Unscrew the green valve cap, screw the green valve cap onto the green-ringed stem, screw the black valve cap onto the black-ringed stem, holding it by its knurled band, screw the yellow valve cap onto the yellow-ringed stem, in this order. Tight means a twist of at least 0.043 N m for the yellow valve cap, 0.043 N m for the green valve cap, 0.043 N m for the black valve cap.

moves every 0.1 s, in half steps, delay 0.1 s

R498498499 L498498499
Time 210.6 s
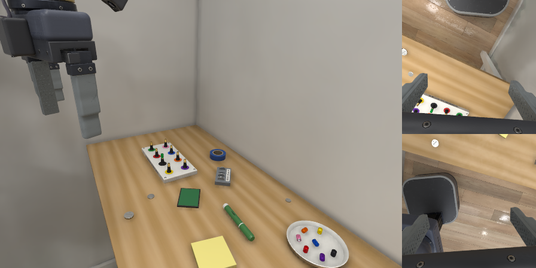C524 R459531321500600500579500438110e394463278 L406542391500600500421500562110e331462380

B503497500
B510490500
R500500500 L500500500 B520481500
B530472500
B537465501
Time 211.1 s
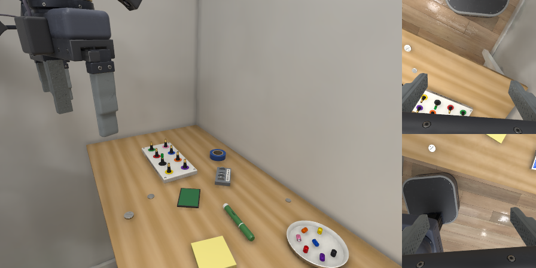C524 R466531322500600500579500438110e400463279 L413541392500600500421500562110e337462381

B542461501
B544459500
B543459500
B542460501
B536466501
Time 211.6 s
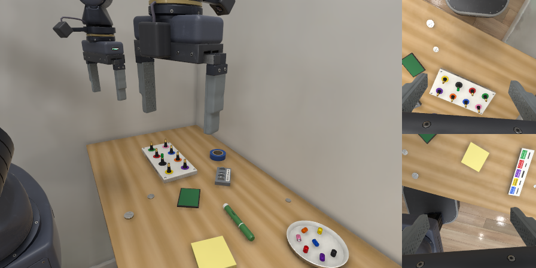C524 R498531327500600500579500439110e430463284 L444542397500600500421500561110e367462386

B529473500
B520481500
B510491500
hold
hold
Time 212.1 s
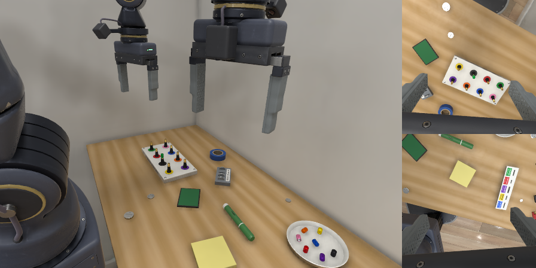C524 R513531330499600500579500439110e448463287 L460542400499600500421500561110e384462389

hold
hold
hold
hold
hold
L498506504500518500460
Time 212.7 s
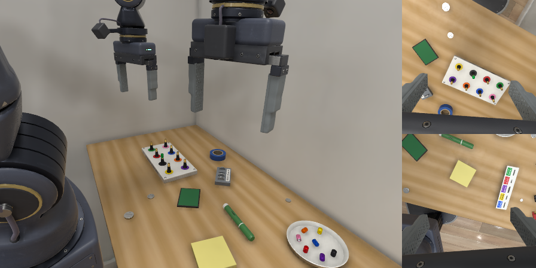C524 R513531330500600500579500439110e448463287 L459542400500600500421500561110e385462389

L501516507500540500460
L503526514500566500460
L505534519500590500500
L506540522500602500500
L508540521500606500460
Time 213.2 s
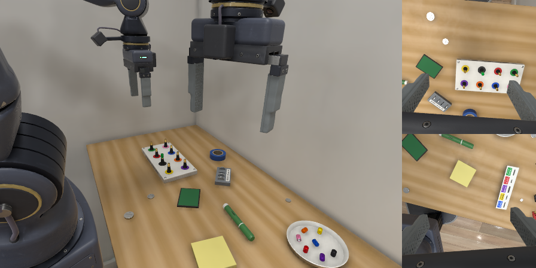C524 R513531330500600500579500439110e448463287 L460547403499600500458500591099e387464393

L508542523500610500460
L508542523500612500460
L506542522499610497462
L506542522499608497500
L508542523500610500500
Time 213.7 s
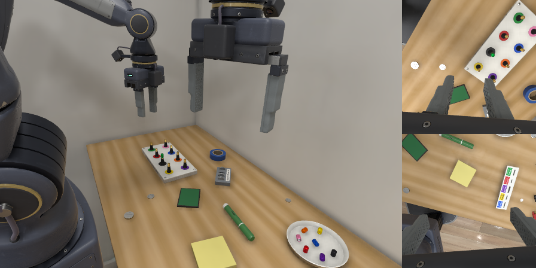C524 R513531330500600500579500439110e448463287 L463559409499600500554500584033e392469404

L508540521500610500500
L508540521501610498500
L506540522501610498500
L506542522500610500500
L508542523500610500500
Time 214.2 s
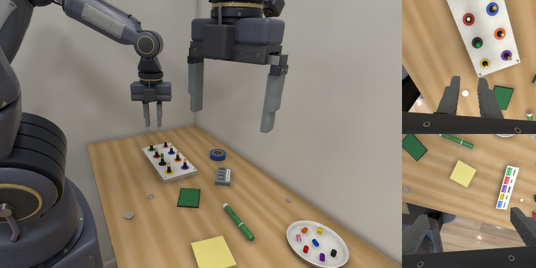C524 R513531330500600500579500439110e448463287 L466570415500600500600500497024e396476415

L508544523500612500500e514536539
L508542523501610498500
L507540520501602498500
L506542518500592500500
L504542510500558500500
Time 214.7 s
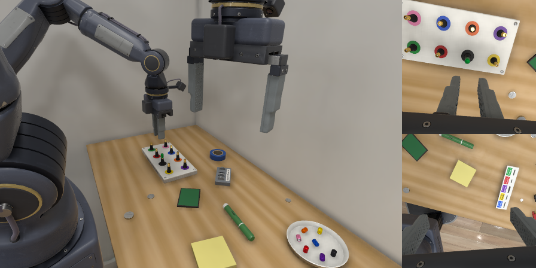C524 R513531330500600500579500439110e448463287 L468582421500600500550500414024e399486426

L500538504500526500500
L497524501
hold
hold
hold
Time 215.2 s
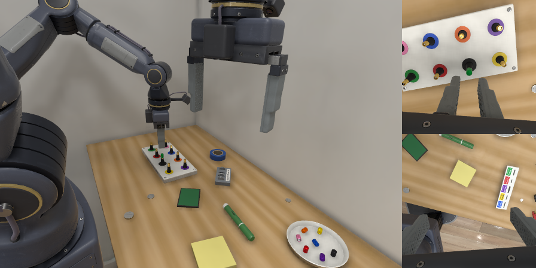C524 R513531330500600500579500439110e448463287 L469590423499600500525500403024e402492430

hold
hold
L496496498
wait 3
L498516499500504500500
L500532500500506500500
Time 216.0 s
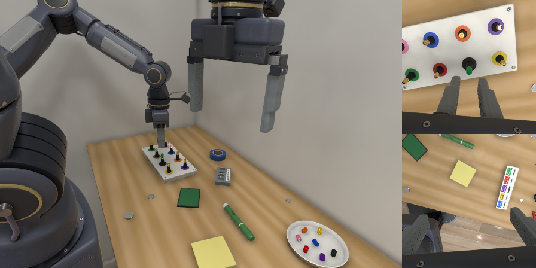C524 R513531330500600500579500439110e448463287 L469590423500600500525501403024e401492430

L499540502500506500500
L499538502500506500500
L498532499
L498524499
L498512499
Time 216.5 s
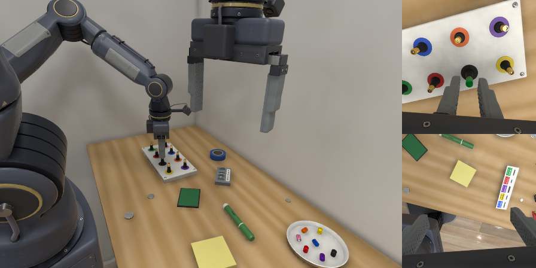C524 R513531330500600500579500439110e448463287 L469600423499600500520500402024e405497432

hold
hold
L498498499501500498493
hold
hold
hold
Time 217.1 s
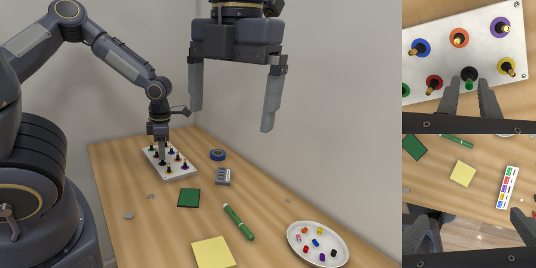C524 R513531330500600500579500439110e448463287 L469601423500600501520501402024e405497432

L498498499498500499493
hold
L498498499500500500496
hold
hold
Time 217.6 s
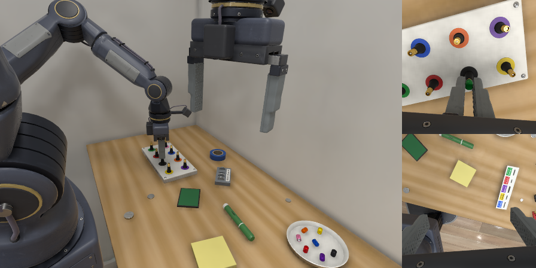C524 R513531330500600500579500439110e448463287 L469601423500600500520500402010e405497432

hold
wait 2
L498498499500450500500
L498498499500400500500
L498498499500380500500
L498498499500380500500
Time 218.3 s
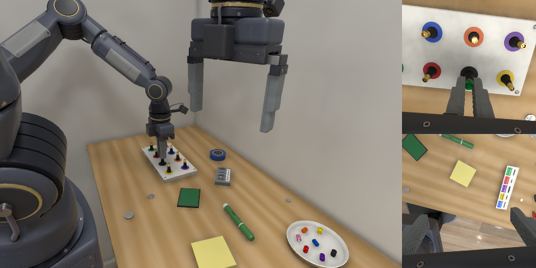C524 R513531330500600500579500439110e448463287 L469601423500600500563500422009e407495429

L497498501500382500500
L497498501502380501500
L497500501502380501500
L497500501502380501500
L496500500503380499500e519482456
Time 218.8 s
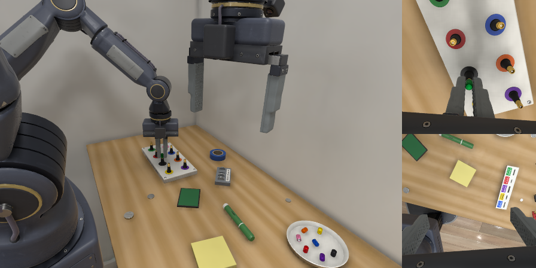C524 R513531330500600500579500439110e448463287 L469601423500600500597500523009e411490421

L496500500502380501500
L496500500500380500500
L496500500500382500500
L496500500500378500500
L496500500500382500500e523494451
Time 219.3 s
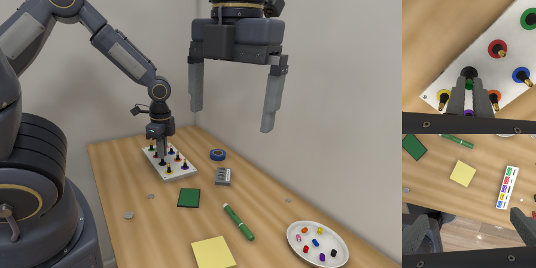C524 R513531330500600500579500439110e448463287 L469601423500600500521500598009e415486410

L496500500502380501500
L496500500501380503500
L496500498499382502500
L496500498500380500500
L496500498500378500500
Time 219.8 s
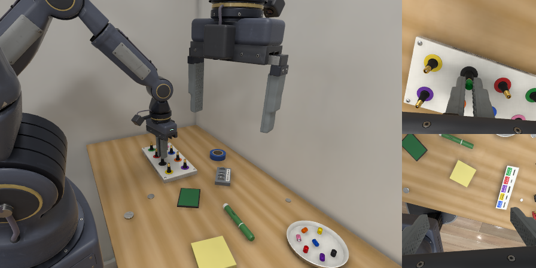C524 R513531330500600500579500439110e448463287 L469601423500600500421500562009e421486398

L496500498500380500500
L496500498500380500500
L496500498500380500500
L496500498500382500500
L496500498500382500500
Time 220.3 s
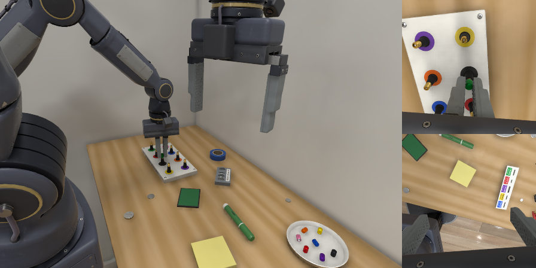C524 R513531330500600500579500439110e448463287 L469601423500600500410500456009e426488386

L496500498500380500500e526524450
L496500498500378500500
L498500499500378500500
L498500499500382500500
L498500499500382500500
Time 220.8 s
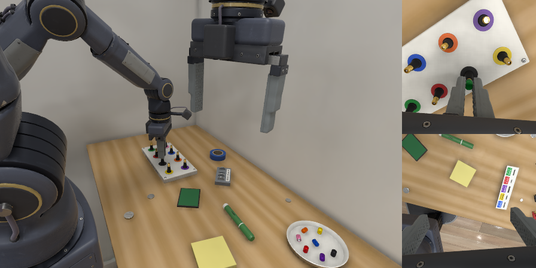C524 R513531330500600500579500439110e448462287 L469601423500600500502500400009e432493373

L498500499500390500510
L498500499500430500508
L498500499500474500500
L497500501
hold
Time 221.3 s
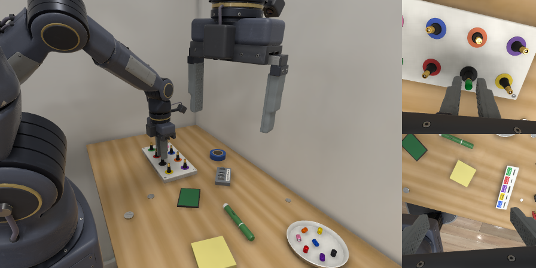C524 R513531330500600500579500439110e448462287 L469601423500600500562500421019e435498367

hold
hold
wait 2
L498498499500550500500
L498498499500600500500e488480523
L497498501500620500500
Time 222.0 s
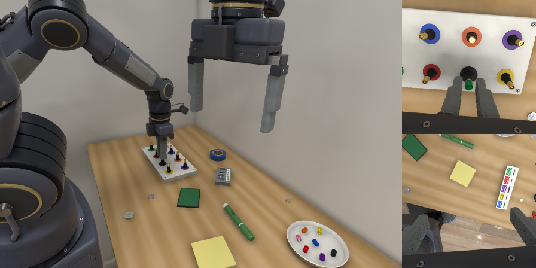C524 R513531330500600500579500439110e448462287 L469601423500600500539500408017e435497368

L497500501500618500500
L498498499500618500500
L498498499500620500500
L498498499500620500500
L498498499500618500500
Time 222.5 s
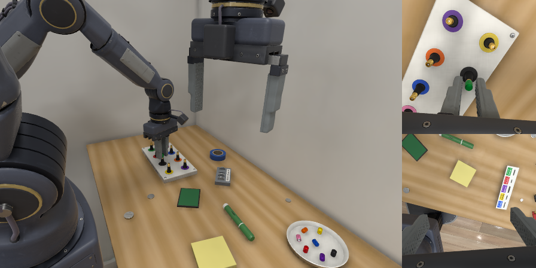C524 R513531330500600500579500439110e448463287 L469601423500600500434500425017e430491378

L498498499500618500500
L496500500500620500500
L496500500500622500500
L498498499500622500500e483492541
L498498499500620500500
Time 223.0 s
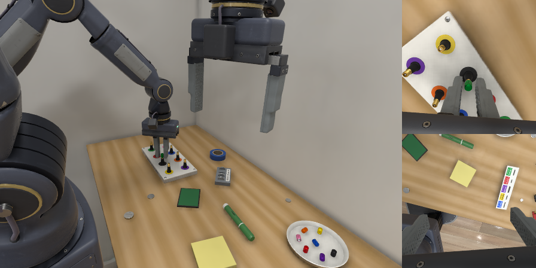C524 R513531330500600500579500439110e448463287 L469601423500600501403500526017e424486391

L498498499499620502500
L497498501499618502500
L498498499500618500500
L496500498500620500500
L498500499500620500500
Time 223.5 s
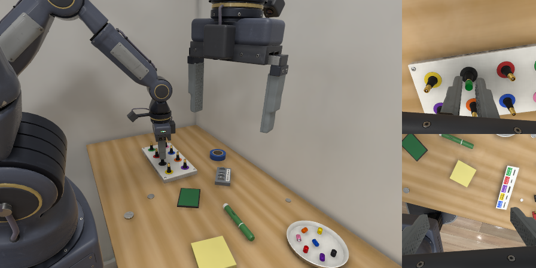C524 R513531330500600500579500439110e448462287 L469601423500600500482500598017e419485403

L497498501500618500500
L497498501500618500500
L496498498500620500500
L498498499500620500500e484514537
L498500499500620500500
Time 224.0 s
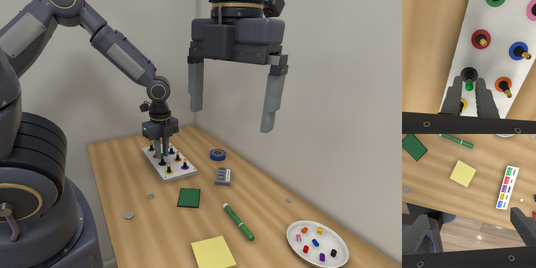C524 R513531330500600500579500439110e448462287 L469601423500600500580500560017e413487415

L498500499500622500500
L498498499499622502500
L498498499500620500500
L498500499500618500500
L496500498500618500493
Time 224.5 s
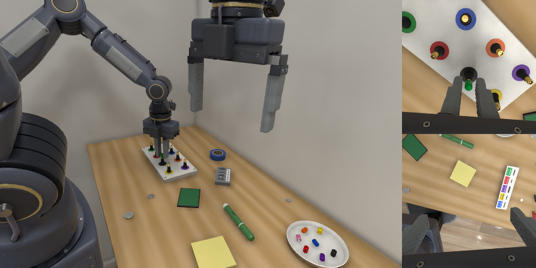C524 R513531330500600500579500439110e448463287 L469601423500600500588500453017e409492425

L497500501500620500500
L497498501498610499500
L498498499500572500500
L498500499500516500495
L496500498500454500496
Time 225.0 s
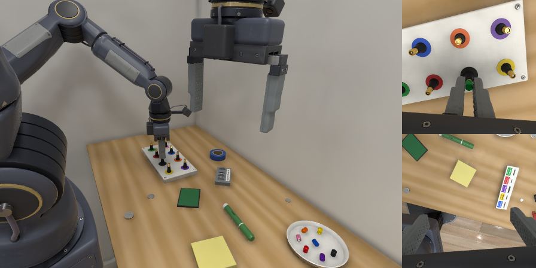C524 R513531330500600500579500439110e448463287 L469601423500600501522501402010e405498432

L496500498500404500500e514478471
L496500498500382500497
L496500498500378500497
L496500498500378500497
L496500498500378500497
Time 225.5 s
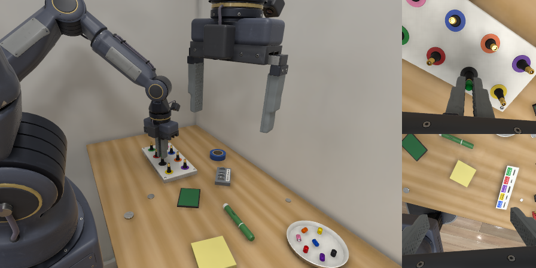C524 R513531330500600500579500439110e448462287 L469601423500600500590500457010e408493426

L498500499500378500497
L498500499500378500497
L498500499500380500497
L498500499500380500497
L498500499500378500497e522488453
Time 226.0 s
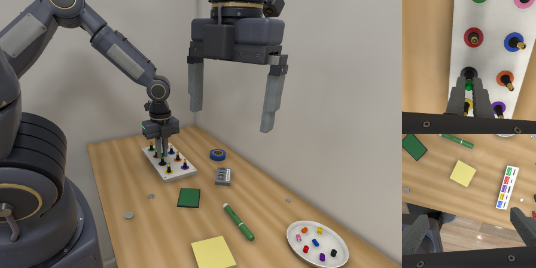C524 R513531330500600500579500439110e448462287 L469601423500600500577500564009e412488417

L498500499500382500497
L498498499502382501497
L498498499502380501500
L498498499500380500500
L498498499501380498500
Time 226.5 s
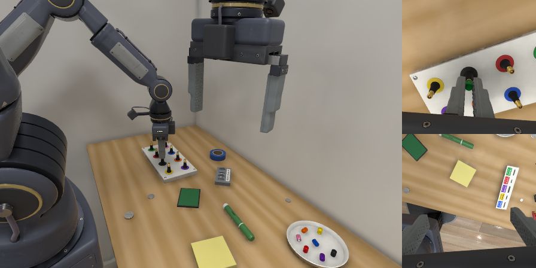C524 R513531330500600500579500439110e448463287 L469601423500600500477500597009e418486404

L498498499500380500497
L498498499500382500497
L498498499500380500497
L498498499500380500497
L498498499500380500497e524512447
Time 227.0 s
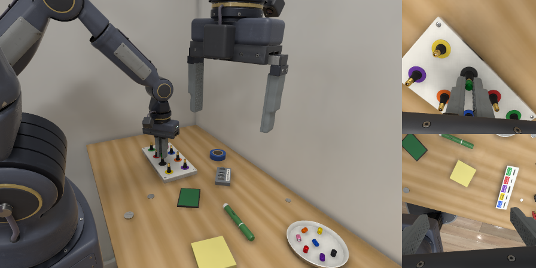C524 R513531330500600500579500439110e448463287 L469600423500600500402500522009e423486393

L498498499502378501497
L498498499502378501497
L496498498501378498497
L496498498501378498500
L496498498500382500497
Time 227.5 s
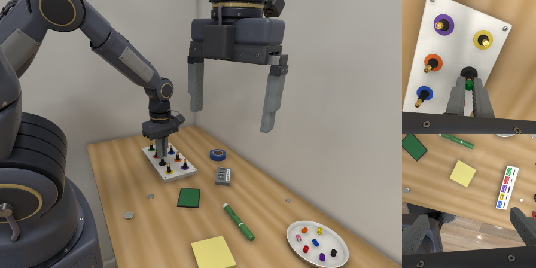C524 R513531330500600500579500439110e448463287 L469600423501600500439500421009e429490380

L496498498499380502497
L496498498500378500497
L496498498500382500500
L496498498500388500510
L498498499499430502508e513524475
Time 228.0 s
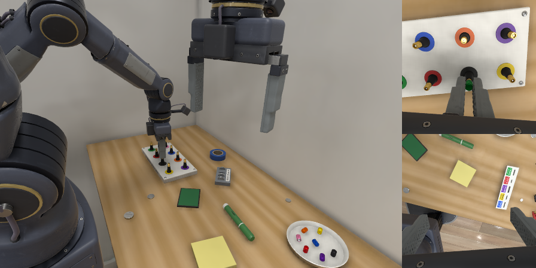C524 R513531330500600500579500439110e448463287 L469600423500600500544500410009e434496370

L498498499500474500500
hold
L496500500
hold
hold
hold
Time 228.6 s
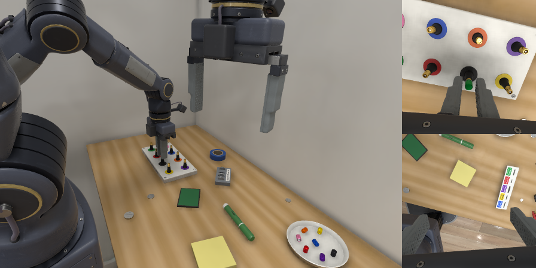C524 R513531330500600500579500439110e448463287 L469600423500600500562500421017e435499366

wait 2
L497498501500550500500
L497498501500600500500
L497498501500620500500
L498498499500620500500
L498498499500622500500
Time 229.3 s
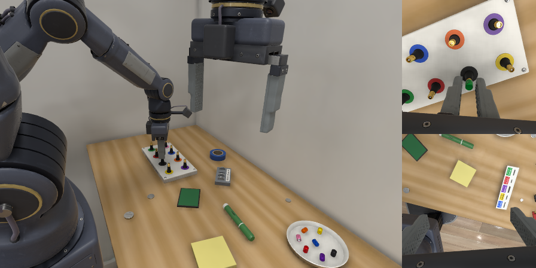C524 R513531330500600500579500439110e448463287 L469600423500600500497500400017e433494372

L498498499500620500500e484480537
L498498499500620500500
L497500501500620500500
L497498501500622500500
L498498499500620500500
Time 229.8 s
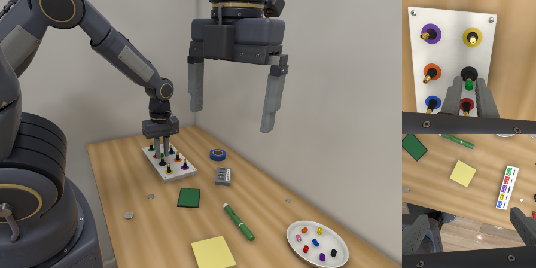C524 R513531330500600500579500439110e448463287 L469601423500600500409500458017e428488383

L496498498500622500500
L496498498500620500500
L498498499500618500500
L497500501500618500500
L497500501500622500500
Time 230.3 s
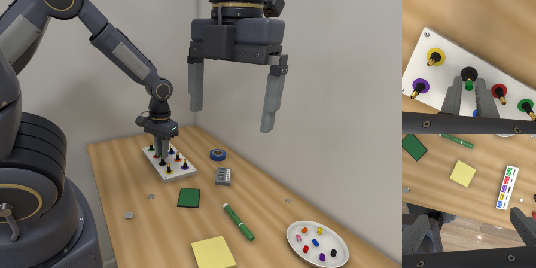C524 R513531330500600500579500439110e448463287 L469600423500600500423500564017e422485395

L498498499499622502500
L498498499500620500500e484504539
L498498499500618500500
L496500498500618500500
L497498501500622500500
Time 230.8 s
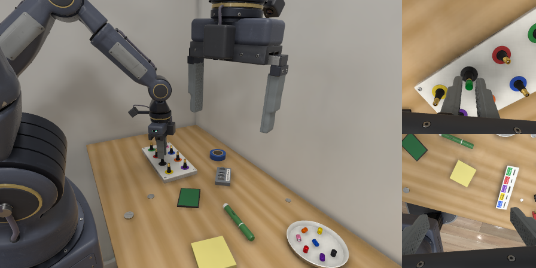C524 R513531330500600500579500439110e448463287 L469600423500600500525500597017e417486407

L496498500500618500500
L498498499500620500500
L498500499500620500500
L498500499500620500500
L498500499500620500500
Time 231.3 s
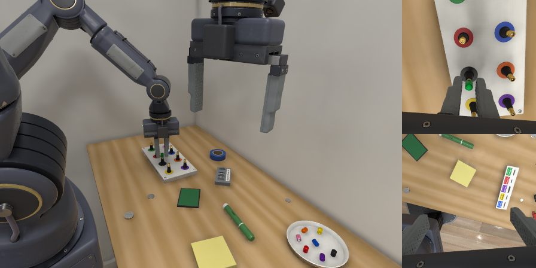C524 R513531330500600500579500439110e448463287 L469600423500600500598500519017e411489418

L496498498500618500500
L498498499500620500500e487518531
L498500499500620500493
L498500499500622500500
L497498501500614500500
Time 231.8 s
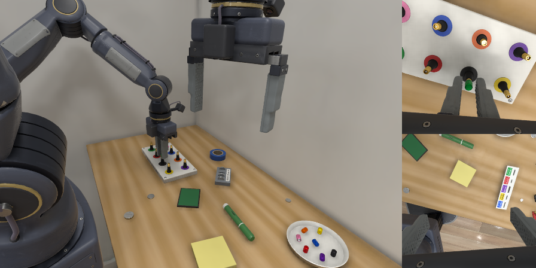C524 R513531330500600500579500439110e448462287 L469600423500600501561501421017e407494428

L498498499500572500500
L498500499500516500495
L498500499498452499496
L498500499498404499500
L498500499500384500497
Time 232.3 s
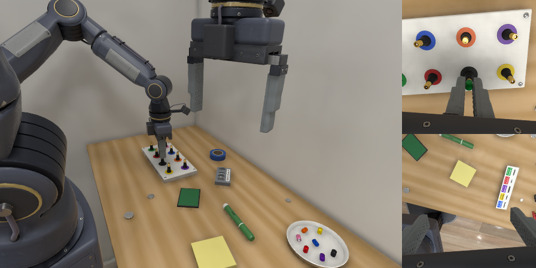C524 R513531330500600500579500439110e448462287 L469600423500600500545500411010e406496431

L498500499500378500497
L498500499500380500497
L498500499500380500497
L498500499502378501497e519478456
L498500499502378501500
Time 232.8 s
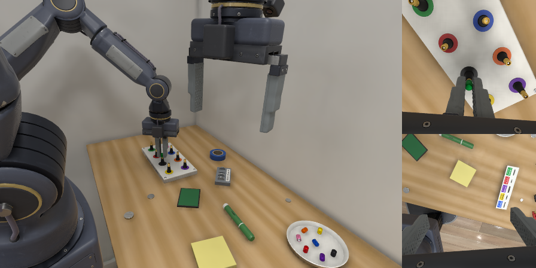C524 R512531330500600500579500439110e448462287 L469600423500600500600500503009e409491423

L498500499500382500497
L498498499500380500497
L498498499500378500497
L498498499502378501497
L498498499502378501497
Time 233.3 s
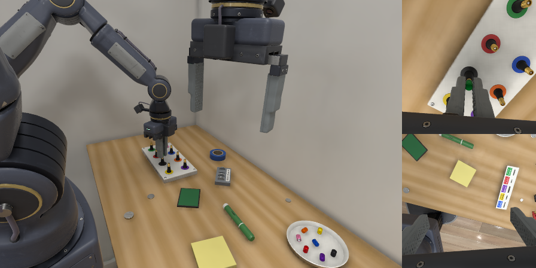C524 R513531330500600500579500439110e448463287 L469600423500600500541500591009e414487412

L498498499501380498497e522494453
L498498499501380498497
L498498499500380500497
L498498499500378500497
L498498499500378500497
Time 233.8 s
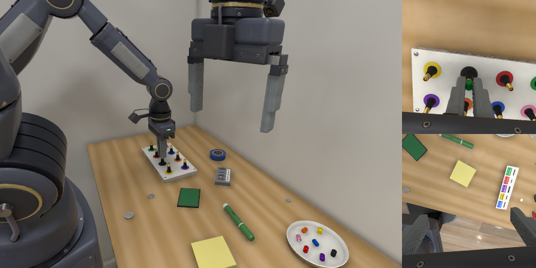C524 R513531330500600500579500439110e448463287 L469600423500600500435500576009e420485400

L498498499500380500500
L498498499500378500500
L498498499500380500500
L498498499500380500500
L497498501502380501500e524518447
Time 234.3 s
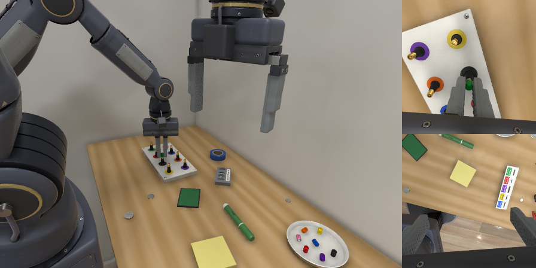C524 R513531330500600500579500439110e448463287 L469600423500600499403500476009e425487388

L497498501502378501500
L497498501503380499500
L498498499501382498500
L498498499500380500500
L498498499500382500500
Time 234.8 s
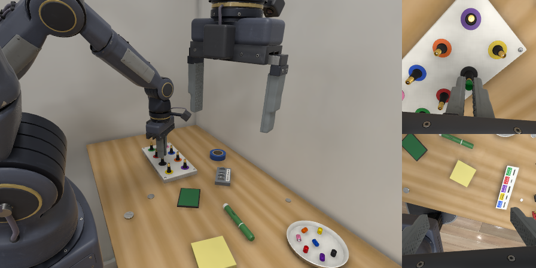C524 R513531330500600500579500439110e448463287 L469600423500600500480500402009e431492376

L496498498502378501500
L498498499500388500510e517532459
L498498499500430500508
hold
hold
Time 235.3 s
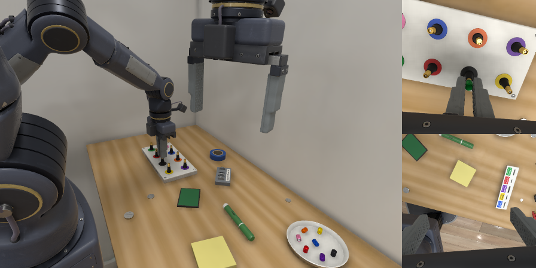C524 R513531330500600500579500439110e448463287 L470600423500600500563500422016e435499366

hold
L496500500500500500500
hold
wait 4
L498498499500550500500
L498498499500600500500
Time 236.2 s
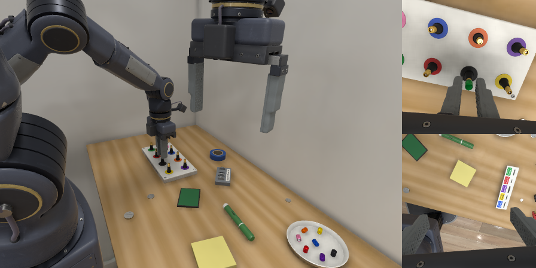C524 R513531330500600500579500439110e448463287 L469600423500600500559500420017e435499366

L497498501500618500500
L497498501500620500500
L498498499500618500500
L498498499500620500500
L496498500500622500500
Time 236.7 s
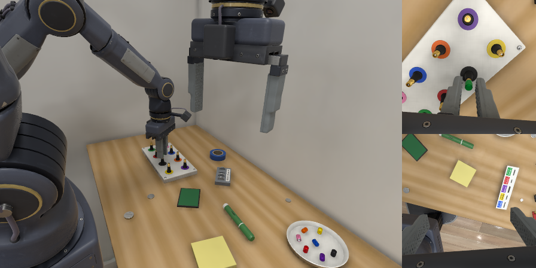C524 R513531330500600500579500439110e448463287 L469600423500600501456500410017e431492376

L497498501498622499500e482482542
L498498499498622499500
L498500499500620500500
L496500500500618500500
L497498501500620500500
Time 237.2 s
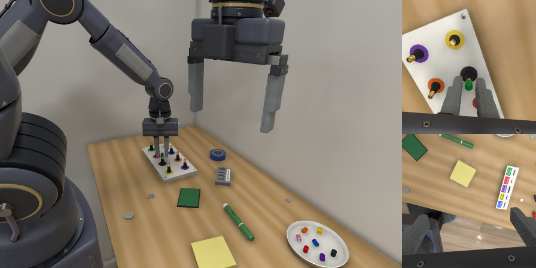C524 R513531330500600500579500439110e448463287 L469600423500600500400500501017e425487387

L498498499500622500500
L498498499500618500500
L498498499500622500500
L498498499500620500500
L498498499500618500500
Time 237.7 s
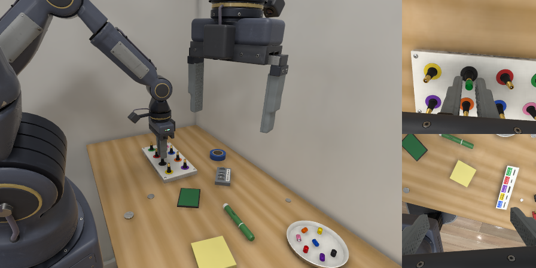C524 R513531330500600500579500439110e448463287 L469600423500600500458500591017e419485400

L497498501500618500500
L497500501500622500500
L496500498500618500500e484510537
L496498498500622500500
L498498499500622500500
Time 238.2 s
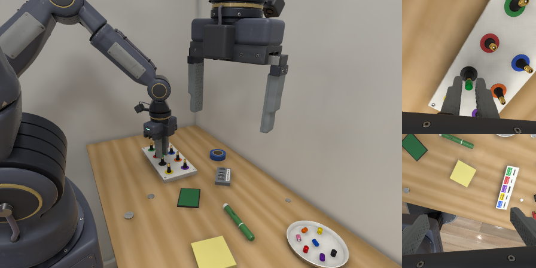C524 R513531330500600500579500439110e448463287 L469600423500600500564500577017e414487412

L497498501500618500500
L498500499500618500500
L498500499500620500500
L498500499500622500500
L498498499500618500500
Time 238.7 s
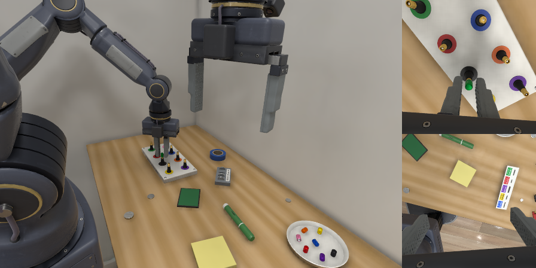C524 R513531330500600500579500439110e448463287 L469600423500600500597500477017e409491422

L496498498500622500493
L496500498500622500500e488520529
L498500499500612500500
L498498499500570500500
L498498499498518499496
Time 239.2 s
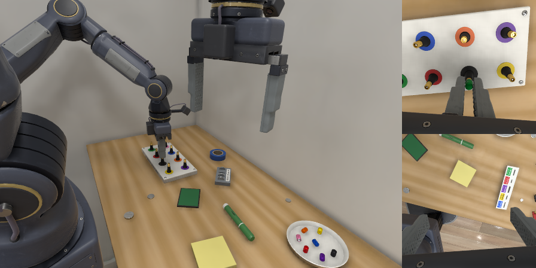C524 R513531330500600500579500439110e448463287 L469600423500600501528501404010e406496431

L498500499498454499500
L498500499500404500497
L498500499500384500497
L498500499500380500497
L498500499500378500497
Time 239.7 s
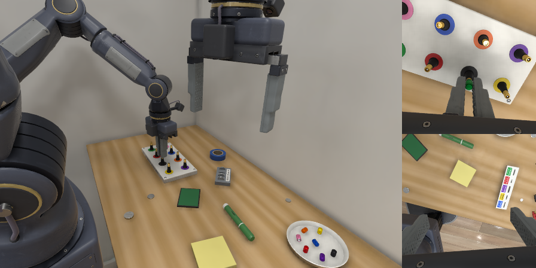C524 R512531330500600500579500439110e448463287 L469600423500600500580500440009e407494428

L498500499500380500497
L498500499502378501497
L498500499502380501497e521480455
L498500499501382498500
L498500499501382498500
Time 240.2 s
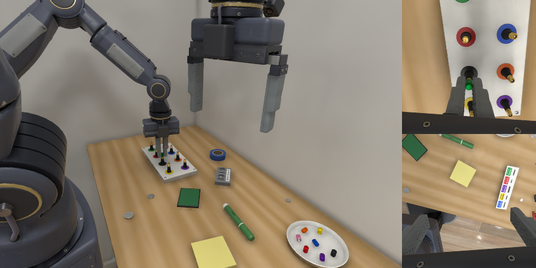C524 R513531330500600500579500439110e448462287 L469600423500600500589500546009e412488418

L498500499500378500500
L498498499500380500500
L498498499500378500500
L498498499500380500500
L498498499500382500500
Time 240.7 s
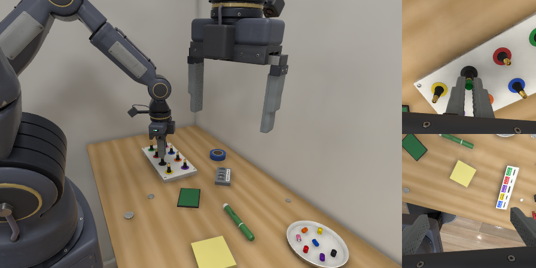C524 R513531330500600500579500439110e448462287 L469600423500600500496500600009e416485407

L498498499500382500500
L498498499500378500500
L498498499500378500500e524506447
L498498499500380500500
L498498499500380500500
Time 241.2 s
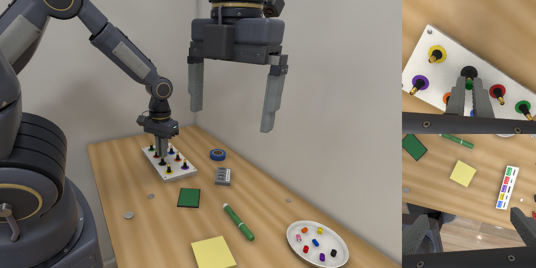C524 R513531330500600500579500439110e448463287 L469600423500600500408500540009e422485395

L498498499500382500500
L498498499500380500500
L498498499500382500500
L498498499500380500500
L498498499500380500500
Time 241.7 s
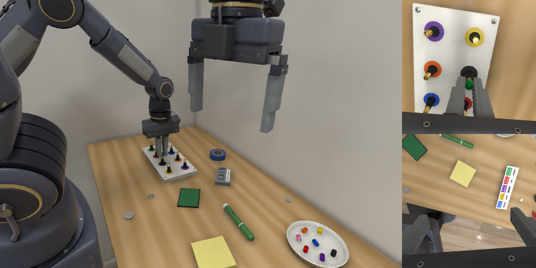C524 R513531330500600500579500439110e448463287 L469600423500600500424500435009e427488383

L498498499500380500500
L498498499502378501500e523528451
L498498499502378501500
L498498499501382498500
L498498499501386498510
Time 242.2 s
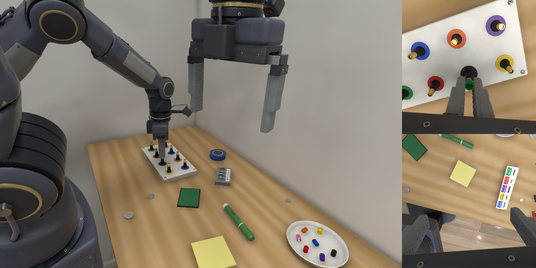C524 R513531330500600500579500439110e448462287 L469600423499600500525500403009e433495371

L498498499500428500508
L498498499500474500500
hold
hold
hold
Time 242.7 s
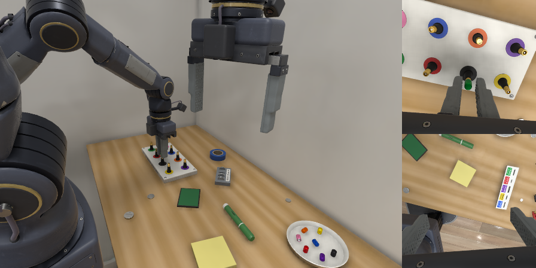C524 R513531330500600500579500439110e448462287 L469600423500600500564500423017e435498367

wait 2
L497500501500550500500
L496500500500600500500e489480526
L496498500500618500500
L498498499500620500500
L498498499500620500500
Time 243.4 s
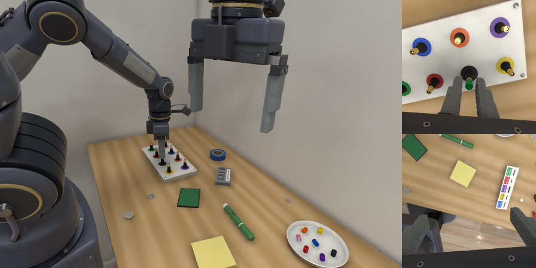C524 R513531330500600500579500439110e448463287 L469600423500600500510500401017e433494371

L498498499500620500500
L498498499500618500500
L498498499500620500500
L496498498500620500500
L497500501500618500500
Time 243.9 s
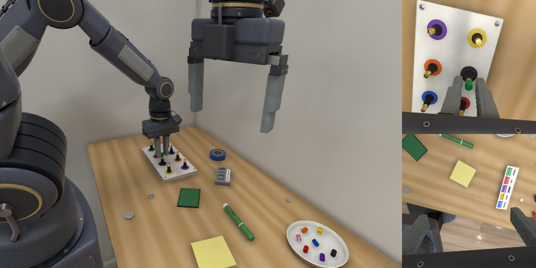C524 R513531330500600500579500439110e448462287 L469600423500600500414500448017e427488383

L497500501500620500500e482492542
L498498499500618500500
L496498498499620502500
L497498501499618502500
L497498501500622500500
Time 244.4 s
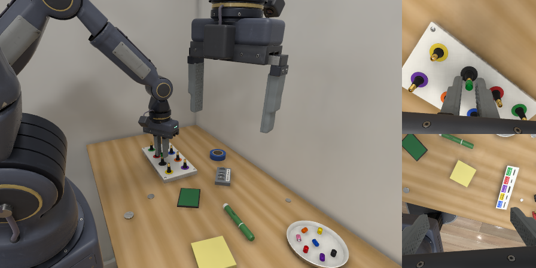C524 R513531330500600500579500439110e448463287 L469600423500600500415500553017e422485395

L498500499500620500500
L498500499500618500500
L498498499500618500500
L496498498500620500500
L496500498500622500500e484508539
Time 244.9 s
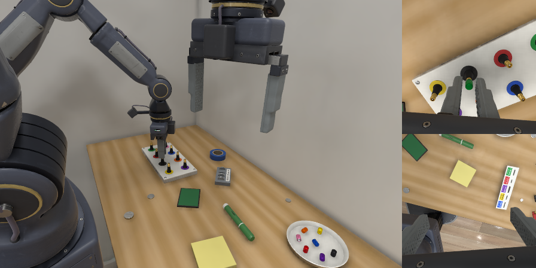C524 R513531330500600500579500439110e448463287 L469600423500600501511499599017e416485407

L497500501499620502500
L498498499499622502500
L498498499500620500500
L498500499498618499500
L497500501498618499500
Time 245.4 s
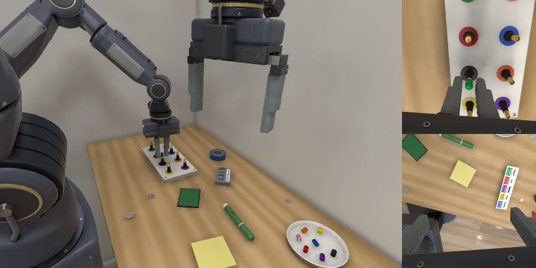C524 R513531330500600500579500439110e448463287 L469600423500600500595500532017e411489418

L497500501500618500500
L496500498500620500500
L496500498500620500493
L498498499500618500500
L498498499498610499500
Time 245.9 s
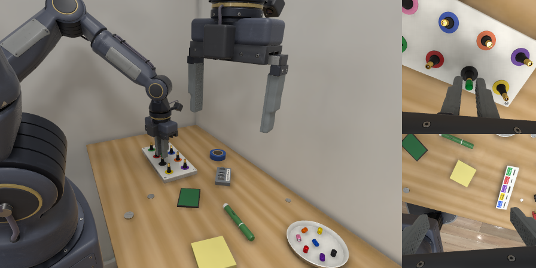C524 R513531330500600500579500439110e448463287 L469600423499600500570501429017e407494428

L498498499498568499500
L498500499500516500496
L498500499500454500500e508486482
L498500499501406498497
L498500499501384498497
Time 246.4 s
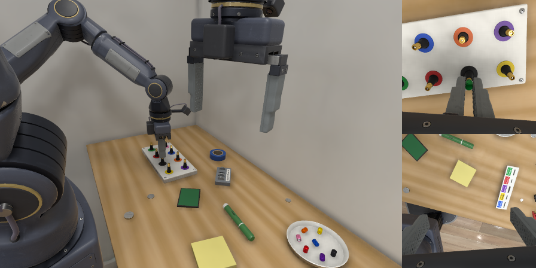C524 R512531330500600500579500439110e448463287 L469600423500600500538500408010e406496430

L498500499500382500497
L498500499500380500497
L498500499500378500500
L498500499500378500500
L498500499500378500497
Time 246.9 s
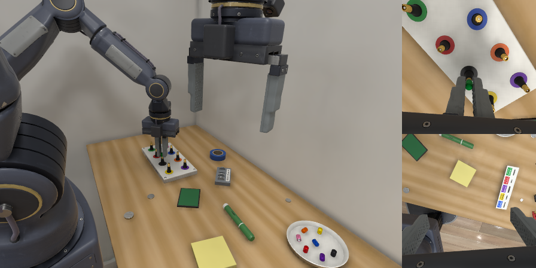C524 R513531330500600500579500439110e448463287 L469600423500600500600500491009e409490422

L498500499500378500497
L498500499500382500497
L496500498500382500497
L496500498502380501497
L496500498500380500497
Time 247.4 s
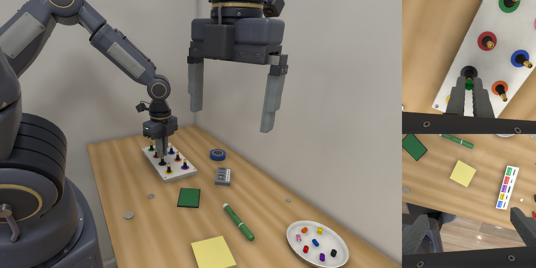C524 R513531330500600500579500439110e448463287 L469600423500600500551500586009e414486412

L496500498500380500500e522494453
L496500498500378500500
L496500498499380502500
L496498498500380500500
L496498498500382500500
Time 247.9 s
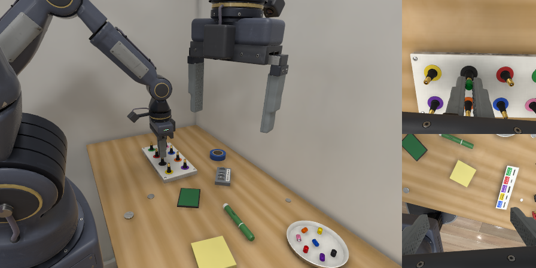C524 R513531330500600500579500439110e448463287 L469600423500600500444500583009e419485400

L496498498500382500500
L496498498500380500500
L496498498500382500500
L496498498500382500500e526516450
L496498498500382500500
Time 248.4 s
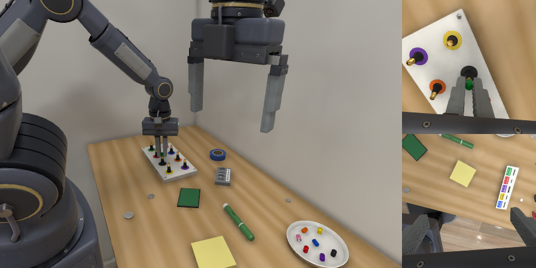C524 R513531330500600500579500439110e448463287 L469600423500600500401500486009e425486388

L496498498500380500500
L498498499500380500497
L498498499500378500497
L498498499500380500497
L498498499500382500497
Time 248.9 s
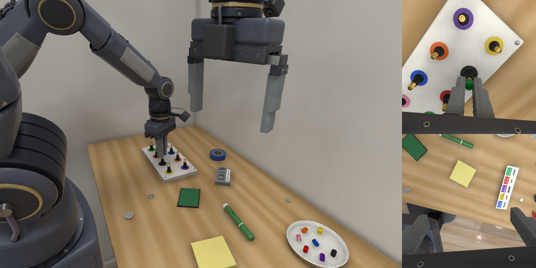C524 R513531330500600500579500439110e448463287 L469600423500600500469500405009e431491376

L498498499500380500497
L498498499500390500510e518532462
L498498499501430498508
hold
L498498499500498500500
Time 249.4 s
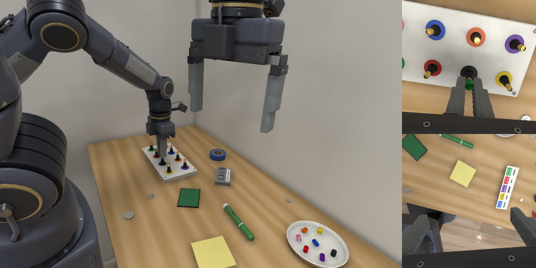C524 R513531330500600500579500439110e448463287 L469600423500600500561500420010e435498367

hold
hold
hold
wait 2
L496500498500548500500
L498500499500598500500
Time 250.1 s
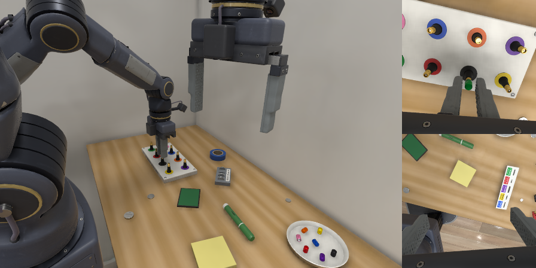C524 R513531330500600500579500439110e448463287 L469600423500600500561500421017e435498367

L497498501500616500500
L497498501500620500500
L497498501500620500500
L497498501500618500500
L498498499500616500500
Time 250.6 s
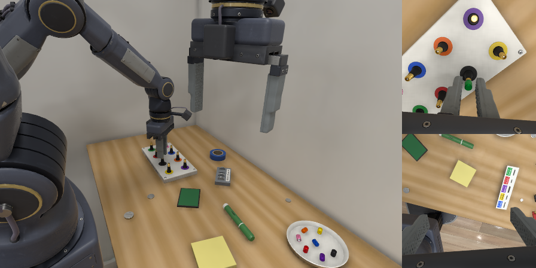C524 R513531330500600500579500439110e448463287 L469600423499600500464500407017e430491376

L496500498500616500500e482484538
L496498498498618499500
L497498501498618499500
L497498501500620500500
L498500499500618500500
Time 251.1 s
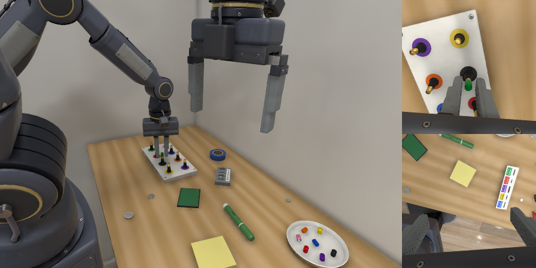C524 R513531330500600500579500439110e448463287 L469600423500600500401500488017e425486388

L498498499500618500500
L497498501500618500500
L497498501500620500500e483498541
L498500499500618500500
L498500499500618500500
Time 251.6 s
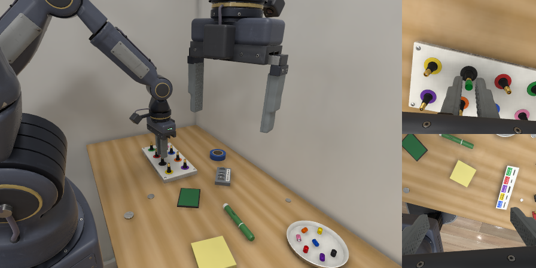C524 R513531330500600500579500439110e448463287 L469600423500600500445500584017e419485400

L498500499500620500500
L496498498500620500500
L496498498500616500500
L497498501500618500500
L497500501500616500500
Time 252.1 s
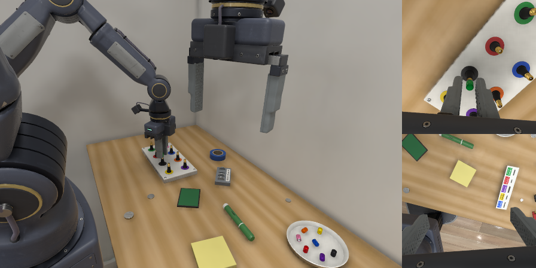C524 R513531330500600500579500439110e448463287 L469600423500600500551500586017e414486411

L498500499500618500500
L498500499500616500500e488514534
L498498499500620500500
L498498499500618500493
L497500501500618500500
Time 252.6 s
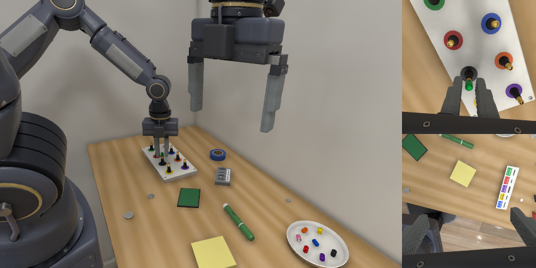C524 R513531330500600500579500439110e448462287 L469600423500600500600500494017e410490422

L497500501500610500500
L498500499500570500500
L497498497500516500500
L496498498500454500496
L498498499500406500500
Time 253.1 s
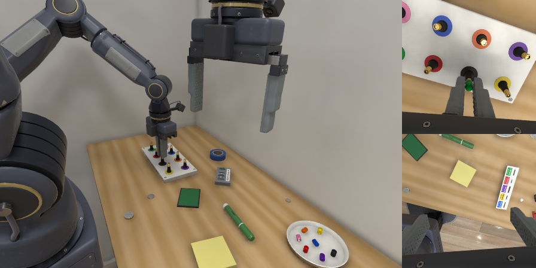C524 R513531330500600500579500439110e448462287 L469600423500600500570500429010e407494428

L498498499500384500497
L498498499500378500497
L498498499500382500497
L498498499500380500497e519482456
L498498499500380500500
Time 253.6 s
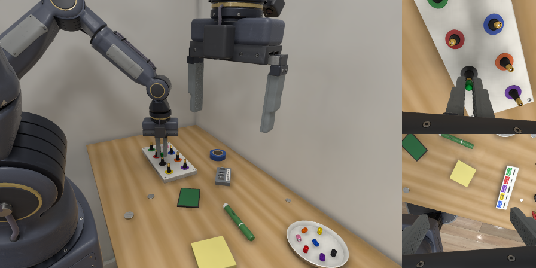C524 R513531330500600500579500439110e448462287 L469600423500600500598500520010e411489420

L498498499502380501497
L496498498502382501497
L496498498500384500497
L496498498500380500497
L496498498500380500500
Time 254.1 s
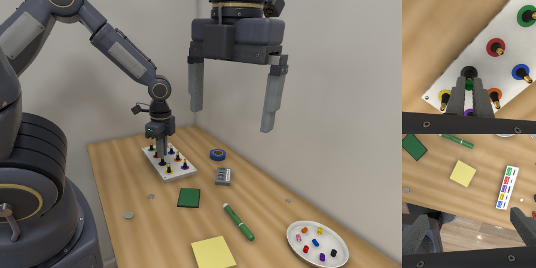C524 R513531330500600500579500439110e448463287 L469600423500600500526500597010e416486409

L496498498500384500500
L496498498500380500500
L496498498500382500500
L496498498500382500500
L496498498499382502500e524508447
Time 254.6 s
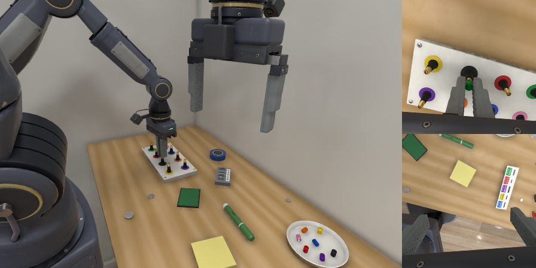C524 R513531330500600500579500439110e448463287 L469600423501600500425500566010e420485397

L496498498499382502500
L496498498500380500500
L496498498500380500497
L496498498500382500497
L498498499500380500497
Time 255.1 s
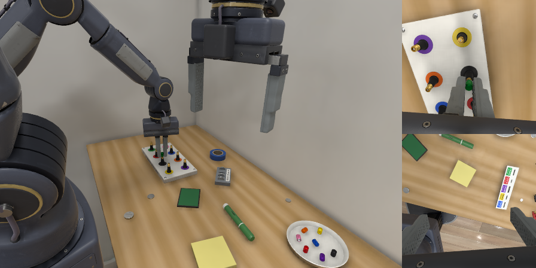C524 R513531330500600500579500439110e448463287 L469600423500600500407500462010e426487385

L498498499500380500497
L498498499500382500497
L498498499500384500497
L498500499500382500497
L498500499500382500497e521532457
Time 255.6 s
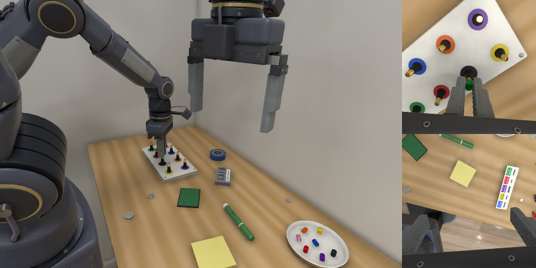C524 R513531330500600500579500439110e448463287 L469599423500600500493500400010e432493374

L498498499500388500497
L498494499502430501497
L498492499500474500500
L496494498500496500497
L496498500500500500497
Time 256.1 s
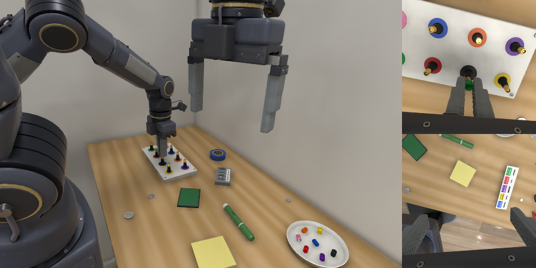C524 R513531330500600500579500439110e448463287 L469599422500600500563500423010e435498366

L497498501500502500497
L497498501500502500497
L497496501500500500497
L494480504501498498497
L489464517501496498497
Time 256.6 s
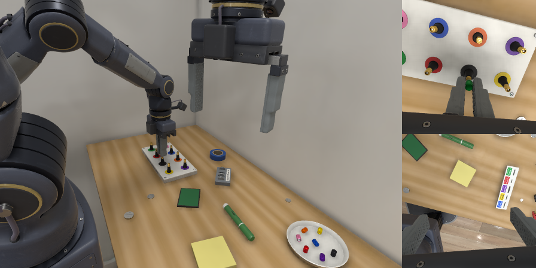C524 R513531330500600500579500439110e448463287 L469598423499600500563500422010e435498366

L468472549500492500500
L450486583500484500497
L439498598500480500497
L444500591500482500500
L460508563500488500500
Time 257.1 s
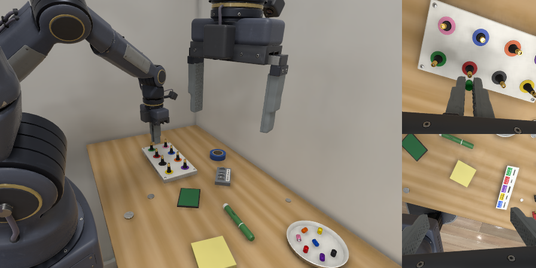C524 R513531330500600500579500439110e448463287 L460593438500600500571500430010e433495376

L475514537500492500500
L488512512
L495504502502500501497
L498500499502500501497
L498498499500500500497
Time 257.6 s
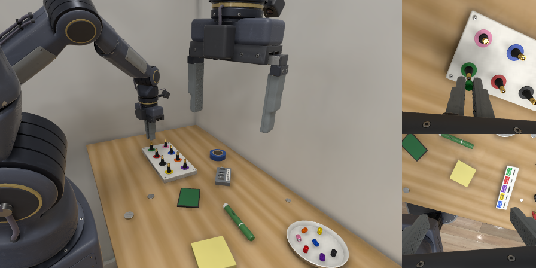C524 R513531330500600500579500439110e448463287 L454596448500600500575500434009e433496384

L497500501500498500497
L497506501500492500497e508510497
L497512501501488498497e510516498
L498512499501490498500e506512501
L498510499500494500500
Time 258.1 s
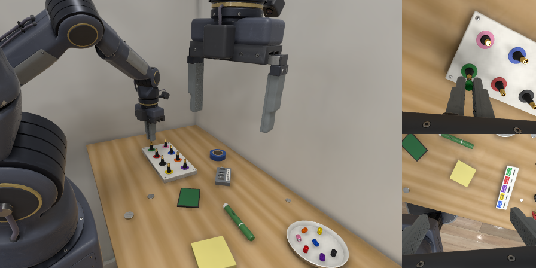C524 R513531330500600500579500439110e448463287 L454597448500600500579500438009e435498384

L498508499
L498508499500500500497
L498504499500500500497
hold
hold
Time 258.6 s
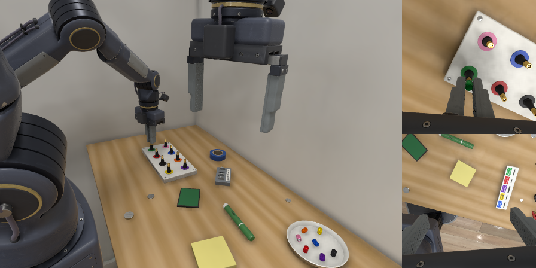C524 R513531330500600500579500439110e448463287 L454599448500600500580501440010e435499384

L497500501501550498497
L498498499501600498500
L498498499500618500500
L498498499498618499497
L498498499498618499497
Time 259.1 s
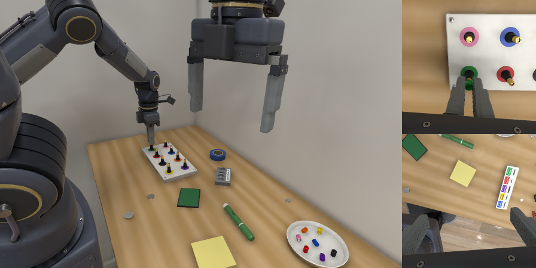C524 R513531330500600500579500439110e448463287 L454600448500600501534501406009e432495388

L498498499500618500497e476480531
L498498499500618500497
L498498499498620499497
L498498499498620499497
L498498499500622500497
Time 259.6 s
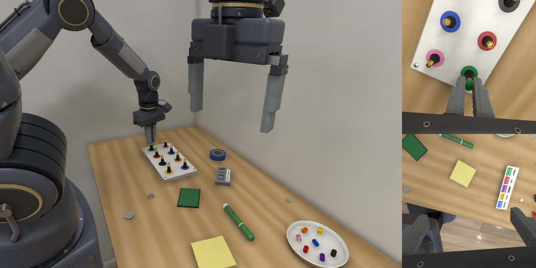C524 R513531330500600500579500439110e448463287 L454600448500600500431500428009e424489398

L499498497500620500497
L498498499500620500497
L496498498500622500500
L496498498500620500500
L496498498499620502500e474498535
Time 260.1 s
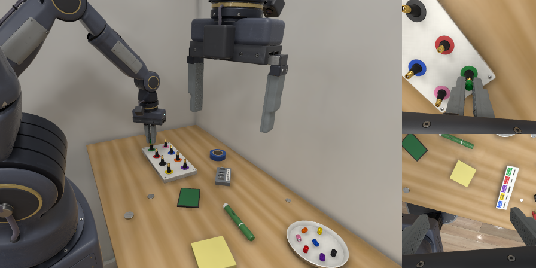C524 R513531330500600500579500439110e448463287 L454600448500600501405500531009e415485408

L496498498499620502497
L496498498499620502500
L496498498500620500497
L496498498500620500497
L496498500499618502497
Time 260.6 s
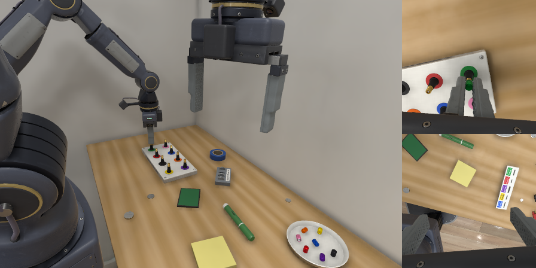C524 R513531330500600500579500439110e448463287 L454600448500600501488499599009e407485418

L496498500499620502497
L496498500500620500497
L497498501500618500497e479512528
L497498501500618500497
L497498501500620500497
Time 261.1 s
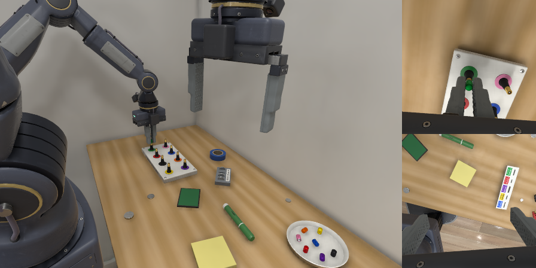C524 R512531330500600500579500439110e448463287 L454600448500600500583500555009e400488427

L497496501500618500497
L497496501500620500497
L497496501500620500497
L498496499500620500497
L498496499500612500508
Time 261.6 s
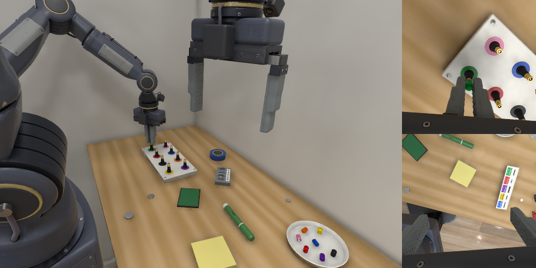C524 R513531330500600500579500439110e448463287 L454600448500600500586500449009e394493435

L498496499501572498500
hold
L498496499500504500500
hold
hold
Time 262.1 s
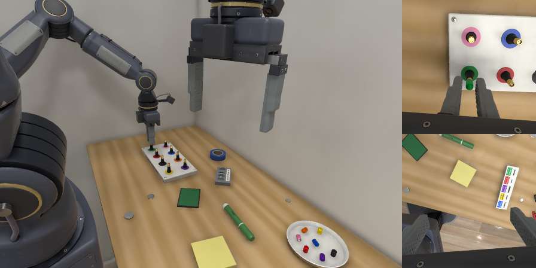C524 R512531330500600500579500439110e448463287 L454599448500600500547500412017e391495439

L498500499
hold
L498500499500472500500
L498500499500426500500
L499498497500394500500
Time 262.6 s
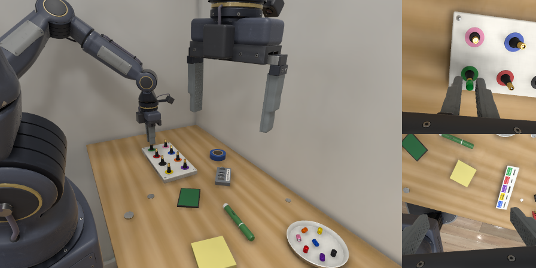C524 R512531330500600500579500439110e448463287 L454600448500600500560500420017e392495438

L498498499500378500500
L498498499501380498500e525478467
L498498499501382498500
L498498499500380500500
L498498499499382502500
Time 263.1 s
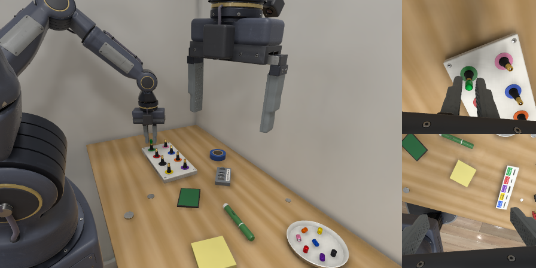C524 R512531330500600500579500439110e448463287 L454600448501600500598500518017e397490431

L498498499500380500500
L498498499500380500500
L498498499500380500500
L498500499500382500500
L499500497500380500500
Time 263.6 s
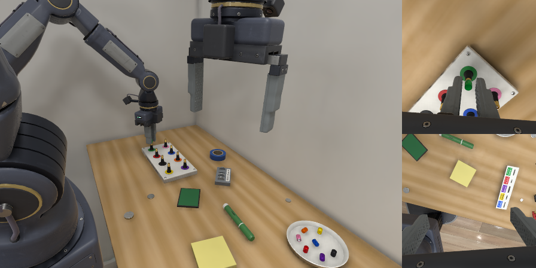C524 R512531330500600500579500439110e448463287 L454600448500600500527500596017e404486423

L498498499500380500500
L498498499500380500500
L498498499500382500500e535498458
L498498499500380500500
L498498499500382500500
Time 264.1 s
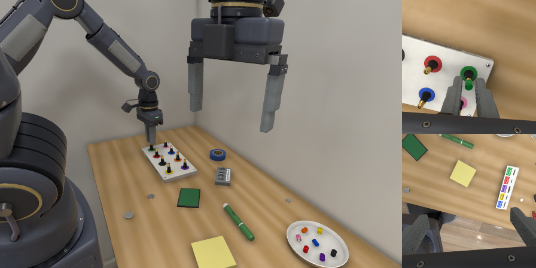C524 R513531330500600500579500439110e448463287 L454600448500600500425500566017e412485413

L498500499500380500500
L498500499500380500500
L498498499500380500500
L498498499500382500500
L498500499500382500500
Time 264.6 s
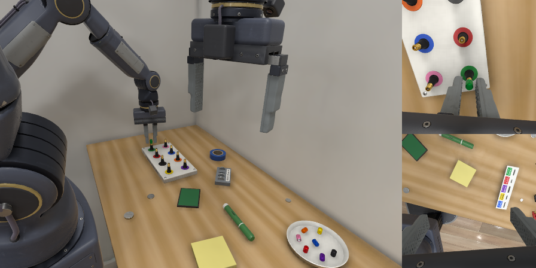C524 R513531330500600500579500439110e448462287 L455600448500600500408500461017e420487403

L498500499500380500500
L498498499501378498500
L496498500502382501500
L496498500500380500500e532528459
L498500499500380500500
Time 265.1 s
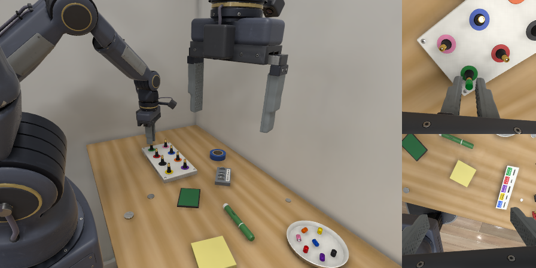C524 R513531330500600500579500439110e448462287 L454600448499600500495500400017e428491393

L498500499500380500493
L498498499500380500500
L498498499500408500500
L498500499502454501494
L498500499500514500496
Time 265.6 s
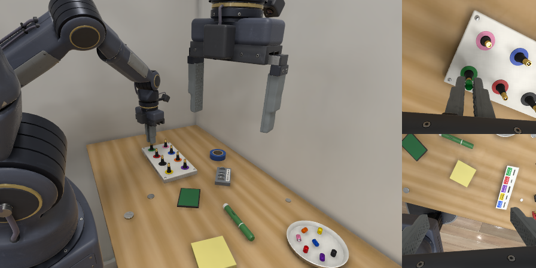C524 R513531330500600500579500439110e448463287 L454600448500600500580500440010e435499385

L498500499500574500500
L498500499500610500497
L498500499500620500497e477474529
L498500499498622499497
L498500499498622499497
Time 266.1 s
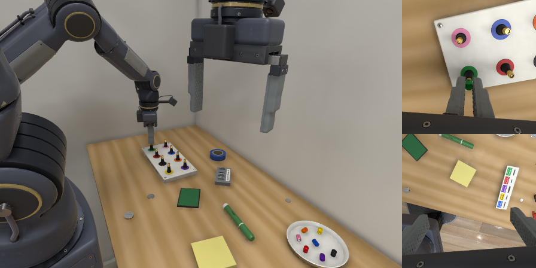C524 R513531330500600500579500439110e448463287 L454600448499600501514501401010e431494389

L497500501498622499500
L497500501500618500500
L497500501501618498497e473484534
L497500501498622499497
L497500501498622499497
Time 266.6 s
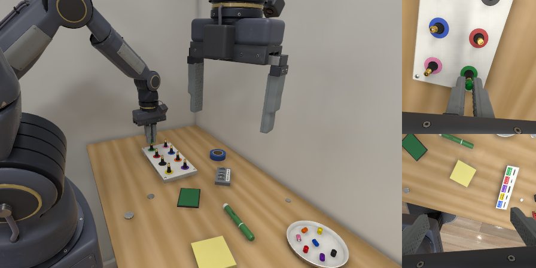C524 R513531330500600500579500439110e448463287 L454600448500600500416500445010e423488399

L497500501500620500497
L497500501501622498497
L497502501500622500497
L497502501500618500500
L498502499500618500500
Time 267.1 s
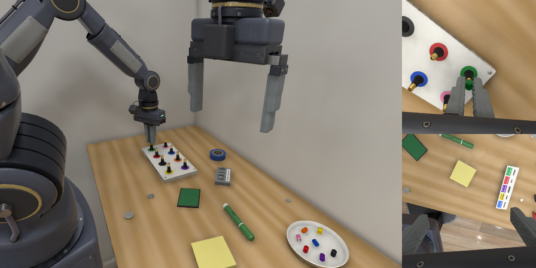C524 R513531330500600500579500439110e448463287 L454600448499600500415499553010e415485409

L498502499498618499497
L498502499498618499500
L498502499500622500500e475506533
L498502499500622500500
L498502499500620500497
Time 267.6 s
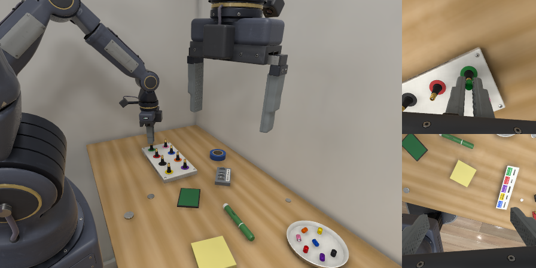C524 R512531330500600500579500439110e448463287 L454600448500600500510500600010e407486419

L498502499500620500497
L498502499500620500500
L498502499498622499500
L498502499498622499497
L498502499500620500497
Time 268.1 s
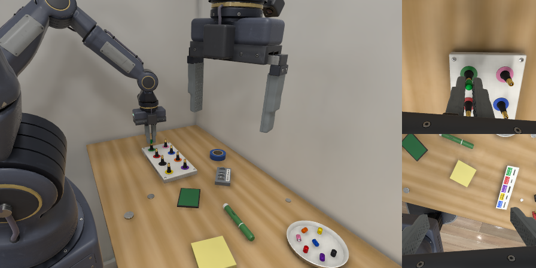C524 R512531330500600500579500439110e448463287 L454600448500600500594500534009e399489428

L498502499500620500497e485516526
L498502499500618500497
L498502499500622500497
L498502499500622500497
L498502499500592500508
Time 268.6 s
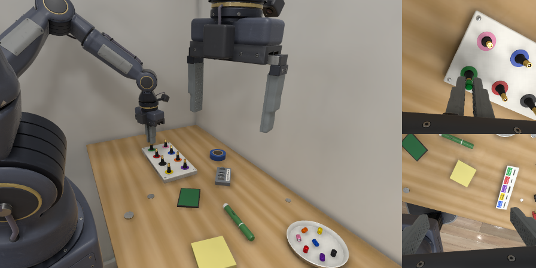C524 R512531330500600500579500439110e448462287 L454600448500600500571500430009e394493436

L498502499500544500500
hold
hold
hold
hold
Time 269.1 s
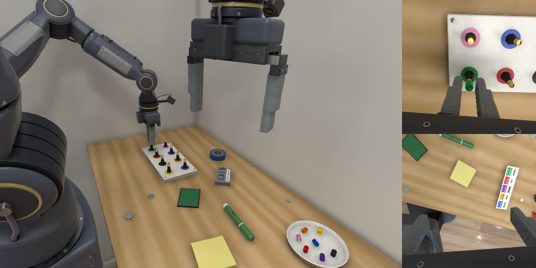C524 R513531330500600500579500439110e448462287 L455600448500600500546500411017e392495439

hold
hold
L498498499500450500500
L498498499500400500500
L498498499500380500500
L498500499500382500500
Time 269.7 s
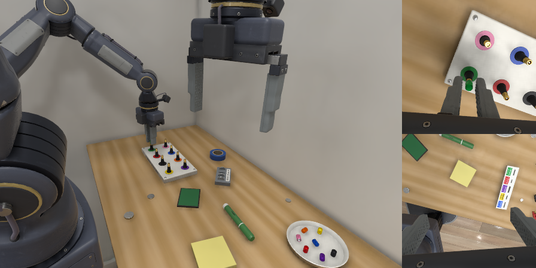C524 R512531330500600500579500439110e448462287 L454600448500600500582500442017e393494436

L498498499500380500500
L498498499503382499500
L498498499502380501500
L498498499500378500500
L498500499500382500500e528488464
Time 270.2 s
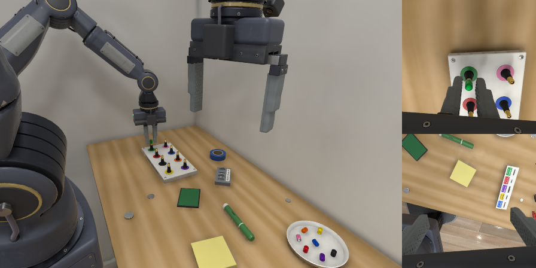C524 R512531330500600500579500439110e448462287 L454600448500600500587500549017e399489429

L498500499500380500500
L498498499500380500500
L498498499500382500500
L498498499500382500500
L498498499500380500500
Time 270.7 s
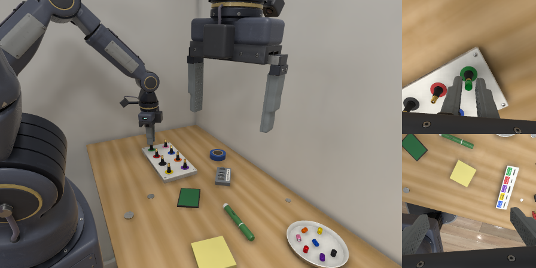C524 R512531330500600500579500439110e448463287 L454600448500600500495500600017e406486420

L498498499500378500500
L498500499500380500500
L498500499502378501500
L498498499500378500500e536504457
L499498497500378500500
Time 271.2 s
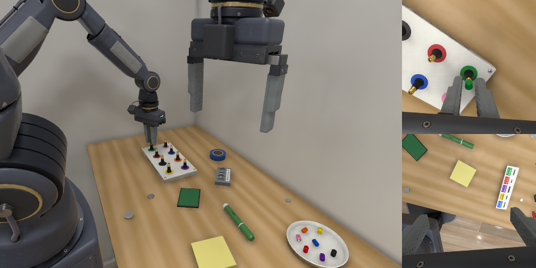C524 R513531330500600500579500439110e448463287 L454600448499600500407499538017e414486410

L498498499501382498500
L498500499501382498500
L496500500500380500500
L498500499500382500500
L498498499500378500500
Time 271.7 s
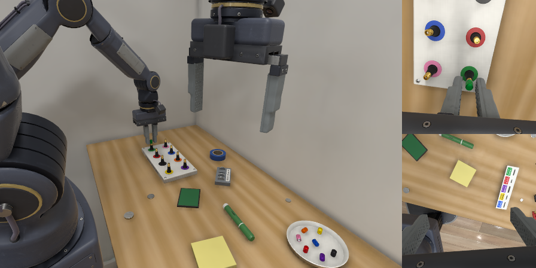C524 R513531330500600500579500439110e448463287 L454600448500600500425500434017e423488400

L498498499500378500500
L498498499500380500500
L498500499500382500500
L497500501500382500493
L496500500500380500500e530532465
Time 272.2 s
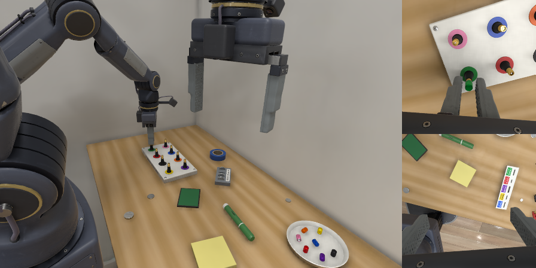C524 R513531330500600500579500439110e448463287 L455600448500600500528500404017e430494390

L496498498500390500500
L498498499502432501496
L498500499502482501500
L498500499500546500497
L498500499500594500497
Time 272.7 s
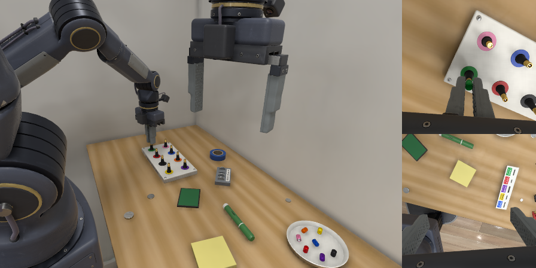C524 R513531330500600500579500439110e448462287 L454600448499600500576501435010e435499384

L498500499500616500497
L498500499498622499497
L498500499498624499497e473476534
L498500499498622499497
L498500499500620500497
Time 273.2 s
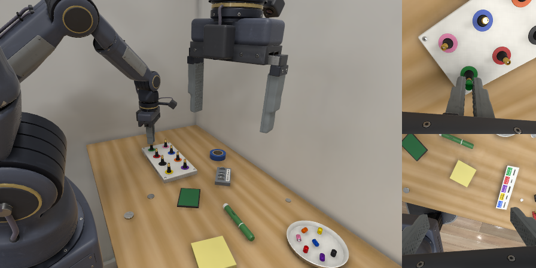C524 R513531330500600500579500439110e448462287 L454600448499600500478500402009e429492392

L498500499500618500497
L498500499498620499497
L498500499498618499497
L498500499498620499497
L498500499500618500497
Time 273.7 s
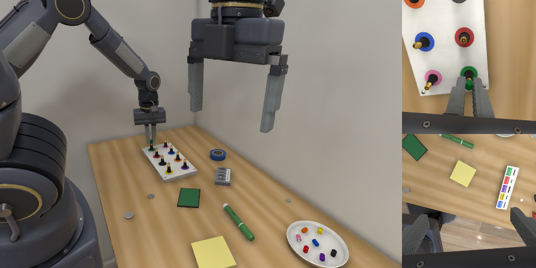C524 R513531330500600500579500439110e448463287 L454600448499600500403500477009e421487402

L498500499500620500497
L498500499498620499497
L498500499498622499497e473500538
L498502499498620499497
L498502499500620500500
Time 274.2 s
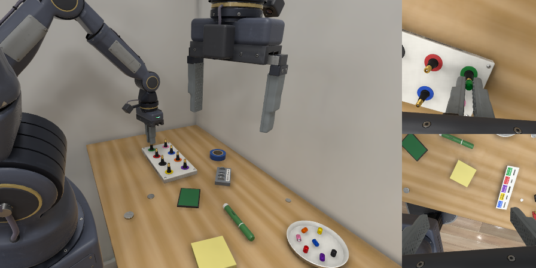C524 R512531330500600500579500439110e448463287 L454600448500600500437500578009e412485412

L498502499500618500500
L498502499500620500497
L498502499500620500497
L498502499498622499497
L498502499498622499500
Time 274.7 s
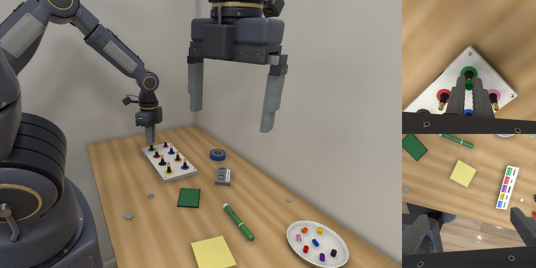C524 R512531330500600500579500439110e448463287 L454600448500600501542500591009e405486422

L498502499500622500500
L498502499500620500500e482514527
L498502499500620500500
L498502499500620500500
L498502499500622500500
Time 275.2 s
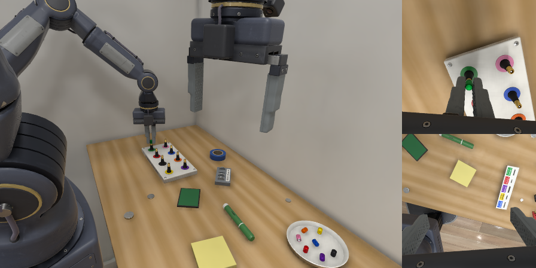C524 R512531330500600500579500439110e448463287 L454600448500600500600500501009e398490430

L498502499500620500500
L498502499500620500500
L498502499500612500510
L498502499498570499508
L498502499498526499500
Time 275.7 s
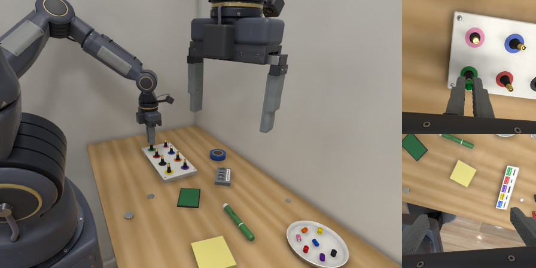C524 R512531330500600500579500439110e448463287 L454600448500600501550501414009e392495438

L498502499500504500500
hold
hold
hold
hold
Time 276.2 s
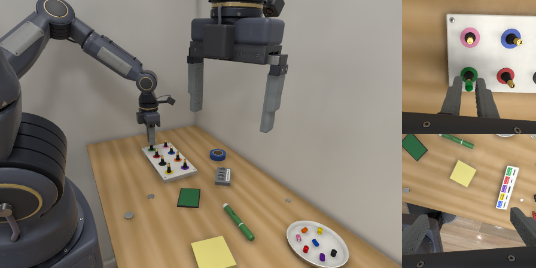C524 R512531330500600500579500439110e448463287 L454600448500600500546500411017e391496439

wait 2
L498498499500450500500
L498498499500400500500
L498498499500382500500
L498498499500380500500
L498498499500380500500
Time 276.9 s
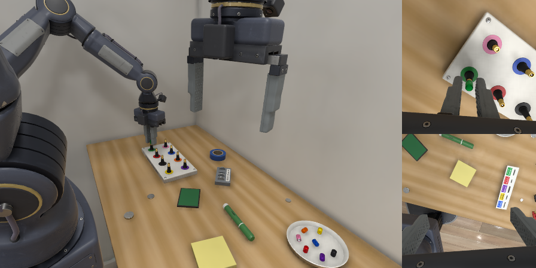C524 R512531330500600500579500439110e448463287 L454601448500600500592500461017e394493435

L500498500500380500500
L498498499500380500500e528482464
L498498499502380501500
L498498499502380501500
L498498499500382500500
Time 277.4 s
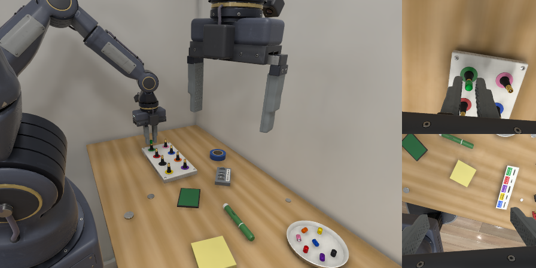C524 R512531330500600500579500439110e448463287 L454600448500600500575500567017e401488427

L498498499500382500500
L498498499500380500500
L498498499501378498500
L498500499500380500500
L498500499500380500500
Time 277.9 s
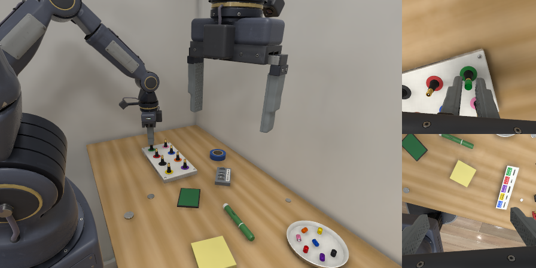C524 R513531330500600500579500439110e448463287 L454600448500600500472500596017e408486418

L498498499500382500500
L498498499500380500500
L498498499500378500500
L498500499500380500500e536506457
L498498499500380500500
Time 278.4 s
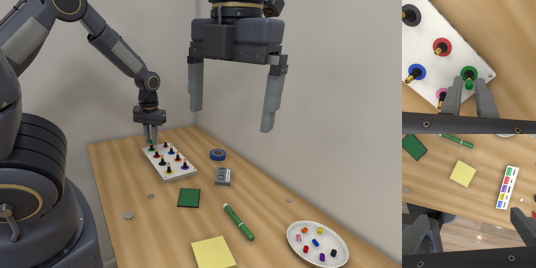C524 R513531330500600500579500439110e448463287 L454600448500600500401500517017e415486409

L498498499500380500500
L498498499500380500500
L496500498500380500500
L498500499502380501500
L498498499502380501500
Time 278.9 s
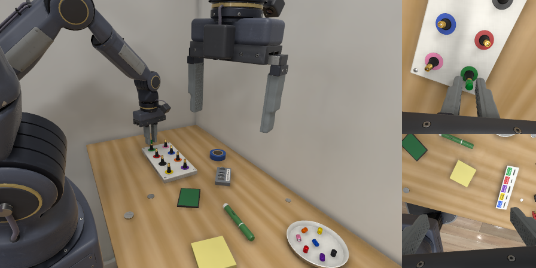C524 R513531330500600500579500439110e448463287 L454600448500600500442500419017e424489398

L498498499501380498500
L496500498501382498500
L497500501500382500493
L498498499500380500500e530534465
L497498501500386500500
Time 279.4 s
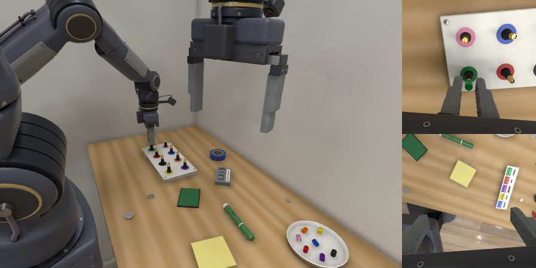C524 R513531330500600500579500439110e448463287 L454600448500600500548500412017e432495389

L498498499500432500500
L498500499500484500496
L498500499500546500500
L498500499500594500497
L498500499500616500497
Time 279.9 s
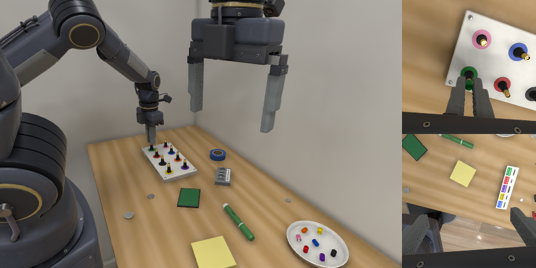C524 R513531330500600500579500439110e448463287 L454600448500600500562500422009e434498386

L498500499500620500497
L498500499498620499497e475476533
L497500501498622499500
L497500501500620500500
L497500501501622498500
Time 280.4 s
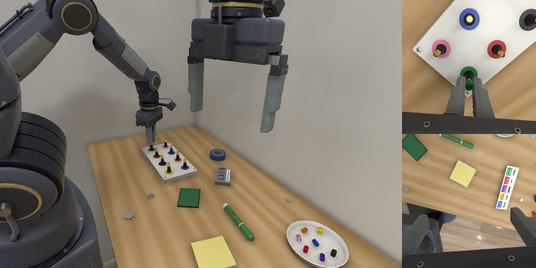C524 R513531330500600500579500439110e448462287 L455600448499600500457500410009e428491394

L497500501498622499500
L497500501498620499497
L497500501500620500497
L497500501501622498497
L497500501498620499497
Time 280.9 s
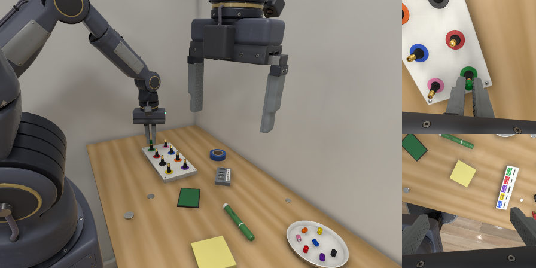C524 R513531330500600500579500439110e448462287 L454600447499600500400499501009e419486404

L499500502498618499500e474498535
L499500502500620500500
L499500502501620498500
L499500502501622498500
L500500500500622500500
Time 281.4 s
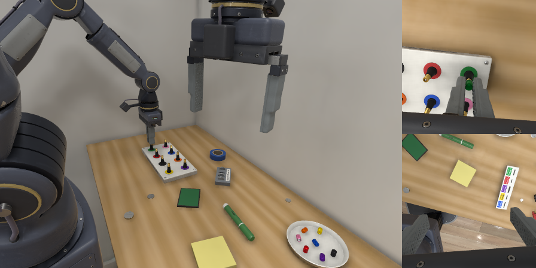C524 R513531330500600500579500439110e448462287 L454600448500600500456500590009e411485414

L500500500500620500500
L500500500500622500500
L500500500500620500500
L498500499498618499500
L498500499498622499500
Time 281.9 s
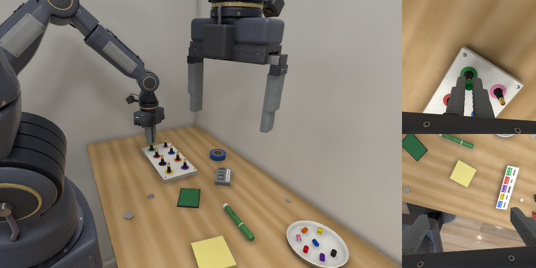C524 R512531330500600500579500439110e448462287 L454600448499600500562500578009e403487424

L498500499500622500500
L498500499500622500500
L498502499500622500500
L498502499500620500500e481518525
L498502499500618500500
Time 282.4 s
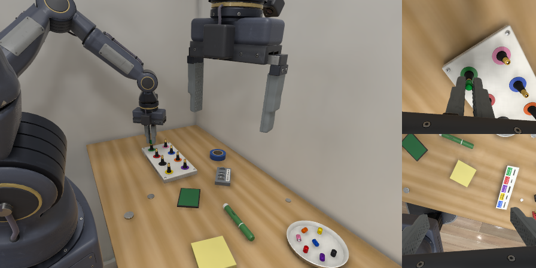C524 R512531330500600500579500439110e448462287 L454600448500600500597500478009e396491433

L498502499498620499500
L498502499498614499510
L498500499500570500508
hold
L498500499500504500500
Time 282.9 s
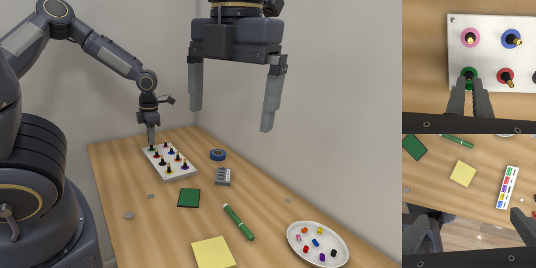C524 R512531330500600500579500439110e448463287 L455600448500600500545500411009e391496439

hold
hold
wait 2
L498500499500450500500
L498500499500400500500
L498498499500382500500
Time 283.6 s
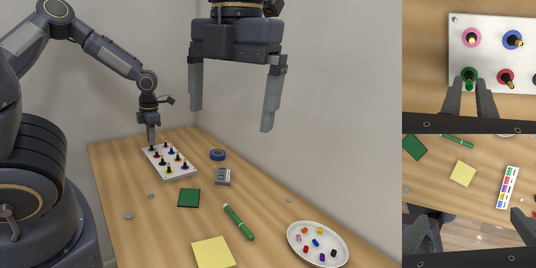C524 R512531330500600500579500439110e448463287 L454601448500600500557500418017e392495438

L498498499501378498500
L498498499500380500500
L498498499500380500500
L498498499502380501500e530480465
L499498497500378500500
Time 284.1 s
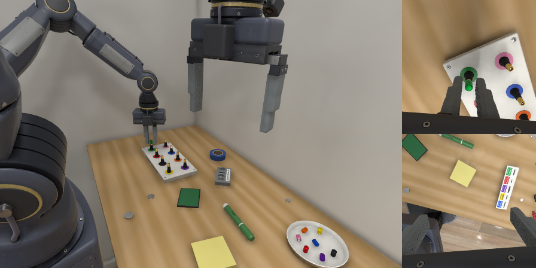C524 R512531330500600500579500439110e448463287 L454600448500600500599500515017e397490431

L499498497500380500500
L497500501500382500500
L498500499500382500500
L498498499500380500500
L498498499500380500500
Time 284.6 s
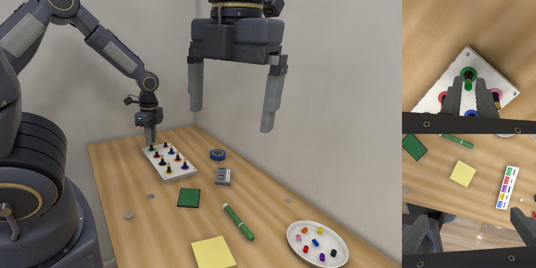C524 R512531330500600500579500439110e448462287 L454601448500600500529500596017e405487422

L498498499500378500500
L498500499500382500500e532498459
L498500499500378500500
L498498499500382500500
L498498499500380500500
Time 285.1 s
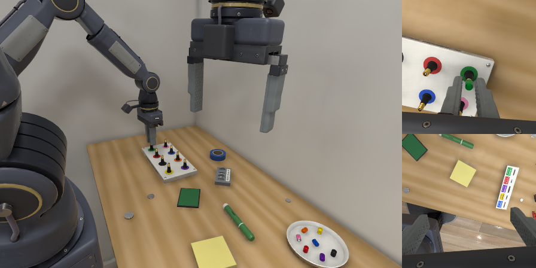C524 R513531330500600500579500439110e448463287 L455601448500600500426500568017e413486412

L498498499500378500500
L496498498500380500500
L496500498500380500500
L498500499500382500500
L498498499500380500500
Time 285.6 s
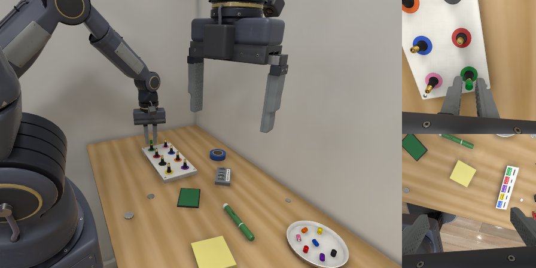C524 R513531330500600500579500439110e448463287 L454600448500600500407500463017e421487402

L498498499500378500500e536522457
L497500501502380501500
L498500499502380501500
L498498499501382498500
L497498501501378498493
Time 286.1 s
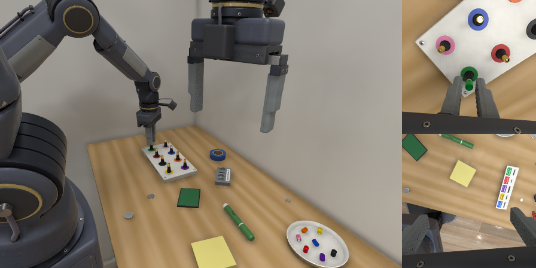C524 R513531330500600500579500439110e448463287 L454600448499600500492500400017e429493392

L497500501500380500500
L498500499500386500500
L498498499500428500500
L496498498500482500496
L498500499500546500500
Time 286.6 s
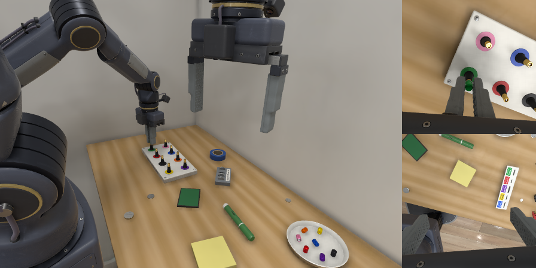C524 R513531330500600500579500439110e448463287 L454600448500600500579500438011e435499385

L498500499500596500497e485482520
L498500499500616500497
L496500498500620500497
L496500498498620499497
L497500501498622499497
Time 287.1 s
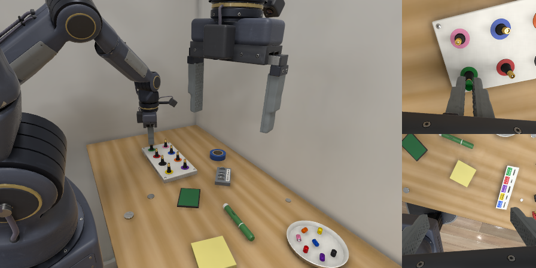C524 R513531330500600500579500439110e448463287 L455600448500600501512501401009e431494390

L497500501500620500497
L497500501500618500497
L497500501500622500497
L497500501498622499497
L497500501498620499497
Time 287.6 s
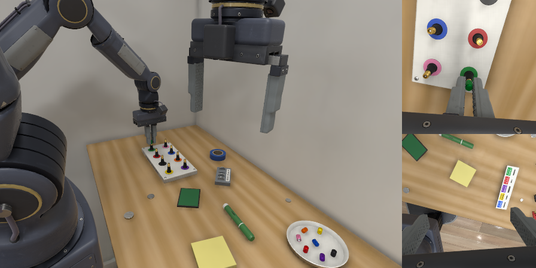C524 R513531330500600500579500439110e448463287 L454600447499600500415500447009e422488400

L497500501500618500497e474492535
L497500501501622498497
L499500502498622499500
L499500502498618499497
L499500502500620500497
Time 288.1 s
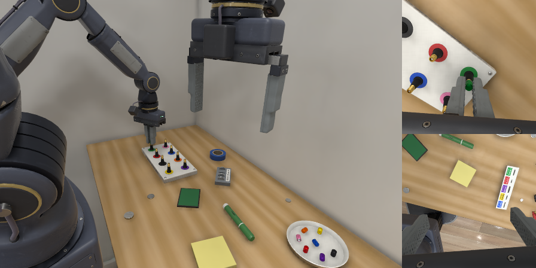C524 R513531330500600500579500439110e448462287 L454600448500600500415500553009e414486411

L500500500501620498497
L500500500500620500497
L500500500500620500497
L500500500500620500497e476508531
L500500500498622499500
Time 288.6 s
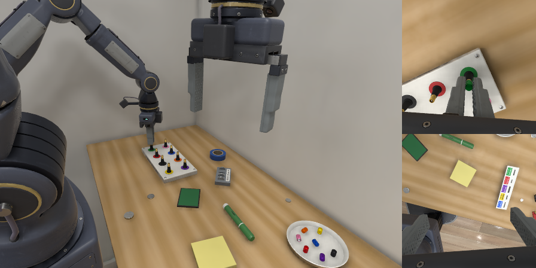C524 R512531330500600500579500439110e448462287 L454600448499600500511500599009e406486421

L500500500500620500497
L498502499500620500497
L498502499500622500497
L498502499498620499500
L498502499498620499497
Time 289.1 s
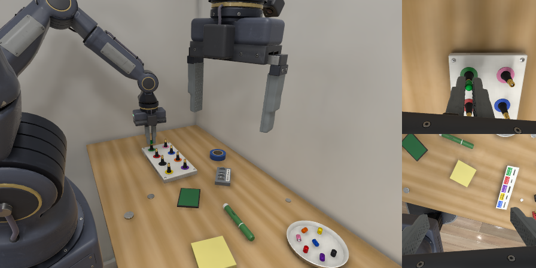C524 R513531330500600500579500439110e448463287 L454600448500600500595500533009e399489429

L498502499500620500500
L498502499500618500500e484516522
L498502499500620500500
L498502499500614500510
L498502499500570500508
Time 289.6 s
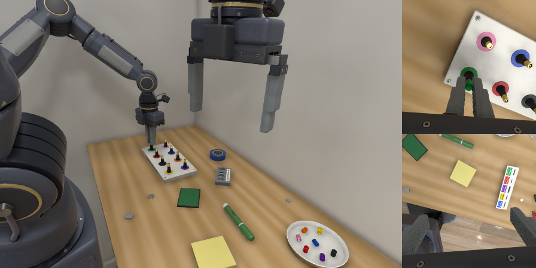C524 R512531330500600500579500439110e448463287 L455600448500600500570500429009e393494437

L496502498500526500500
hold
hold
hold
L499498497
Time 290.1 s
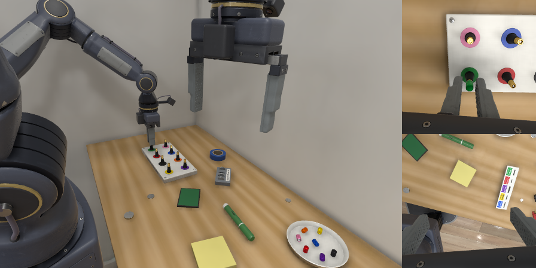C524 R512531330500600500579500439110e448463287 L454601448500600500545500411017e392496439

hold
L498498499
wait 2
L498500499500454500500
L498500499500408500500
L498498499500390500500
L498498499500388500500
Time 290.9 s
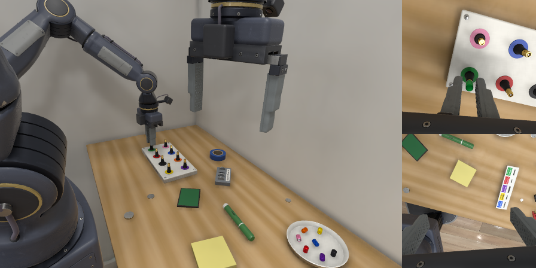C524 R512531330500600500579500439110e448463287 L454601448500600500572500431017e393494437

L498498499500388500500
L500498500502388501500
L498498499502388501500
L498498499501390498500
L498498499501388498500
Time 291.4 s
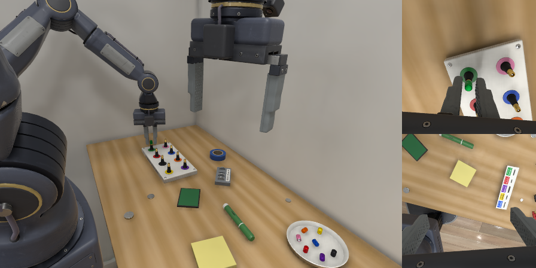C524 R513531330500600500579500439110e448463287 L454601448500600500596500528017e399490430

L498498499500388500500
L498500499500388500500
L498500499500388500500
L498498499500386500500e531492463
L498498499500386500500
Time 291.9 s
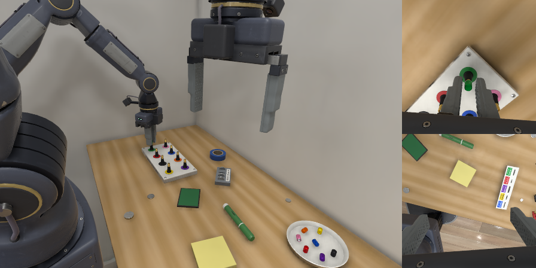C524 R513531330500600500579500439110e448463287 L454601448500600500525500597017e405487422

L498498499500390500500
L498500499500388500500
L498498499500388500500
L498498499500388500500
L498498499500386500500
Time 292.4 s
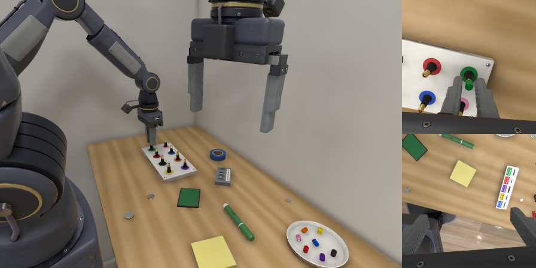C524 R513531330500600500579500439110e448463287 L454601448500600500428500570017e413486413

L498500499500386500500
L498500499501388498500
L498500499501390498500e532510459
L496498498500388500500
L498498499500388500500
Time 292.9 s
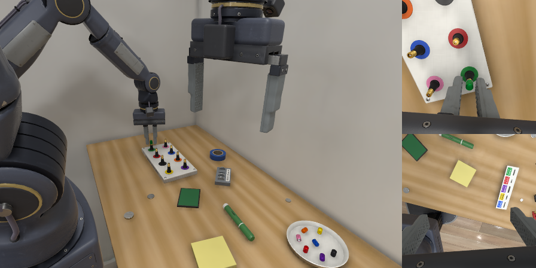C524 R513531330500600500579500439110e448462287 L454601448500600500404500473017e420487403

L498498499500388500500
L498500499500388500500
L498500499500388500500
L498500499500388500493
L497498501500390500500
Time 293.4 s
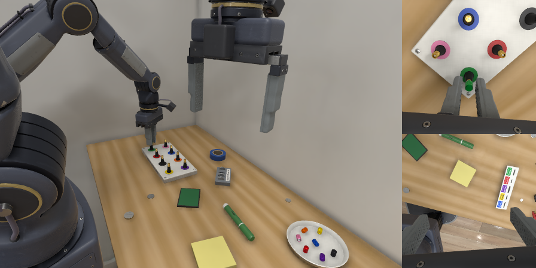C524 R513531330500600500579500439110e448462287 L455601448500600500477500403017e428492394

L497498501500396500500
L498498499500432500500
L498500499502486501496
L496500498500546500500
L496500498500596500497e482482523
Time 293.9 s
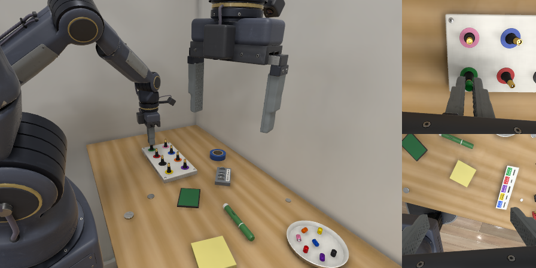C524 R513531330500600500579500439110e448462287 L455601448499600500543500410010e433496388

L496500498500616500497
L496500500500620500497
L497500501498622499497
L497500501498620499497
L497500501500620500497
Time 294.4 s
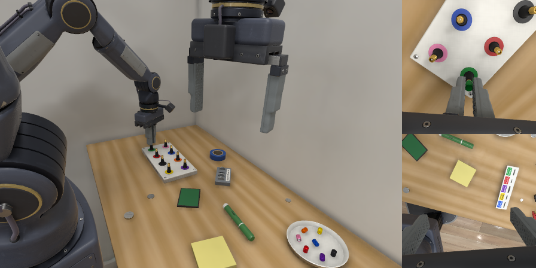C524 R513531330500600500579500439110e448463287 L455601448500600500446500416010e426490397

L497500501500618500497
L497500501500618500497e472490536
L497500501500620500497
L497500501500618500497
L499500502498620499497
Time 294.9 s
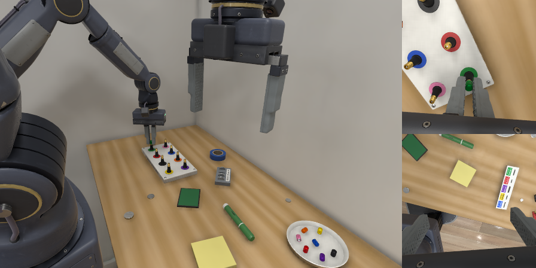C524 R513531330500600500579500439110e448463287 L454601447499600501401499512009e418486406

L499500502498622499497
L499500502500620500497
L499500502501620498497e476502531
L500500500501622498497
L500500500500620500500
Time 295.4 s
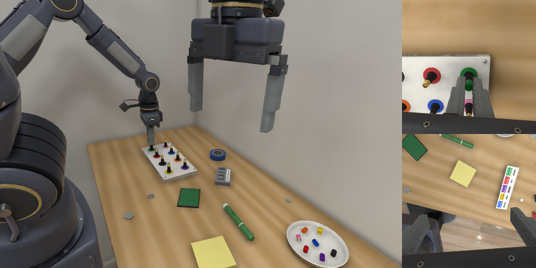C524 R513531330500600500579500439110e448463287 L454601448500600500467500594009e409486417

L500500500500622500500
L500500500500622500497
L500500500500618500497
L498500499498618499500
L498500499498622499500
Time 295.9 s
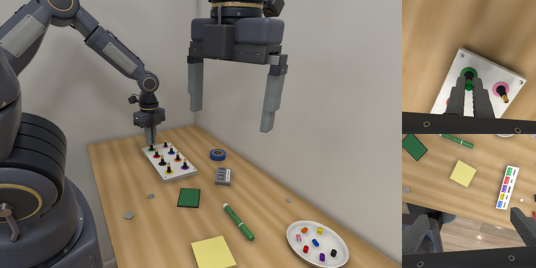C524 R512531330500600500579500439110e448463287 L454601448499600500571500571010e402488426

L498500499500622500500
L498500499501622498500
L498502499500620500500
L498502499500614500500
L498500499500570500500
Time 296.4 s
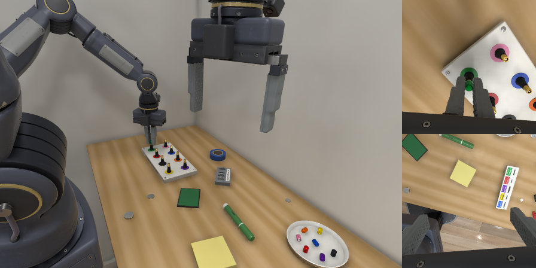C524 R512531330500600500579500439110e448463287 L454601448500600500594501466010e395493434

L496500498498526499500
hold
L496500498500500500500
L496500498500508500500
L496500498500548500500
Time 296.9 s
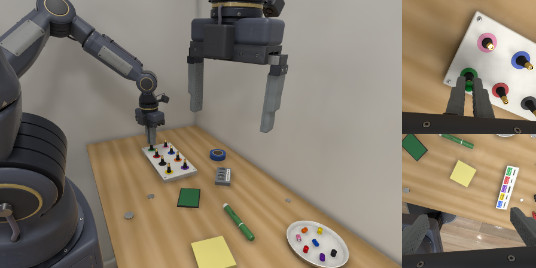C524 R513531330500600500579500439110e448463287 L455601448500600500579500439009e393494437

L496502498499584502511
L496502498499564502500
L498502499500524500500
hold
hold
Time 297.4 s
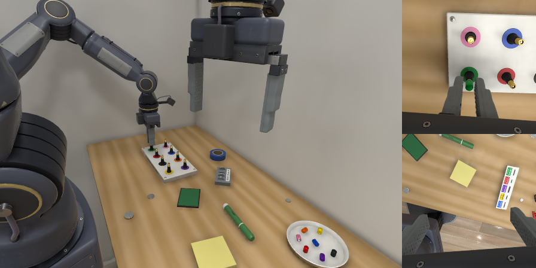C524 R512531330500600500579500439110e448463287 L454601448500600500546500411021e391497439

hold
R514512502500514500460 L498478499
R533526503500532500460 L498456499500500500540
R556544506500550500460 L495436496500498500540
R574558510500566500460 L488424488500494500540
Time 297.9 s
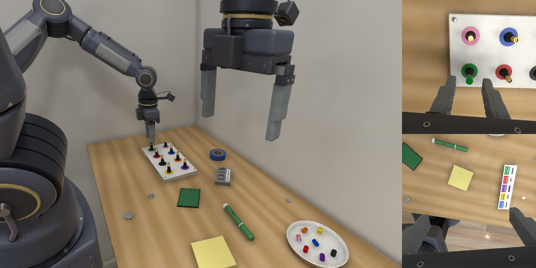C524 R518535331500600500568500427100e451462289 L454595448500600500546500411042e390495438

R587568511500578500460 L463428469500484500540
R593572511501584498460 L439438450500472500540
R596576510501588498460 L419446435500464500532
R593574511501586498460 L415454429500462500500
R595574512499586497500 L413458428500460500500
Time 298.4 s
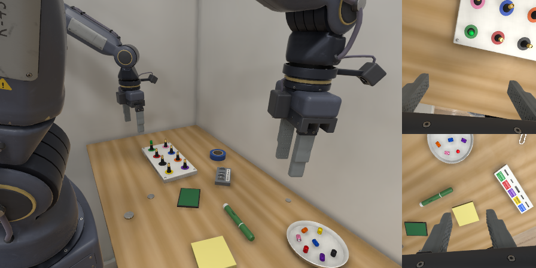C524 R542554334499600500500500400038e475466298 L441578436500600501564500424110e376479429

R599574514499586497500 L409458427497460501500
R596574515501586498500 L411460428497460501500
R592574513501584498500 L412460430499460502500
R584576512501576498500 L416462432499462502500
R570578510499564497500 L425466440498468499500
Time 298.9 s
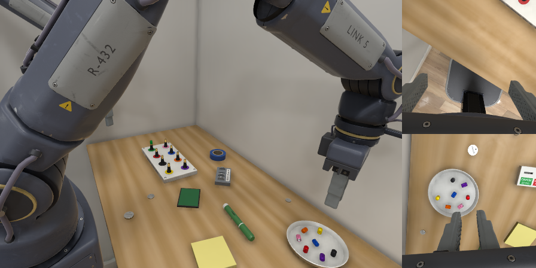C524 R568575338499600500429499430020e500481311 L418567417500600501588500452110e355466409

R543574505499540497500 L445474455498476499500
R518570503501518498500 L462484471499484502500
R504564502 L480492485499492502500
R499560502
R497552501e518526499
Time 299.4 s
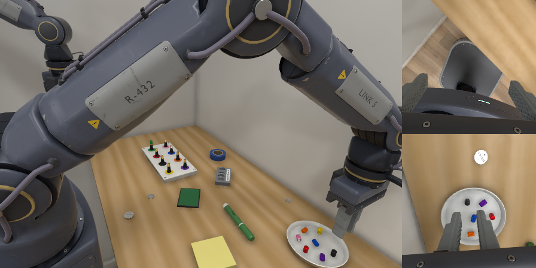C524 R576595339499600500414499450020e512494318 L407563408500600501594500467110e342464393

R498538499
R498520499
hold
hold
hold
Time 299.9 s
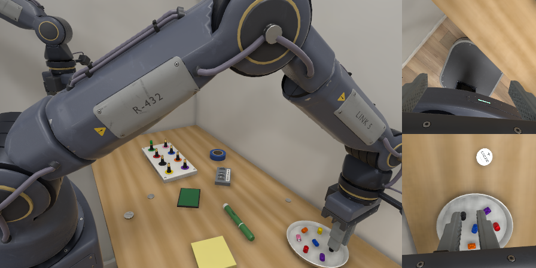C524 R576602339499600500414500449020e515499318 L408563408500600500594500467110e342464393

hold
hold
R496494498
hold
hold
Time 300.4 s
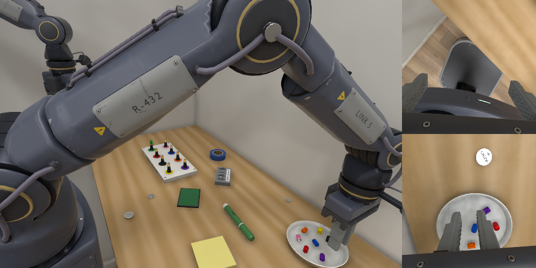C524 R576601339499600500414500449020e515498318 L408563408500600500594500467110e342464393

hold
R501498522500514500500
R506498542500528500500
R508498549500532500500
R506496542501528498500
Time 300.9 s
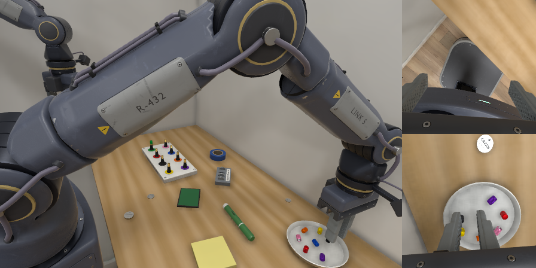C524 R577601345499600500408500461020e515500321 L408563408500600500594500467110e342464393

R502496525501516498500
hold
hold
hold
R500512500
R500526500
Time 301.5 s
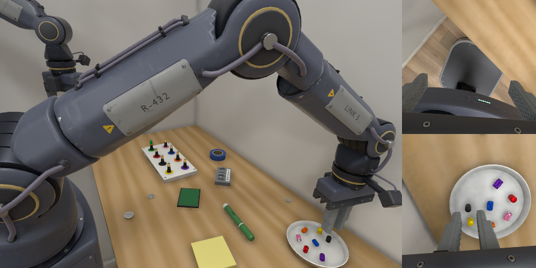C524 R578601349500600501405500470020e515501325 L408563408500600500594500467110e342464393

R501530498
R499526497
R498520499
R498516499
hold
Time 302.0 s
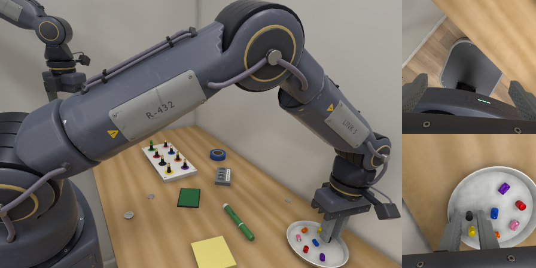C524 R578608349500600501405500470020e518505326 L408563408500600500594500467110e342464393

hold
hold
hold
R498498499498500499493
hold
R497498501500500500500
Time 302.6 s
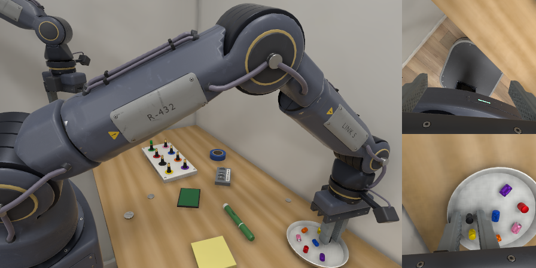C524 R578610349500600500405500470020e518506326 L408563408500600500594500467110e342464393

hold
R498498499500500500493
R498498499500500500495
R496498498500500500496
hold
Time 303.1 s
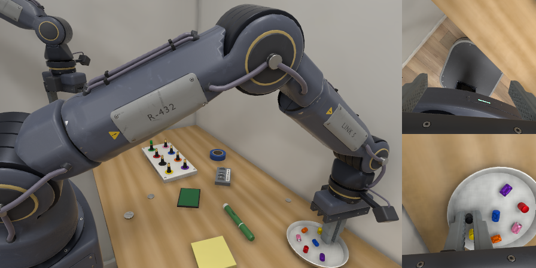C524 R578610349500600500405500470010e518506326 L408563408500600500594500467110e342464393

R498498499500500500497
R498498499500500500497
R498498499500500500497
R498498499500500500497
R498498499500500500497
R498494499500500500497
R498476499500500500497
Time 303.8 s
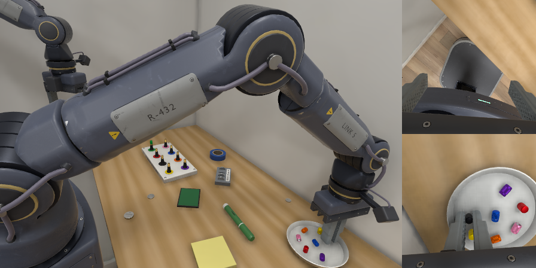C524 R578610349500600500405500470009e518506326 L408563408500600500594500467110e342464393

R497454501501500498497
R497438501501500498497
R498432499500500500497
R497426501500498500497
R490428504500488500497
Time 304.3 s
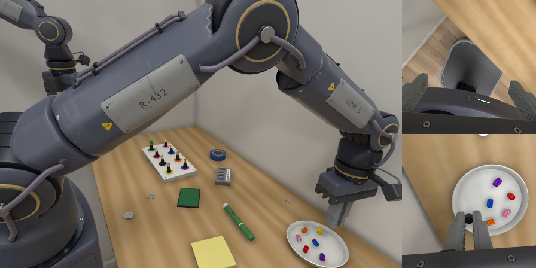C524 R578596349500600500405500470009e515499325 L408563408500600500594500467110e342464393

R471444518500456500497
R451462534500420500497
R436480543500396500497e478470484
R430492546500388500497e483476484
R428498548500384500497e486480487
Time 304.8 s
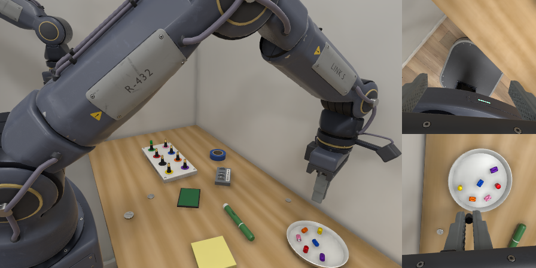C524 R567586356500600501440501420009e508490322 L407563408500600500594500467110e342464393

R428498548500384500497e486484492
R430498548500386500497e489488495
R430496548500386500500e493490497
R430496546500388500497e494494498
R430500546500386500500e498498499
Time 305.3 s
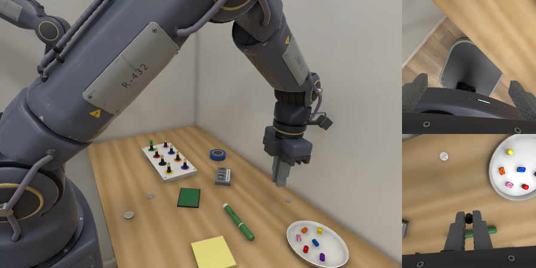C524 R549585369500600500541500409009e504485319 L407563408500600500594500467110e342464393

R428500546500384500500
R430498546500386500500
R431498545500388500497
R428498548500384500500
R430498546500386500500
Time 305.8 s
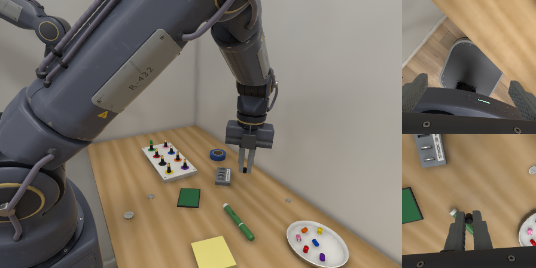C524 R530585382500600500600500493009e504485320 L407563408500600500594500467110e342464394

R430498546500386500500e513516516
R430498546500386500500
R431500545500388500497
R430498546502388501497
R430498548502386501497
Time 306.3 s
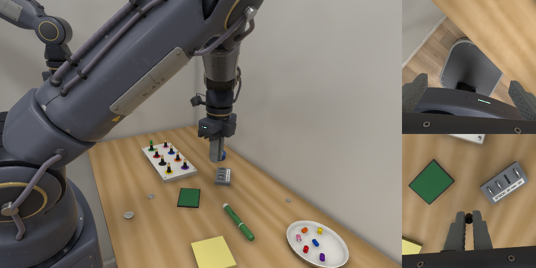C524 R511585395500600500555500584009e506488325 L407563408500600500594500467110e342463394

R430498546500386500500
R431500545500388500497e513532540
R430498546500386500497e512536544
R433498545500388500500e508534547
R433498545502388501500e502534551
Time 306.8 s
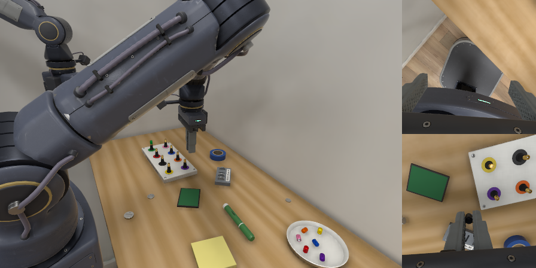C524 R493585407500600500452500588009e509496336 L407563408500600500594500467110e342464393

R433500545502386501500e499534554
R430500546503384499497e495536559
R431502545503390499500e493538558
R438518539500400500497
R452536532500420500497
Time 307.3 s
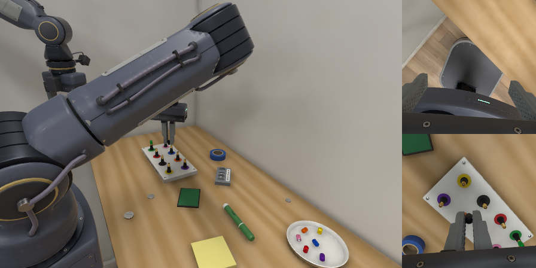C524 R474586420500600500400500502009e508505351 L407563408500600500594500467110e342463393

R473544519500454500500
R491540505502484501497
R499524497
R499508497500500500497
hold
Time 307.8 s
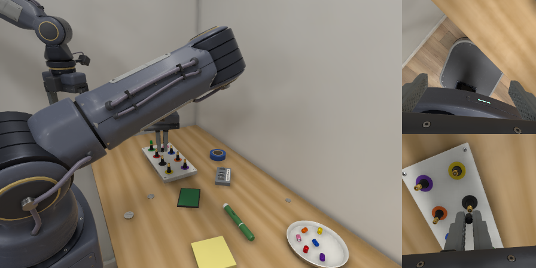C524 R470595423499600500404500473009e507513359 L407563408500600500594500467110e342464393

hold
hold
hold
R502500496
hold
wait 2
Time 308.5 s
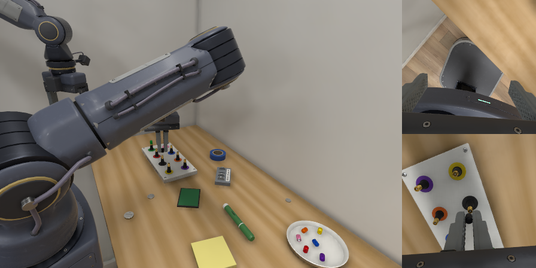C524 R470595423500600500404500473009e507513359 L407563408500600500594500467110e342464393

R499504497500492500500
R499510497500484500500
R497512497500484500500
R497512497501488498500
R499512497
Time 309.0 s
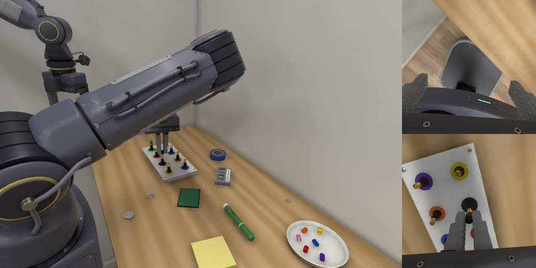C524 R469598423500600500407500464009e507514359 L407563408500600500594500467110e342464393

R499508497500498500500
R499504497
hold
hold
R501500498500550500500e497496501
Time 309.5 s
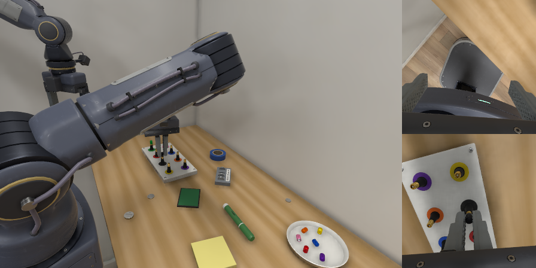C524 R469599423500600500407500463009e508515359 L407563408500600500594500467110e342464393

R501500498500598500497
R501500498500620500497
R501500498500622500500e488480503
R501500498501620498500
R501500498501618498497
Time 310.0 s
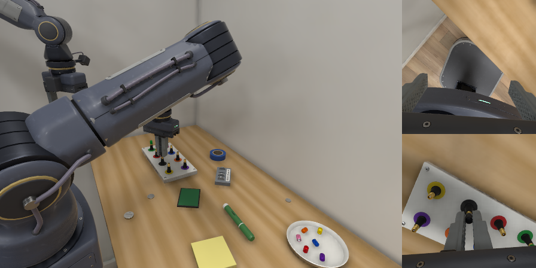C524 R469599423499600500414499551009e505511360 L407563408500600500594500467110e342464393

R501500498500618500497e482478506
R501500498500620500497
R501500498500620500497
R501500498500622500497e480478507
R501500498498618499500
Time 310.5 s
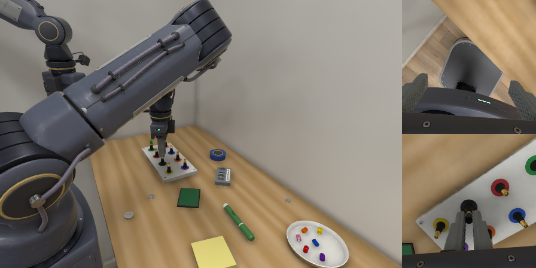C524 R469599423500600501508499600009e500504361 L407563408500600500594500467110e342464393

R501500498498622499500
R501500498500622500497
R501500498500622500500
R501500498500620500497e475480509
R501500498501618498497
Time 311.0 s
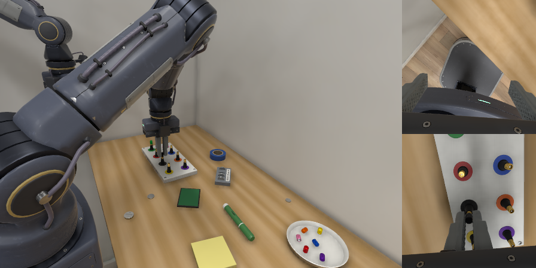C524 R469599423499600500593501537009e493497362 L407563408500600500594500467110e342464393

R501500498501622498500
R501500498500622500500
R501500498500618500497
R501500498500620500497e467484510
R501500498500622500497
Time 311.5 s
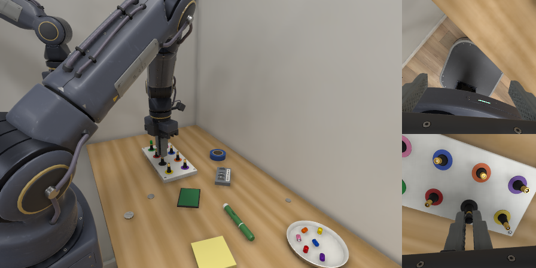C524 R469599423500600500574500432009e485491364 L407563408500600500594500467110e342463394

R501500498500622500497
R501500498498622499497
R501500498498622499500
R501498498501620498500e459488509
R501498498501620498497
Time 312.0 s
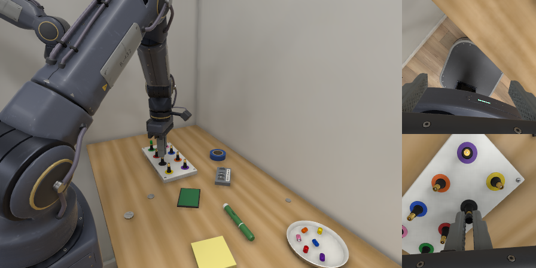C524 R469599423499600500470500405009e474486367 L407563408500600500594500467110e342463394

R501498498500618500497
R501498498500618500497
R501500498498618499497e438492517
R501498498498612499508e414496522
R501498498501570498500
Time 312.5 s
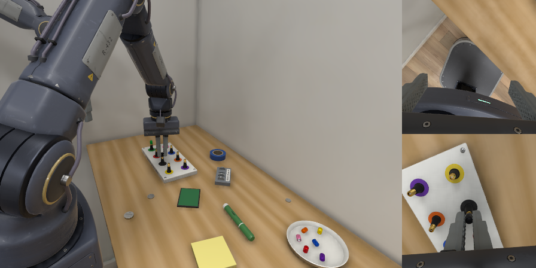C524 R469599423499600500401499484009e462484370 L407563408500600500594500467110e342464393

hold
R501498498501504498500
hold
hold
hold
hold
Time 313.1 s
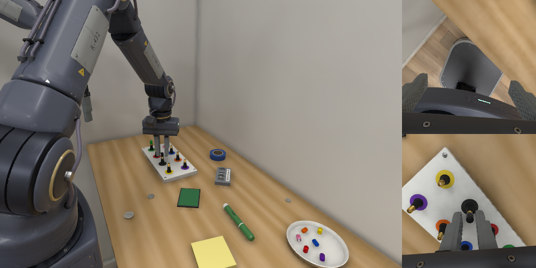C524 R470599423500600500400500506017e454483371 L407563408500600500594500467110e342464393

R498500499500450500500e499502502
R498500499500400500500
R499498497500382500500
R502498496500380500500
R501498498500382500500
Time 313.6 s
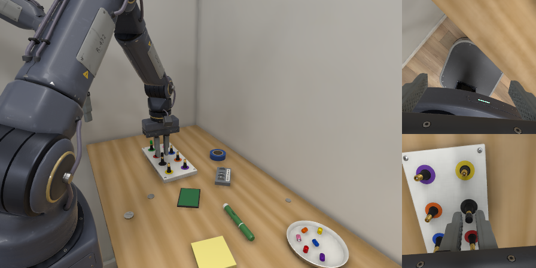C524 R469599423500600500420500440017e457483371 L407563408500600500594500467110e342464393

R500498500500382500500
R500498500500382500500
R499500497500382500500
R499500497500380500500
R499498497500380500500
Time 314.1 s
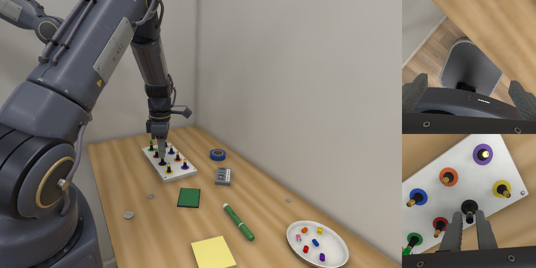C524 R469599423500600500517500401017e469485368 L407563408500600500594500467110e342464393

R501498498500380500500e550516489
R501500498500384500500
R501500498500382500500
R499500497500382500500
R499500497500382500500
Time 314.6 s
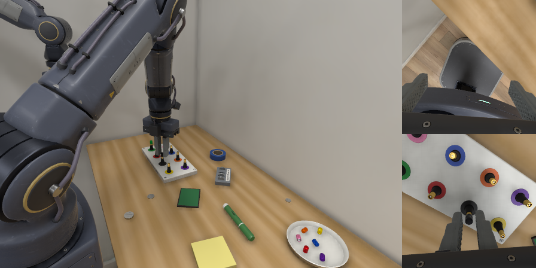C524 R469599423500600500596500472017e481489365 L407563408500600500594500467110e342464393

R499500497500380500500
R499498497500382500500
R499498497500380500500
R501500498500382500500
R500500500500382500500e535530493
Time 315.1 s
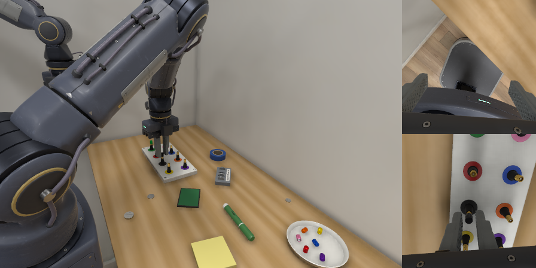C524 R469599423500600500568500574017e490494363 L407563408500600500594500467110e342464393

R498500499500380500500
R499500497500380500500
R499498497500380500500
R499498497502382501500
R501500498502382501500
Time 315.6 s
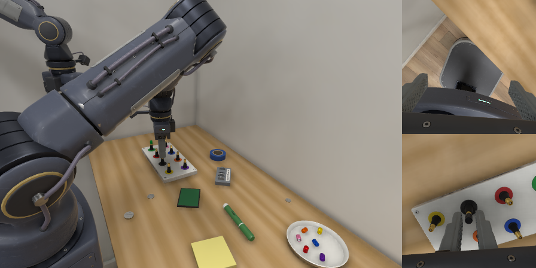C524 R469600423500600500463500593017e498501362 L407563408500600500594500467110e342464393

R501500498501382498500e524530495
R498500499501378498500
R499500497500382500493e524534495
R499498497500382500500e524536495
R498498499500388500500
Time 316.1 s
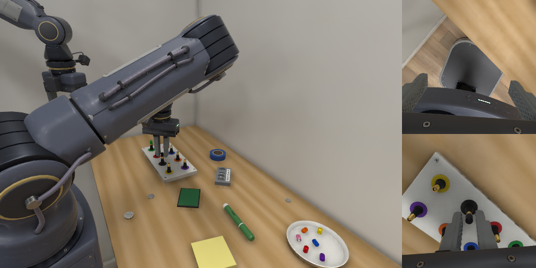C524 R469600423500600500400500509017e504509360 L407563408500600500594500467110e342464393

R498500499500428500500
R501500498500484500496
R501498498500546500500
R501498498500594500500e490486502
R499498497500618500500
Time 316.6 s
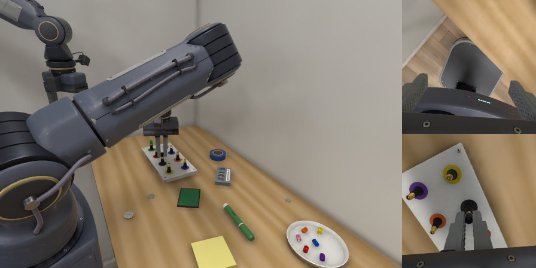C524 R469600423500600500400500491009e506512360 L407563408500600500594500467110e342464393

R499500497500620500500
R499500497500622500500
R499500497500622500500e482478506
R499500497500622500500
R498500499500618500500
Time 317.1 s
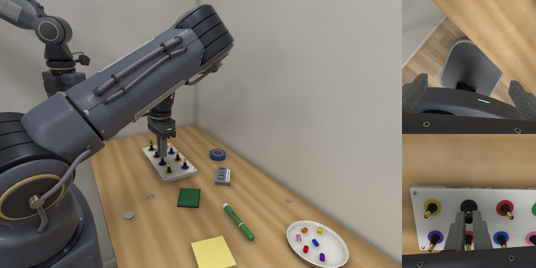C524 R469600423500600500449500586009e501505361 L407563408500600500594500467110e342464393

R498500499500618500500
R498500499500622500500e477478508
R498500499500622500500
R498500499500622500500
R498500499500622500500
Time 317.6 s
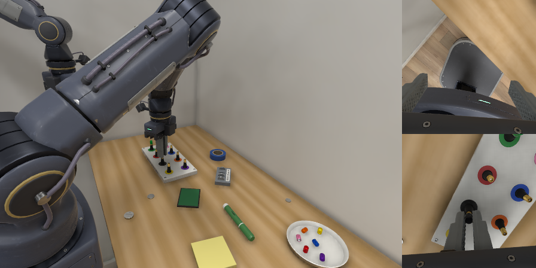C524 R469600423500600500555500583009e495498362 L407563408500600500594500467110e342463393

R498500499500620500500
R500500500500622500500e473482508
R500500500500622500500
R500500500502622501500
R500500500502622501500
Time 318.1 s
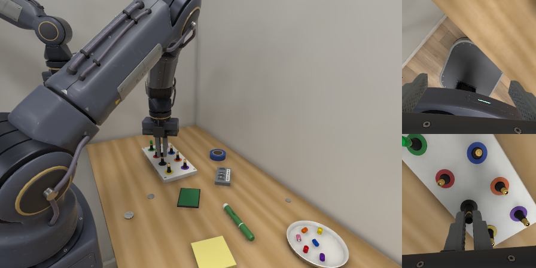C524 R469600423500600500599500486009e487492364 L407563408500600500594500467110e342464394

R500500500500620500500
R500500500500620500500
R500500500501618498500
R500500500501618498500e463488510
R500500500500622500500
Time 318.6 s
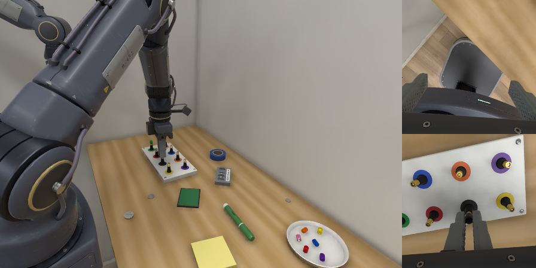C524 R469600423500600500531500405009e476487367 L407563408500600500594500467110e342464394

R500500500500622500500
R501500498500620500500
R501500498501618498500
R501500498501622498500
R501500498501618498500
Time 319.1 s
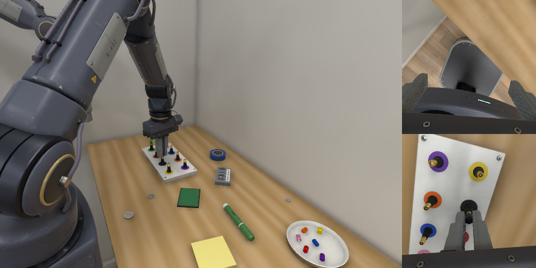C524 R469600423500600500428500431009e464484369 L407563408500600500594500467110e342464394

R499500497500622500500
R499502497500612500510e429506520
R499500497500568500508
R499500497501526498500
R501500498500504500500
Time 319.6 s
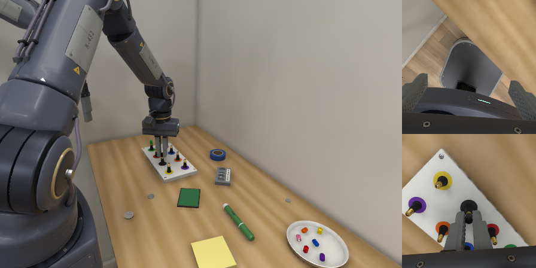C524 R469600423500600500401500512009e450484373 L407563409500600500594500467110e342464394

hold
hold
hold
hold
R499498497500450500500e495502502
R499500497500402500500
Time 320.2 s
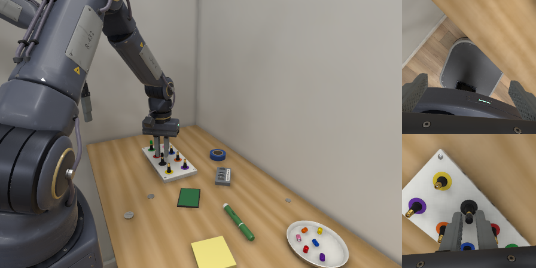C524 R469600423500600500400500507017e449484373 L407563408500600500594500467110e342464393

R498500499500384500500
R501498498500380500500
R501498498502380501500
R501498498502380501500
R499498497500380500500
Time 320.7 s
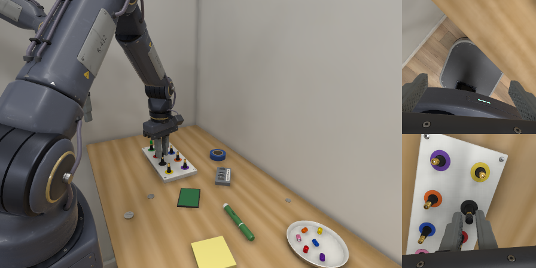C524 R469600423500600500447500415017e458484371 L407563408500600500594500467110e342464393

R499498497500380500500
R501500498500382500500
R501500498500382500500
R498498499500380500500e550512489
R499498497500382500500
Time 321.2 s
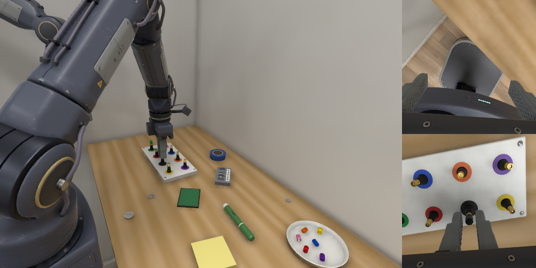C524 R469600423500600500553500415017e469485368 L407563408500600500594500467110e342464393

R501498498500382500500
R501498498502382501500
R499500497500382500500
R499500497500380500500
R498500499500382500500
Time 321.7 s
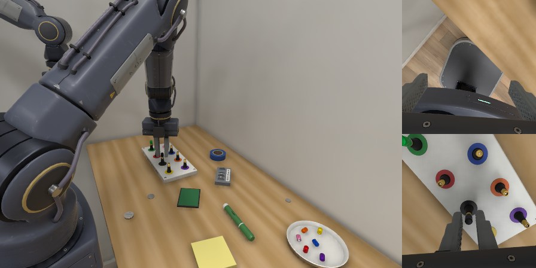C524 R469600423500600500599500510017e481489365 L407563408500600500594500467110e342463393

R501498498500382500500
R499498497500380500500
R499500497500380500500
R499500497500380500500
R501498498500384500500e534528493
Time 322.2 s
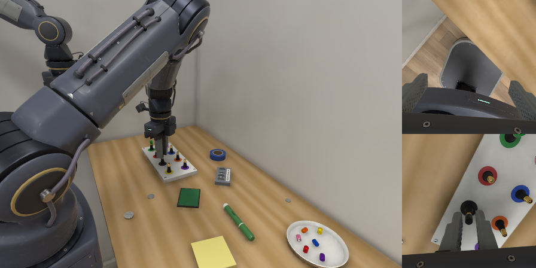C524 R469600423500600500534500594017e490495363 L407563408500600500594500467110e342463393

R501498498502382501500
R500500500502382501500
R499500497501382498500
R499500497501380498500
R499498497500382500500
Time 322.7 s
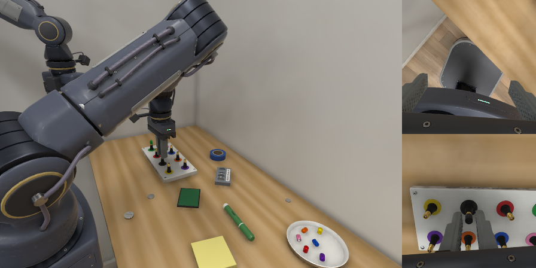C524 R469600423500600500432500573017e498502362 L407563408500600500594500467110e342463393

R500498500500380500493e524532495
R498500499500382500500
R499500497500390500500
R499498497500430500496
R501498498500480500500
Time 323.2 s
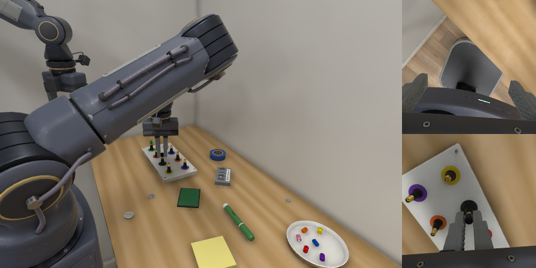C524 R469600423500600500403500477010e503509360 L407563408500600500594500467110e342464393

R501498498500546500497
R501498498500596500497
R501498498500618500497e485480505
R501498498500620500497
R499498497500622500497
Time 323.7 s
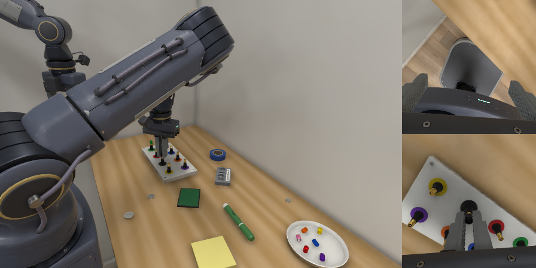C524 R469600423499600500409500541009e502506361 L407563408500600500594500467110e342464393

R498500499501620498497
R498500499501622498497
R498500499500622500497
R498500499499620502497e478482506
R498500499500620500497
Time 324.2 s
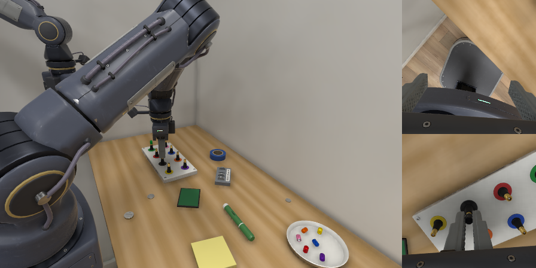C524 R469600423500600500497500600009e495498362 L407563408500600500594500467110e342464393

R500500500500620500497
R500500500500620500500
R500500500500622500500
R500500500501620498500
R500500500501622498500
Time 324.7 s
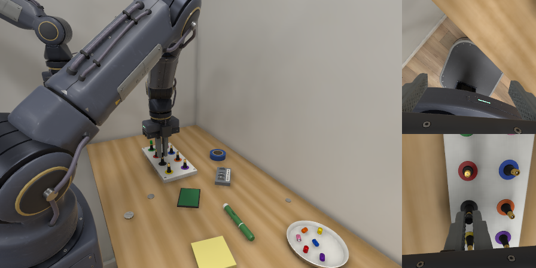C524 R469600423500600500588500547009e487492364 L407563408500600500594500467110e342464393

R500500500500622500500
R500500500500622500500e467486510
R500500500500620500497
R500500500500620500497
R500500500500622500497
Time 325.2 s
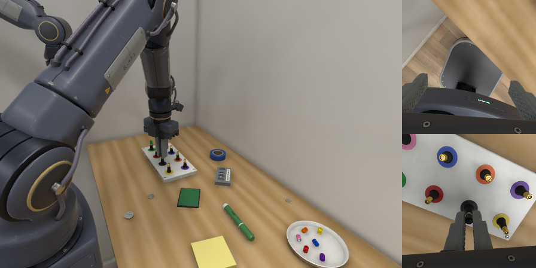C524 R469600423499600500580500440009e477487367 L407563408500600500594500467110e342464394

R500500500501622498500
R500500500501620498500
R500500500500620500500
R501500498500622500500
R501500498500620500500
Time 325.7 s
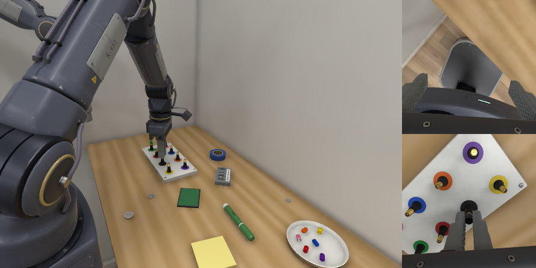C524 R469600423499600500480500402009e465484370 L407563408500600500594500467110e342464394

R501500498501620498500e456500512
R500500500501620498500
R500500500500620500500
R499500497500618500500
R499500497500614500510e438510517
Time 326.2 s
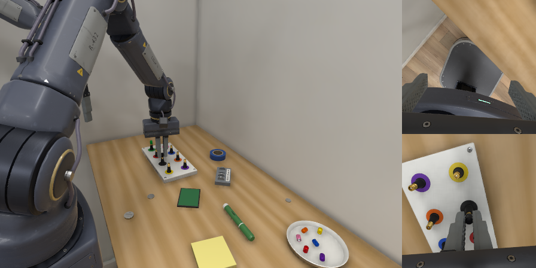C524 R469600423499600500403499474009e452484372 L407563408500600500594500467110e342464393

R500500500500572500508
R500500500501526498500
hold
R499500497500498500500
hold
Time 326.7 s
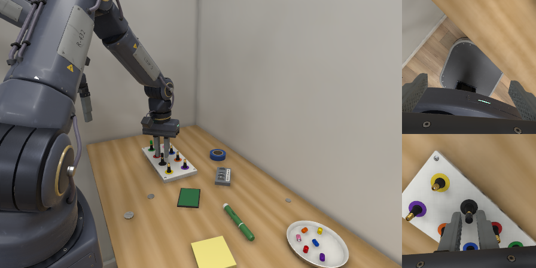C524 R469600423500600500402500519017e443485375 L407563409500600500594500467110e342463394

hold
hold
hold
R500500496500450500500
R500498496500402500500
R501498498500382500500
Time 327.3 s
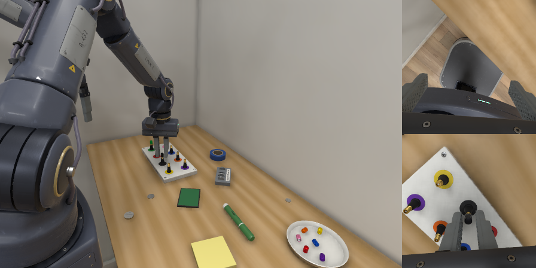C524 R469600423500600500400500493017e445485374 L407563409500600500594500467110e342463394

R499498497500382500500
R499498497500382500500
R501498498500382500500
R501500498500380500500
R499500497500380500500
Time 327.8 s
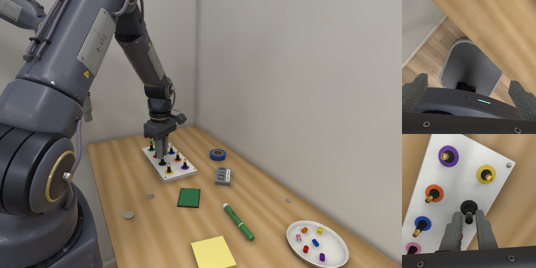C524 R469600423500600500462500408017e457484371 L407563408500600500594500467110e342463394

R499498497500382500500
R501498498500380500500
R501498498499380502500
R499498497499380502500
R499498497500382500500
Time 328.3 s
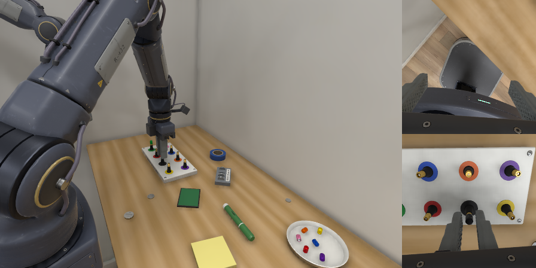C524 R469600423500600500566500425017e470485368 L407563408500600500594500467110e342463394

R499498497500380500500
R501498498502382501500
R501500498502380501500e546522489
R499500497500382500500
R499498497500384500500
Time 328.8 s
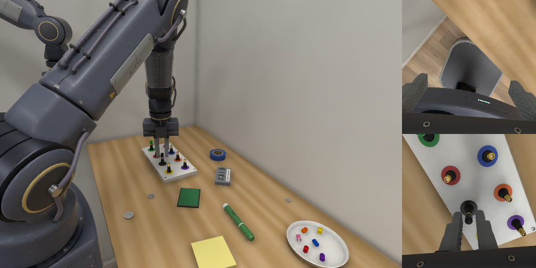C524 R469600423500600500597500526017e481489365 L407563408500600500594500467110e342463393

R500498500500380500500
R499500497500382500500
R499500497501380498500
R499498497501380498500
R499498497500380500500
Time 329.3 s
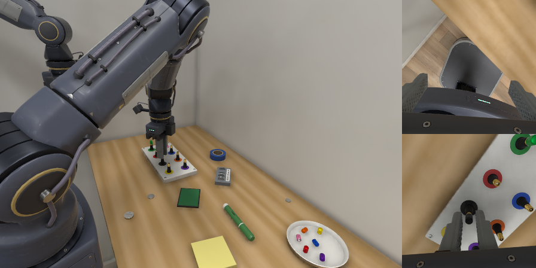C524 R469600423500600500520500598017e490495363 L407563408500600500594500467110e342464393

R500500500500380500500e536532491
R500500500500380500500
R501498498500380500500
R499498497500380500500
R499498497500382500493
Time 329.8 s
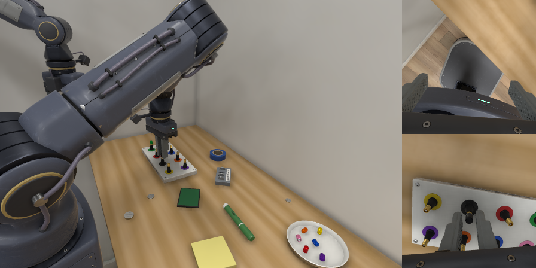C524 R470600423500600500420500560017e498502362 L407563408500600500594500467110e342464393

R499500497500382500500
R498500499500388500500
R498498499500428500495
R499498497500484500496
R501498498502546501500e498496499
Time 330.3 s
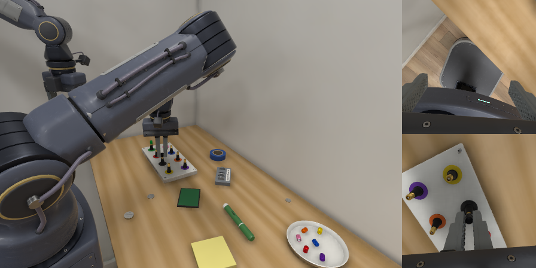C524 R469600423500600500402500479010e503507361 L407563408500600500594500467110e342464393

R501498498500596500497
R499498497500618500497
R499498497500620500497
R499498497500620500497
R499500497500620500497
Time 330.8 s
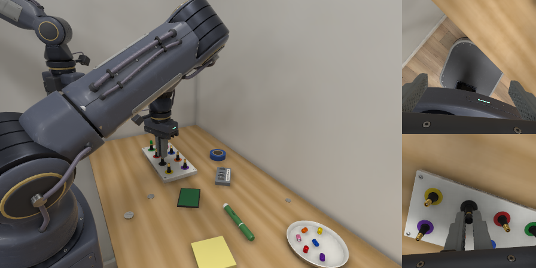C524 R469600423500600500424500565009e499503361 L407563408500600500594500467110e342464393

R499500497500622500497e478478506
R499500497500620500497
R499500497500622500497
R499500497500620500497
R499500497500620500497
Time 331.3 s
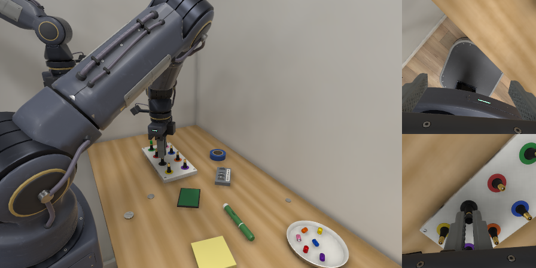C524 R469600423500600501525500597009e492496363 L407563408500600500594500467110e342463394

R499500497498622499497
R499500497498620499497
R499500497500620500500
R499500497500620500500
R499500497500620500500e470488509
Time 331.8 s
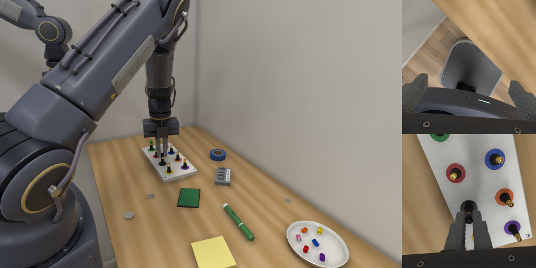C524 R469600423500600500598500519009e482490365 L407563408500600500594500467110e342463394

R501500498500620500500
R501500498500620500500
R501500498500622500497
R501500498500620500497
R501500498500618500497
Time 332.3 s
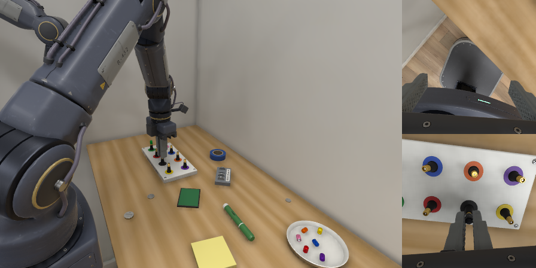C524 R469600423500600500559500420009e472486368 L407563408500600500594500467110e342463394

R501500498500620500500
R501500498501618498500
R499500497501618498500
R501500498500622500500
R499500497500622500500
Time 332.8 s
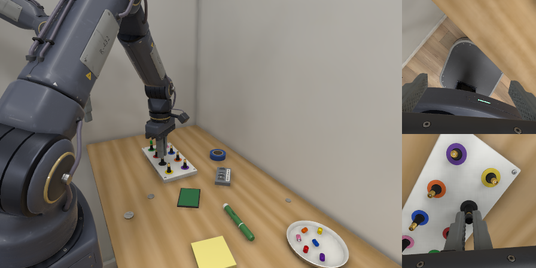C524 R469600423500600500454500411009e460484371 L407563408500600500594500467110e342463394

R499500497500622500500
R499500497501620498500
R499500497500620500500
R499500497498614499510
R501500498498570499508e458514513
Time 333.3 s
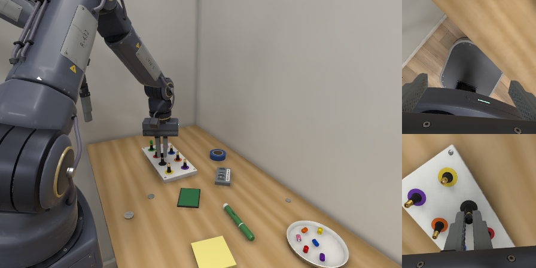C524 R469600423499600500400499504009e446485374 L407563408500600500594500467110e342463394

R501500498500524500500
hold
hold
hold
hold
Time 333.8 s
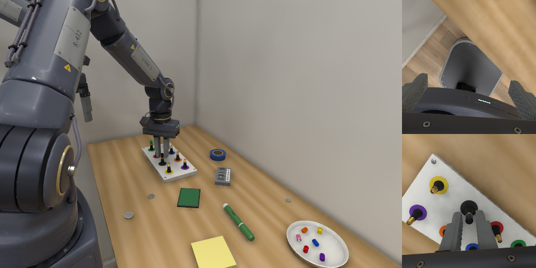C524 R469600423500600500403500524017e441486375 L407563409500600500594500467110e342464393

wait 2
R499498497500450500500
R499498497501400498500
R501498498500382500500
R501500498500382500500
R501500498502378501500
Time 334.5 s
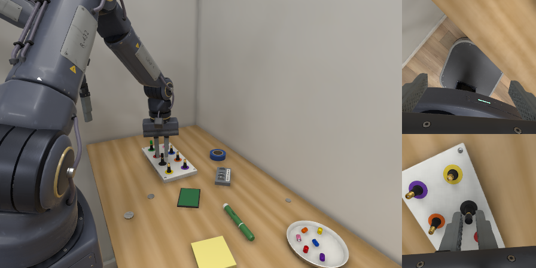C524 R469600423500600500405500467017e447485374 L407563408500600500594500467110e342464393

R499498497502378501500
R499498497500380500500
R499498497500382500500
R501498498500382500500
R501498498500380500500
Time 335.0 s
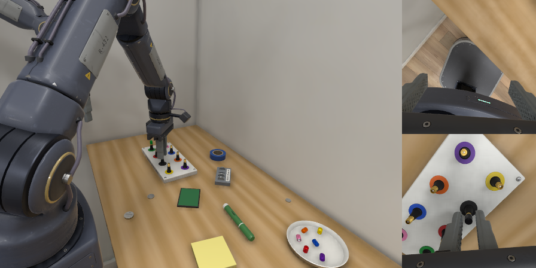C524 R469600423500600500489500401017e460484370 L407563408500600500594500467110e342464393

R501500498500380500500
R499500497500380500500
R499498497500382500500
R498498499500380500500
R500498500500380500500
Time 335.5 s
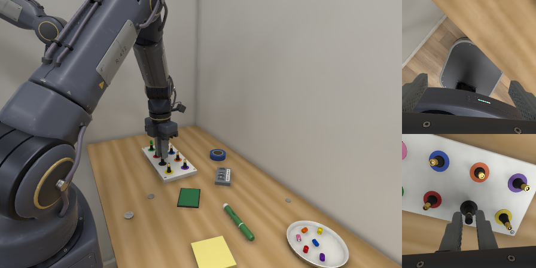C524 R469600423500600500584500446017e472486368 L407563408500600500594500467110e342464393

R501500498500380500500
R499500497500382500500
R499498497500378500500
R499498497500380500500e543524490
R501500498500380500500
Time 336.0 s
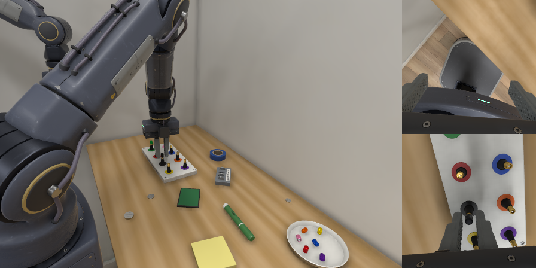C524 R469600423500600500585500553017e483490365 L407563408500600500594500467110e342464393

R499500497500380500500
R499498497500382500500
R499498497502382501500
R501500498502380501500
R498500499500380500500
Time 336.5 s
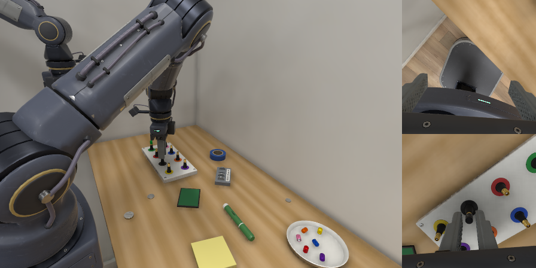C524 R469600423500600500490500599017e493497363 L407563408500600500594500467110e342464393

R498500499501378498500
R501498498500378500500
R499498497500378500493
R501498498500380500500e527530494
R499500497500388500500
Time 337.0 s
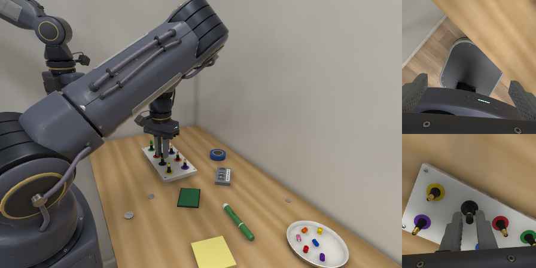C524 R469600423500600500406500534017e499503361 L407563408500600500594500467110e342464393

R500500500502430501500
R498498499502482501494
R499500497500546500496
R501500498500596500500
R501500498500616500497
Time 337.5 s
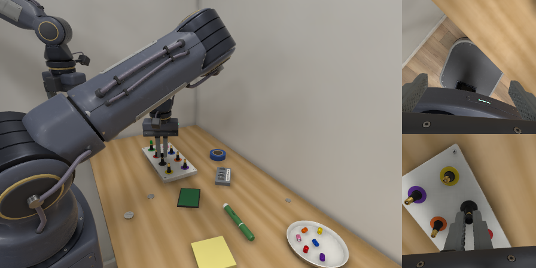C524 R469600423500600500400500496010e502506361 L407563408500600500594500467110e342463393

R501500498500620500497e480480507
R501500498500622500497
R501500498500620500497
R501500498498620499497
R501500498498620499497
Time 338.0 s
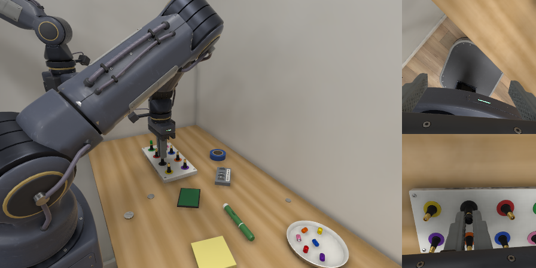C524 R469600423499600500452499588009e496499362 L407563408500600500594500467110e342464394

R501500498500622500497
R501500498501622498500
R501500498501620498500
R501500498500622500497
R501500498500620500497
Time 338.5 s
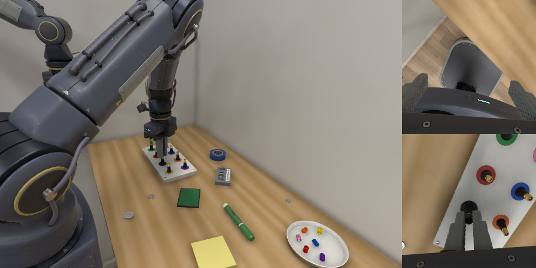C524 R469600423500600500558500581009e487492364 L407563408500600500594500467110e342464394

R501500498498620499497e467486510
R501500498498618499497
R501500498500622500497
R501500498501620498497
R501500498498620499497
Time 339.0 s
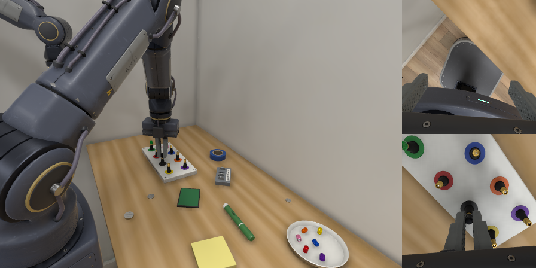C524 R469600423499600500598501482009e477488366 L407563408500600500594500467110e342464393

R501500498500618500497
R499500497500620500497
R499500497500622500497
R499500497498622499497
R499500497498620499497
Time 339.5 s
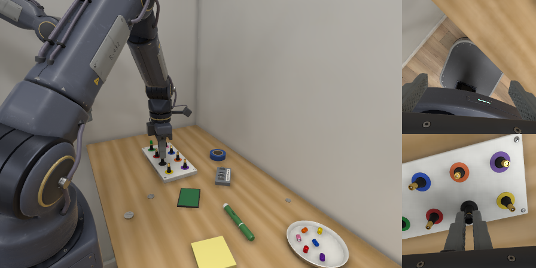C524 R469601423499600500527501404009e465484369 L407563408500600500594500467110e342464393

R499500497500618500497
R499500497500618500497
R499500497500618500497
R499500497500618500497e456506512
R499500497500622500500
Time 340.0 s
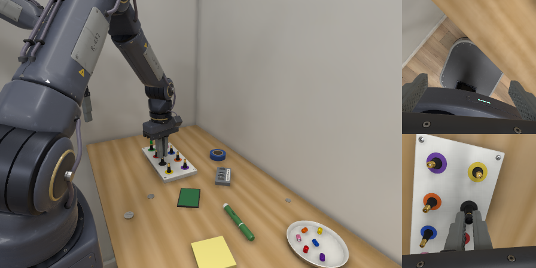C524 R469601423500600500426500433009e452484372 L407563408500600500594500467110e342464393

R501500498500618500500
R499502497498614499510e440518518
R501500498500572500508
Re477508508
hold
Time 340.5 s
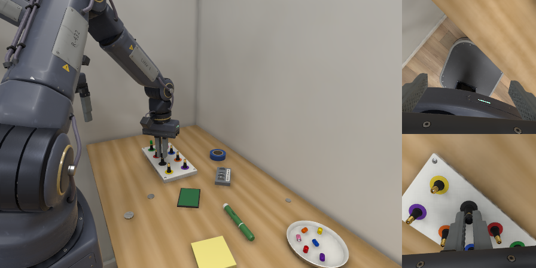C524 R469601423500600500403500525009e440487376 L407563409500600500594500467110e342464393

hold
hold
hold
hold
R499500497500452500500
R499500497500402500500
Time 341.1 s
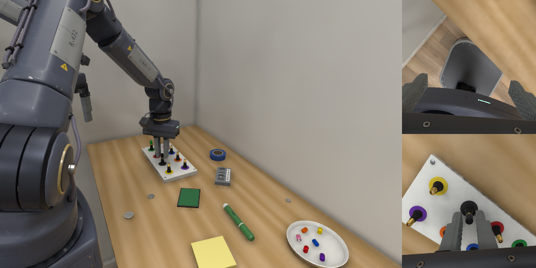C524 R469601423500600500402500522017e438487376 L407563408500600500594500467110e342463394

R501498498500382500500
R501498498501380498500
R500498500501382498500
R499498497500378500500
R501498498499380502500
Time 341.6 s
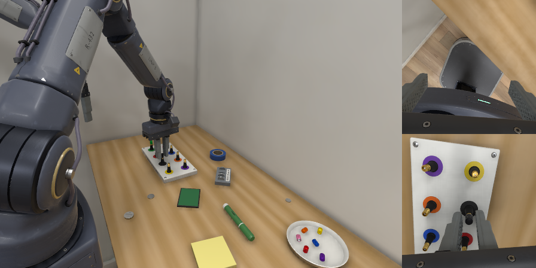C524 R469601423501600500435500424017e449485373 L407563408500600500594500467110e342463393

R501498498500382500500
R498498499502380501500
R499500497500382500500e556504487
R501500498500382500500
R501498498500382500500
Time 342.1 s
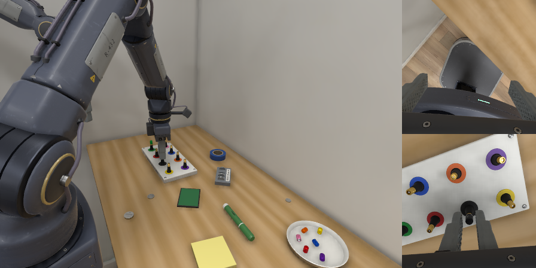C524 R469601423500600500540500408017e463484370 L407563408500600500594500467110e342463393

R499498497500380500500
R499498497500380500500
R499498497500380500500
R499498497500382500500
R499500497500380500500
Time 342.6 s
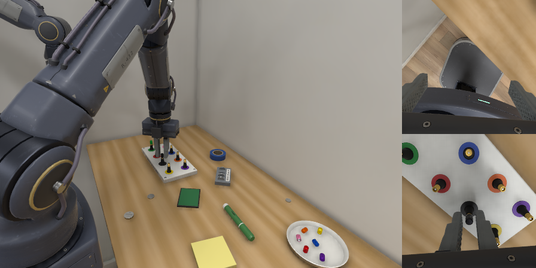C524 R469601423500600500600500495017e475487367 L407563408500600500594500467110e342463393

R501500498500380500500
R501500498500380500500
R499498497500382500500
R498498499500380500500
R499500497500382500500
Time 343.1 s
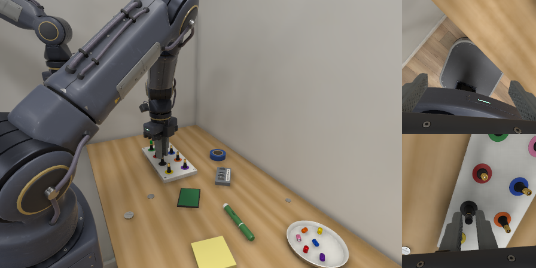C524 R469601423500600500548500588017e486492365 L407563408500600500594500467110e342463393

R499500497500382500500
R499500497502380501500
R500498500502382501500
R500498500500380500493
R499498497501380498500
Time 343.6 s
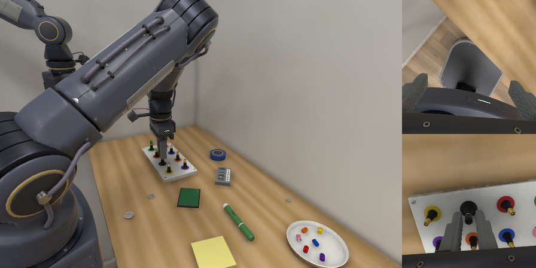C524 R469601423500600500443500582017e494498363 L407563408500600500594500467110e342463393

R499500497500388500500
R499500497500428500495
R500500500502484501496
R500500500502542501500e497498501
R500500500500588500497
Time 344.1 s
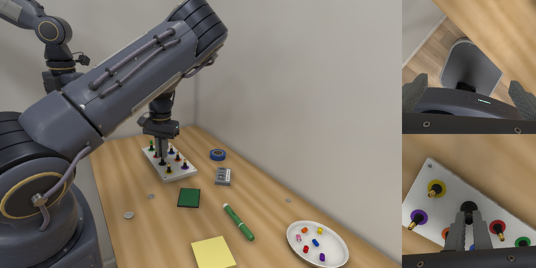C524 R469601423500600500407500536009e498502362 L407563408500600500594500467110e342463393

R500500500500610500497
R500500500500614500497
R500500500500612500497
R500500500501612498500
R500500500501614498500
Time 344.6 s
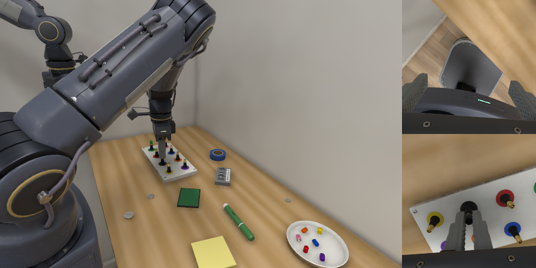C524 R469601423499600500481500598009e493497363 L407563408500600500594500467110e342464394

R501500498500612500497
R501500498500614500497
R501500498500614500497
R501500498500612500497
R499500497500612500497
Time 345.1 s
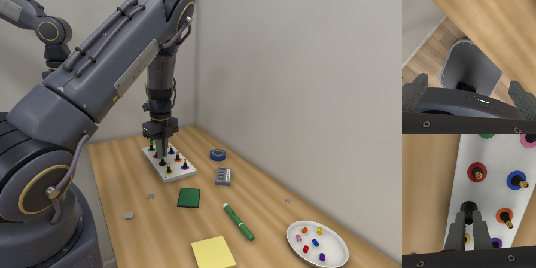C524 R469601423499600500575500566009e484491365 L407563408500600500594500467110e342464394

R499500497500612500497e467488510
R499500497500612500497
R499500497498612499497
R499500497498614499497
R499500497500612500497
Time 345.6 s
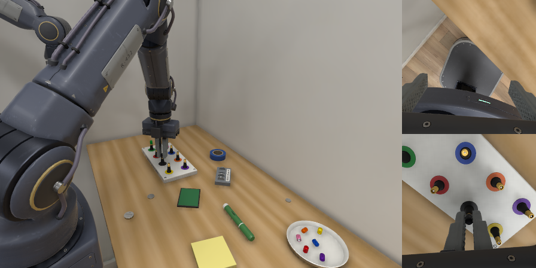C524 R469601423500600500595500468009e475487367 L407563408500600500594500467110e342464393

R499500497500608500497
R499500497500610500500
R498500499500612500500
R498500499500612500500
R498500499500612500500
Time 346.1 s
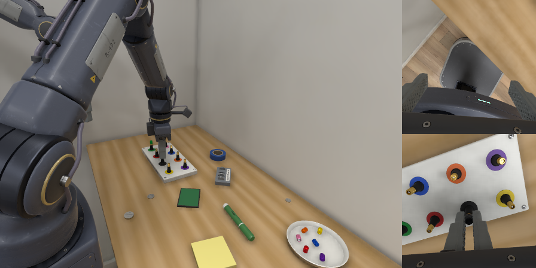C524 R469601423500600500521500402009e463484370 L407563408500600500594500467110e342464393

R498500499500612500500
R498500499500614500500
R501500498500612500500
R501502498501612498500
R501502498501612498500e459506511
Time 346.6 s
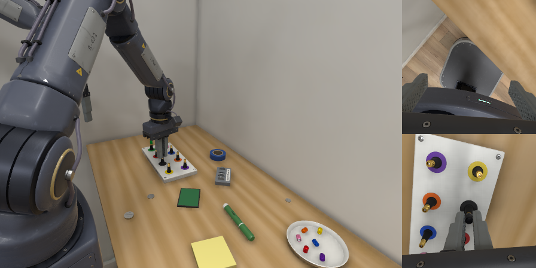C524 R469601423499600500426499433010e451485373 L407563408500600500594500467110e342464393

R501500498500606500500
R499500497500564500500
R499500497500524500500
hold
R499500497500500500500
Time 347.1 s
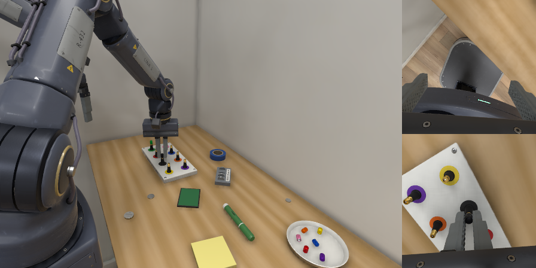C524 R469601423500600500401500487009e443486375 L407563408500600500594500467110e342463394

R499500497500508500500
R499500497500548500500
R499500497500584500511
R499500497500566500500e464514509
hold
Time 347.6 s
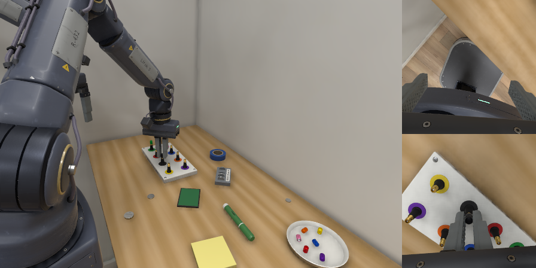C524 R469601423500600500403500526010e439487376 L407563408500600500594500467110e342463394

hold
hold
hold
R502478496e487494495
R502456496e475486487
R504438495500496500500e482476477
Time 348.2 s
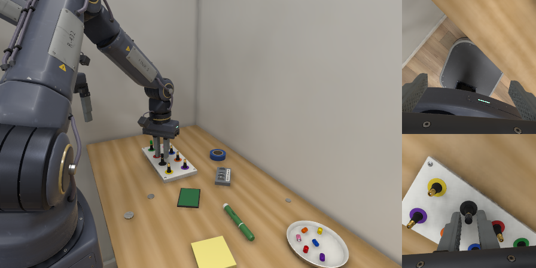C524 R469599423500600500405500530020e436488376 L407563409500600500594500467110e342464393

R514434488500488500500
R548448468500464500500
R582470446500440500500
R603486431500424500500e602464459
R607496426500418500500
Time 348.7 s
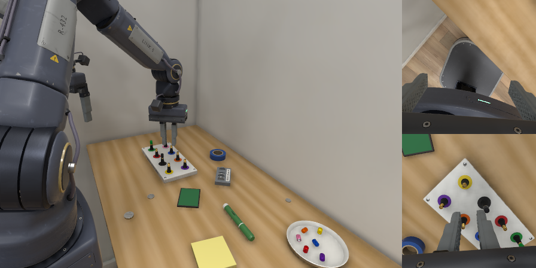C524 R479586417500600500400500504020e441479368 L407563409500600500594500467110e342463394

R612498426500416500500
R610500425500414500500
R610498425500414500500
R609498427500414500500
R612498426501414498500
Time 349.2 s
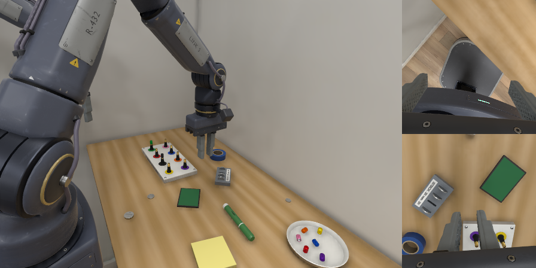C524 R509586397500600500426500433020e469474355 L407563408500600500594500467110e342463394

R612500426501414498500
R610498425500414500500
R607498428500416500500
R608498429500416500500
R607500428500416500500
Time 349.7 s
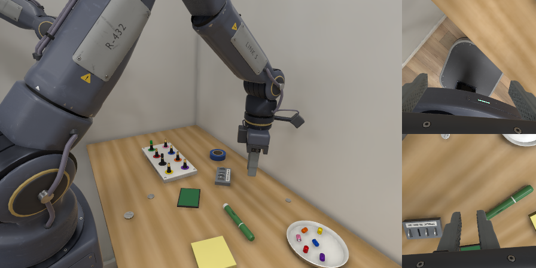C524 R539586378500600500496500400020e490478341 L407563408500600500594500467110e342463394

R607500428501416498500
R606502430501416498500
R597514435501422498500
R583530444501436498500
R550548465500460500500
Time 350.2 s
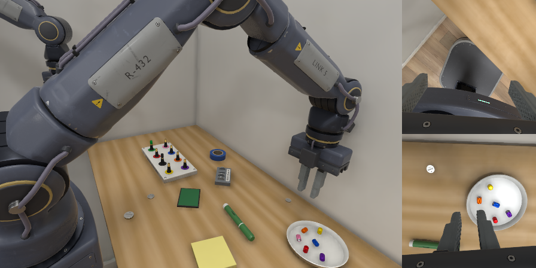C524 R568587360499600500567501425020e506490330 L407563408500600500594500467110e342463393

R519560486498482499500
R501558498
R497542501501500498500
R496524500
hold
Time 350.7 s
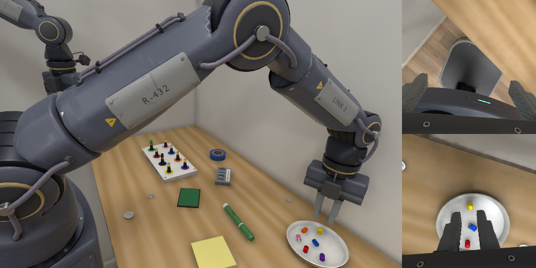C524 R575601355499600500580501439020e514500330 L408563408500600500594500467110e342463394

hold
hold
R498498499
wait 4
R498512499
R499526497
R500528496
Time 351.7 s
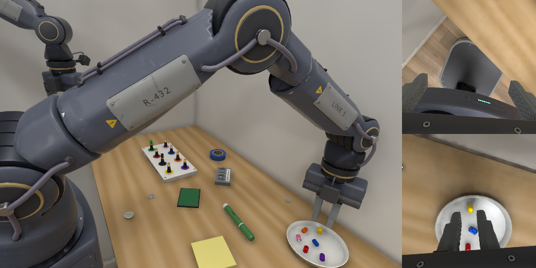C524 R575603355500600500579500439020e515501330 L407563408500600500594500467110e342463394

R499522497
R496518498
R497516501
R498508499
R498502499
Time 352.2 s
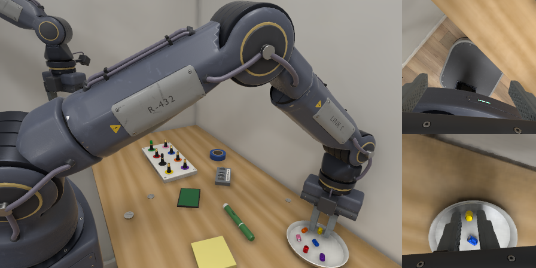C524 R575610354499600500579501439020e516505331 L407563408500600500594500467110e342463394

hold
hold
R498496499500500500493
hold
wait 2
R498498499500500500493
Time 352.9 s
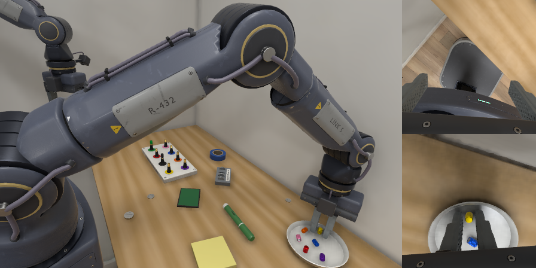C524 R575610354499600500579501439013e517505330 L408563408500600500594500467110e342463394

hold
R498498499501500498497
hold
R498498499500500500497
R498498499500500500497
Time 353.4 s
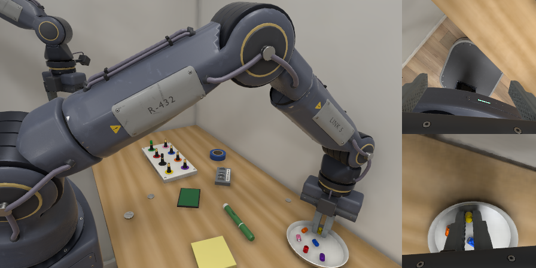C524 R575610354500600501579500439009e516505330 L407563408500600500594500467110e342463394

R498498499500500500497
R498498499500500500497
R498498499500500500497
R497498501500500500497
R497498501500500500497
R498498499500500500497
R498496499500500500497
R498478499500500500497
R498458499500500500497
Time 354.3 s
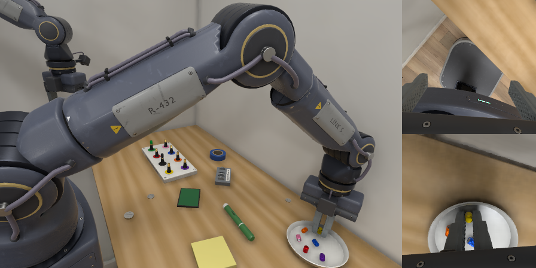C524 R575610354500600500579501439009e517505330 L408563408500600500594500467110e342463394

R498442499500500500497
R496438498500500500497
R498434499500500500497
R493434501500494500497
R472438514500472500497
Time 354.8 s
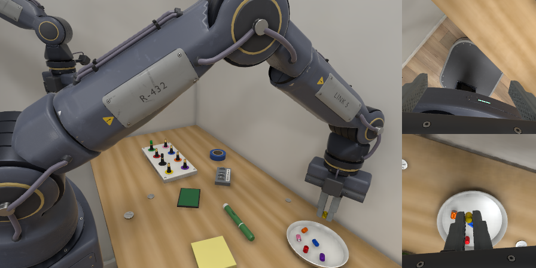C524 R575596354500600500579501439009e513497328 L407563408500600500594500467110e342463394

R446448529500446500497
R425468544500420500500
R405486555500402500497
R397498558500394500497
R400498557500394500500
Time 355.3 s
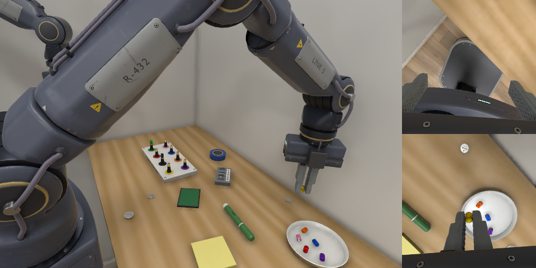C524 R560585363500600500600500492009e504486326 L407563408500600500594500467110e342463394

R400498557500394500500
R400498557500394500497
R400498557500394500497
R400498556500394500497
R398498557500392500500
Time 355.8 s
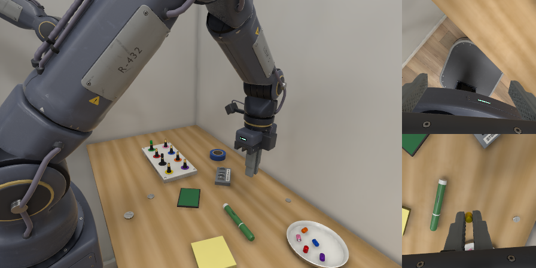C524 R533585379500600500561500579009e499480326 L407563408500600500594500467110e342463394

R400498557502394501497
R400500557501392503500
R402500556500394500500
R400498557500394500500
R400498557500394500500
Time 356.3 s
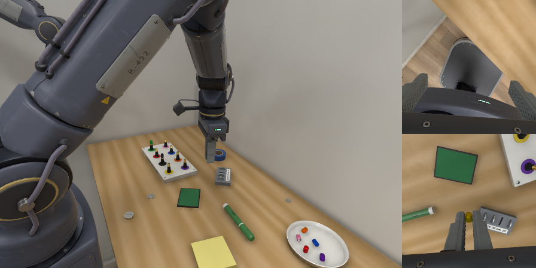C524 R506585394500600500465500594009e497481331 L407563408500600500594500467110e342463394

R400498556500394500500
R401502554502396501500
R418522545501414503500
R441544531499438502500
R469548517500468500500
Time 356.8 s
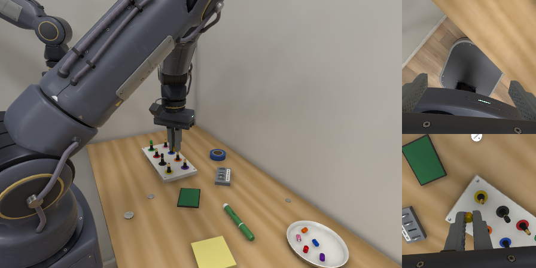C524 R481587409500600500404500526009e497487345 L407563408500600500594500467110e342463394

R490538504
R499522497502498501500
R501508498502500501497
hold
R501498498500502500497
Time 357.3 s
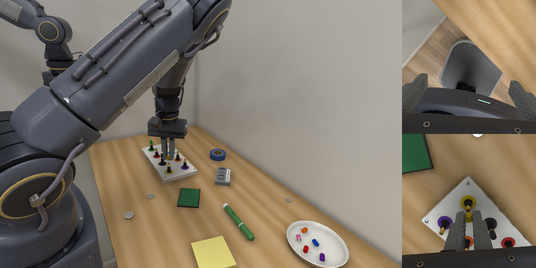C524 R477596411500600500401500512009e498492351 L407563408500600500594500467110e342463394

R499498497500500500497
R499498497500500500497
R498498499500500500497
R500498500500500500497
R500498500500500500497
R499500497500500500497
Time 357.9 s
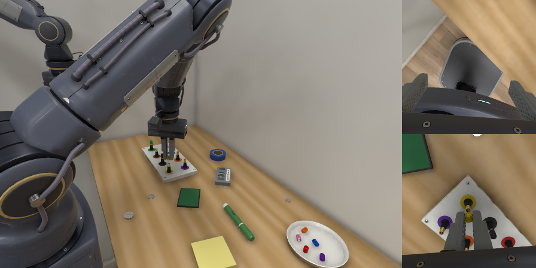C524 R477596411500600500401500512009e498492351 L407563408500600500594500467110e342463394

R499500497501500498497
R499500497501498498497
R499504497500492500500
R499512497500486500500
R499514497500488500500
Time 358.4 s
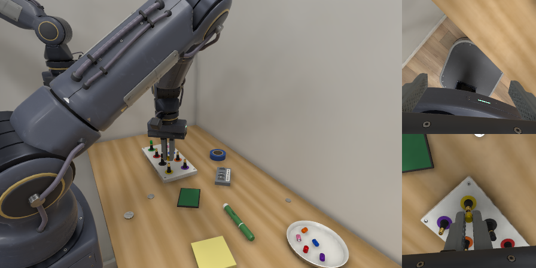C524 R477597411500600500400500508009e498492351 L407563408500600500594500467110e342463394

R499512497500494500500
R501510498500496500497
R501508498500498500497
R499504497500500500497
hold
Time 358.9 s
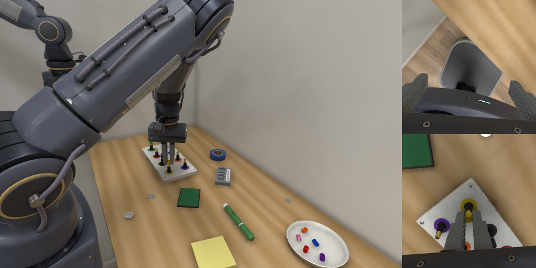C524 R477600411500600500400500503009e499494353 L407563408500600500594500467110e342463394

hold
R499502497500550500497
R501502498500600500497
R501502498500622500497
R502502496500622500497
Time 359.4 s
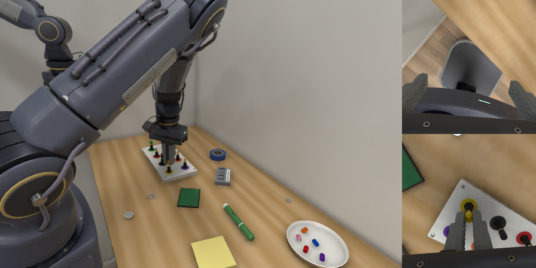C524 R477600411500600500412500547009e497492353 L407563408500600500594500467110e342463394

R500502496500622500497
R500502496500622500497
R500502496500622500497
R498502495500624500497
R497502497500624500500
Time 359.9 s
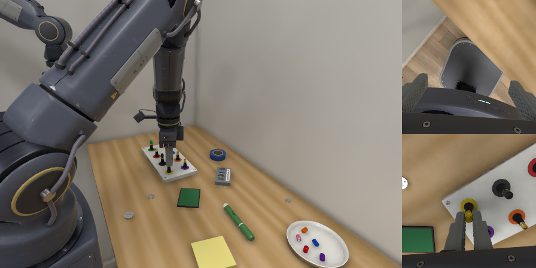C524 R477600410500600500505500600009e489486356 L407563408500600500594500467110e342463394

R497502497498622499500
R497502497500622500500
R497502497500620500500
R496502498500624500500
R496502498500622500497e448490519
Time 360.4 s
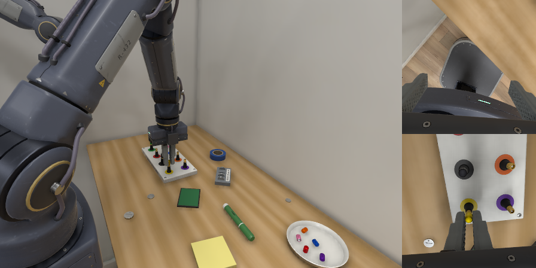C524 R477600410500600500592500539009e478481359 L407563408500600500594500467110e342463394

R496502498500620500497
R496502498500622500497
R496502500500622500500
R497502501500622500500
R497502501500624500497
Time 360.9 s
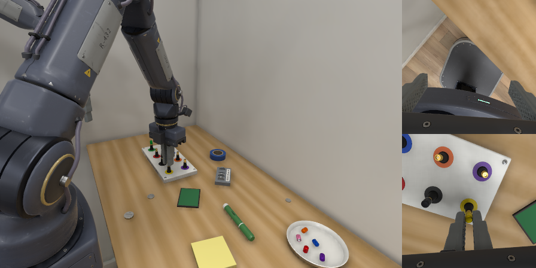C524 R476600410500600500575500434009e465479363 L407563408500600500594500467110e342464394

R497502501502622501497
R497502501502622501500
R499502502500624500500
R500502500500622500500
R500502500500622500500
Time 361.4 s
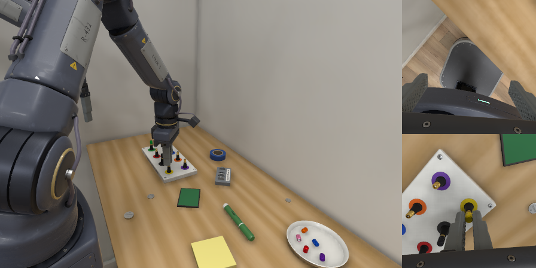C524 R476600411500600500473500404009e452480368 L407563408500600500594500467110e342464394

R500502500500624500500
R500502500500624500500
R501502498500622500500
R501502498500620500500
R501502498500622500500
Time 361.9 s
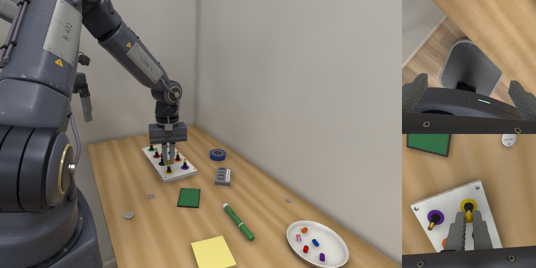C524 R477600411500600500402500483009e439484373 L407563408500600500594500467110e342464394

R501502498500614500510
R499502497500570500508
R499502497500526500500
hold
hold
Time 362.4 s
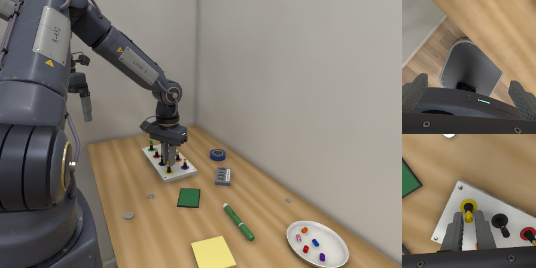C524 R477600411500600500412500547017e430489376 L407563408500600500594500467110e342464394

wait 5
R502498496
hold
hold
hold
R498500499500450500500e510494498
R498500499500400500500
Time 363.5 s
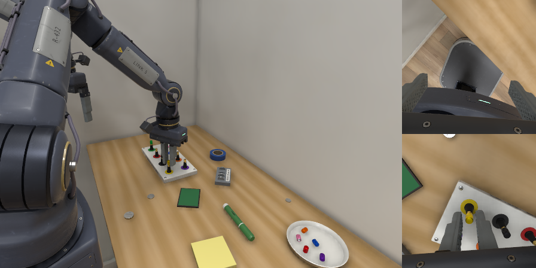C524 R477600411500600500412500547017e430489376 L407563408500600500594500467110e342464393

R499498497500382500500
R499498497500380500500
R499498497500378500500
R499498497500380500500
R499498497502382501500
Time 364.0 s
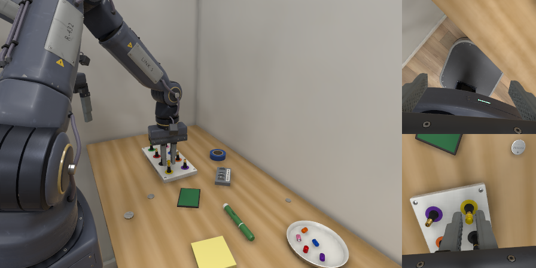C524 R477600411500600500415500448017e441483372 L407563408500600500594500467110e342463394

R497498497502380501500
R500498496500380500500
R500498496500378500500
R501498498500380500500
R499500497500380500500
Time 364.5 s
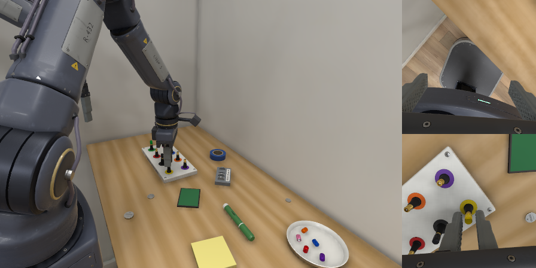C524 R477600410500600500509500400017e455479367 L407563408500600500594500467110e342463394

R501500498500382500500
R502498496500382500500
R501498498500382500500
R499498497500380500500
R501498498500382500500
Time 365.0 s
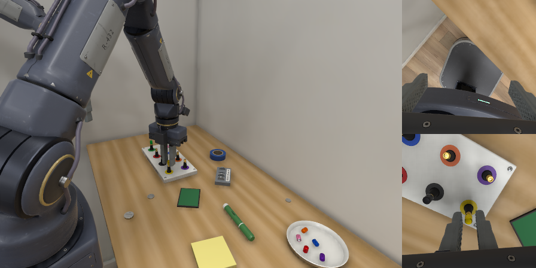C524 R477600410500600500594500465017e468479363 L407563408500600500594500467110e342463393

R501498498500380500500
R501500498500382500500
R501500498500382500500
R501498498500378500500
R498498499500382500500
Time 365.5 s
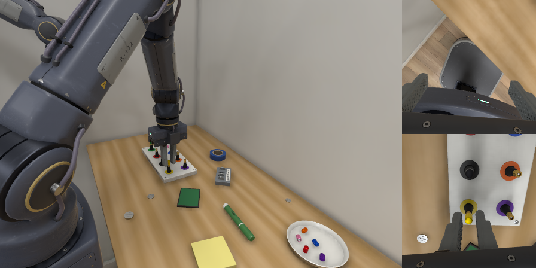C524 R477600410500600500572500569017e480482359 L407563408500600500594500467110e342463393

R498498499502380501500
R499500497500382500500
R499500497500380500500
R498500499500378500500
R500498500500380500500
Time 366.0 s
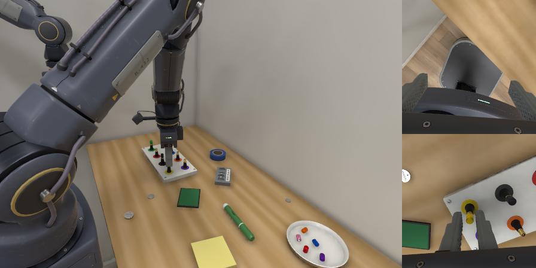C524 R477600410500600500470500595017e490487355 L407563408500600500594500467110e342463393

R500498500500380500493
R499498497500380500500
R499500497500388500500
R499500497502430501500
R501500498500480500496
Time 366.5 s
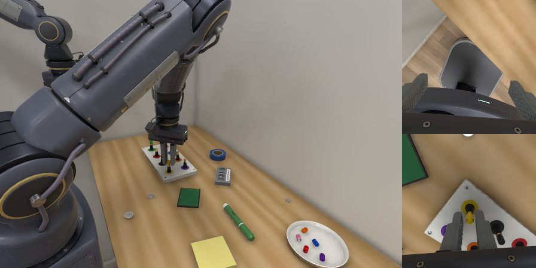C524 R477600410500600500401500517011e499493352 L407563408500600500594500467110e342463393

R501498498500546500500
R501500498500596500500
R501500498500620500500
R501500498500622500497
R501500498500622500497
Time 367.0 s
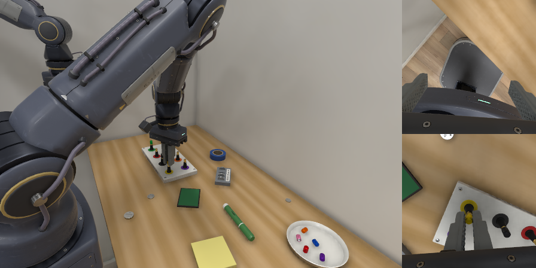C524 R477600410500600500419499559009e496491353 L407563408500600500594500467110e342463394

R501500498498624499497
R501500498498622499497e456476516
R501500498501618498497
R501500498501618498497
R501500498500622500497
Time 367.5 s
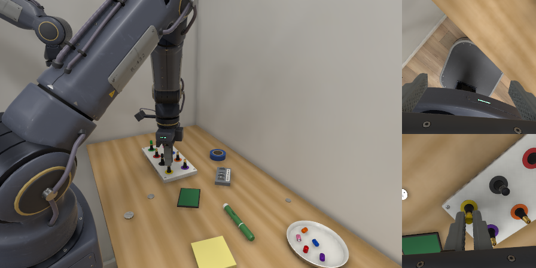C524 R477600410500600500518500598009e486485357 L407563408500600500594500467110e342464394

R501500498500622500497
R501500498500620500497
R501500498498620499500
R501500498498622499497
R501500498500622500497
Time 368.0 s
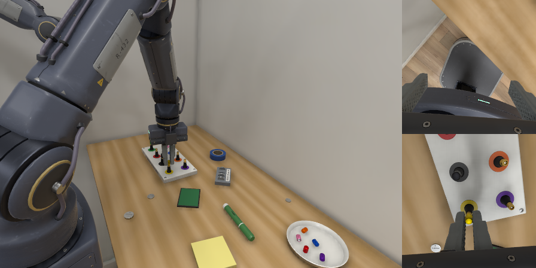C524 R477600410499600500597501526009e475481360 L407563408500600500594500467110e342464394

R501500498501620498497
R501500498499620497497
R501500498498620499497
R501500498500620500497
R501500498500620500497
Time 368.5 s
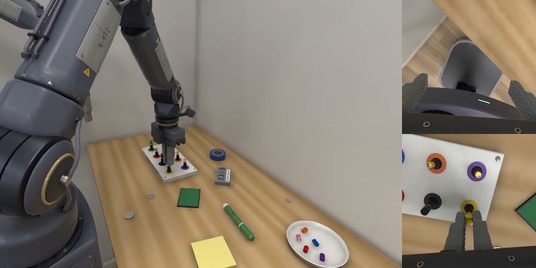C524 R477600410500600500565500424009e463479364 L407563408500600500594500467110e342464394

R501500498500620500497
R501500498500620500497
R502500496499622497497
R502500496498620499497
R502500496500618500497
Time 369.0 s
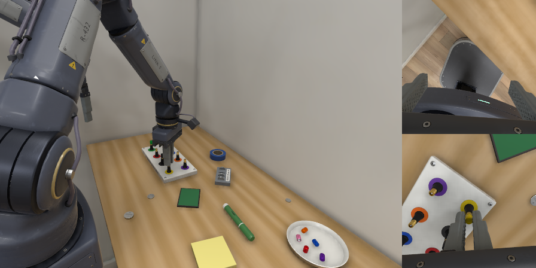C524 R477600410500600500459500409009e450480369 L407563408500600500594500467110e342464394

R502500496500620500497
R502500496498620499497
R502500496498622499497
R502500496501622498497e440532523
R501500498501614498508
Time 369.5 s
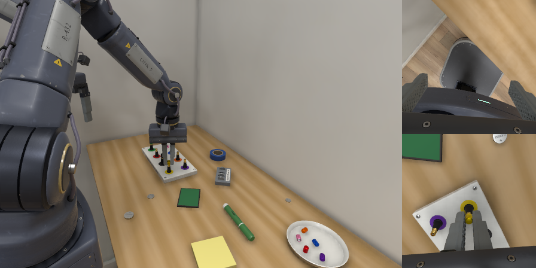C524 R477600410499600500400499496009e436485374 L407563409500600500594500467110e342464394

R501500498498568499500
R501500498500526500500
hold
hold
hold
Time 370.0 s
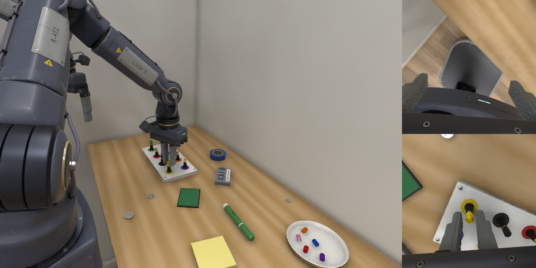C524 R477600411500600501413500549017e429489376 L407563409500600500594500467110e342463394

hold
hold
R499500497500450500500
R499500497500400500500
R501498498500382500500
R501498498500380500500
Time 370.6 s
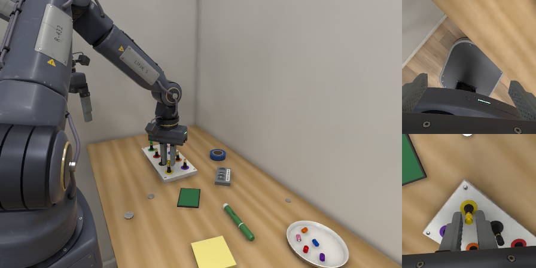C524 R477600410500600500401500515017e433487375 L407563409500600500594500467110e342463394

R499498497500382500500
R499498497500378500500
R499498497500380500500
R499500497500380500500
R501500498502380501500
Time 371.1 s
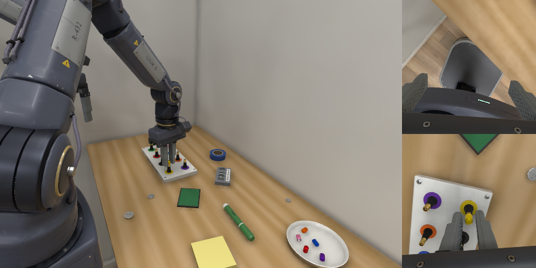C524 R477600410500600500444500417017e446481370 L407563408500600500594500467110e342463394

R501498498502380501500
R499498497500380500500
R499498497500380500500
R499498497500382500500
R499500497500382500500
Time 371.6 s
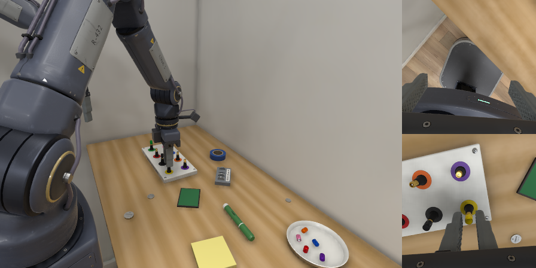C524 R477600410500600500551500414017e460479365 L407563408500600500594500467110e342463393

R499498497500378500500
R501498498500380500500
R501498498500382500500
R500500500500382500500
R499500497500378500500
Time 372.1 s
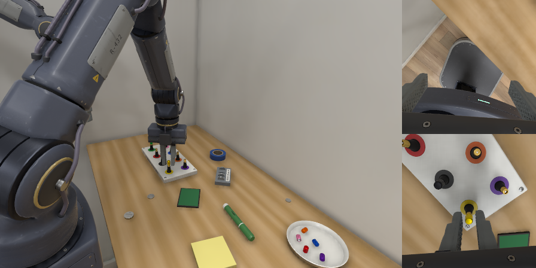C524 R477600410500600500600500507017e473480361 L407563408500600500594500467110e342463393

R499500497500380500500
R499498497502382501500
R501498498500382500500
R501498498500380500500
R498500499500380500500
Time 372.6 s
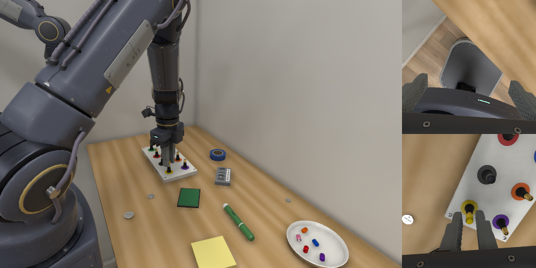C524 R477600410500600500537500593017e484484357 L407563408500600500594500467110e342463393

R498500499502380501500
R499500497502378501500
R499498497500380500500
R498498499500380500493
R500500500500382500500
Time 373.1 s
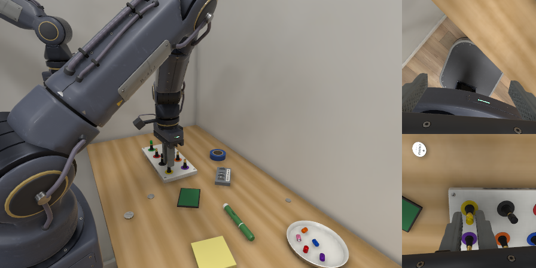C524 R477600410500600500432500573017e494490354 L407563408500600500594500467110e342463393

R501500498501390498500
R499498497502430501500
R499498497500482500500
R501500498500546500496
R500500500500596500500
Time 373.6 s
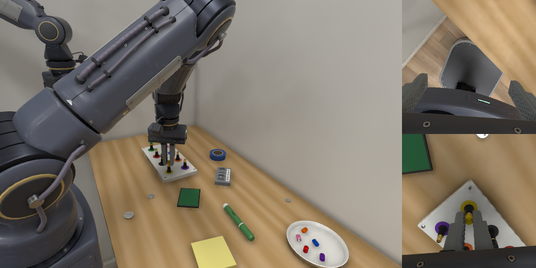C524 R477600410500600500400500508010e500494352 L407563408500600500594500467110e342463393

R501500498500616500497
R501500498500620500497e461472514
R501500498500620500497
R501500498500622500497
R501500498501620498500
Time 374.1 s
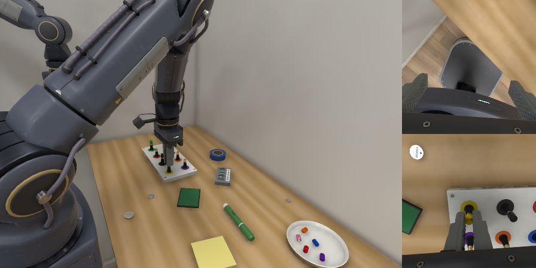C524 R477600410499600500454500589009e492488355 L407563408500600500594500467110e342463394

R501500498498620499500
R501500498498624499497
R501500498500622500497
R501500498500618500497
R501500498500620500497
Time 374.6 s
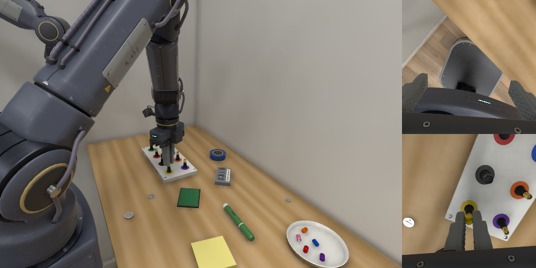C524 R477600410500600500560500580009e482483358 L407563408500600500594500467110e342463394

R499500497498622499500
R500500496498620499497
R500500496500622500497
R500500496500618500497
R499500497498620499500
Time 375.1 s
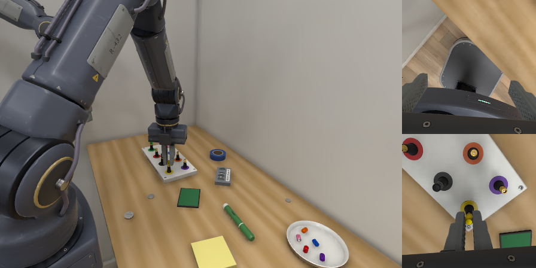C524 R477600410500600500598501480009e470480362 L407563409500600500594500467110e342463394

R499500497498620499500
R499500497500620500497
R499502497500618500497
R499502497500622500500
R499502497500622500500
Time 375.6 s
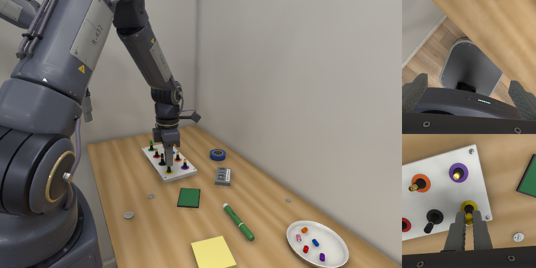C524 R477600410500600500525500403009e458479366 L407563408500600500594500467110e342463394

R499502497500620500497
R499502497500618500500
R499502497500620500500
R499502497500622500500
R499502497500620500500
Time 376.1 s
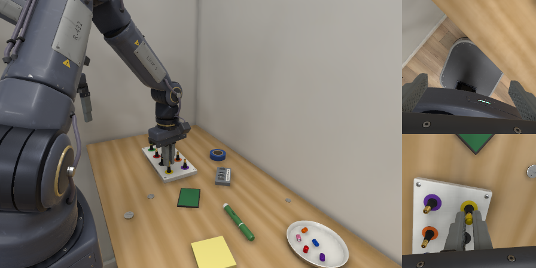C524 R477600410500600500423500436009e444482371 L407563408500600500594500467110e342463394

R499502497498620499500
R499502497498622499497
R499502497500612500508
R501502498500570500500e469522513
R501502498500524500500
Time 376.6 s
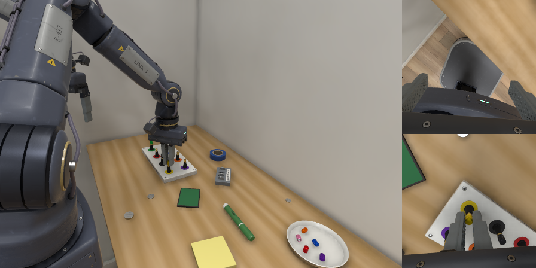C524 R477600410500600500408500540009e431488376 L407563408500600500594500467110e342463394

hold
hold
hold
R499498497
hold
hold
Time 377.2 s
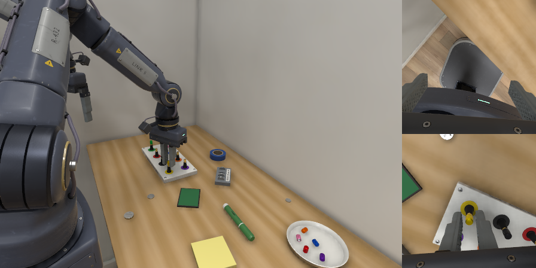C524 R477601410500600500413500549017e429490377 L407563408500600500594500467110e342464394

R499498497500454500500
R499498497500406500500
R501498498500386500500
R501500498500386500500
R501500498500390500500
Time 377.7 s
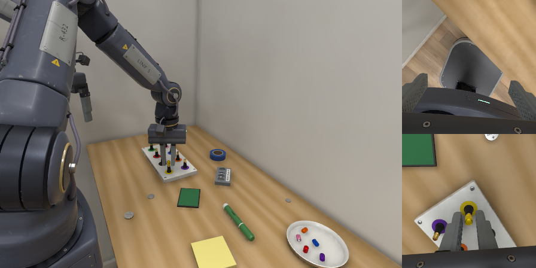C524 R477600410500600500401500486017e435486374 L407563408500600500594500467110e342464394

R501498498500390500500
R500498500502386501500
R498498499502386501500
R499498497500386500500
R499498497500386500500
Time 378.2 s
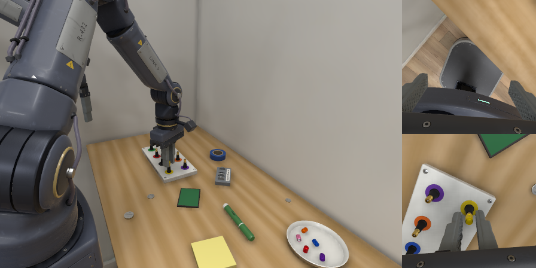C524 R477600410500600500463500407017e449481370 L407563408500600500594500467110e342464393

R501498498500388500500
R501498498500386500500
R499498497500386500500
R499498497500386500500
R499500497500388500500
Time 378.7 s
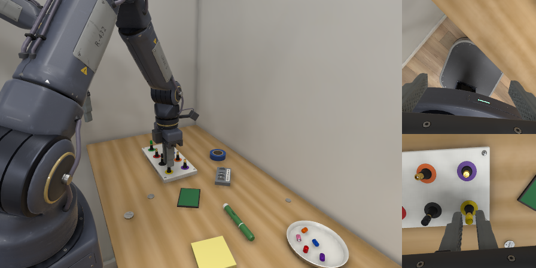C524 R477600410500600500563500422017e461479365 L407563408500600500594500467110e342464393

R498498499500390500500
R499498497500390500500
R501498498500386500500
R501500498500386500500
R499500497500390500500
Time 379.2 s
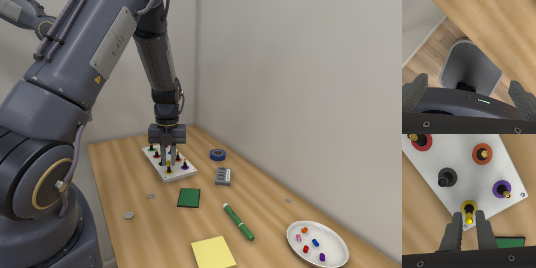C524 R477600410500600500599500516017e473481361 L407563408500600500594500467110e342464393

R499498497500386500500
R499498497500388500500
R501498498500388500500
R498500499500386500500
R498500499502388501500e530514491
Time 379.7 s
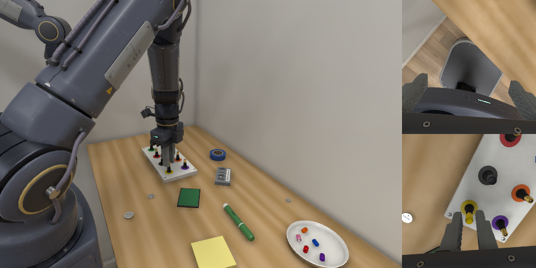C524 R477600410500600500535500594017e484484357 L407563408500600500594500467110e342464393

R499500497502388501500
R499498497500388500500
R501498498500388500500
R500498500500386500500
R499500497500386500493
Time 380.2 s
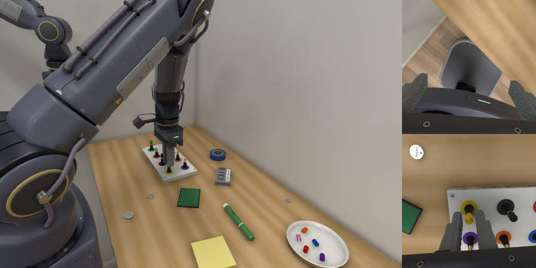C524 R477600410500600500436500577017e492489355 L407563408500600500594500467110e342463394

R499500497500388500500
R499498497502398501500
R500498500502436501496
R498498499500482500500
R498500499500546500497
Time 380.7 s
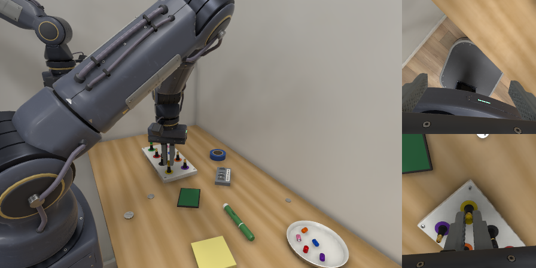C524 R477600410500600500400500506010e499494352 L407563408500600500594500467110e342463394

R498500499500596500497
R499500497500616500497
R499500497500620500497
R499500497500622500497
R499500497500622500497
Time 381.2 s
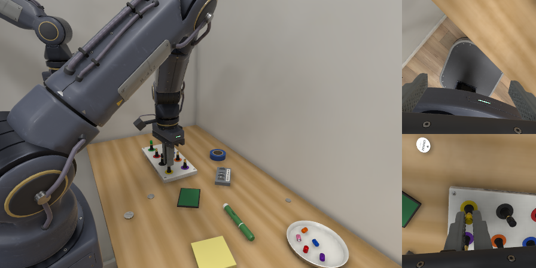C524 R477600410500600500443500582009e494489354 L407563408500600500594500467110e342463394

R499500497500622500497
R499500497500618500497
R499500497498620499497
R499500497498620499497
R499500497500620500497
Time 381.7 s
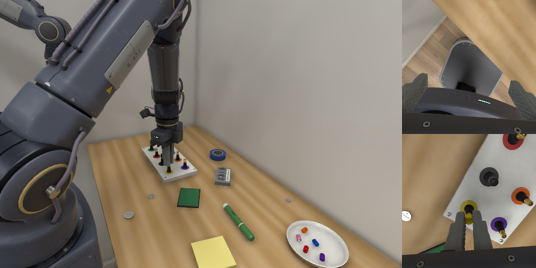C524 R477600410500600500550500587009e484484357 L407563408500600500594500467110e342463394

R499500497500620500497
R499500497500618500500
R499500497500620500500
R499500497500620500497
R499500497499620502497
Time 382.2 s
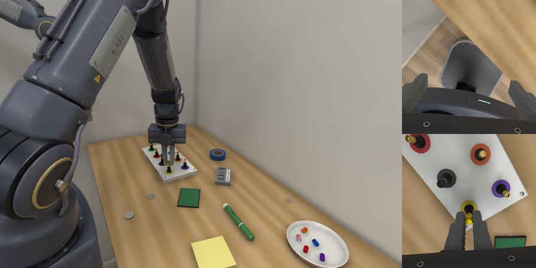C524 R477600410500600500600500492009e473480361 L407563408500600500594500467110e342463394

R499500497499620502497
R499500497500618500497
R499500497498620499497
R499500497500620500497
R499500497500620500497
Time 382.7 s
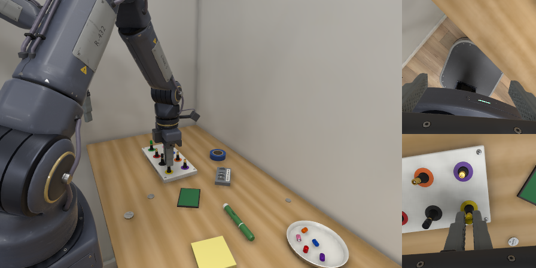C524 R477600410500600500536500407009e461479365 L407563408500600500594500467110e342463394

R499500497500620500497e443510521
R499500497500620500497
R499500497500622500497
R499500497498622499497
R499500497498618499497
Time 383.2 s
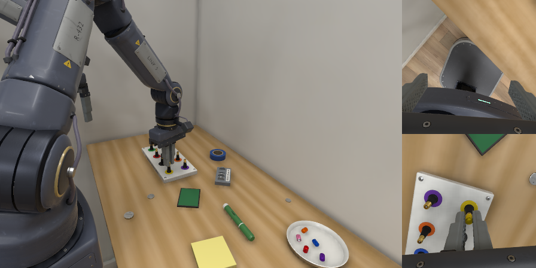C524 R477600410500600501431500427009e447481370 L407563408500600500594500467110e342464393

R499500497500620500497
R499500497500618500497
R499500497500620500497
R499500497500612500508
R499500497500570500500
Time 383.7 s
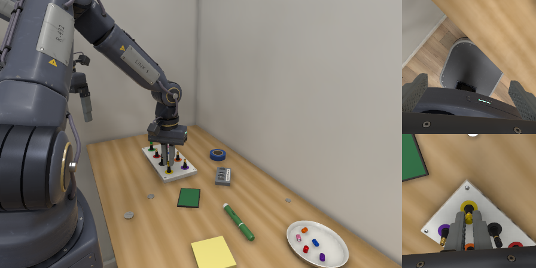C524 R477600410500600501404500529009e433487375 L407563408500600500594500467110e342464393

hold
R499500497500504500500
hold
hold
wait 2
R501500498500450500500
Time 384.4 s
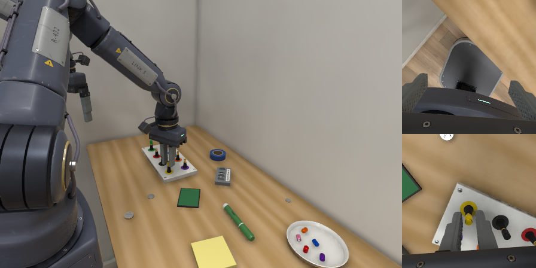C524 R477600410500600500413500549017e429489376 L407563408500600500594500467110e342464393

R501500498500400500500
R501498498500380500500
R501498498500380500500
R501498498500378500500
R501498498500380500500
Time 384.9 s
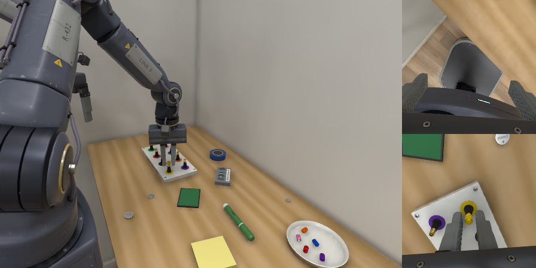C524 R477601410500600500404500470017e439484373 L407563408500600500594500467110e342464393

R501498498500380500500
R501500498500378500500
R498500499502380501500
R498498499502380501500
R499498497500380500500
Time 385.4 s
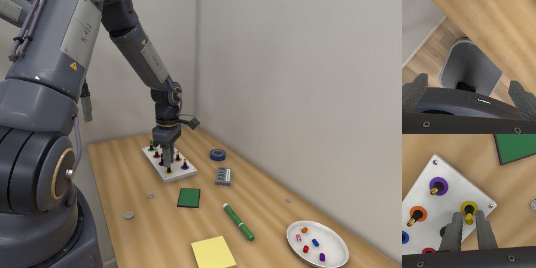C524 R477601411500600500486500401017e453480368 L407563408500600500594500467110e342464393

R501498498500380500500
R501498498500382500500
R499500497500380500500
R499500497500378500500
R499498497500378500500
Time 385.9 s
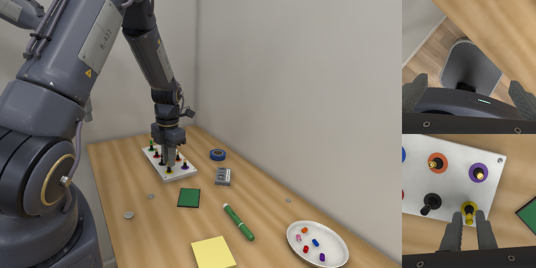C524 R477601411500600500582500443017e466480364 L407563408500600500594500467110e342464393

R499498497500380500500
R499498497500382500500
R501500498500380500500
R500500500500380500500
R498498499500382500500
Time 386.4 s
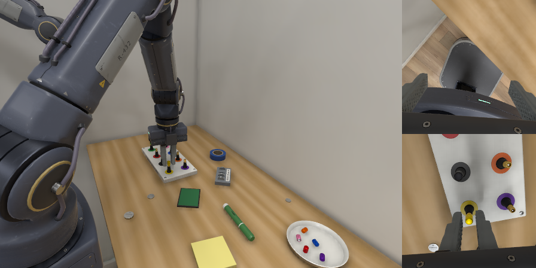C524 R477600410500600500586500551017e478482360 L407563408500600500594500467110e342464393

R499498497500382500500
R499500497502378501500
R499500497502382501500e533516490
R499498497500382500500
R499498497500380500500
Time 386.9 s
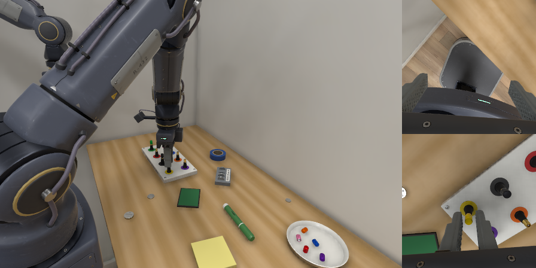C524 R477601410500600500492500600017e489487356 L407563408500600500594500467110e342463393

R500500500500380500500
R500500500500378500493
R499500497502382501500
R499498497502388501500
R499498497500430500500
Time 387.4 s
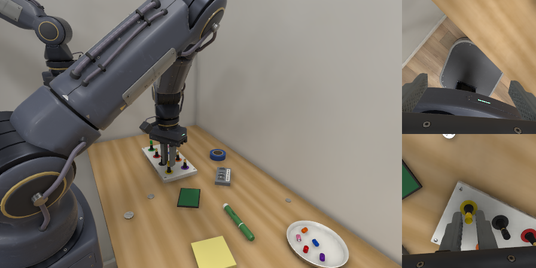C524 R477601410500600500407500537017e498493353 L407563408500600500594500467110e342463394

R498500499500480500496
R498500499500546500500
R498500499500596500497
R498500499500620500497
R498500499500618500497
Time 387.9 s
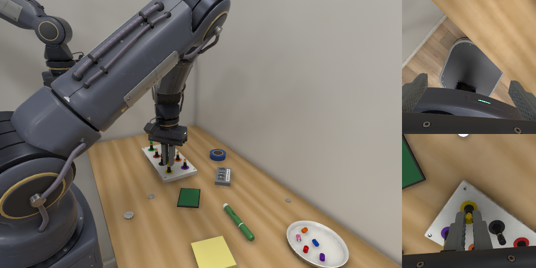C524 R477600410500600500409500541009e497492353 L407563408500600500594500467110e342463394

R498500499500618500497
R498500499500622500500
R498500499500620500500
R498500499500622500497
R498500499500620500497
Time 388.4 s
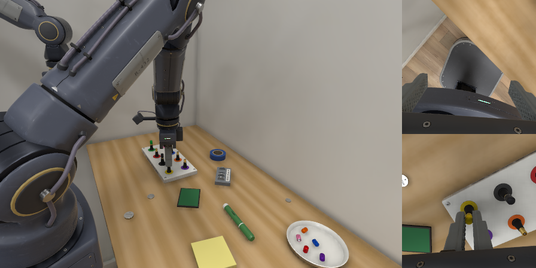C524 R477600410499600500497500600009e488486356 L407563408500600500594500467110e342463394

R498500499500620500497
R498500499500620500497
R498500499500622500497
R498500499500622500497
R498500499500620500497
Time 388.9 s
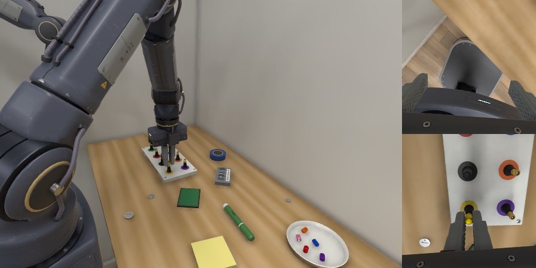C524 R477600410500600500589500546009e478482360 L407563408500600500594500467110e342463394

R498500499500620500497
R498500499499620502497
R498500499499620502500
R498500499500618500497
R498500499500620500500
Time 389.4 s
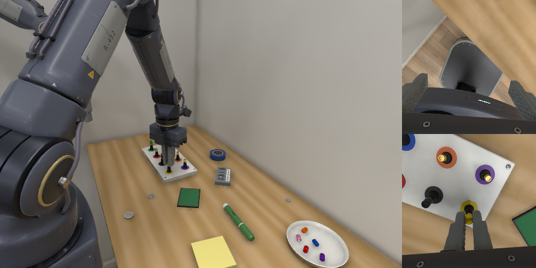C524 R477601410500600500580500440009e466480364 L407563408500600500594500467110e342463394

R498500499500618500500
R498500499500620500500
R498502499500620500500e444508520
R498502499500622500500
R498502499501620498500
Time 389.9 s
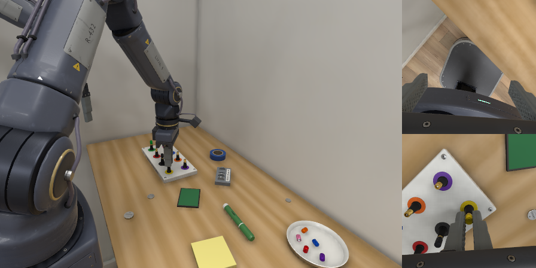C524 R477601410500600500480499402009e452480369 L407563408500600500594500467110e342463394

R498502499501618498500
R498502499500618500500
R498502499500618500500
R498502499500622500500
R498502499500620500497
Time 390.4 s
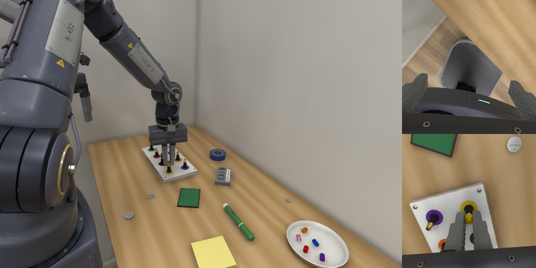C524 R477601410500600500403500475009e438485373 L407563408500600500594500467110e342464394

R498502499500612500510
R498502499500570500508
hold
hold
hold
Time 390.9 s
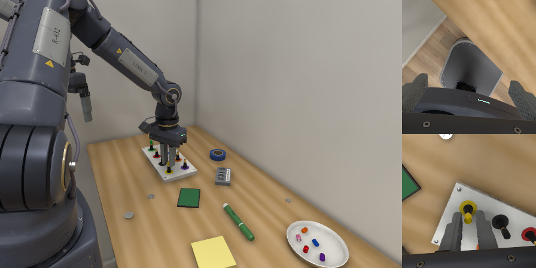C524 R477601411500600500413500549019e430490377 L407563409500600500594500467110e342464394

R500498496500500500500
hold
hold
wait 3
R501500498500450500500
R501500498500400500500
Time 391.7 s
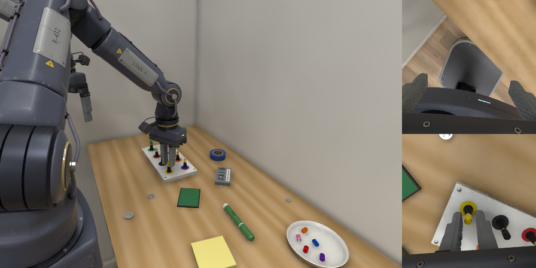C524 R477601411500600500413500549017e430490377 L407563408500600500594500467110e342464393

R501498498502380501500
R502498496502380501500
R500498496500380500500
R499498497500380500500
R500498500502380501500
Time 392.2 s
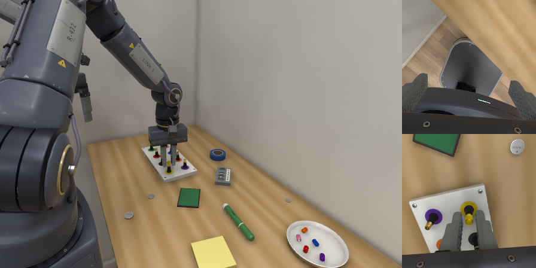C524 R477601410500600500413500451017e442483372 L407563408500600500594500467110e342464393

R501498498502382501500
R500498496500380500500
R501498498500382500500
R500498500500382500500
R501498498500382500500
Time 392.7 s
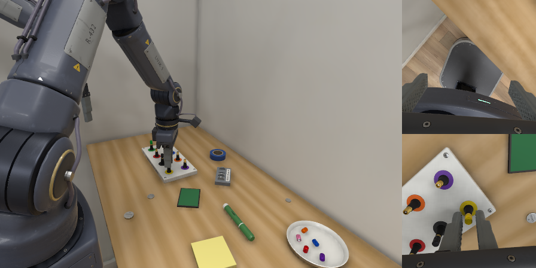C524 R477601410500600500508500400017e456480367 L407563408500600500594500467110e342464393

R499498497500378500500
R499500497500380500500
R499500497500382500500
R501498498500380500500
R501498498500380500500
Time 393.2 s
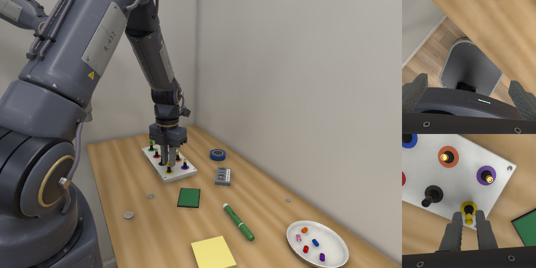C524 R477601410500600500593500462017e468480363 L407563408500600500594500467110e342464393

R500498500502382501500
R498498499500378500500
R499498497500380500500
R498500499500382500500
R499500497500380500500
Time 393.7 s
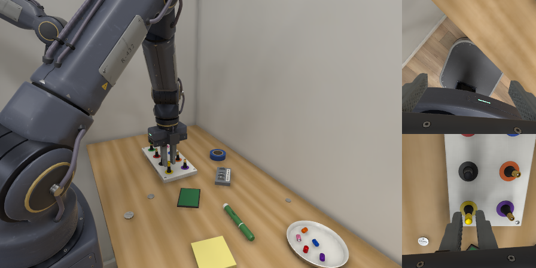C524 R477600411500600500574500567017e480483359 L407563408500600500594500467110e342464393

R499500497500382500500
R499498497500380500500
R498498499500378500500e531518489
R500498500502382501493
R499498497502380501500
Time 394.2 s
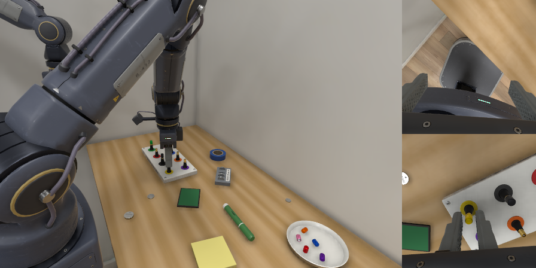C524 R477601410500600500472500596017e490488355 L407563408500600500594500467110e342464393

R499500497500390500500
R499500497500432500500
R501500498500484500496
R498498499500546500500
R499498497500596500497
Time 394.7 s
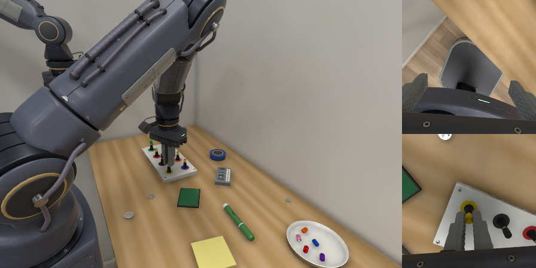C524 R477601410500600500415500552010e496492353 L407563408500600500594500467110e342464393

R498500499500616500497
R498500499500620500497
R498500499500620500497
R498500499500622500497
R498500499500622500500
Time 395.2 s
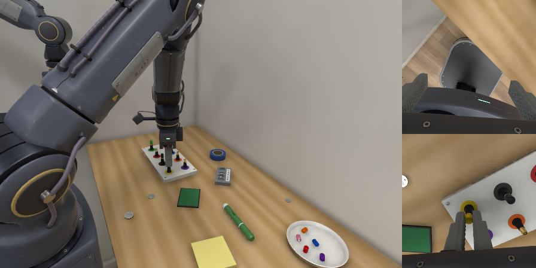C524 R477601410500600500498500600009e488486356 L407563408500600500594500467110e342464393

R498500499500622500497
R498500499500620500497
R498500499500618500497
R500500500500618500497
R500500500500620500497
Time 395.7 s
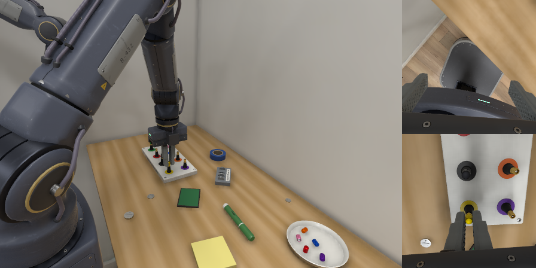C524 R477601410500600500590500545009e478482360 L407563408500600500594500467110e342464393

R500500500500620500497
R500500500500618500497
R500500500500620500497
R500500500501622498497
R500500500501620498497
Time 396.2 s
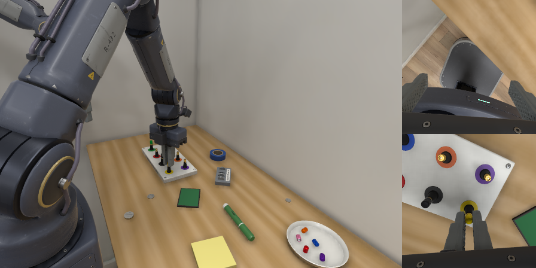C524 R477601410500600500579500439009e466480364 L407563408500600500594500467110e342464393

R500500500500620500500e448500521
R500500500502618501500
R500500500501620498497
R501500498500620500500
R499500497500622500500
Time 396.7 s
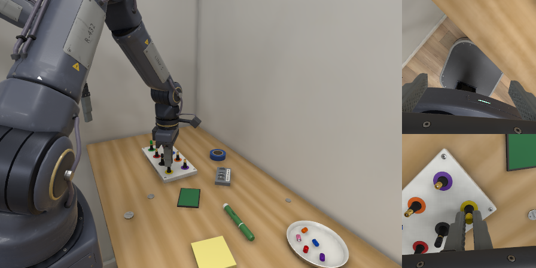C524 R477601410500600500480500402010e452480369 L407563408500600500594500467110e342463394

R498500499500620500500
R500500500500620500500
R501500498500620500500
R501500498500614500500
R501500498500572500500
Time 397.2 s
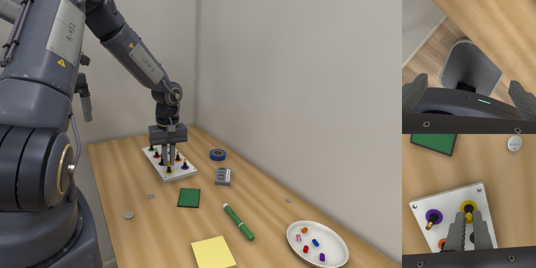C524 R477601411499600500403499475010e439484373 L407563408500600500594500467110e342463394

R499500497500526500500
hold
hold
R500500496500548500497
R500502496500588500511
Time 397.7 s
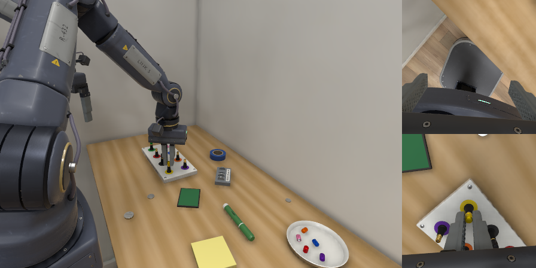C524 R477601411500600500400500507009e435486375 L407563409500600500594500467110e342463394

R499502497500566500500
R499500497500526500500
hold
hold
hold
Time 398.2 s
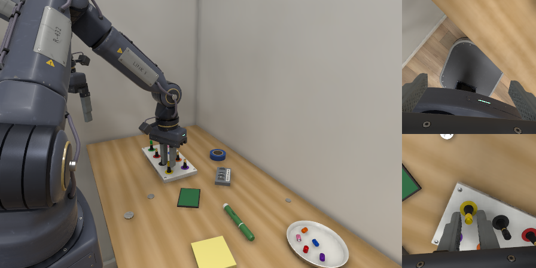C524 R477601410500600500413500549020e430489376 L407563408500600500594500467110e342463394

R501500498500456500497
R501500498500412500500
R501498498500396500500
R501498498500394500500
R499498497500394500500
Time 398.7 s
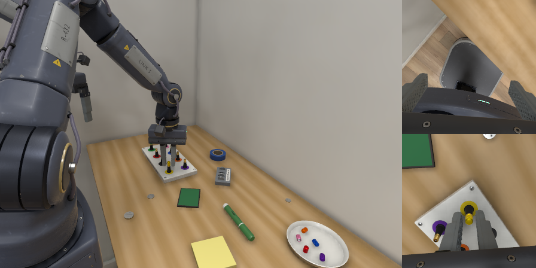C524 R477601410500600500401500489017e436486374 L407563408500600500594500467110e342463394

R499498497500396500500
R501498498500396500500
R501500498502394501500
R501500498502392501500
R499498497500394500500
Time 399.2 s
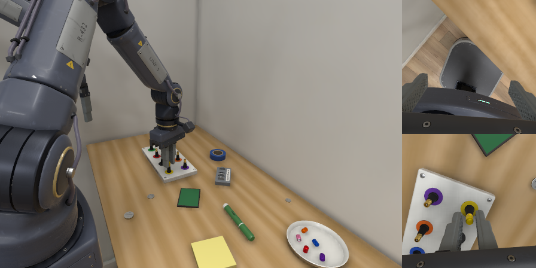C524 R477601410500600500454500411017e448481370 L407563408500600500594500467110e342463394

R498498499500396500500
R499498497500394500493
R501498498500394500500
R499498497500402500500
R499500497500440500500
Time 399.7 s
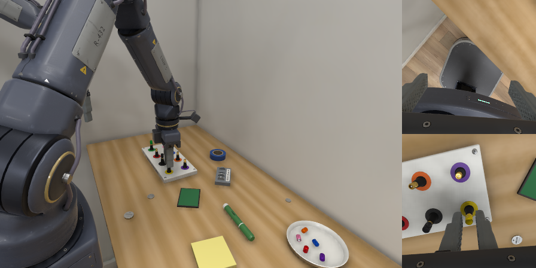C524 R477601411500600500549500413017e460480366 L407563408500600500594500467110e342463394

R499500497500486500500
R500498500500540500496
R501498498500582500500
R499498497500600500497
R499498497500604500496
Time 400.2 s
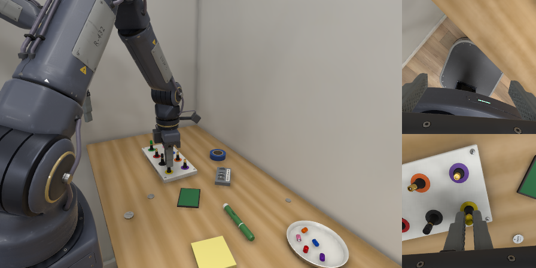C524 R477601410500600500528500404010e460480366 L407563408500600500594500467110e342463394

R499498497500602500500
R499498497500606500500
R501498498500606500500
R501500498500604500500
R501500498501604498500e446516519
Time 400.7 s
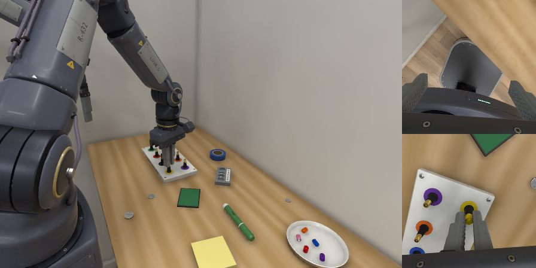C524 R477601410499600500437500422010e449481370 L407563408500600500594500467110e342463394

R498500499501604498500
R500500500500602500500
R501500498500598500500
R501500498500560500500
R501500498500524500500
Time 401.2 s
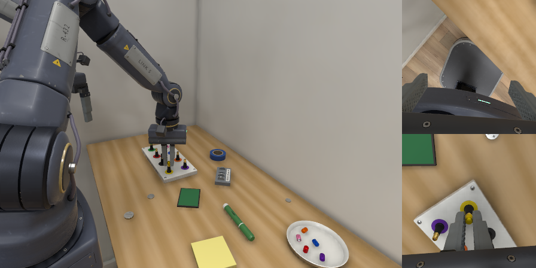C524 R477601410500600500400500502010e436486374 L407563408500600500594500467110e342463394

R501500498500504500500
hold
R499500497500508500500
R499500497500548500500
R499500497500584500511
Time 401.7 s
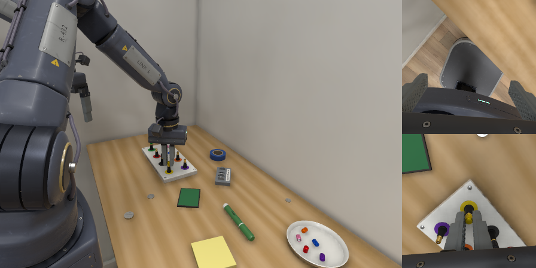C524 R477601411500600500401500512009e435486375 L407563408500600500594500467110e342463394

R499500497500564500500
R499500497500526500500
hold
hold
R501498498
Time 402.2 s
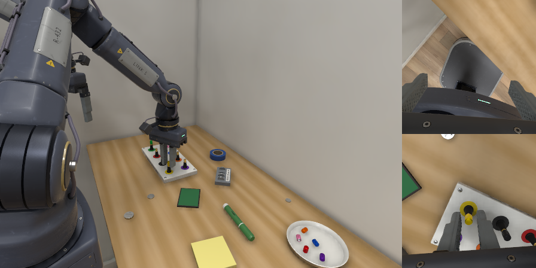C524 R477601410500600500412500547020e430489377 L407563408500600500594500467110e342463394

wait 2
R501476498500500500540
R501450498500500500540
R499424497500500500540
R499408497500500500540
R499400497500500500540
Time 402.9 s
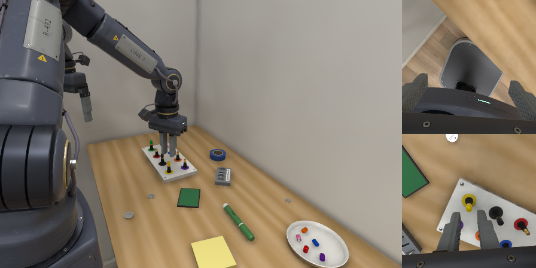C524 R477589410500600500412500547029e428485372 L407563408500600500594500467110e342463394

R501406498500500500540
R501422498500500500540
R501446498500500500540
R499472497500500500531
hold
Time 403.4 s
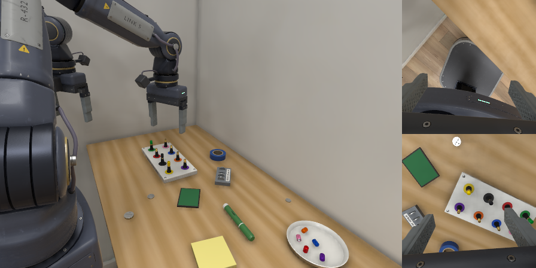C524 R477569410500600501412500547101e426476362 L407563408500600500594500467110e342463394

hold
hold
hold
hold
R501498498
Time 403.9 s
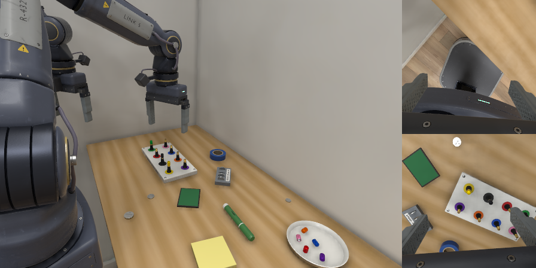C524 R477569410500600500412500547110e425476361 L407563408500600500594500467110e342463394

hold
hold
hold
hold
hold
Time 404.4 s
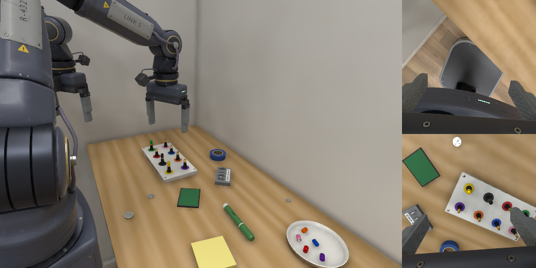C524 R477568410500600500412500547110e426476361 L407563408500600500594500467110e342463394

done
